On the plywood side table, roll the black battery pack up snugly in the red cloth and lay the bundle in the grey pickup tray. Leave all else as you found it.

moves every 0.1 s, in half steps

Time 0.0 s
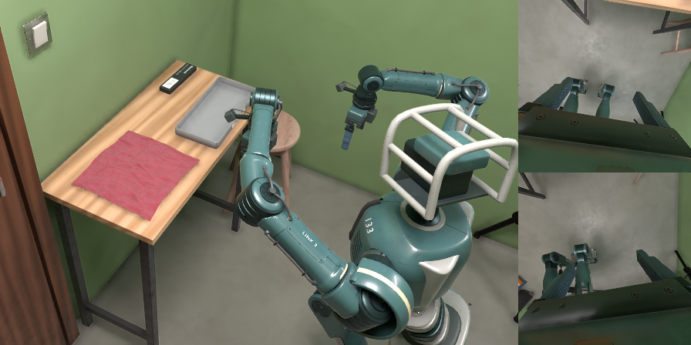C544 R602763560499600499551501586110e677714562 L527754513500600501551499586110e525709438

hold
B503499500
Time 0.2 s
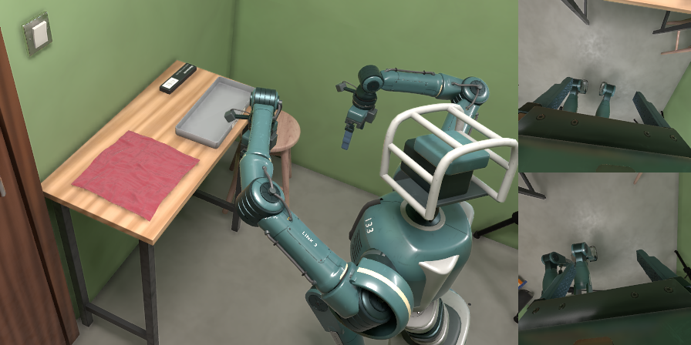C544 R602763560499600499551501586110e677714562 L527754513500600501551499586110e525709438

B510498501
B520496503
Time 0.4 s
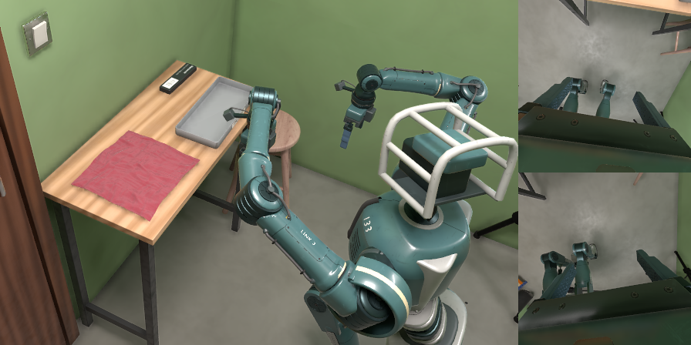C544 R600763562499600499550501586110e676714563 L525753514500600501551499586110e524709439

B530493505
B540491506
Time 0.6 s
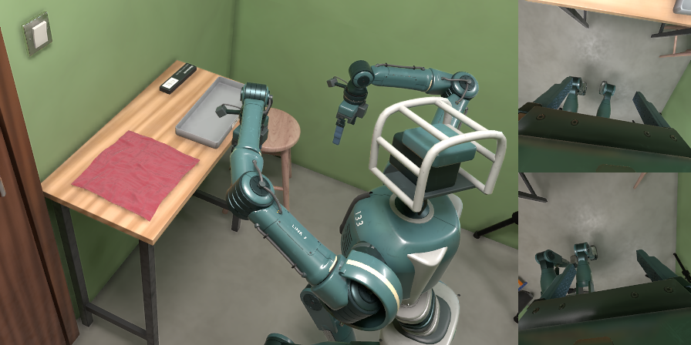C544 R593763567499600499550501587110e670714568 L519753518500600501550499587110e519709442

B548489506
B554488507
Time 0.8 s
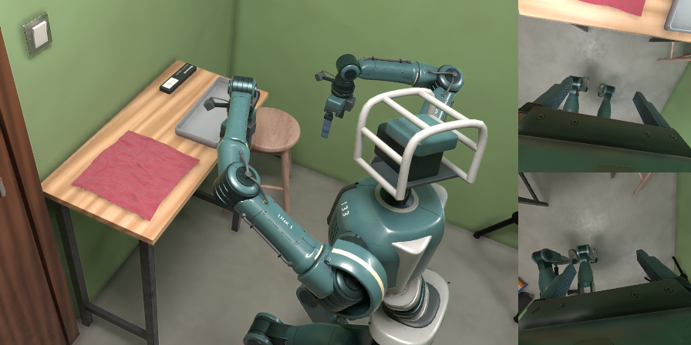C544 R584763574499600499549501587110e662714575 L510753525500600501549499587110e512709448

B560486508
B564486509
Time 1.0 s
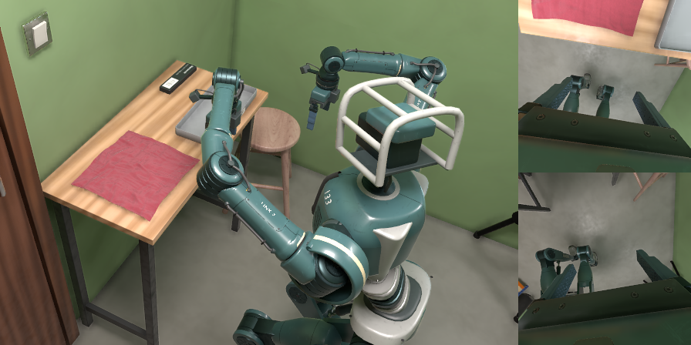C544 R573763583499600499548501588110e651714584 L500753533500600501548499588110e503709456

B567485510
B567485510
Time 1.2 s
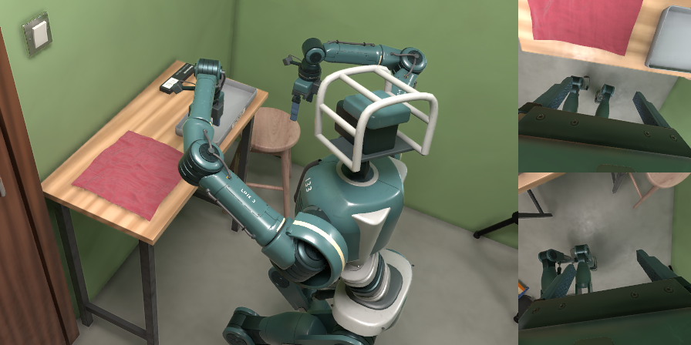C544 R560763592499600499547501588110e638714594 L487754541500600501547499588110e492709464

B568485509
B566485509
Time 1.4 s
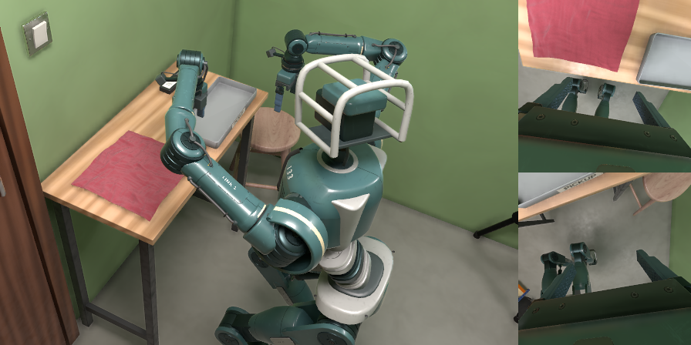C544 R547763601499600499545501589110e625714605 L475754549500600501546499589110e481709472

B562486509
B556487508
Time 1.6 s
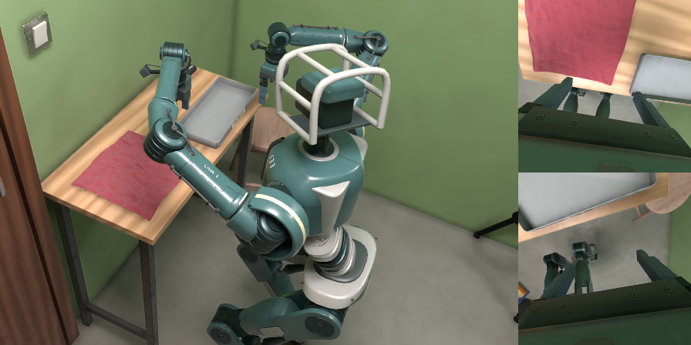C544 R535763609500600499544501590110e613714614 L464754557500600501545499590110e470709480

B550489507
B544490506
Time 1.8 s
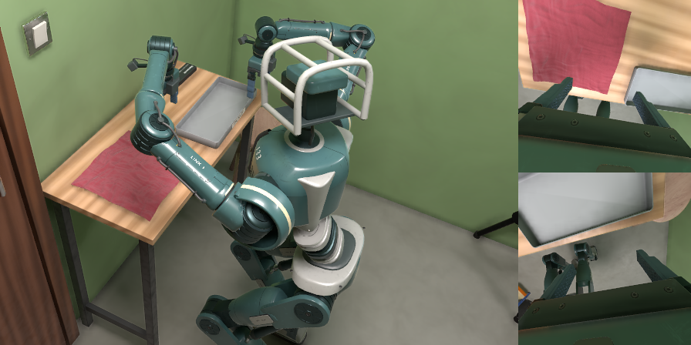C544 R526763616500600499543501590110e603714622 L455754562500600501544499590110e462709486

B535492505
B526494503
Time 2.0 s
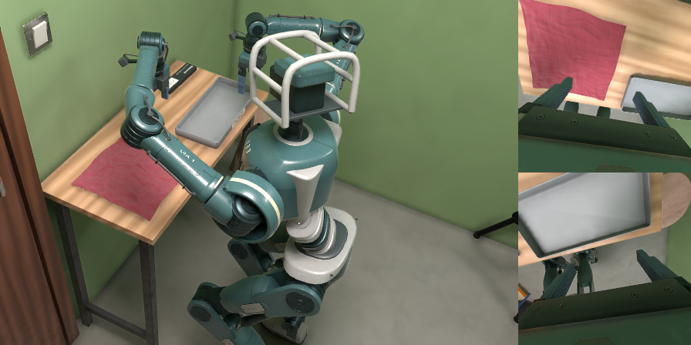C544 R519763620500600499543501590110e595714628 L449754566500600500543499590110e455709490

B515497502
hold
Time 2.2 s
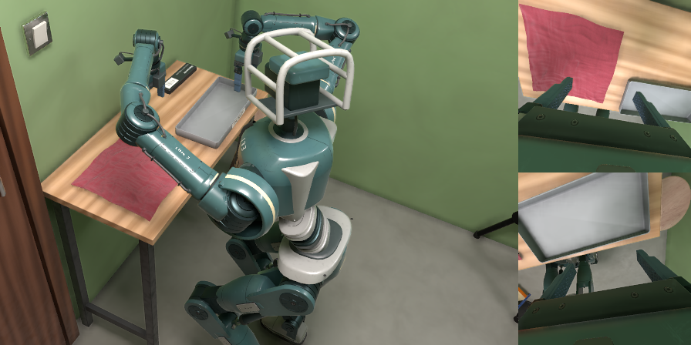C544 R517763622500600499542501591110e592714630 L447754568500600500543499590110e452709492

hold
hold
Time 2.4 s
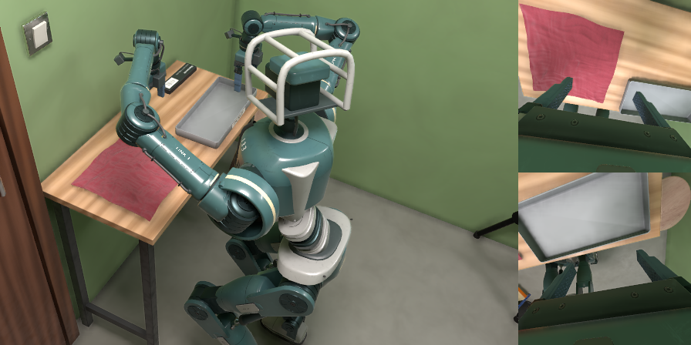C544 R517763621499600499542501591110e592714630 L447753567500600501543499590110e452709492

hold
hold
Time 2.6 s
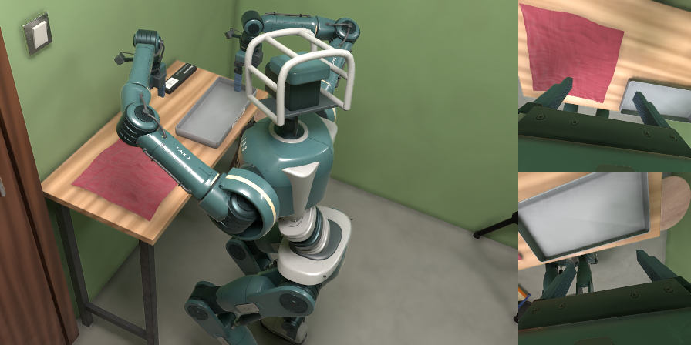C544 R517763621499600499542501591110e592714630 L447754567500600501543499590110e452709492

hold
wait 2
R497500503497500503500
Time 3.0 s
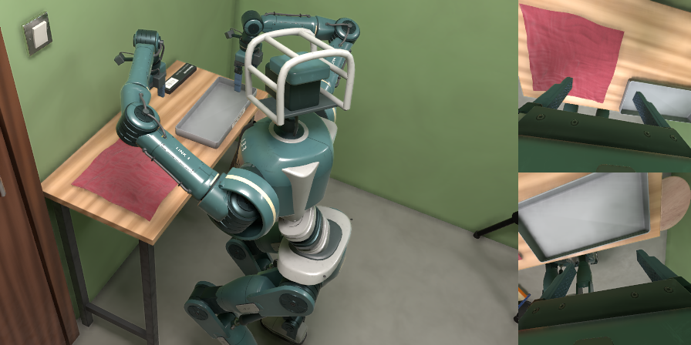C544 R517763621499600499542501591110e592714630 L447754567500600501543499590110e452709492

R492500509496498507500
R486502517495496511500e507520504
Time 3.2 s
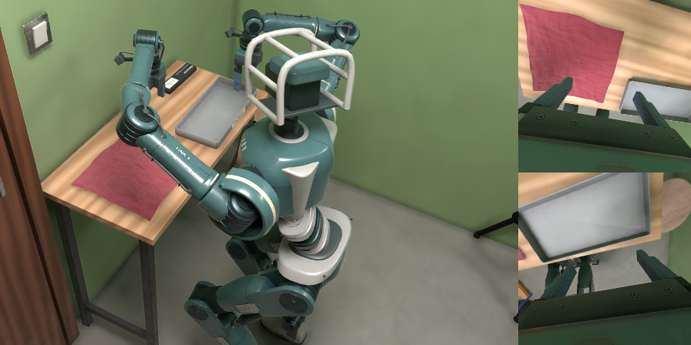C544 R516763623496600497541504591110e593716630 L447754567500600501543499590110e452709492

R481502523490494516500e511528505
R475502526488492522500e513538507
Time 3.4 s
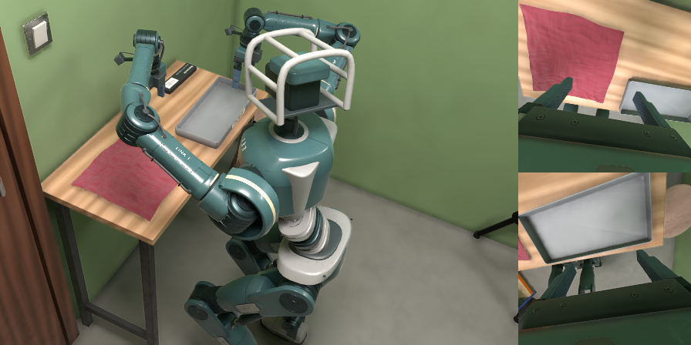C544 R514763625490599493539510592110e593718631 L447753567500600501543499590110e452709492

R468504530488490527500e510550510
R463506536488488530500e506558511
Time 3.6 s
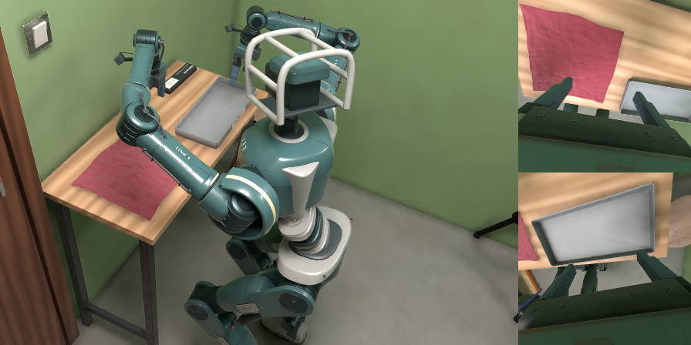C544 R510763628480597488534519592110e595723632 L447753567500600501543499590110e452709492

R453508541488484533500e498566514
R444510541488482536500e488572516
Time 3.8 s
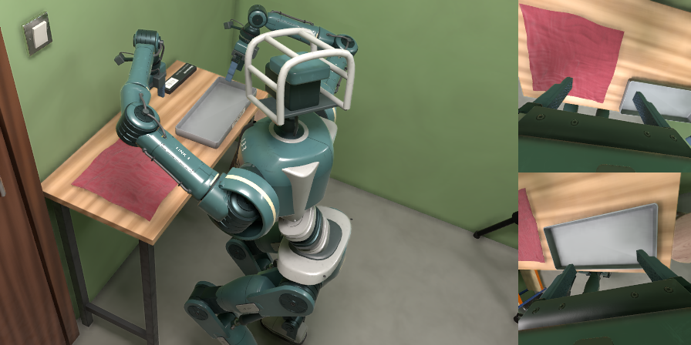C544 R505764633469593482525527593110e595730633 L447754567500600501543499590110e452709492

R436514541491480538500e481578515
R426516537494476541500e468576516 Le500500500
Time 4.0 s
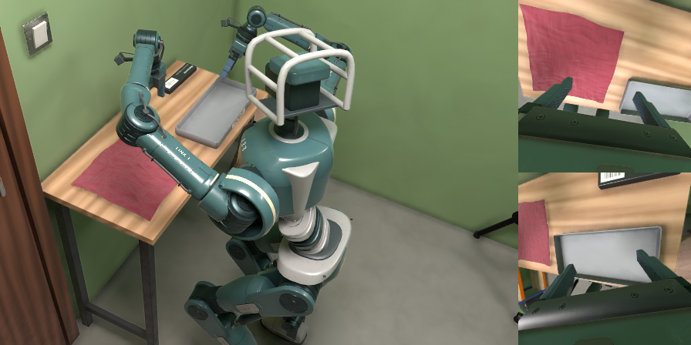C544 R498766637458587476514533593110e592738635 L447754567500600501543499590110e452709492

R414518532497474541500e451568517
R399516522502472541500e438564516
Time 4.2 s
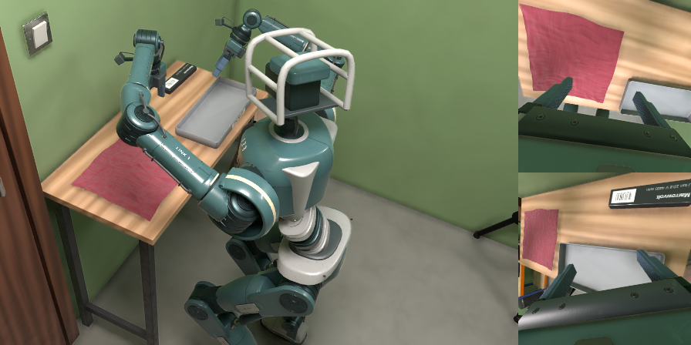C544 R488768640448580470499535594110e587746637 L447754567500600501543499590110e452709492

R391516515508470541500e427556513
R384512506514466538500e415546510
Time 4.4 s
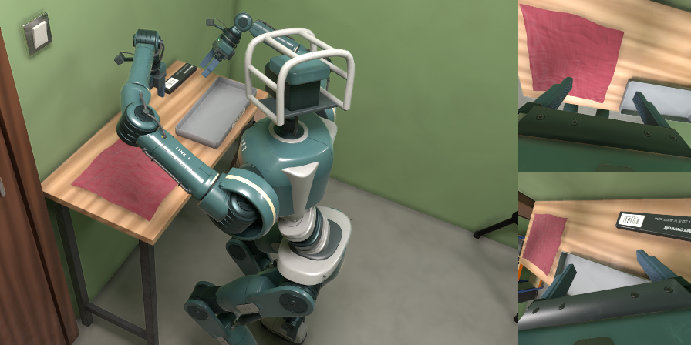C544 R476769641440573466483530594110e580753638 L447753567500600501543499590110e452709492

R384510497521464533500e407532508
R394510493527462523500e408516504
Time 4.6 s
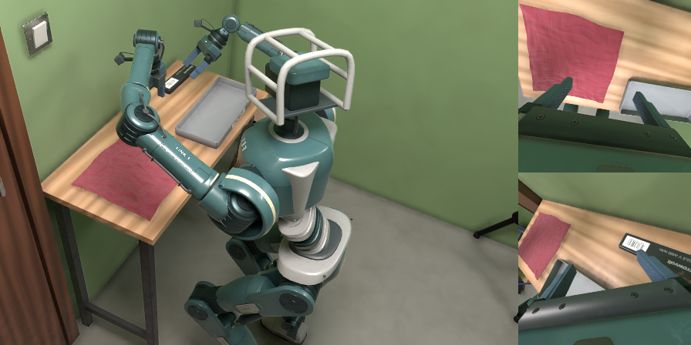C544 R464771640438569463467520592110e569756639 L447754567500600501543499590110e452709492

R409510494536460515500e410494502
R434510500540460505500e418482499
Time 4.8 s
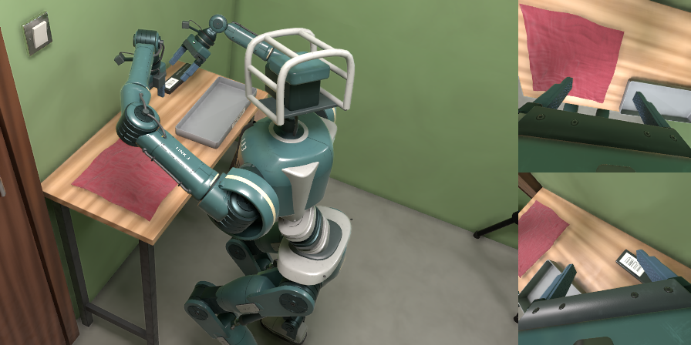C544 R455772639440571463453506588110e559756639 L447754567500600501543500590110e452709492

R461512509544458495500e428470497
R488512522546458483500e439458497
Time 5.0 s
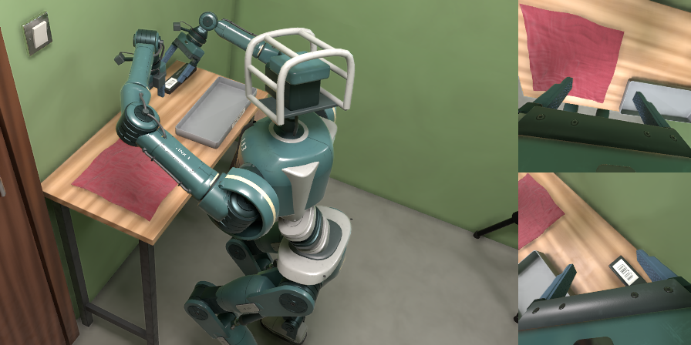C544 R452773640448579466440494580110e551753639 L447753567500600501543499590110e452709492

R509504534548460476500e450450497
R525494543543464472500e457450495
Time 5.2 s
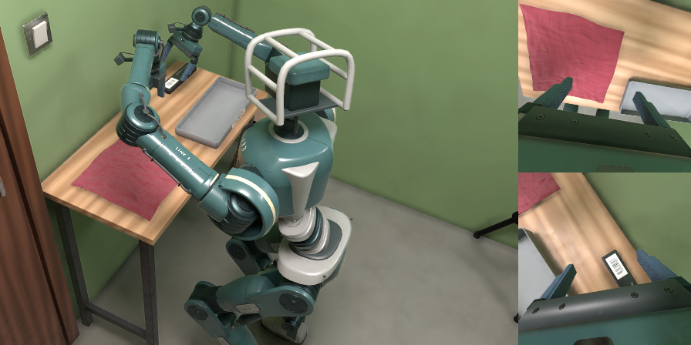C544 R453773644460588474428487568110e545748638 L447754567500600501543499590110e452709492

R538486547537468469500e464452494 Le500498500
R544478547533472468500e472452492 Le500498500
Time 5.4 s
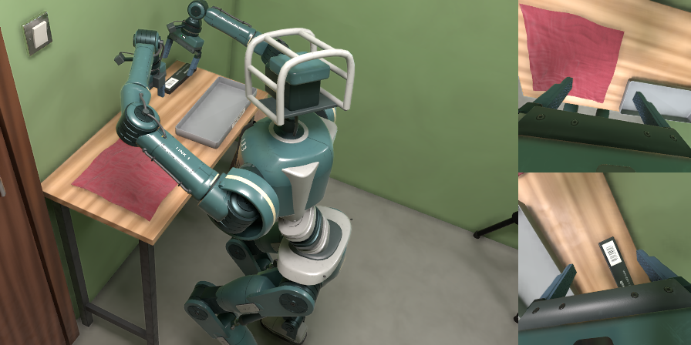C544 R457771649473595483419487558110e542743638 L447753567500600501543499590110e452709492

R545472543528476468500e479456491
R545468540522482471500e480460492
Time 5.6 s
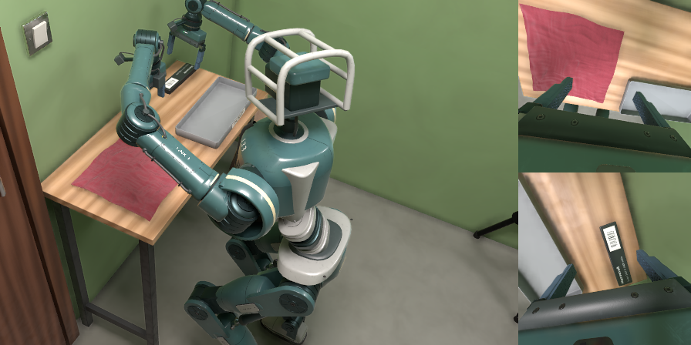C544 R462768654485598490414491550110e539738637 L447754567500600501543499590110e452709492

R539468532518486476500e484464493
R533470526514490480500
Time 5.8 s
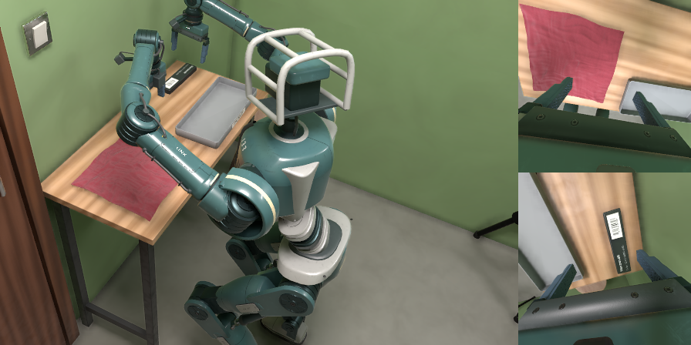C544 R466765657493600496411496545110e538734636 L447753567500600501543499590110e452709492

R526476519510492484500
R519484512507494490500
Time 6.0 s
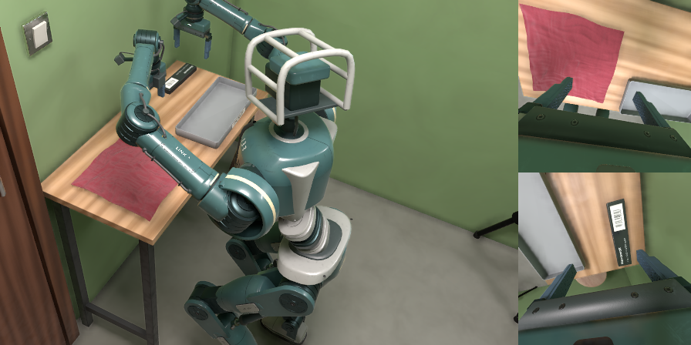C544 R468762659499600499409499542110e536732635 L447754567500600501543499590110e452709492

R510490507
R503496503501500499500
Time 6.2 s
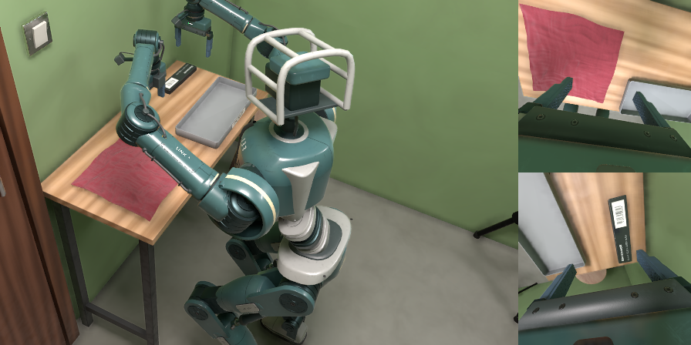C544 R469761660500600500409500542110e537731635 L447754567500600501543499590110e452709492

R500500500
hold
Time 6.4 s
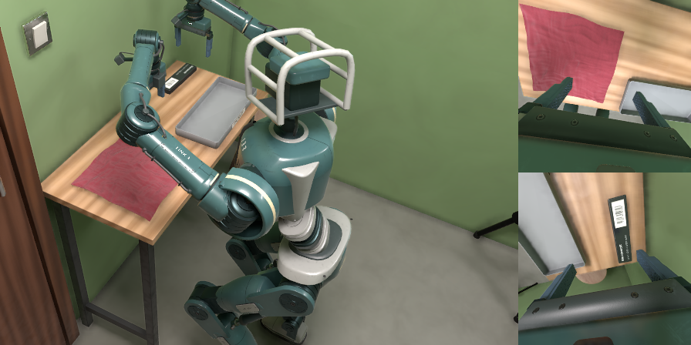C544 R469762660500600500409500542110e536731635 L447754567500600501543499590110e452709492

hold
R494508503500500500482
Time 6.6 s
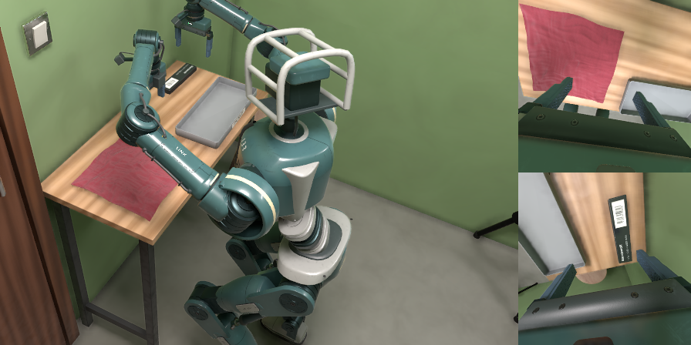C544 R469762660500600500409500542110e536731635 L447754567500600501543499590110e452709492

R489520506500500500463
R480536509
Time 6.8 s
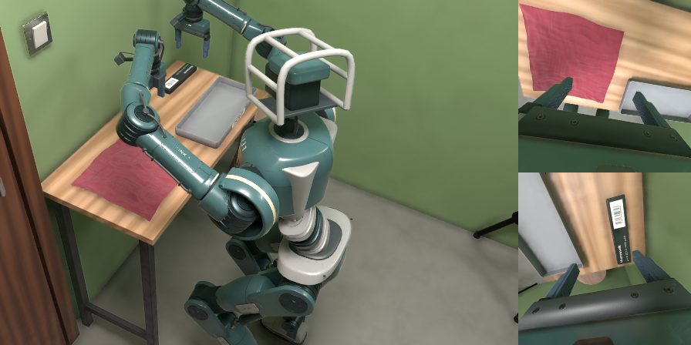C544 R468764661500600500409500542093e535732635 L447754567500600501543499590110e452709492

R473550513500502500472
R466566518
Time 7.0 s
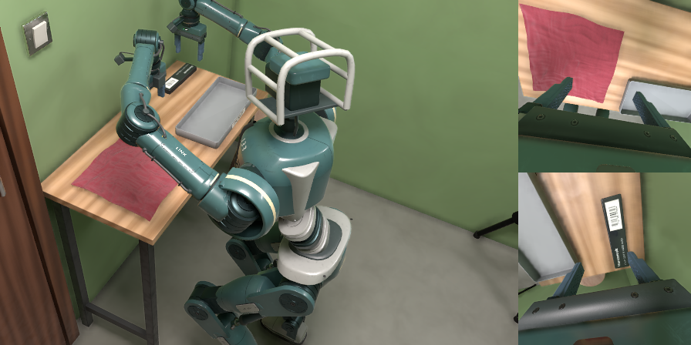C544 R465770662500600500410500543075e533734634 L447754567500600501543499590110e452709492

R464574521
R466570518501502501500
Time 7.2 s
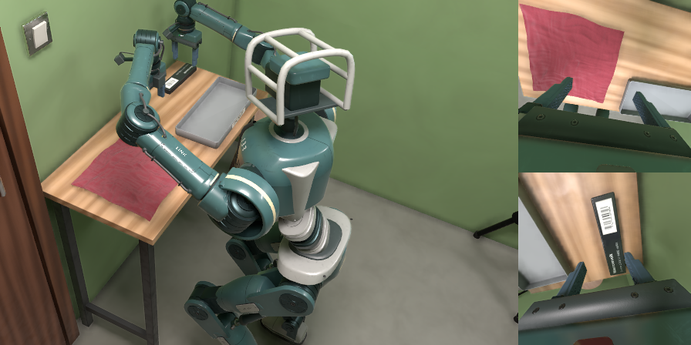C544 R461778664500600500410500543069e529736632 L447754567500600501543499590110e452709492

R473558513
R482542510
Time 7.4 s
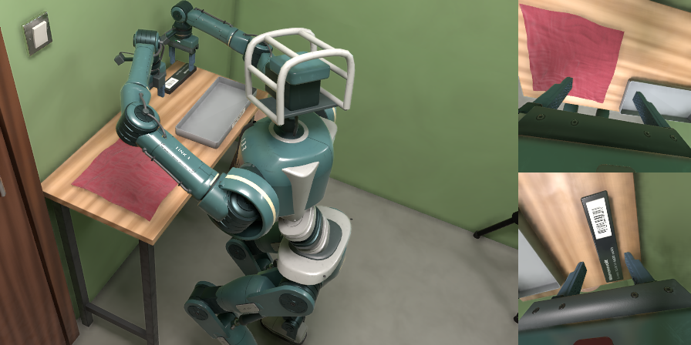C544 R458784665500600500410500544069e525739631 L447754567500600501543499590110e452709492

R487528507
R494514503
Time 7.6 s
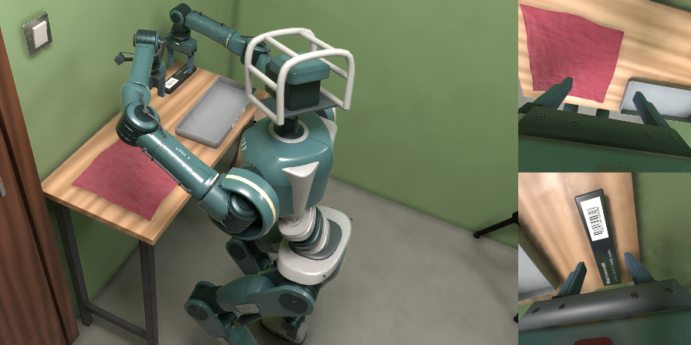C544 R457787666500600501410499544069e523740630 L447754567500600501543499590110e452709492

hold
hold
hold
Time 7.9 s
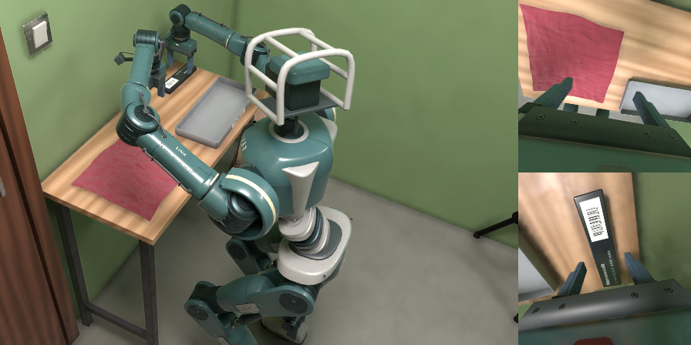C544 R457787666499600501410499544069e523740630 L447754567500600501543499590110e452709492

hold
R497508497499500501500
R496516493
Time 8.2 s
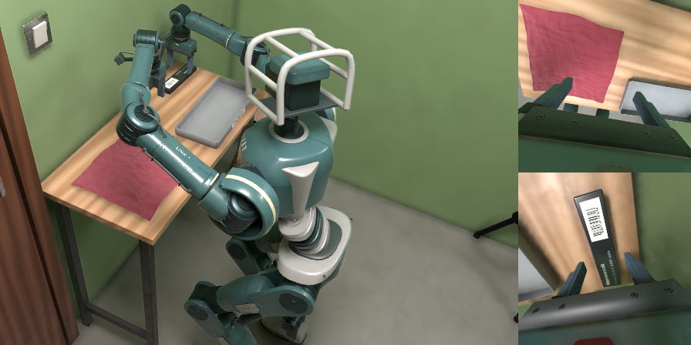C544 R457787666499600500410499544069e523740630 L447754567500600501543499590110e452709492

R494530489
R494536489e503510503
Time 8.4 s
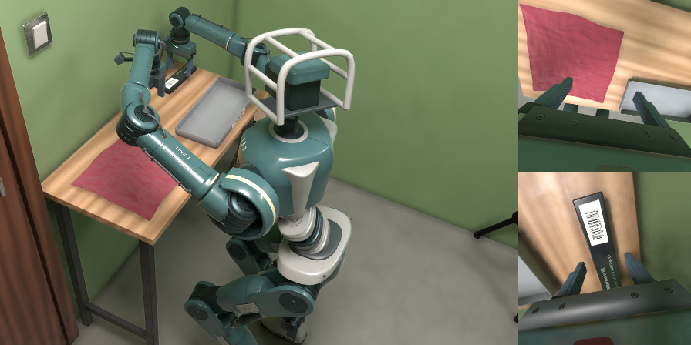C544 R457790665499600500410499544069e524742630 L447754567500600501543499590110e452709492

R496532493
R497520497
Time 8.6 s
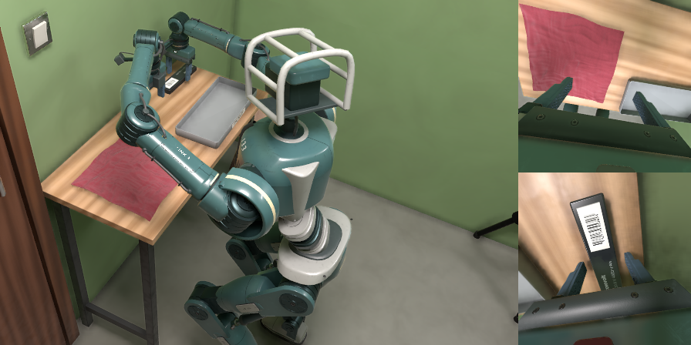C544 R456794664499600500410499544069e524743630 L447754567500600501543499590110e452709492

R499512499
hold
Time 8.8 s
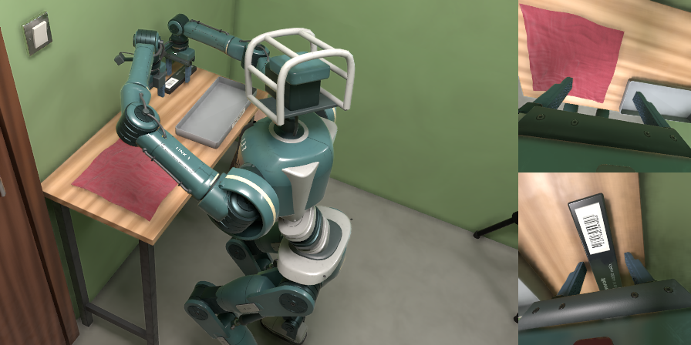C544 R456795664499600500410499544069e524743630 L447754567500600501543499590110e452709492

hold
R500500500500500500469
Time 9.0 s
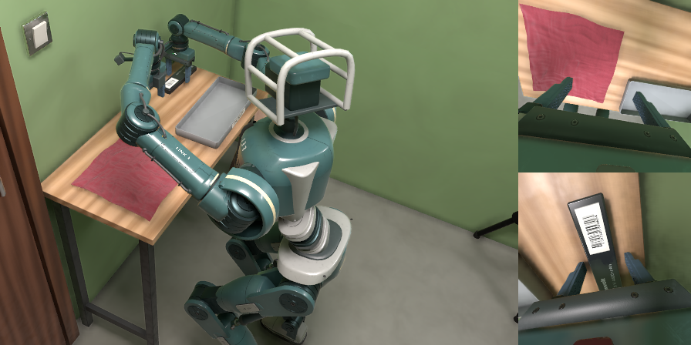C544 R456795664499600500410499544069e524743630 L447754567500600501543499590110e452709492

hold
hold
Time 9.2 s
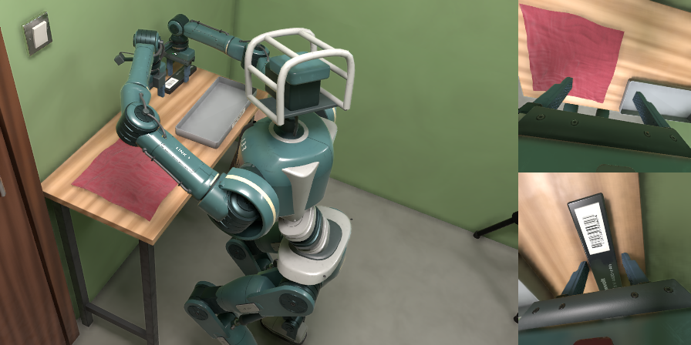C544 R456795664499600500410499544055e524743630 L447754567500600501543499590110e452709492

hold
hold
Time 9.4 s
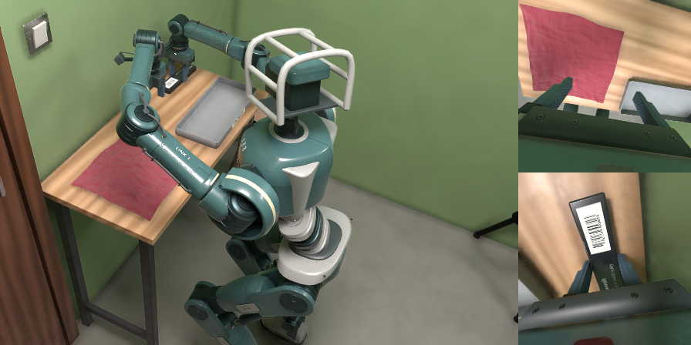C544 R456795664499600500410499544046e524743630 L447754567500600501543499590110e452709492

hold
hold
R500500500500500500490
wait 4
R500490497 L498502493500496500500
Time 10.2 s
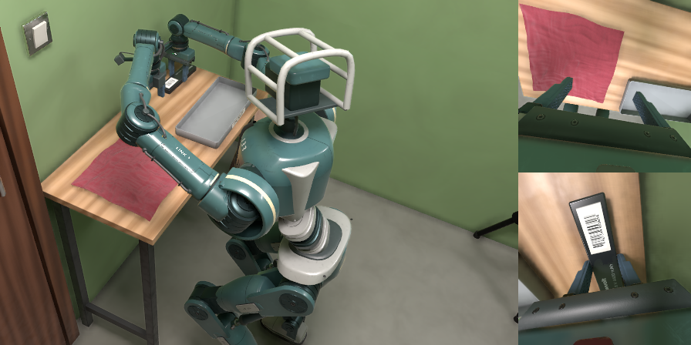C544 R456795664499600500410499544045e524743630 L447754567500600501543499590110e452709492

R500478492 L500504483500490500495
R497458483 L499508469500484500500
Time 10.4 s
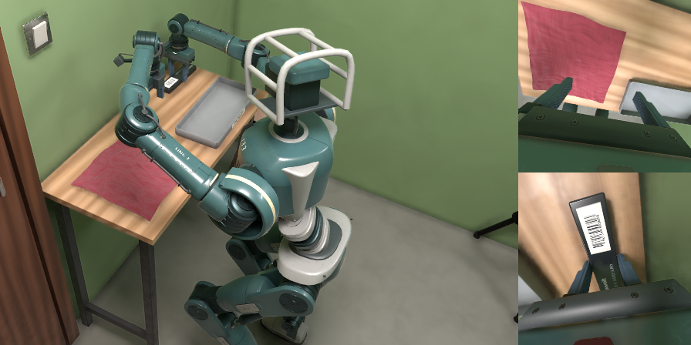C544 R456794663499600500410499544045e524743630 L447754566500600500540500592107e451709490

R498446473501498501500 L498512459500478500489
R496442455 L494516445500470500500
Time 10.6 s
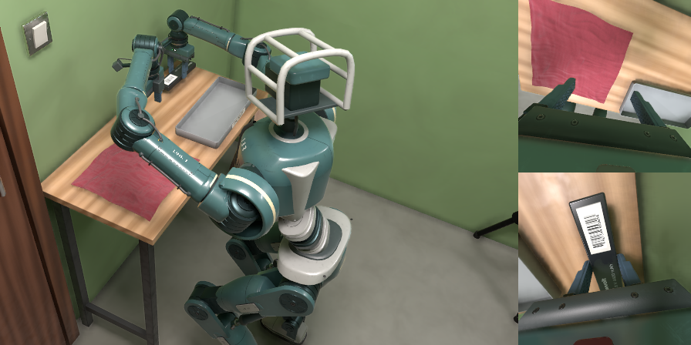C544 R456788660499600500410499543045e525741631 L447755562500600501533499594096e449708486

R496450438 L494518436500466500489
R494464417 L496518432500464500500
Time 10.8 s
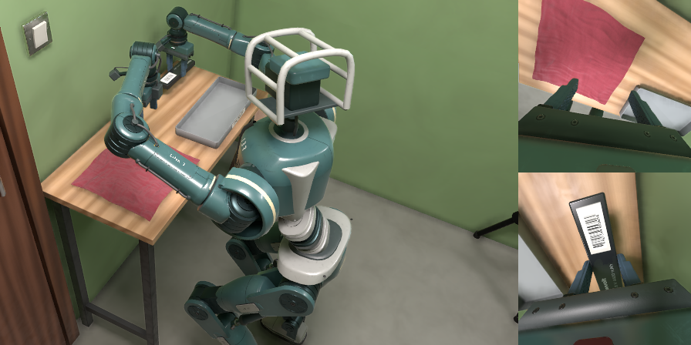C544 R455783654498600501410498543045e527740632 L446757555500600501521499598087e447708479

R492482404 L495518429499464499489
R492494396e506502503 L495520429499464499500
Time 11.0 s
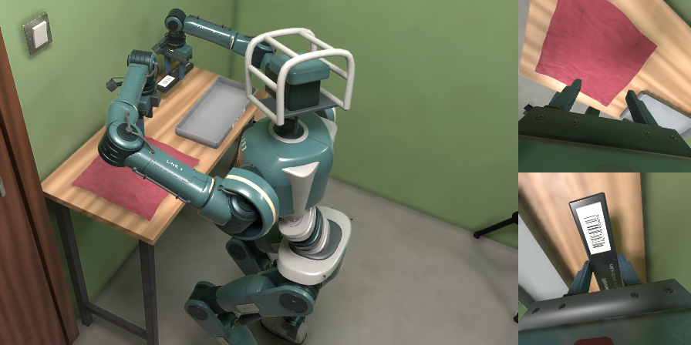C544 R455781644498600501410498543045e529740633 L446759548500600501507499600077e445708472

R490498391499502499500e499500499 L495520429500466500489
R490498388500502500500 L495520429500466500500
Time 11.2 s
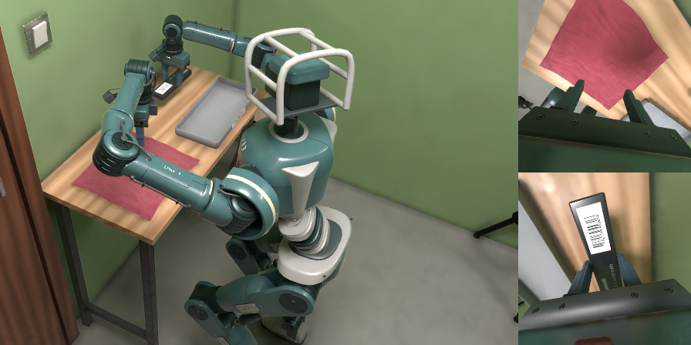C544 R454781632499600501410499543045e529740633 L445761540500600501495499600067e444708464

R492498390 L495518429500464500488
R490498388 L494520428499464499500
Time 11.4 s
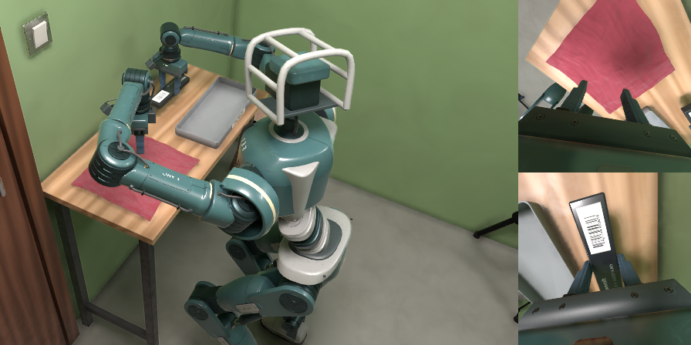C544 R453781621498600501410498544045e527741632 L445763533500600501482499598057e444709457

R490498388 L495520429499464499489e505502431
R490498388 L495520429499464499500
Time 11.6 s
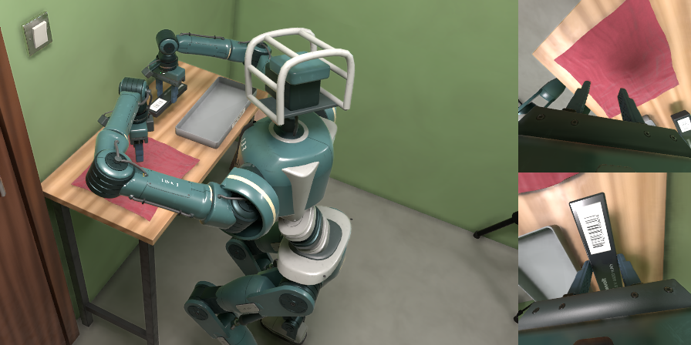C544 R452781609498600501410498544045e524741630 L444766525500600501469499595046e444710449

R492498390500502500500 L495518429500466500489
R492498390e455494471 L495520429500466500500
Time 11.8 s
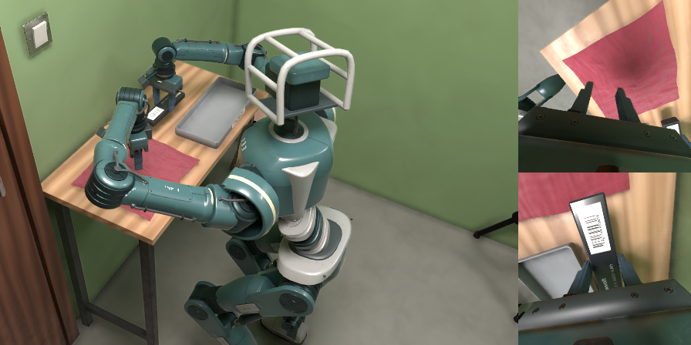C544 R451781597498600501410498544045e520742627 L444767518500600501457499590037e445711442

R490498391 L495520429500464500491
R490498391 L494518431499464501500
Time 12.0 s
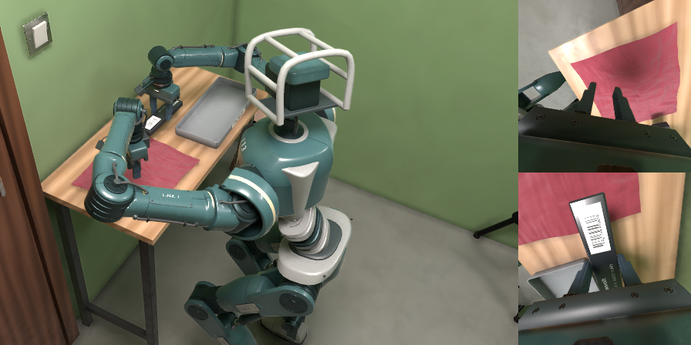C544 R451781586498600501411498545045e515741624 L443770510500600501445499584028e447712434

R490500388 L495520429497464500500
R490502391 L496520432499466499500
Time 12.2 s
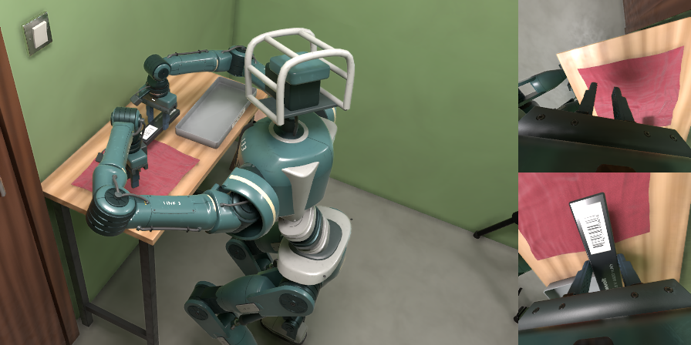C544 R450781574499600501411498545045e509741619 L443772503499600500435500576028e449715427

R492508393500502500500 L496518435500466500500
R492514393e451502442 L497516439500468500500e528516444
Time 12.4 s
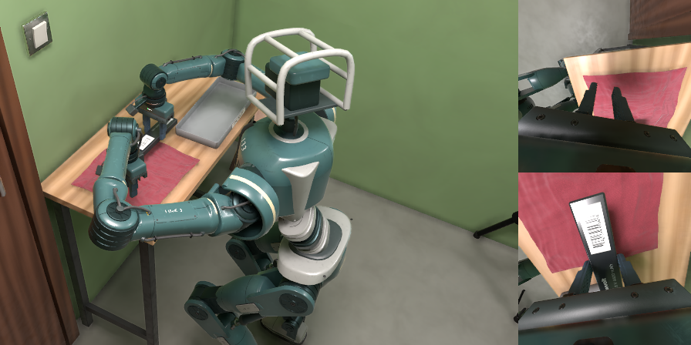C544 R449782562499600501411498545045e504742613 L442774496500600500426500567028e452718421

R490520394e455500440 L496516444500468500500
R491520405 L496514452499472499500
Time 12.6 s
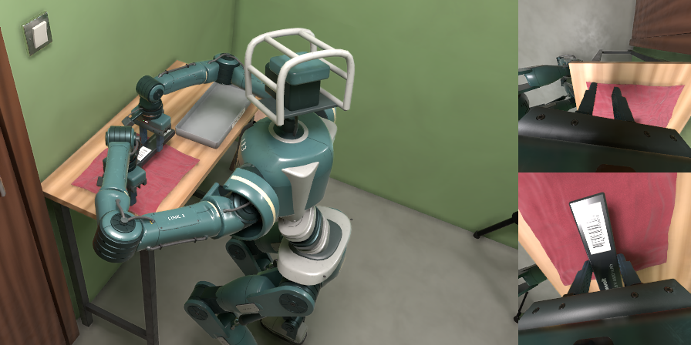C544 R448784551499600501411498545045e499742606 L442775490500600501418499558028e455719415

R494518420 L496512460499476499500
R496512444 L498506473500482500500
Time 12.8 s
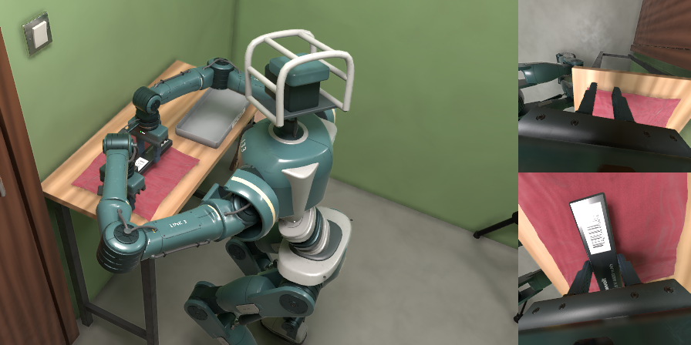C544 R448787542499600501411499545045e495743600 L441777485500600500413500550028e457722411

R496508463 L500504480500490500500
R498502482 L500502492499496501500
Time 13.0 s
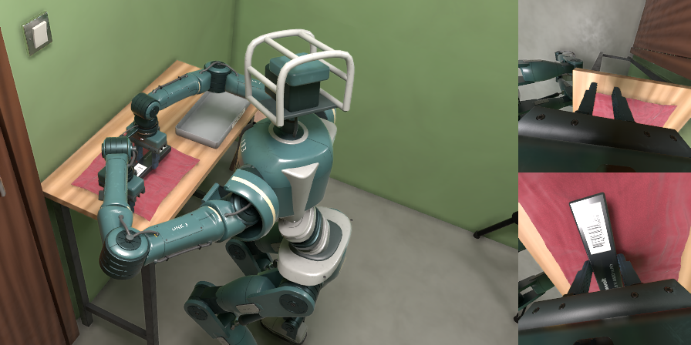C544 R447788538499600501411498545045e494743597 L441777483500600501411500546028e458723409

hold
hold
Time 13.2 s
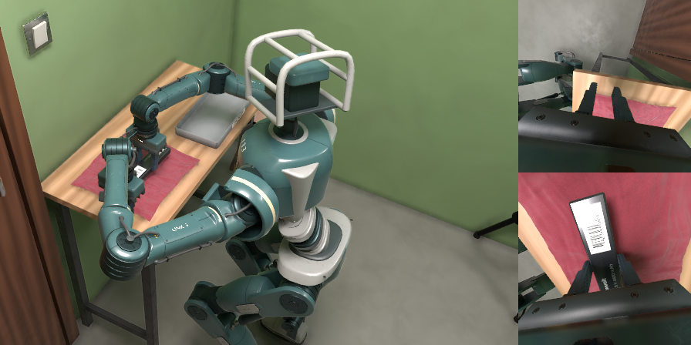C544 R447788537499600501411498545045e493743596 L441777483499600500411500546028e458723409

L500500500
R500500500
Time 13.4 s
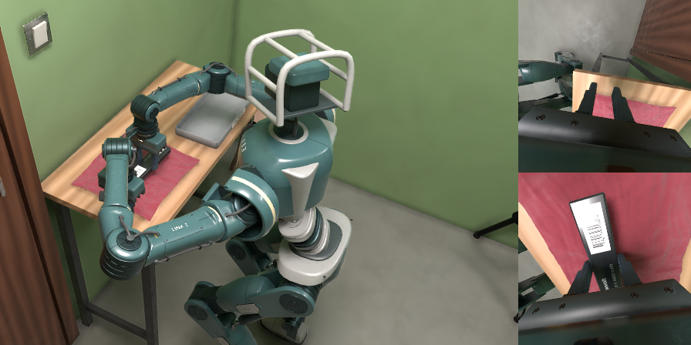C544 R447788537499600501411499545045e493743597 L441777483499600500411500546028e458723409

R500506500
R500516500
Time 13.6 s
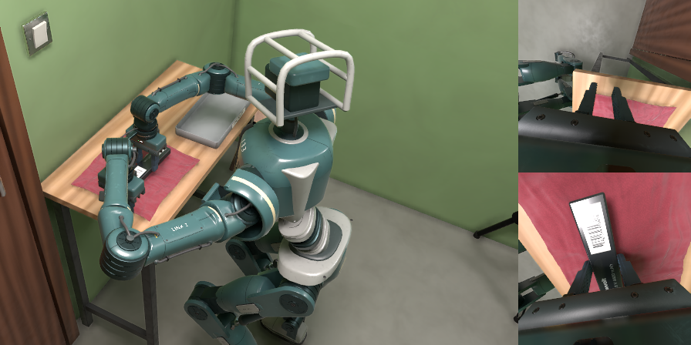C544 R447789537499600501411499545045e493744597 L441777483499600500411500546028e458723409

R500524500499498499500
R499528501
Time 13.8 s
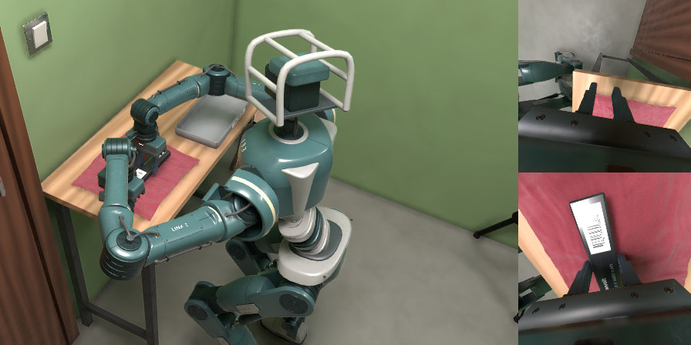C544 R447792537499600500411499545045e493745597 L441777483499600500411500546028e458723409

R499522501
R500514500
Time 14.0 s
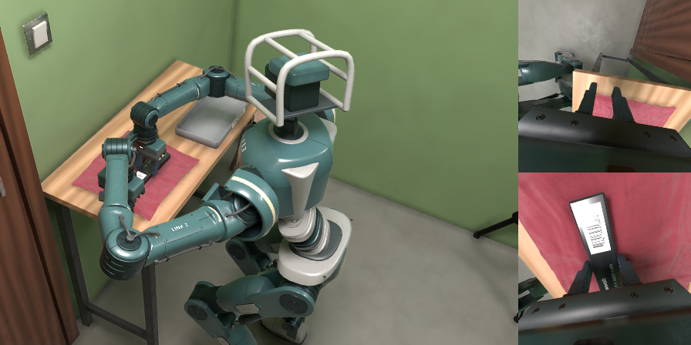C544 R447794537499600500410499545045e494747597 L441777483499600500411500546028e458723409

hold
R500502500500500500512
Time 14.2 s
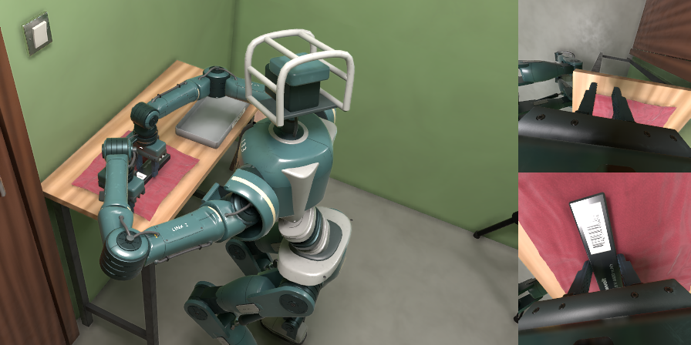C544 R447795537499600500411499545045e494747597 L441777483499600500411500546028e458723409

hold
hold
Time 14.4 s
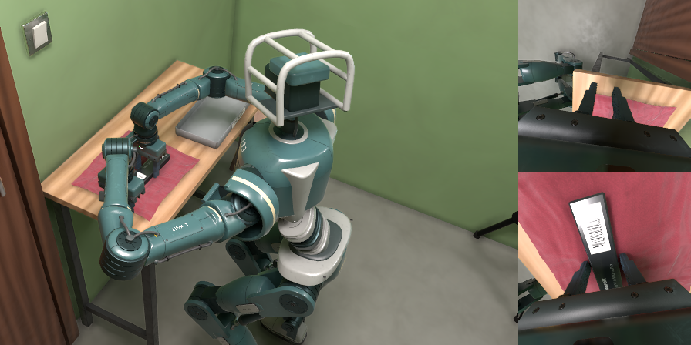C544 R447795537499600500410499545057e494747597 L441777483499600500411500546028e458723409

hold
hold
R500494500 L503502503
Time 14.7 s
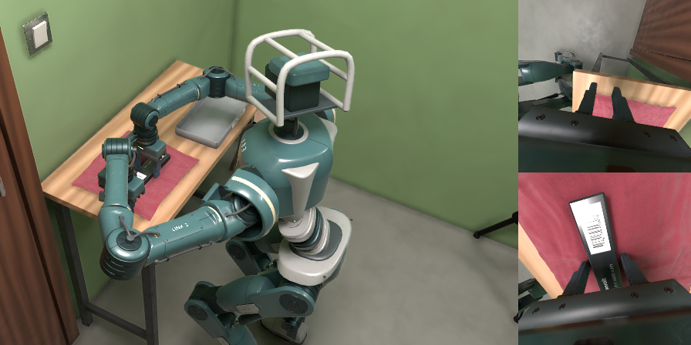C544 R447795537499600500410499545057e494747597 L441777483499600500411500546028e458723409

R501486501 L504504507
R504474501 L507506513
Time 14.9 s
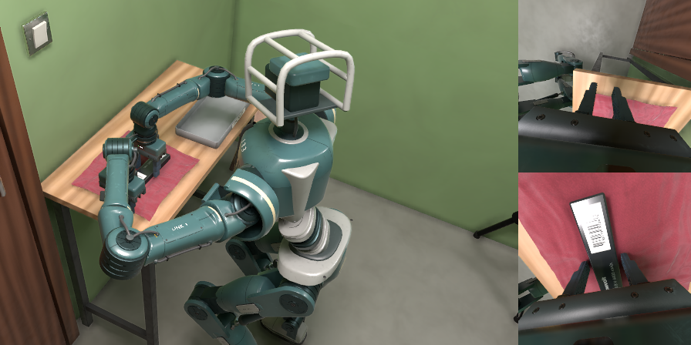C544 R447794537499600500410499545057e494747597 L441778484499600500411500546028e458723410

R509468503 L512510520
R526470511 L521518533
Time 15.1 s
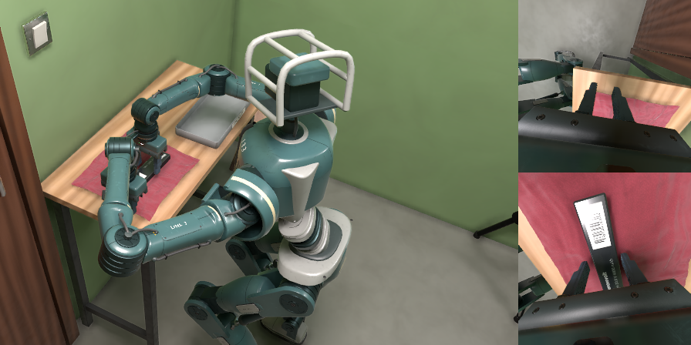C544 R448790537499600500411499545057e494745597 L443779485499600500411500546028e457722411

R550480520501500499480 L528526546
R573490531 L537530557e467480555
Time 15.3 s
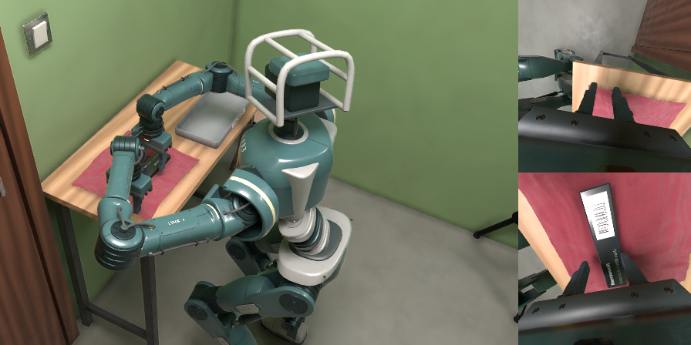C544 R453788540499600500411499545053e496745601 L446781490500600500411500546028e454721415

R586500535499500499475 L540532560e466478564
R593508536 L538532559499498499500e466484567
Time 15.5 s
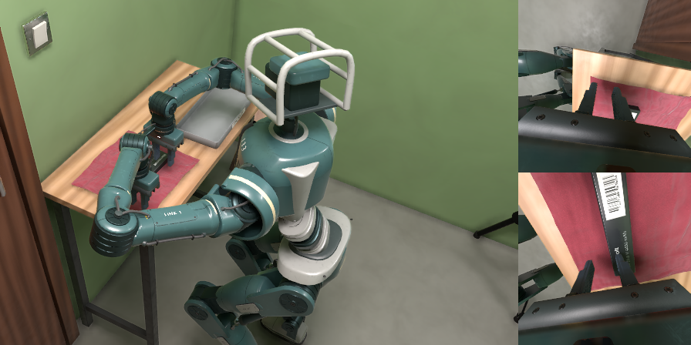C544 R462787543499600500411499545035e500745608 L450785497500600500411500546028e450719422

R587512533 L531528552e473492560
R566510527 L522520538e481496543
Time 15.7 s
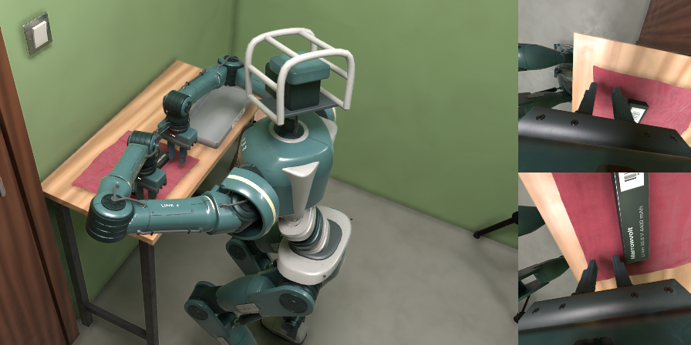C544 R471789547499600499411500545028e505747614 L453788502500600499411501545028e447718429

R544506517 L515514522e489498526
R521502507 L507506510
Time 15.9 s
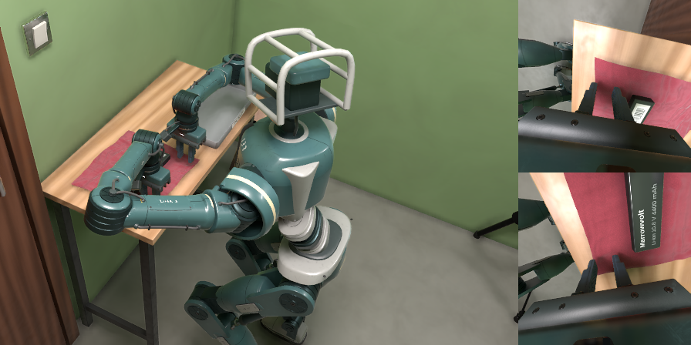C544 R476789549500600499411500545028e508747617 L455789505500600499411501545028e446718432

R506502503501500499500
hold
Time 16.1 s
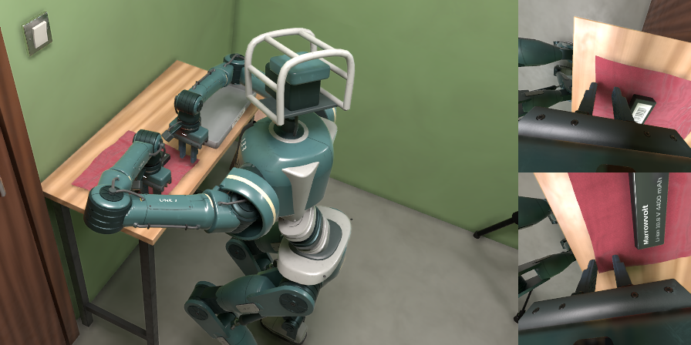C544 R477789549500600500411500545028e508747617 L455790506500600499411501545028e446718433

R500500500
R500502500 L499502501
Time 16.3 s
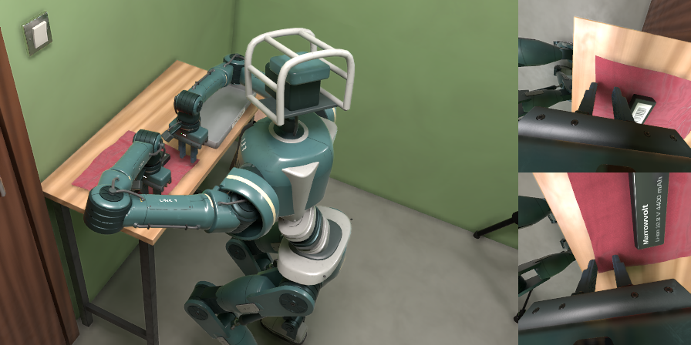C544 R477790549500600500411500545028e508747617 L455790506500600499411501545028e446718433

R500516497 L499514501503500500500
R500530497 L499528501
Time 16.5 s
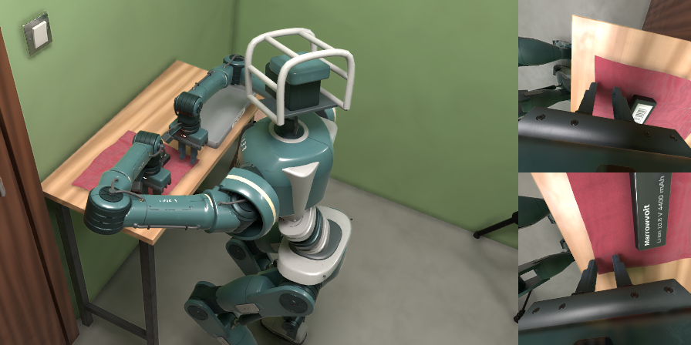C544 R477792549500600500411500545028e508748617 L455792506500600501411500545028e446718433

R501536499 L500536500
R500532500500502500500 L501534501
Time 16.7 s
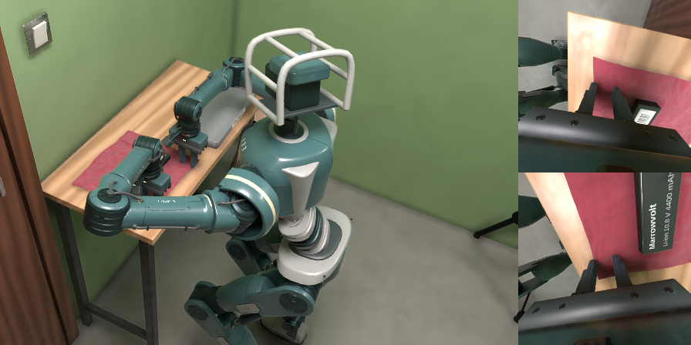C544 R477795549500600500411500545028e508750617 L455795506501600501411500545028e445720433

R500524500 L501524501
R500516500 L500516500
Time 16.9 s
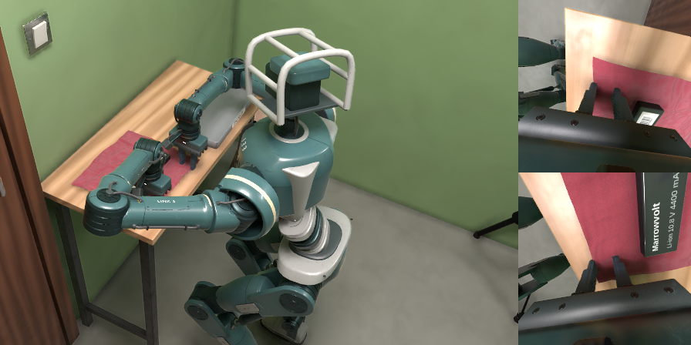C544 R477797549500600500411500545028e509751617 L455797506500600501411500545028e444721434

R500514500
R500512500 L499512499
L499510499
hold
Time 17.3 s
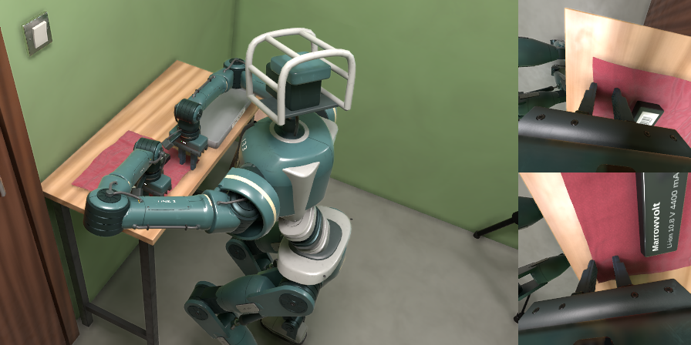C544 R477797549500600500411500545028e509752617 L455797506500600501411500545028e444721434

hold
R500510500501500499492 L497510500500500500492
R496508502 L496508502
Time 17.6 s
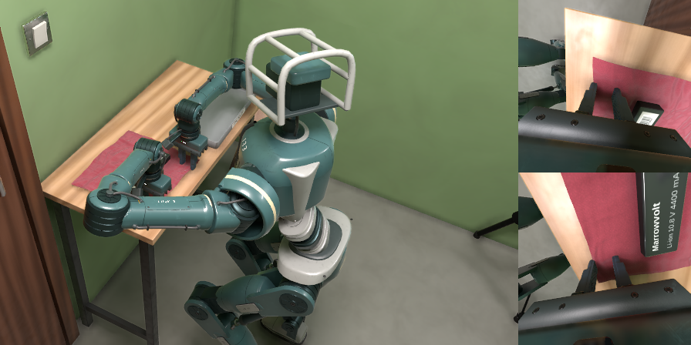C544 R477797549500600500411500545024e509752617 L455797506500600501411499545026e444721434

R493506504500500500490 L493506502500500500490
R492506506 L490504504
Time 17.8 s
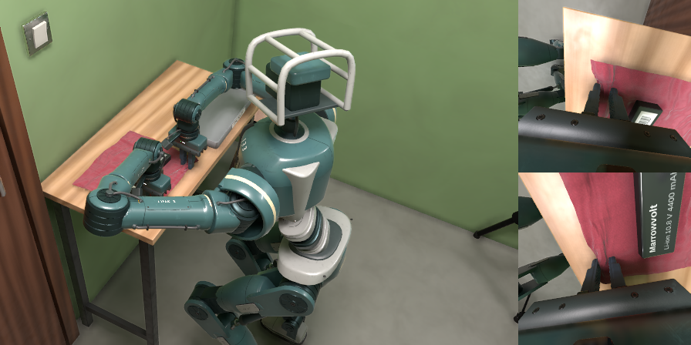C544 R476797549500600500411501545015e509752617 L455797506500600501411499545016e444721434

R490506507500500500494 L489504503500498500492
R487506507 L487504505
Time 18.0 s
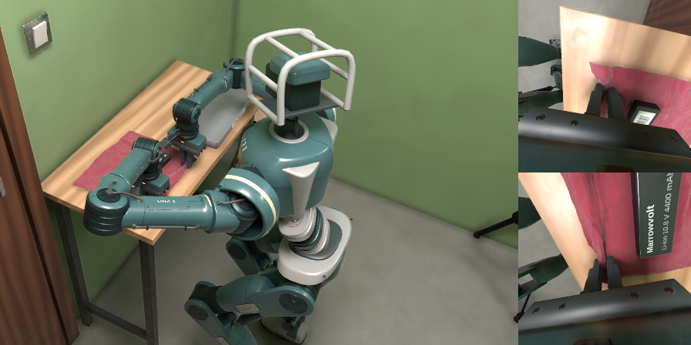C544 R476797550500600499411501545008e509752617 L454797507500600501411499545008e444721434

R490506507501500499497 L490506504499500499497
hold
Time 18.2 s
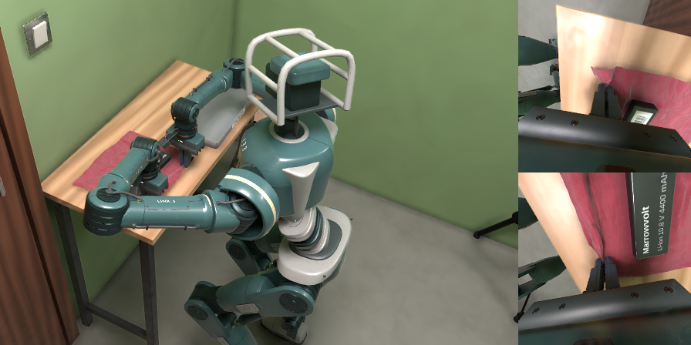C544 R475797550500600499411501545003e509751617 L453797507500600501411500545002e444721435

R499506501500500500504 L497504500500500500505
hold
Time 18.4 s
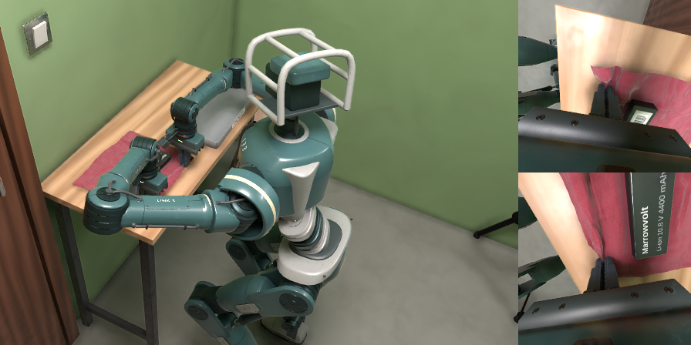C544 R474797550500600499411501545005e509751617 L453797508500600501411500545004e444721435

R499506501501500499495 L499506499500500500495
hold
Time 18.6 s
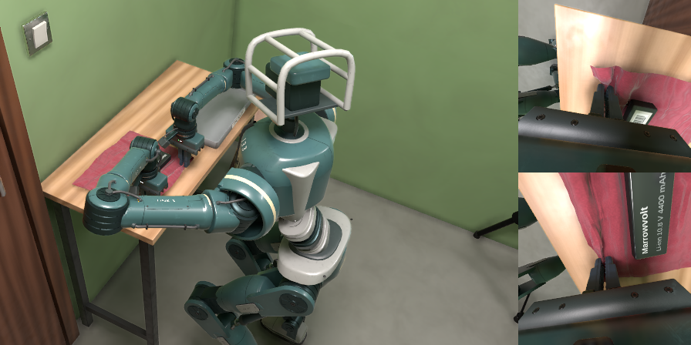C544 R474797550500600499411501545003e509751617 L453797508500600501411499545002e444721435

hold
hold
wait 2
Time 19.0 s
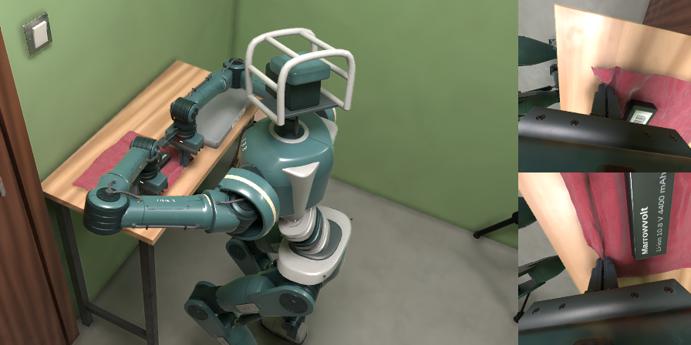C544 R474797550501600500411501545002e508751617 L453797508500600501411499545002e444721435

R497496503 L496496499
R496484504 L492484500
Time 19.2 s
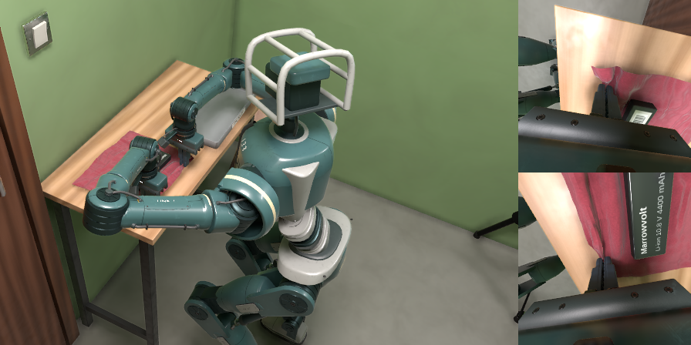C544 R474796551501600500411501545002e508751617 L452796507500600501411500545002e444721435

R489466509 L485464505
R480452512500502503500 L480452509497500500500
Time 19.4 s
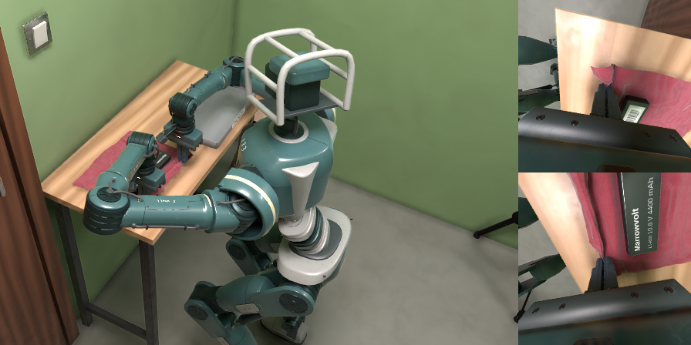C544 R473792551501600500411501545002e508750617 L450792508500600501411500545002e444720434

R471454516e499450504 L471452513
R462462522e496452499 L459462519
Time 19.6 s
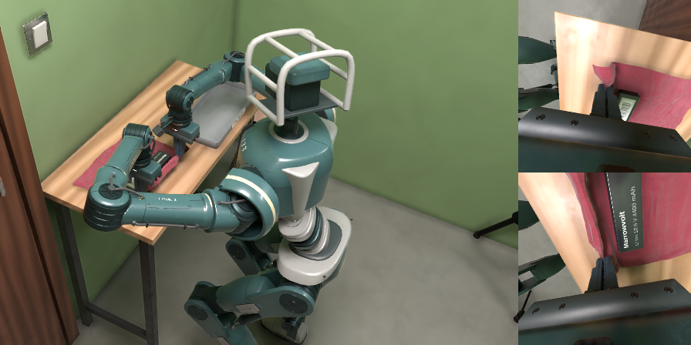C544 R469788553500600500411500546002e508745617 L447787510500600500411500545002e445718435

R455476527e496468499 L452476524
R451492528 L450492524
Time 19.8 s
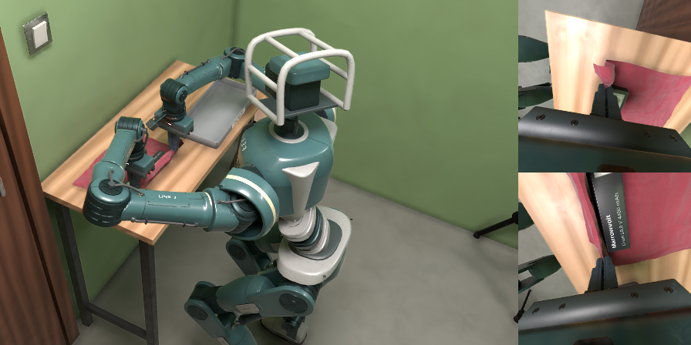C544 R464785556500600500411500546002e508741617 L442785512501600500411501545002e444717437

R454512525 L454512522
R460522522 L459524519
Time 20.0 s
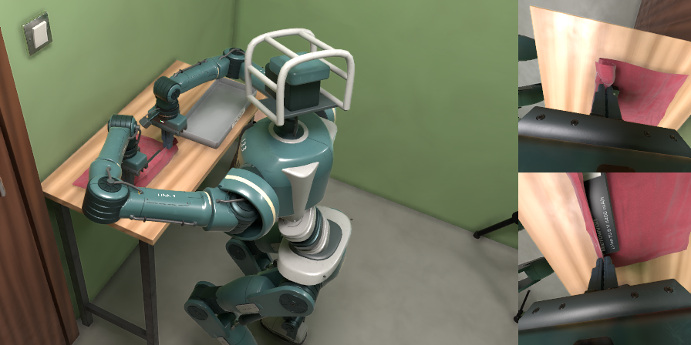C544 R459787558500600499411500546002e507741616 L437786515501600500411501545002e443718440

R474526516 L471528513
R485522510501500499522 L482522508501498501522
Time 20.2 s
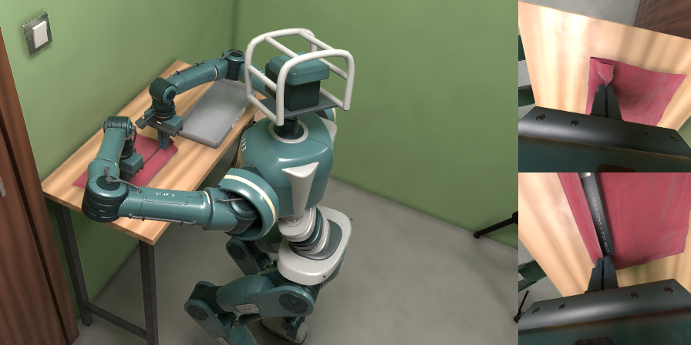C544 R457789559500600500411500546002e507743616 L435789516501600500411501545002e442720442

R493514504 L493514502
L499506499499500501500
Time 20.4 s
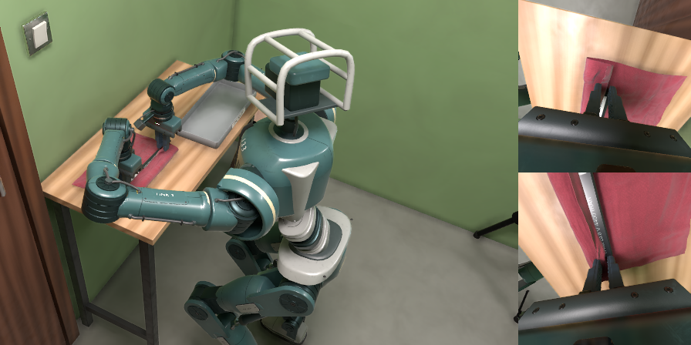C544 R456790560501600500411500546017e506743616 L434790516500600500410500544018e442720442

R500502500
L500500500
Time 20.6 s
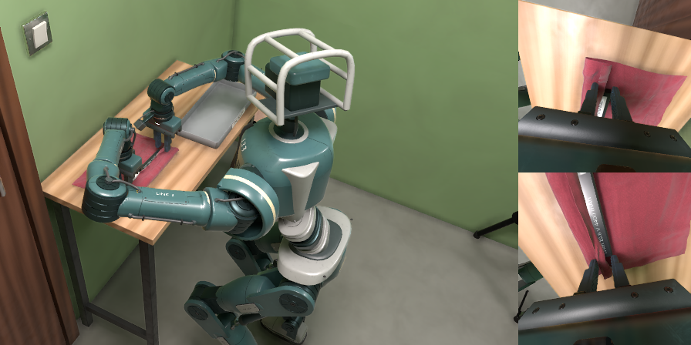C544 R456790560500600500411500546024e506743616 L434790516500600499411500545024e442720443

hold
L499500501
R490500504 L490500504e500494506
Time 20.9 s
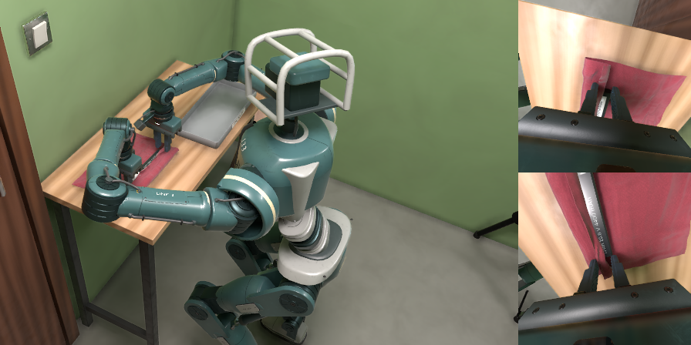C544 R456790560500600500411500546024e506743616 L434790516500600499411500545024e442720443

R478500512 L478500512
R461502521 L460500522
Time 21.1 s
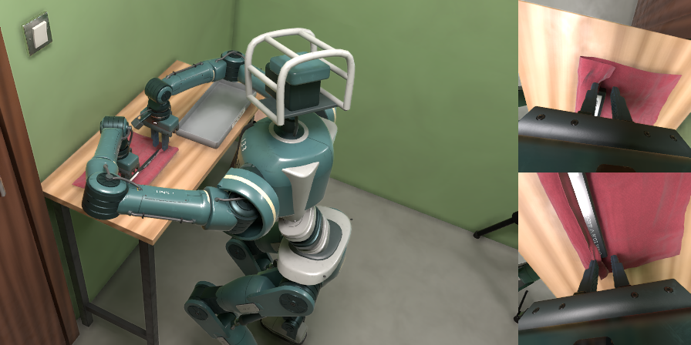C544 R453790562500600500411500546024e506743615 L431790518500600499411500545024e442720444

R444502530500498500503 L444502530501500499503
R429500537 L429500537
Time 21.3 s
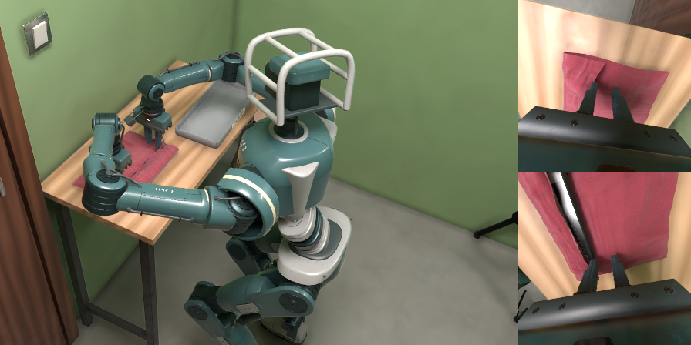C544 R447791565501600500411501545027e504743614 L424790521501600500411501545027e441721448

R420498540499500501504 L419498542
R416496544 L415496543
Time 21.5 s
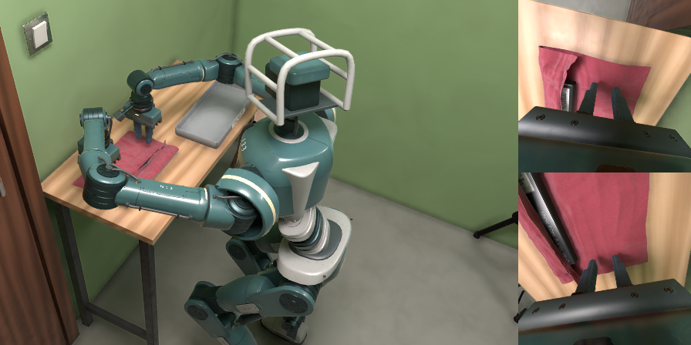C544 R438790569500600500411501545028e502743610 L415790526501600500411501545027e440722453

R419496544 L418496543
R437496534 L436498533
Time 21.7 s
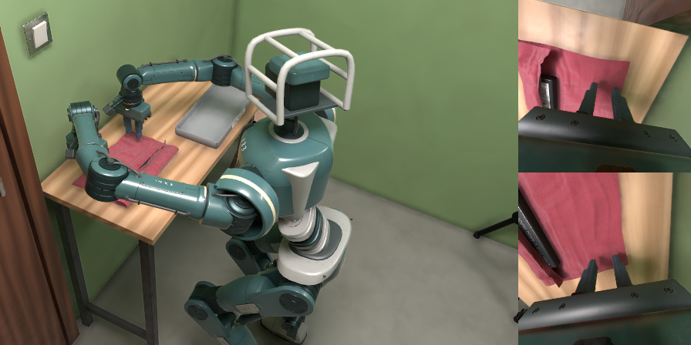C544 R429790574500600500411501545028e499742606 L407789530501600500411501545027e439724461

R458498521 L457498522
R479498510 L479498510
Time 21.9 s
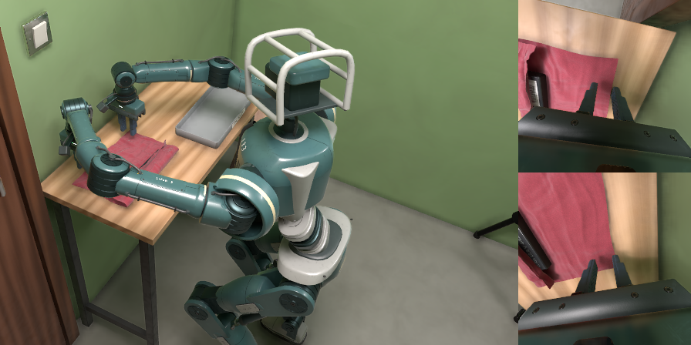C544 R426790576500600500411500545028e496742602 L403789532501600499411501545027e439726465

hold
hold
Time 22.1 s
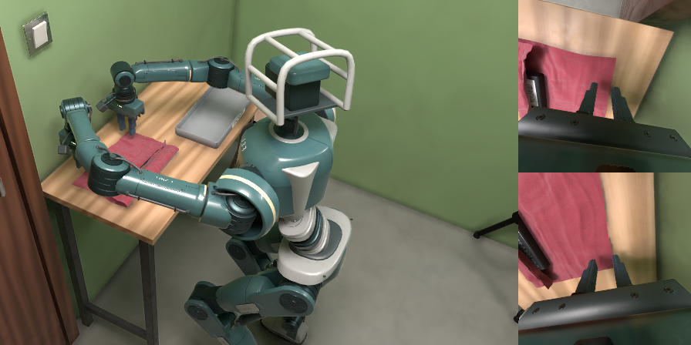C544 R426790576500600500411500545028e496741602 L403789532501600500411501545027e439726466

hold
R497502500 L500504500
R494516500 L500516500500500503500
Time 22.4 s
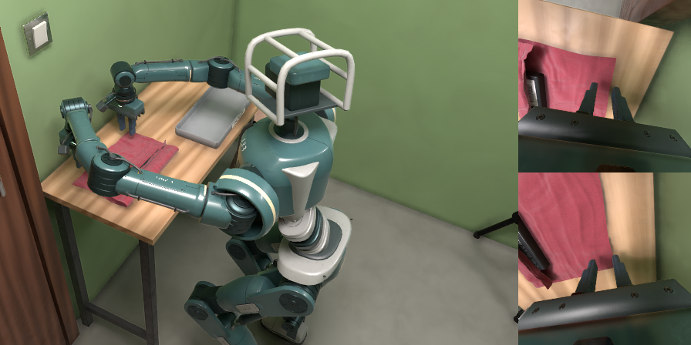C544 R425790576500600500411500545028e496741602 L403789532501600500411501545027e439726466

R492530500500500497500 L503532500
R493538502 L503538500501500501500
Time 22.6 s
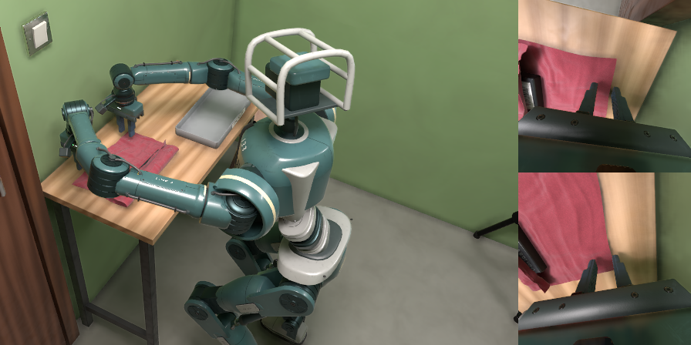C544 R425793576500600500411500545028e495743601 L403792532499600500411500545027e439727466

R497534500 L500534500
R500524500 L499522499
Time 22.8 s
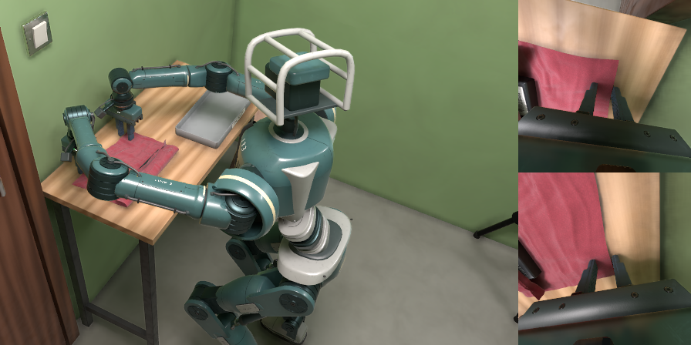C544 R424796576501600500411501545028e495745600 L404796532499600500411499545027e438729465

R500514500 L500514500
hold
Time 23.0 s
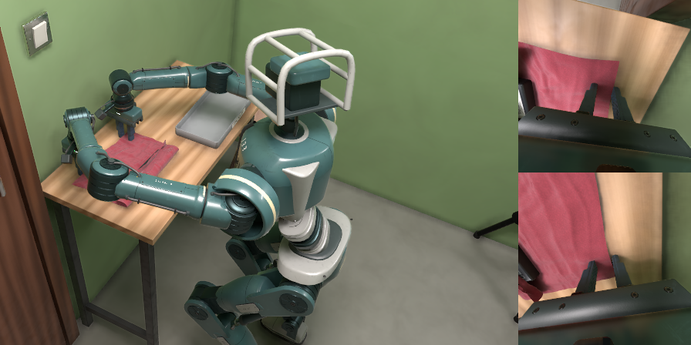C544 R424797576501600500411501545028e495745600 L404797532499600501411499545027e438729465

hold
R501510499500500500494 L501508499499500499494
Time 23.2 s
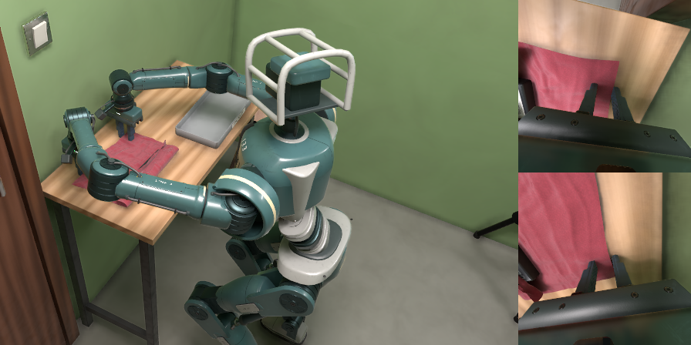C544 R424797576501600500411501545028e495745600 L404797532499600501411499545027e438729465

R504508498 L504508498
R507508498500500497490 L506508497499500499490
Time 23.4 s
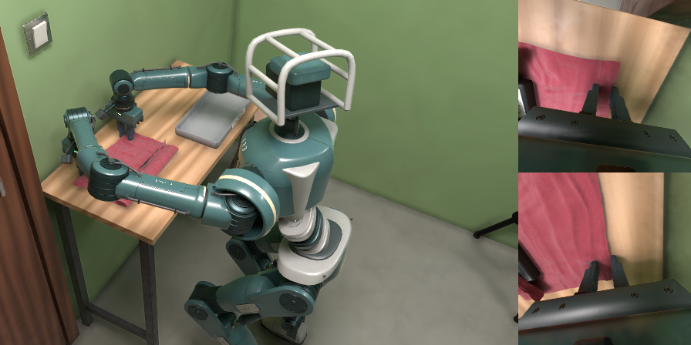C544 R425797575500600500411501545022e495745600 L404797532499600500411499545021e438729465

R508508497500500497490 L508508494
R508508497500500500495 L510508493499500499496
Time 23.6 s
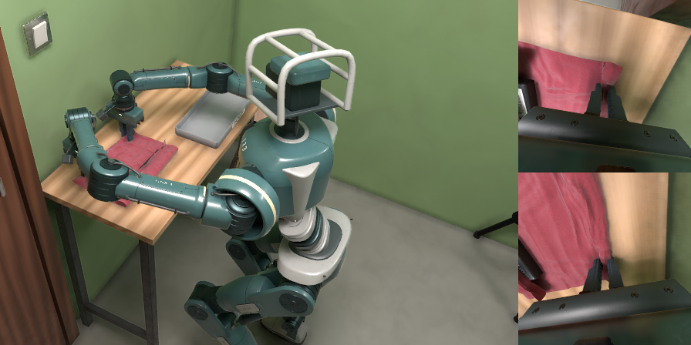C544 R425797575502600499411502545012e496746601 L405797531499600500411499545012e438729465

R510508496 L513508493
R508508497500500500497 L508508494499500499497
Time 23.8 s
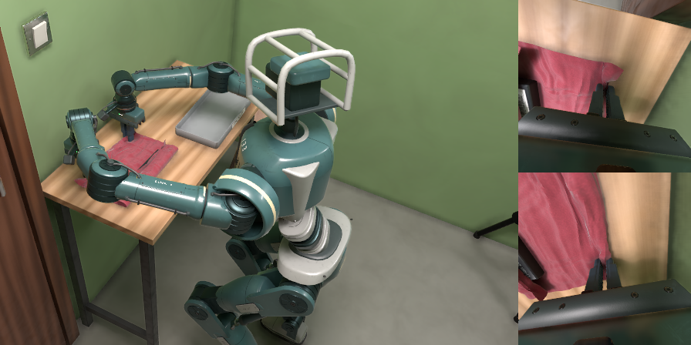C544 R426797575501600499411501545008e496746602 L406797531499600500411499545008e438729464

hold
R501508501501500499505 L500510497499500499505
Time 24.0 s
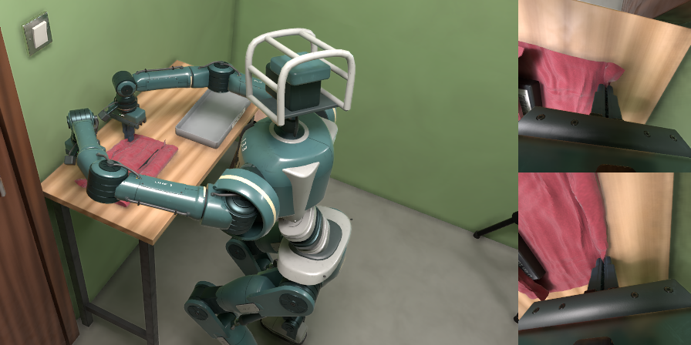C544 R427797574501600499411501545002e497746602 L406797531499600500411499545002e438729463

hold
R501508501501500499495 L500508497499500499495
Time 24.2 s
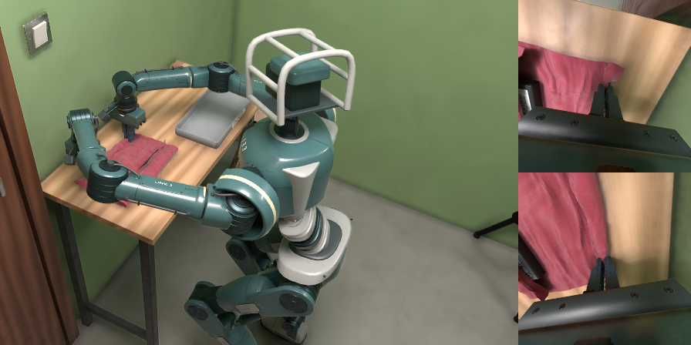C544 R427797574501600500411501545004e496746602 L406797531500600500411500545004e438729463

hold
hold
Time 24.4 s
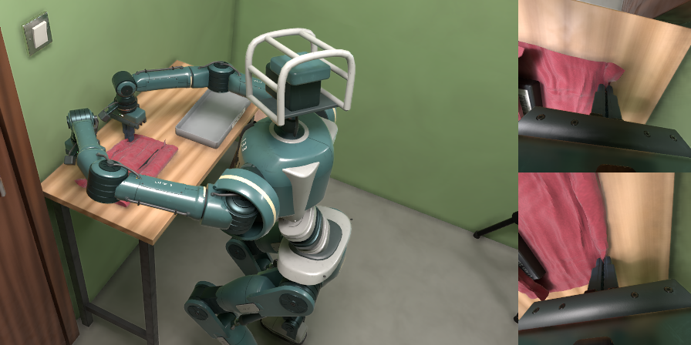C544 R427797574501600500411501545002e496746602 L406797531500600500411500545002e438729463

L501510499
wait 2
R503494500 L504496496
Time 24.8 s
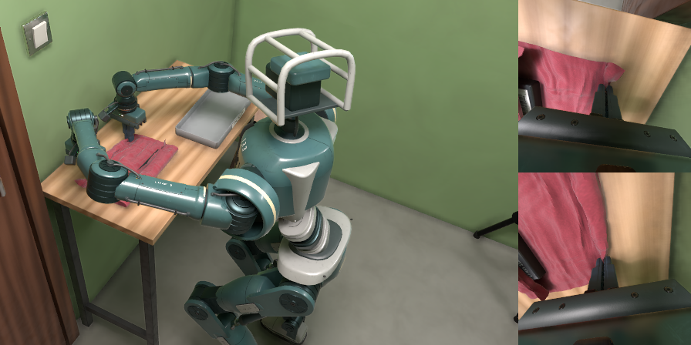C544 R427797574501600500411501545002e496746602 L406797531500600500411500545002e438729463

R508478497 L510478493
R520450491 L520450488
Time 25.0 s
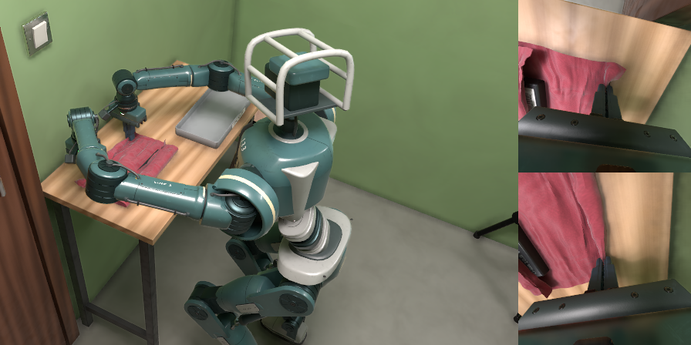C544 R428794574501600500411501545002e497745603 L408794530500600500411500545002e438728462

R534428485499502501500 L532428484
R549424478 L545424476
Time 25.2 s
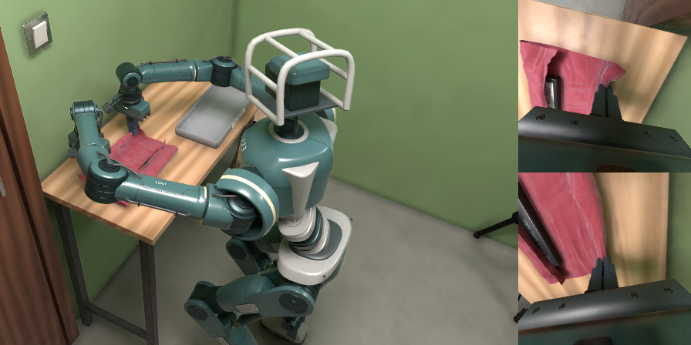C544 R432786572500600499411500546002e498742605 L411786528500600500411500545002e439724459

R559430470500500500500 L555430472
R568440463e525458529 L566440466500502497500
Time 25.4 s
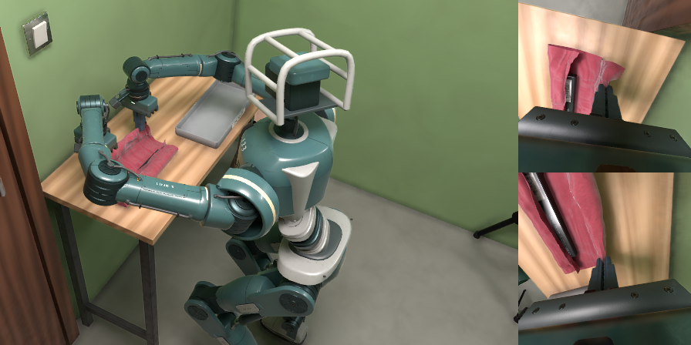C544 R439779569500600500411500545002e500740608 L418779525500600500411500545002e440720454

R574452460e525454529 L574452463e516468449
R582468457e525468526 L581468458499500499500
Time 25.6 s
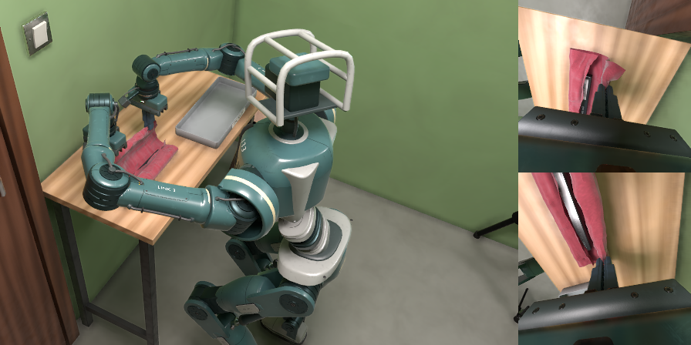C544 R447774564500600500411500545002e503735611 L426774520500600500411500546002e442717448

R584484456e525478526 L581486458
R584512456e520482519 L578512459
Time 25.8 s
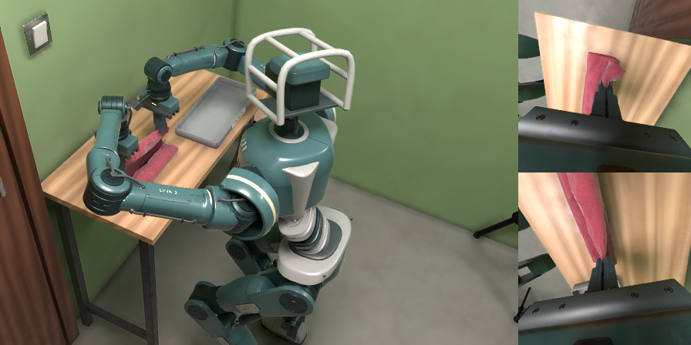C544 R456773560500600500411500545002e506732614 L434773516500600500411500545002e444714443

R578532459e516494515 L575530461
R568550463e510516512 L566550466
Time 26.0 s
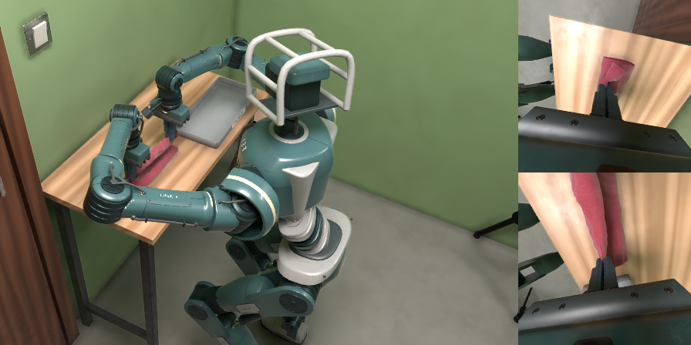C544 R464777556500600500411500545002e508731616 L442777512500600500411500545002e445715438

R557562469500500500500 L555562472
R543566478 L540566478
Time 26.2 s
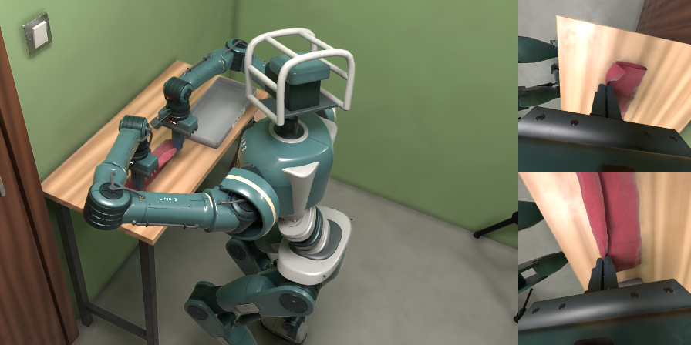C544 R470784553500600500411500545002e508734617 L447784509500600500411500545002e445717435

R532562484 L529560484
R518546490 L518544490
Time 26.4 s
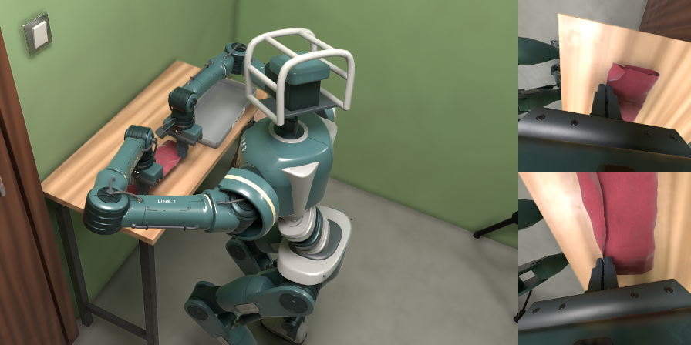C544 R473790551500600500411500545002e508738618 L450790508500600500411501545002e444720434

R508528494500500500518 L510530496500500500518
R504514498 L504514498
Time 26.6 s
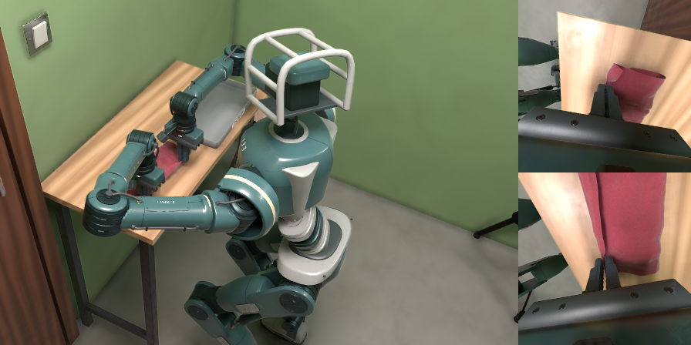C544 R474793551500600500411500546011e508739618 L451792508500600500411500545008e444721434

R501504499
L500500500
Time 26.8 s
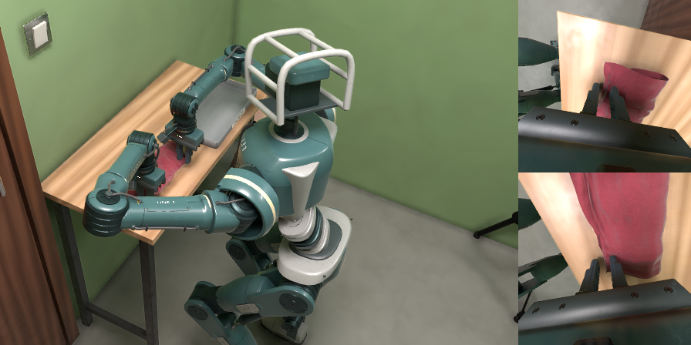C544 R474793551500600500411500546020e508740618 L451792508500600500411500545020e444722434

R501500499 L501502499
R506506497 L507506496
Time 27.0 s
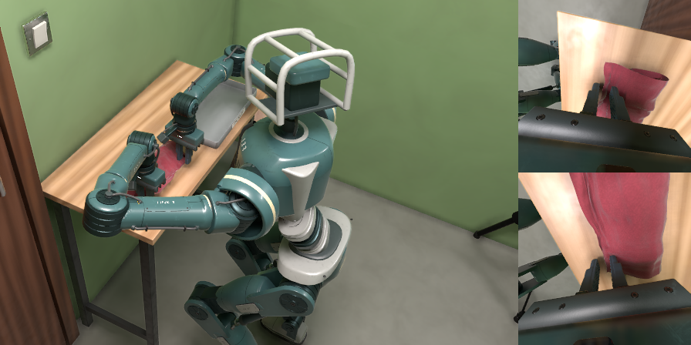C544 R474793551500600500411500546020e508740618 L451793507500600500411500545020e444722434

R511508494 L515508493
R521502490 L527502487
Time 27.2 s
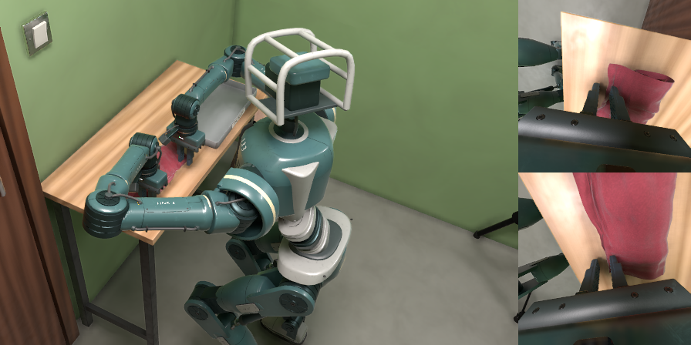C544 R476794550500600500411500545020e508740618 L453794506500600500411500545020e444722433

R525492485500500500517 L531490482500500500527
R509474481 L518464473
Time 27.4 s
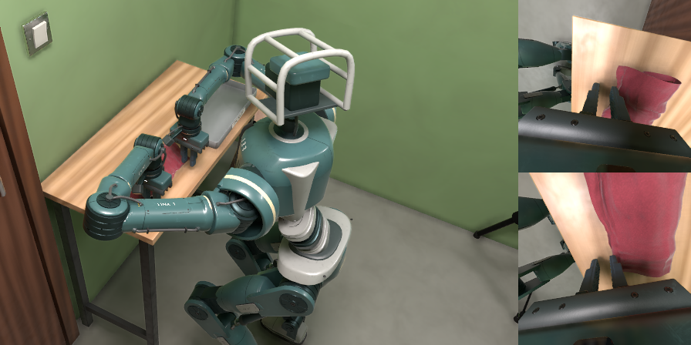C544 R478792548500600500411500546024e508740618 L457792504500600500411500546025e445722432

R485460481499500499534 L498444465499500499540
R457466478 L475438451499500499540e533486440
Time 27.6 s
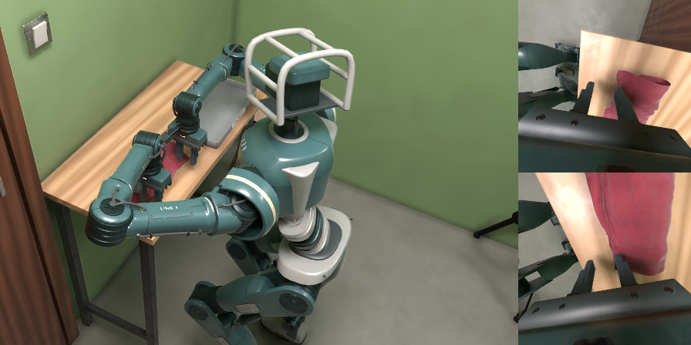C544 R476788546501600499411501546042e507738616 L455785500500600499411501545043e447721427

R436482477500500500532 L457442437500500500540e541498428
R420492474 L450446428501500499540e545510424
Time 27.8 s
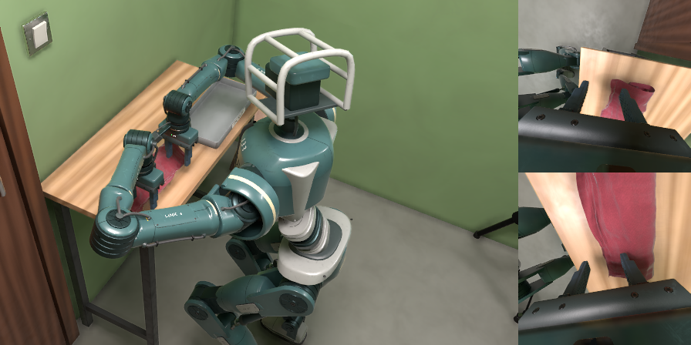C544 R468787543501600499411501546060e503737612 L450779493500600500411500545061e451720420

R416496472500500500522 L446448423501500499540
R420500474 L447452428500500500540
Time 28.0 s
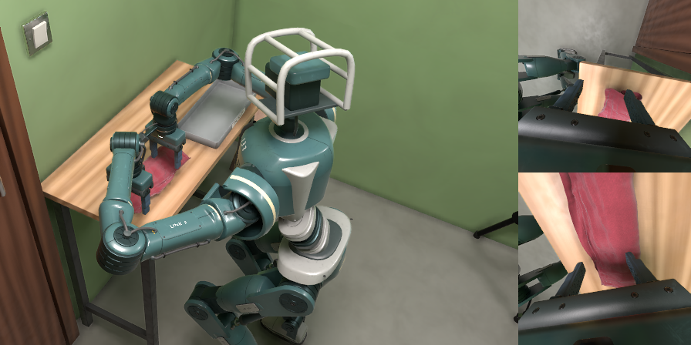C544 R459786540501600499411501546077e499736606 L445774485501600500411500545079e456722412

R426500476 L452456432499500501536
R442500480 L462466447
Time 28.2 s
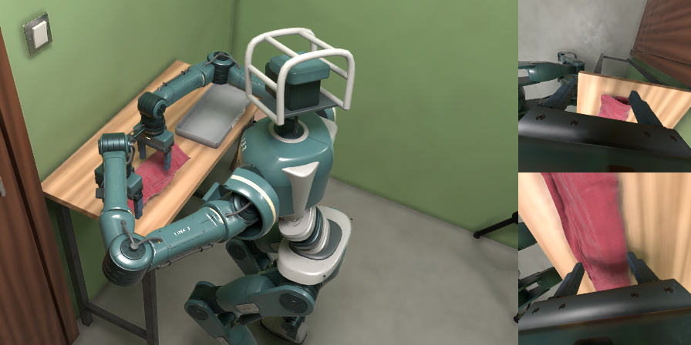C544 R452786538501600499411501546077e496736601 L440769478500600500411500545097e460724407

R463500487 L475478465
R482500496 L488490483499500499500
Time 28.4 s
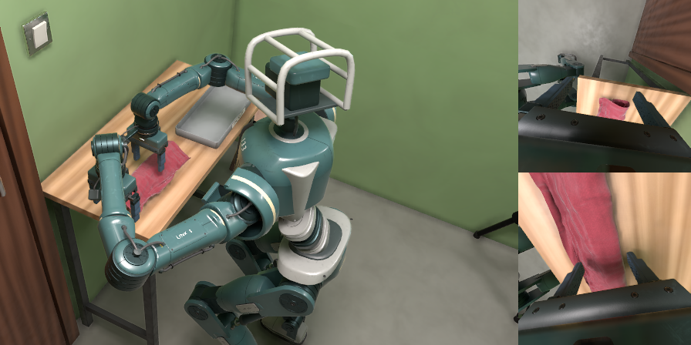C544 R449786536501600500411501545077e494736597 L438767475500600500411500545110e462725405

hold
hold
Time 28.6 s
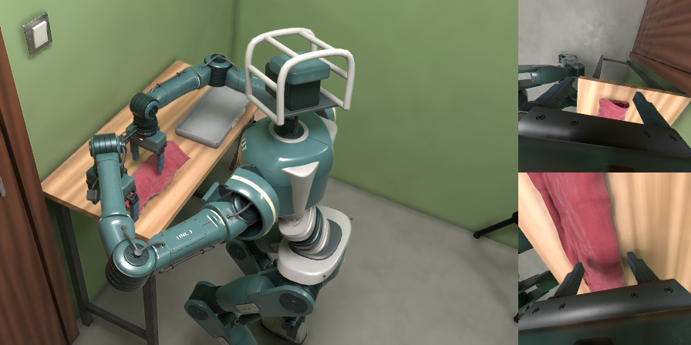C544 R448786537501600500411501545077e494736597 L438767474501600500411501545110e462725404

R500500500
hold
R499508501
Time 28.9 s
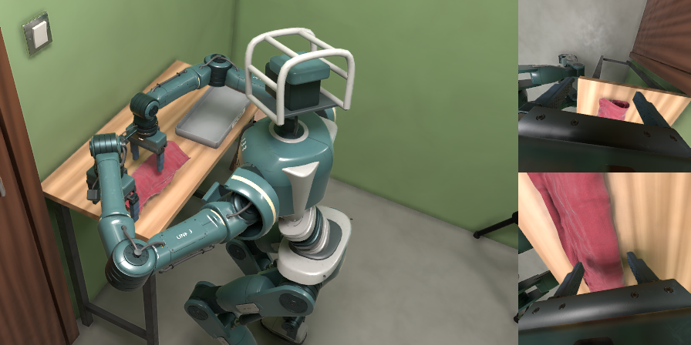C544 R448786537501600500411501546077e494736597 L438767474501600499411501545110e462725404

R497520500
R494534503
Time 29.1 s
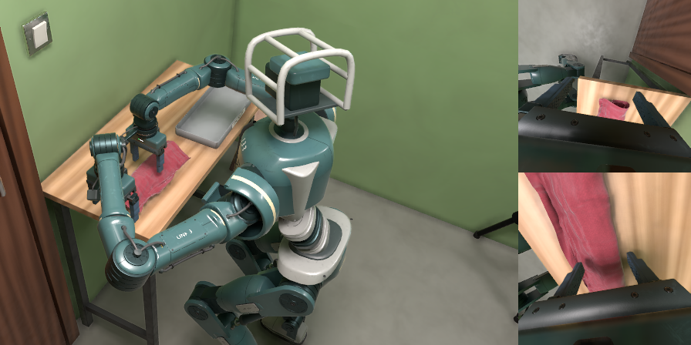C544 R448788537500600500411501546077e494737597 L438767474501600499411501545110e462725404

R494542503501500501500
R494538503
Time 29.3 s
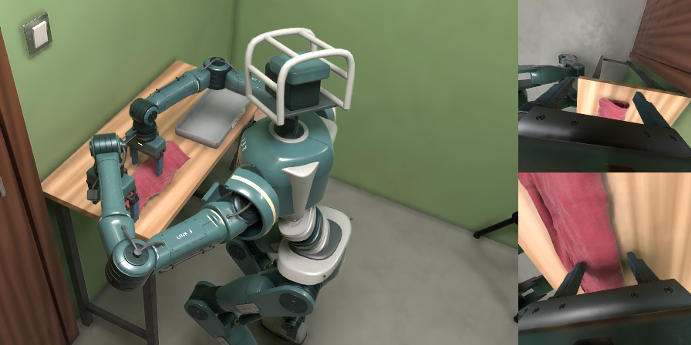C544 R447792537500600500411500546077e493740597 L438767474501600499411501545110e462725404

R496526502e497508500
R499514501
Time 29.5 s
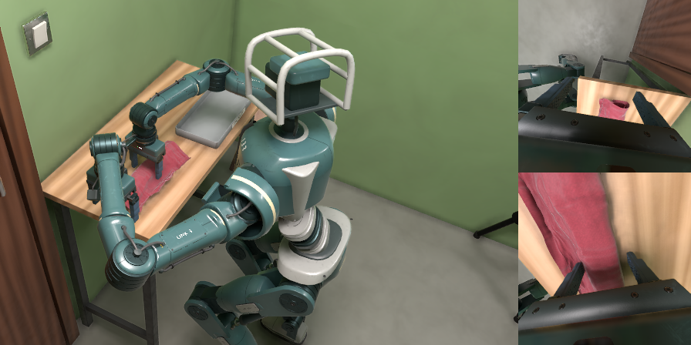C544 R447795537500600500411500546077e493741597 L438767474501600499411501545110e462725405

hold
R500500500
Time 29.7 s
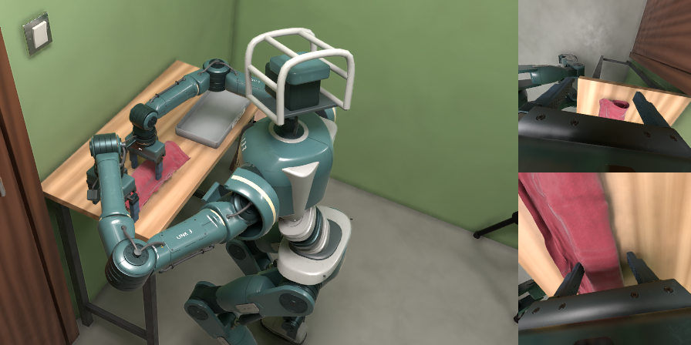C544 R447796537500600500411500546077e493741597 L438767474501600499411501545110e462725405

R500500500500498500464
hold
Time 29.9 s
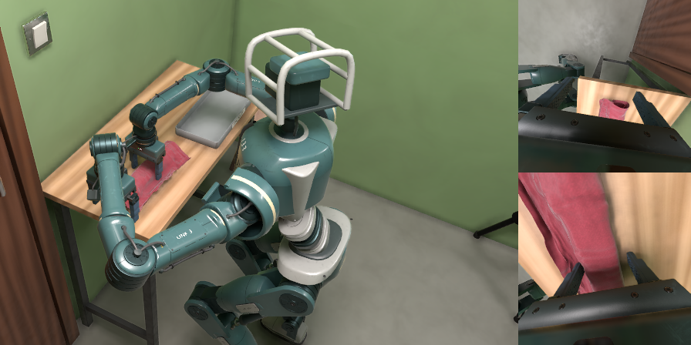C544 R447796537500600500411500545074e493741597 L438767474501600499411501545110e462725405

hold
hold
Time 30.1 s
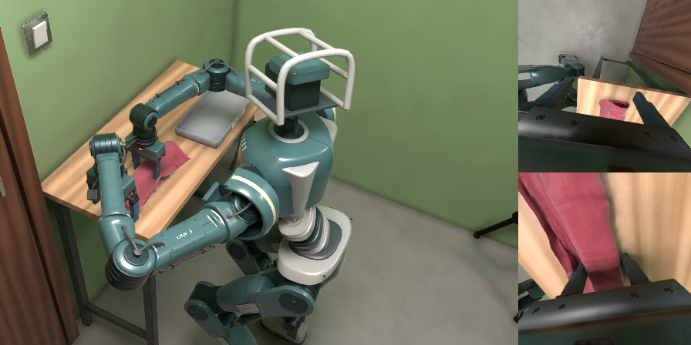C544 R447796537500600500411500545056e493741597 L438767474501600499411501545110e462725405

hold
hold
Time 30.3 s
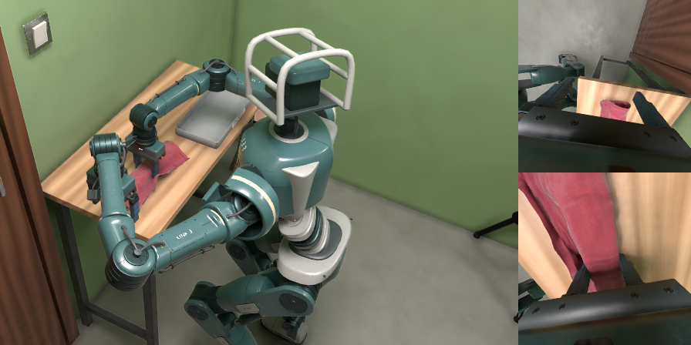C544 R447796537500600500411500545048e493741597 L438767474501600499411501545110e462725405

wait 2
R500490500500500500490
R500476503
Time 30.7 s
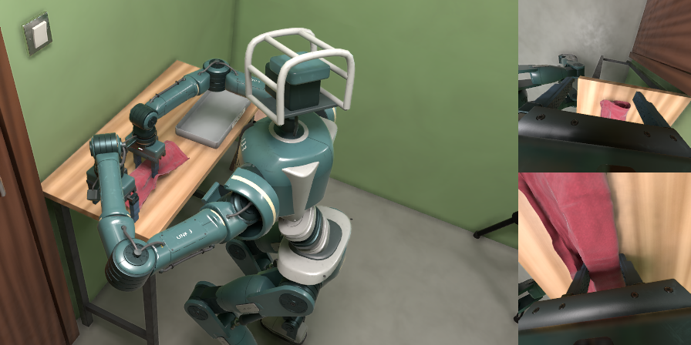C544 R447796537500600500411500545048e493741597 L438767474501600499411501545110e462725405

R500454506
R502438507
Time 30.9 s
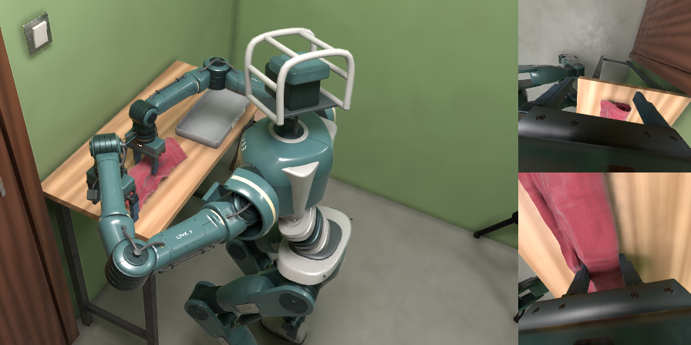C544 R447792538500600500411500545048e494739597 L437767474501600499411501545110e462725405

R503424520500502500500
R506420534e515456519
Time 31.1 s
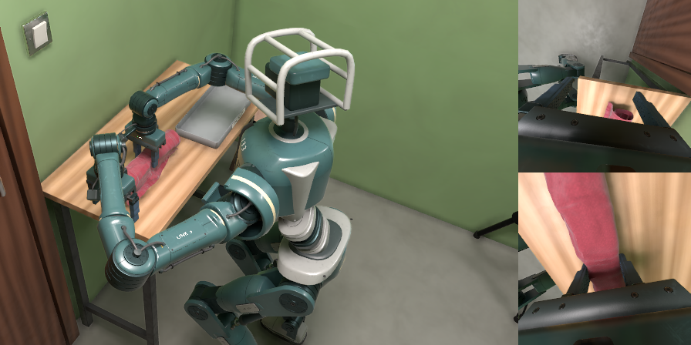C544 R447784540500600500411500545048e494735598 L437767474501600499411501545110e462725405

R511430555e525460535
R513444573
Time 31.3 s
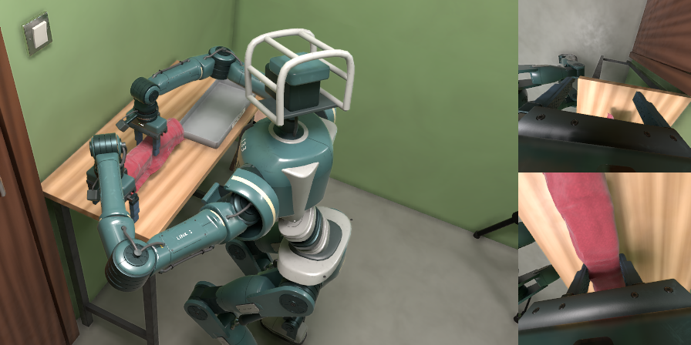C544 R448777545500600500411500546048e497731602 L438767474501600499411501545110e462726405

R516462590500498500500
R519476601
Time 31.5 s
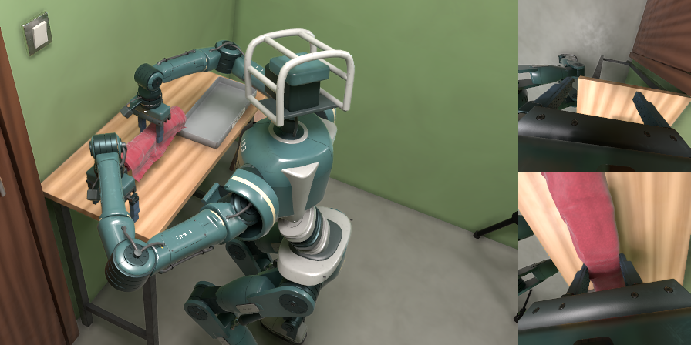C544 R449772554500600500411500545048e501730608 L438767474501600499411501545110e462726405

R520488607500498500500
R521494608500496500500e559500562
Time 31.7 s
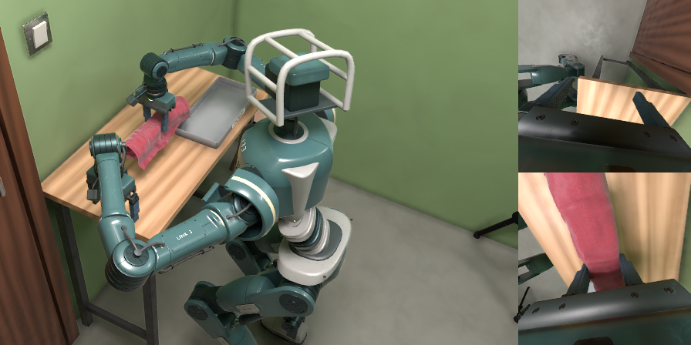C544 R451771566500600500410500545048e507730615 L438767474501600500411501545110e462726405

R521496608
R521496608500496500500 L500500500
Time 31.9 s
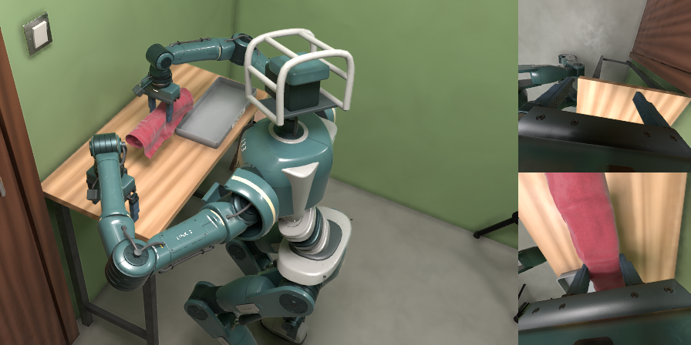C544 R453771577500600500410500543048e513730621 L437767474501600500411501545110e462726405

R520498610501496499500
R521498611501496499500
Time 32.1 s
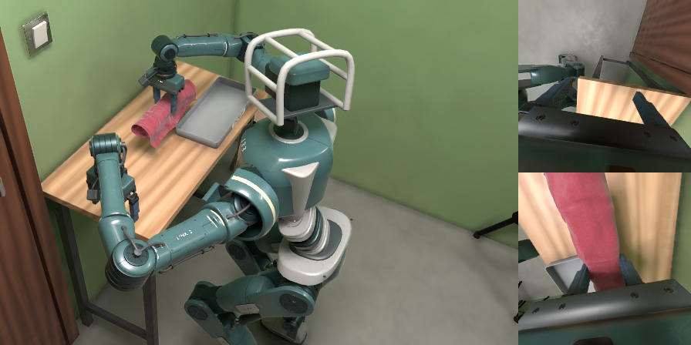C544 R455771589500600500409500542048e519732626 L437767474501600499411501545110e462726405

R520498610
R521498608500496500500e554500530
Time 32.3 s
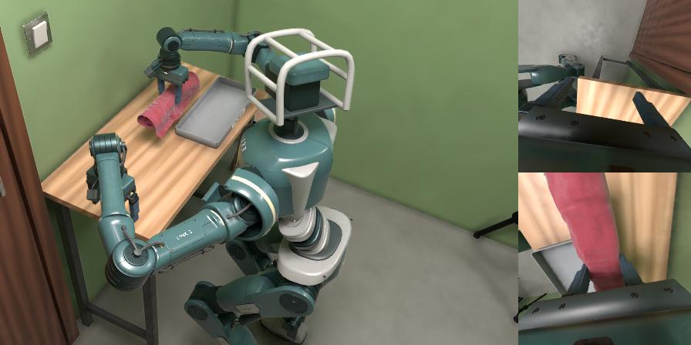C544 R457771601500600500409500541048e525733630 L437767474501600499411501545110e462726405

R521500608
R521502606
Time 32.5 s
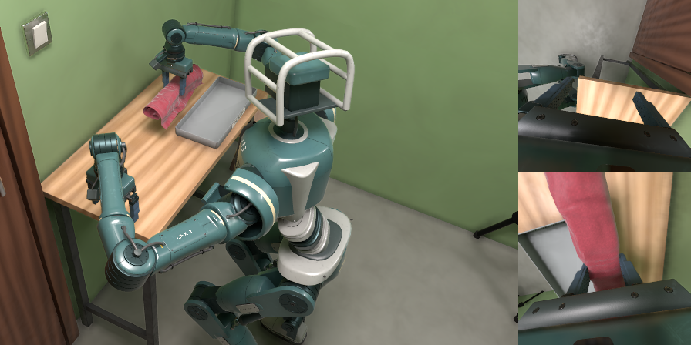C544 R459771612500600500408500539048e530732633 L437767474501600499411501545110e462726405

R518506594
R515506580500498500500
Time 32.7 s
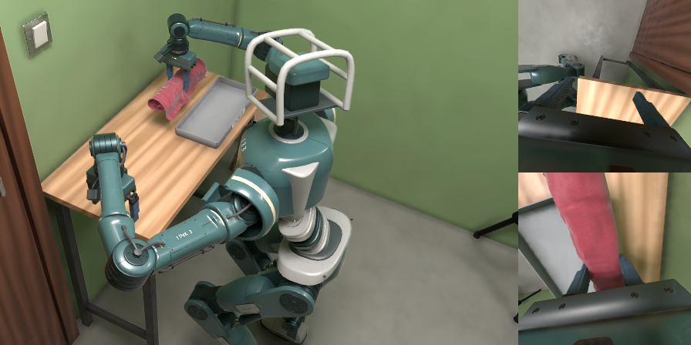C544 R461772623500600500408500539048e534734634 L437767475501600499411501545110e462726405

R510504559
R507502539
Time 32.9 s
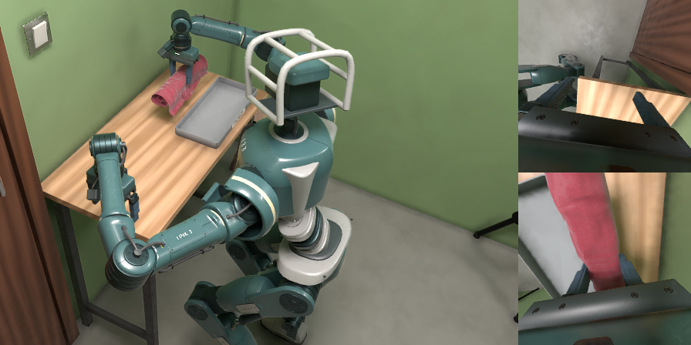C544 R462773630500600499408501539048e536734635 L437767474501600499411501545110e462726405

R503500517
hold
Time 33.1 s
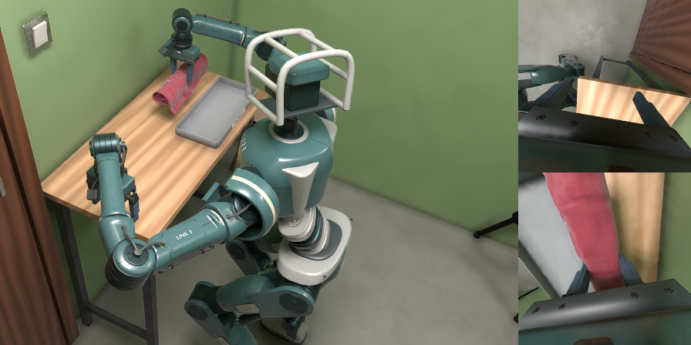C544 R463773632500600500408500539048e536734635 L437767474501600499411501545110e462726405

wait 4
R501496499
hold
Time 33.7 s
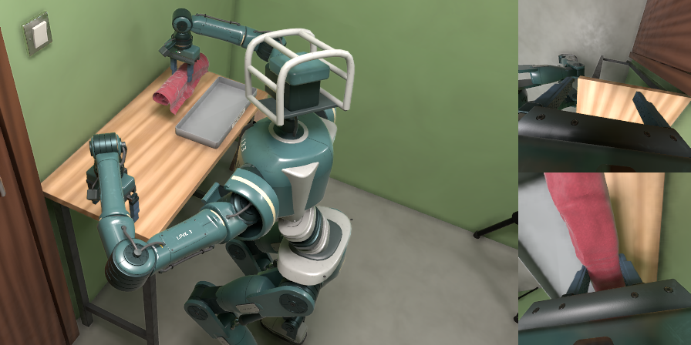C544 R463773632500600500408500539048e536734635 L437767474501600499411501545110e462726405

hold
hold
R499510501
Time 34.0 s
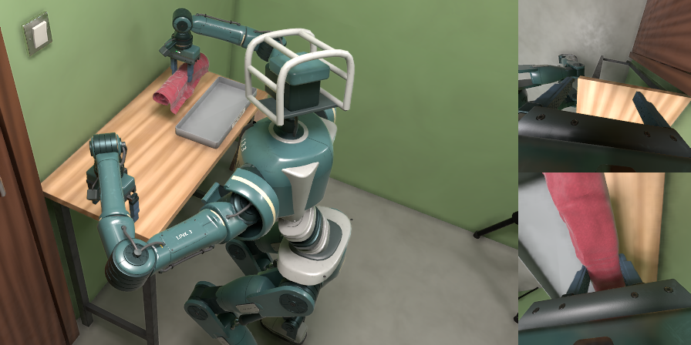C544 R463773632500600500408500539048e536734636 L437767474501600499411501545110e462726405

R497524506
R499542507e506508503
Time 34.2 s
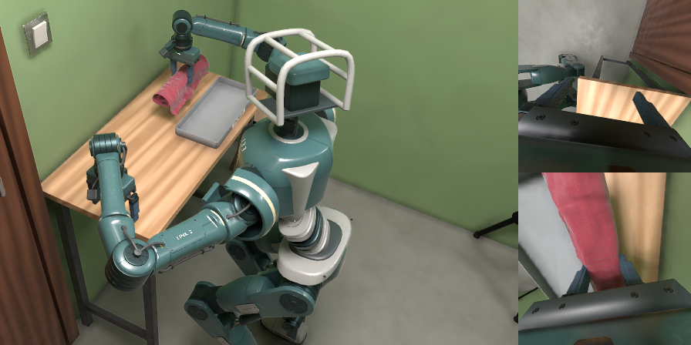C544 R462775632500600500408500538048e536736636 L437767474501600499411501545110e462726405

R506548506501500501500
R524538495
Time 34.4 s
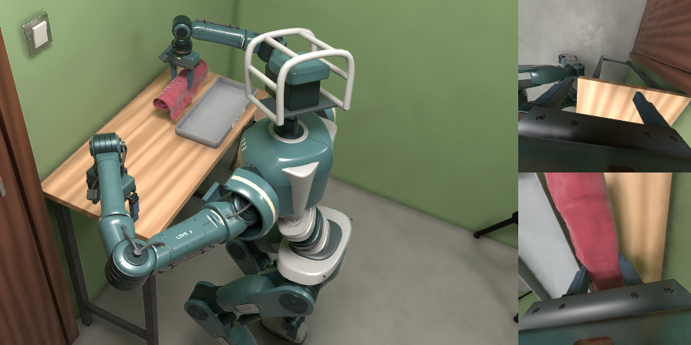C544 R463781633500600500408500539048e538737636 L437767474501600499411501545110e462726405

R543524483
R560508475
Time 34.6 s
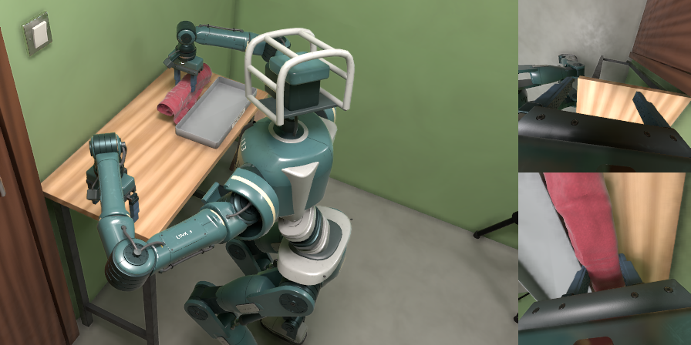C544 R467784632500600500408499539048e542738638 L437767474501600499411501545110e462726405

R570500470
R574498469
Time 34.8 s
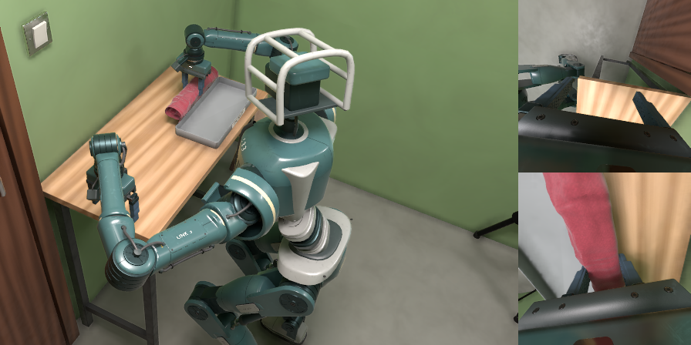C544 R474784629499600501408499539048e549739639 L437767474501600499411501545110e462726405

R574500469
R569508469
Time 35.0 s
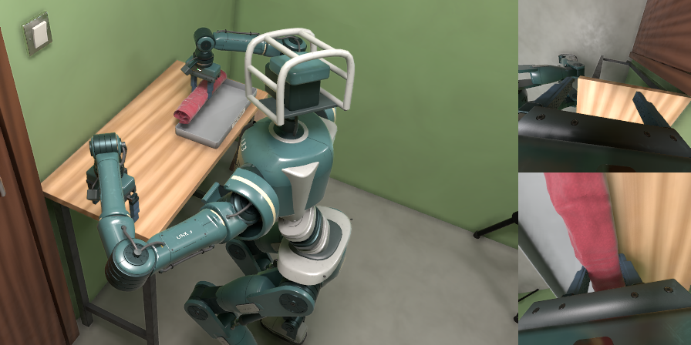C544 R482784626499600501408499539048e556739640 L437767474501600499411501545110e462726405

R563518472
R553528476
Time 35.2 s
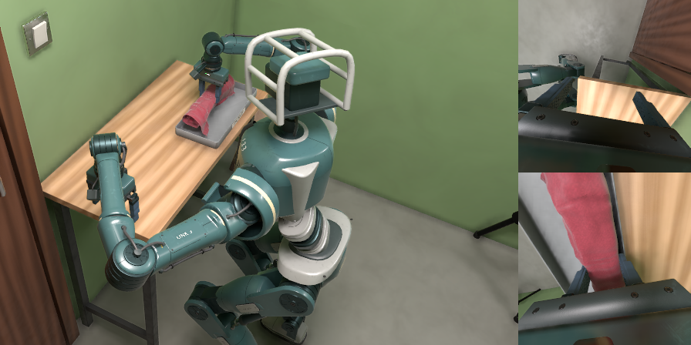C544 R489786622499600500408499538048e562740641 L437767474501600499411501545110e462726405

R546534481
R542532482
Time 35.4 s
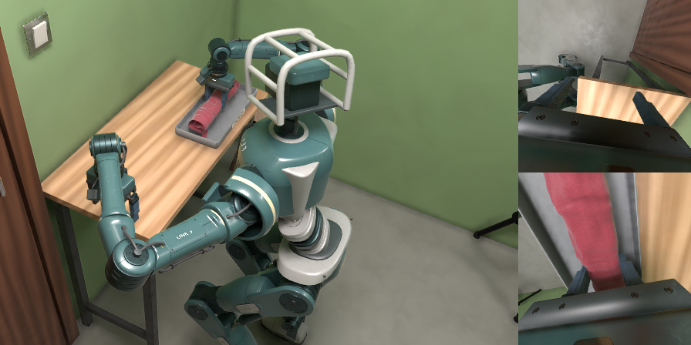C544 R494790620499600500408499538048e567741641 L437767474501600499411501545110e462726405

R539526482
R529516487
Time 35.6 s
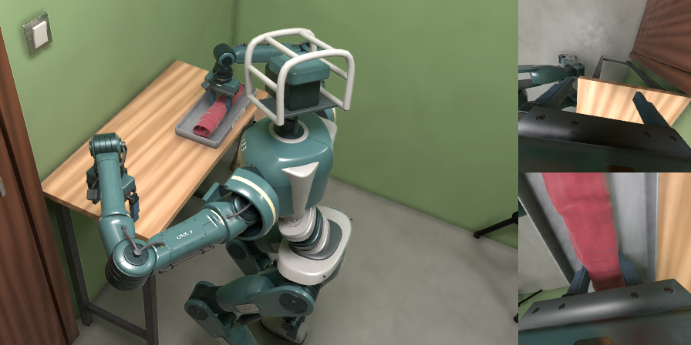C544 R499793619499600500408499539048e571742640 L437767474501600499411501545110e462726405

R518510492
R508504497
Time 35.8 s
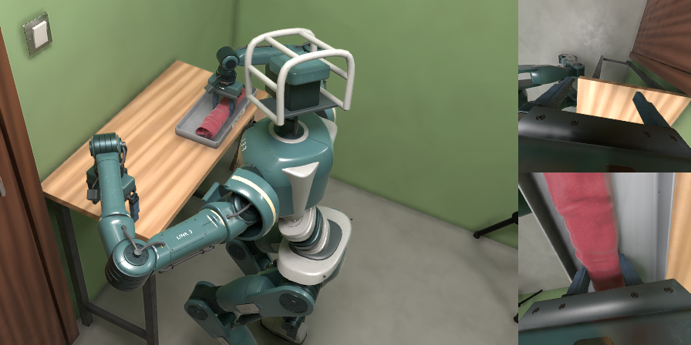C544 R501794618499600500408499538048e573742640 L437767474501600499411501545110e462726405

R501502499500500500513
R500502500
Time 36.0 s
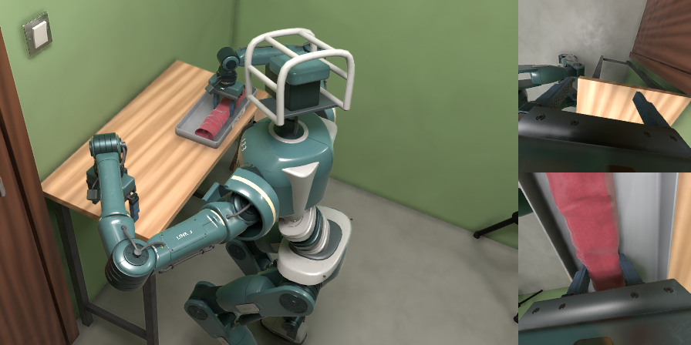C544 R501794618499600500408499538053e573742640 L437767474501600499411501545110e462726405

hold
hold
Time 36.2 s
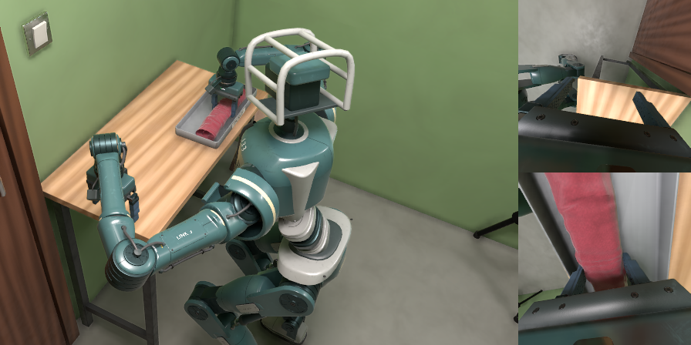C544 R501795618499600500408499538061e573742640 L437767474501600499411501545110e462726405

R500498500
R500490500
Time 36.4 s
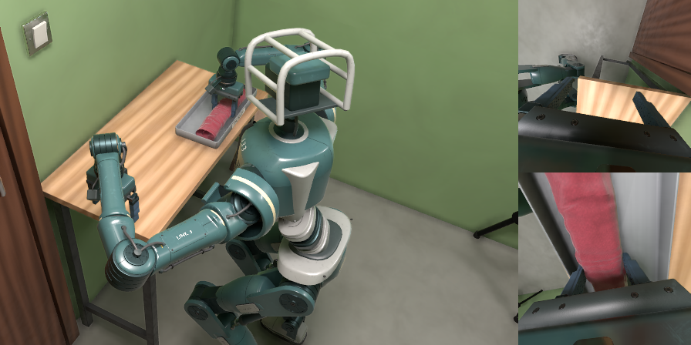C544 R501794618499600500408500538061e573742640 L437767474501600499411501545110e462726405

R500478500500500500508
R501460499
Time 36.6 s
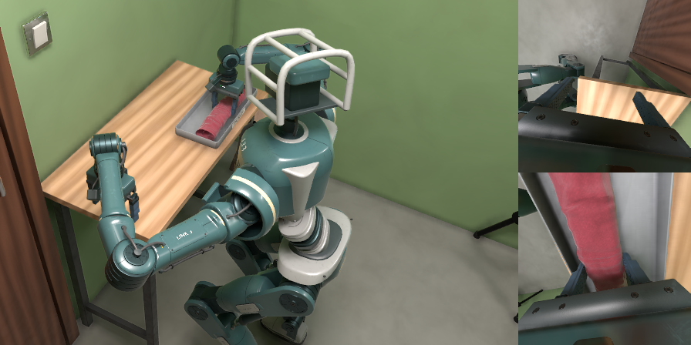C544 R501792618500600500408500538066e573742640 L437767474501600499411501545110e462726405

R501444499500500500524
R506436497e499480499
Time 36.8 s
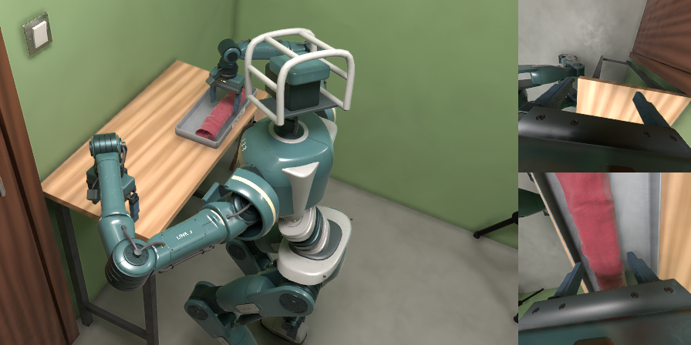C544 R501785617499600500408499538082e573741640 L437767474501600499411501545110e462726405

R510436496500500500524
R515438493
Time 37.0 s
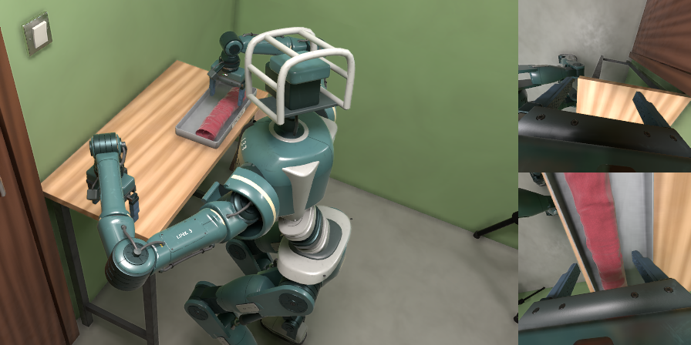C544 R502778617499600500408499538099e573738640 L437767474501600499411501545110e462725405

R518438492501500499516
R518438492
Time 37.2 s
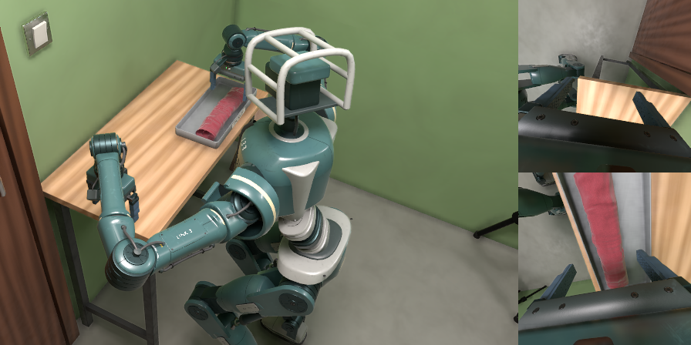C544 R504772616500600501408499538110e573737640 L437767474501600499411501545110e462725405

R515446493
R513458495
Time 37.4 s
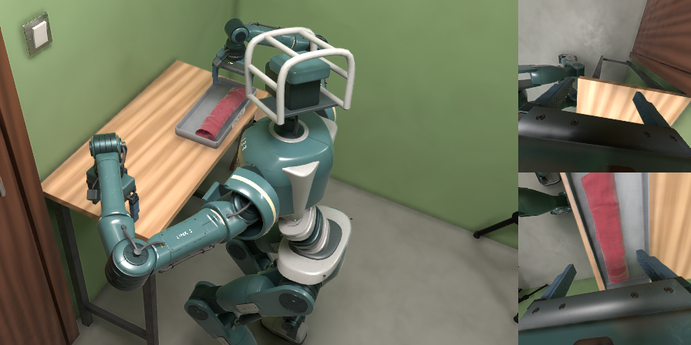C544 R506766615500600501408499538110e573736640 L437767474501600499411501545110e462725405

R508472497
R504486498
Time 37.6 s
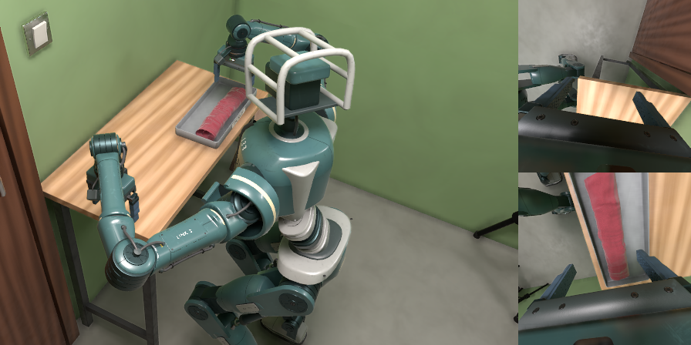C544 R507764615500600501408499538110e573735640 L437767474501600499411501545110e462725405

hold
hold
R500502500
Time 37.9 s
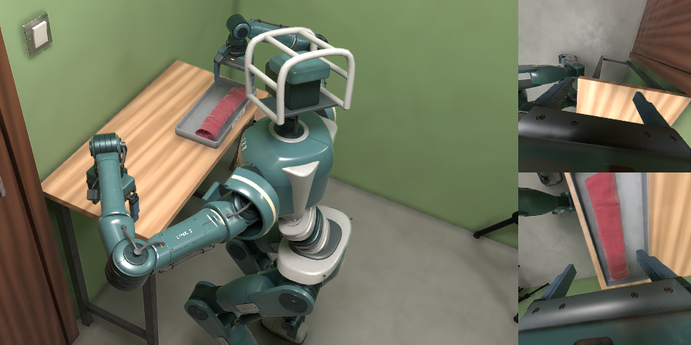C544 R507763615500600501408500538110e573735640 L437767474501600499411501545110e462725405

hold
hold
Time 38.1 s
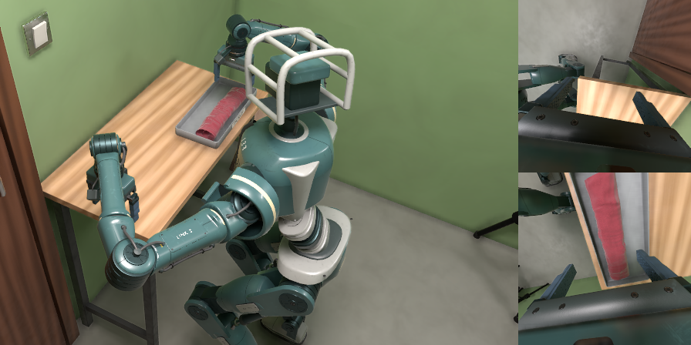C544 R507764615500600501408500538110e573735640 L437767474501600499411501545110e462725405

hold
hold
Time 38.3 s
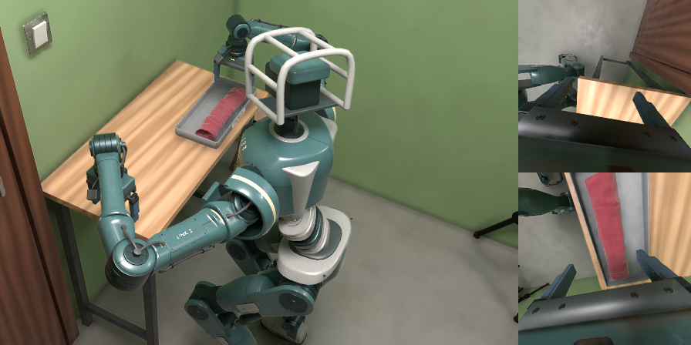C544 R507764615500600501408500538110e573735640 L437767474501600499411501545110e462725405

hold
hold
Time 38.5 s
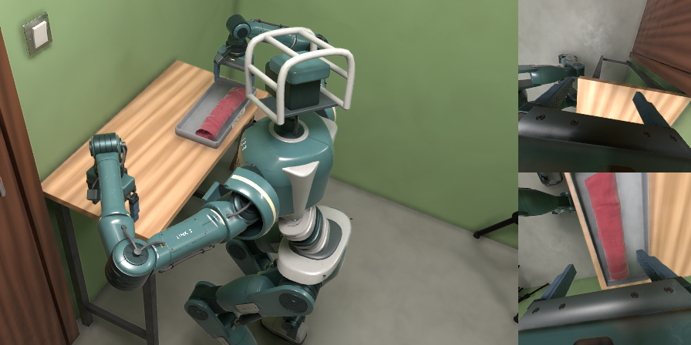C544 R507764615500600501408500538110e573735640 L437767474501600499411501545110e462725405

hold
hold
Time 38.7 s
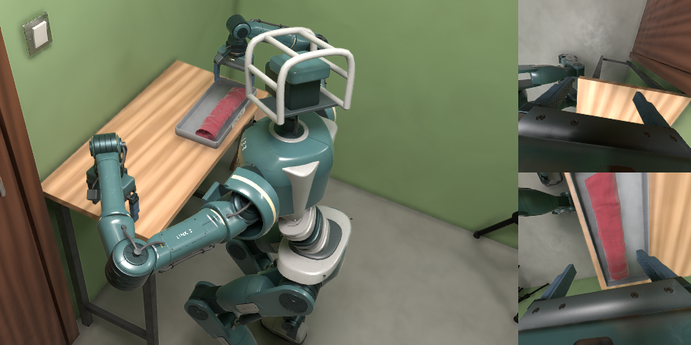C544 R507764615500600501408500538110e573735640 L437767474501600499411501545110e462725405

done
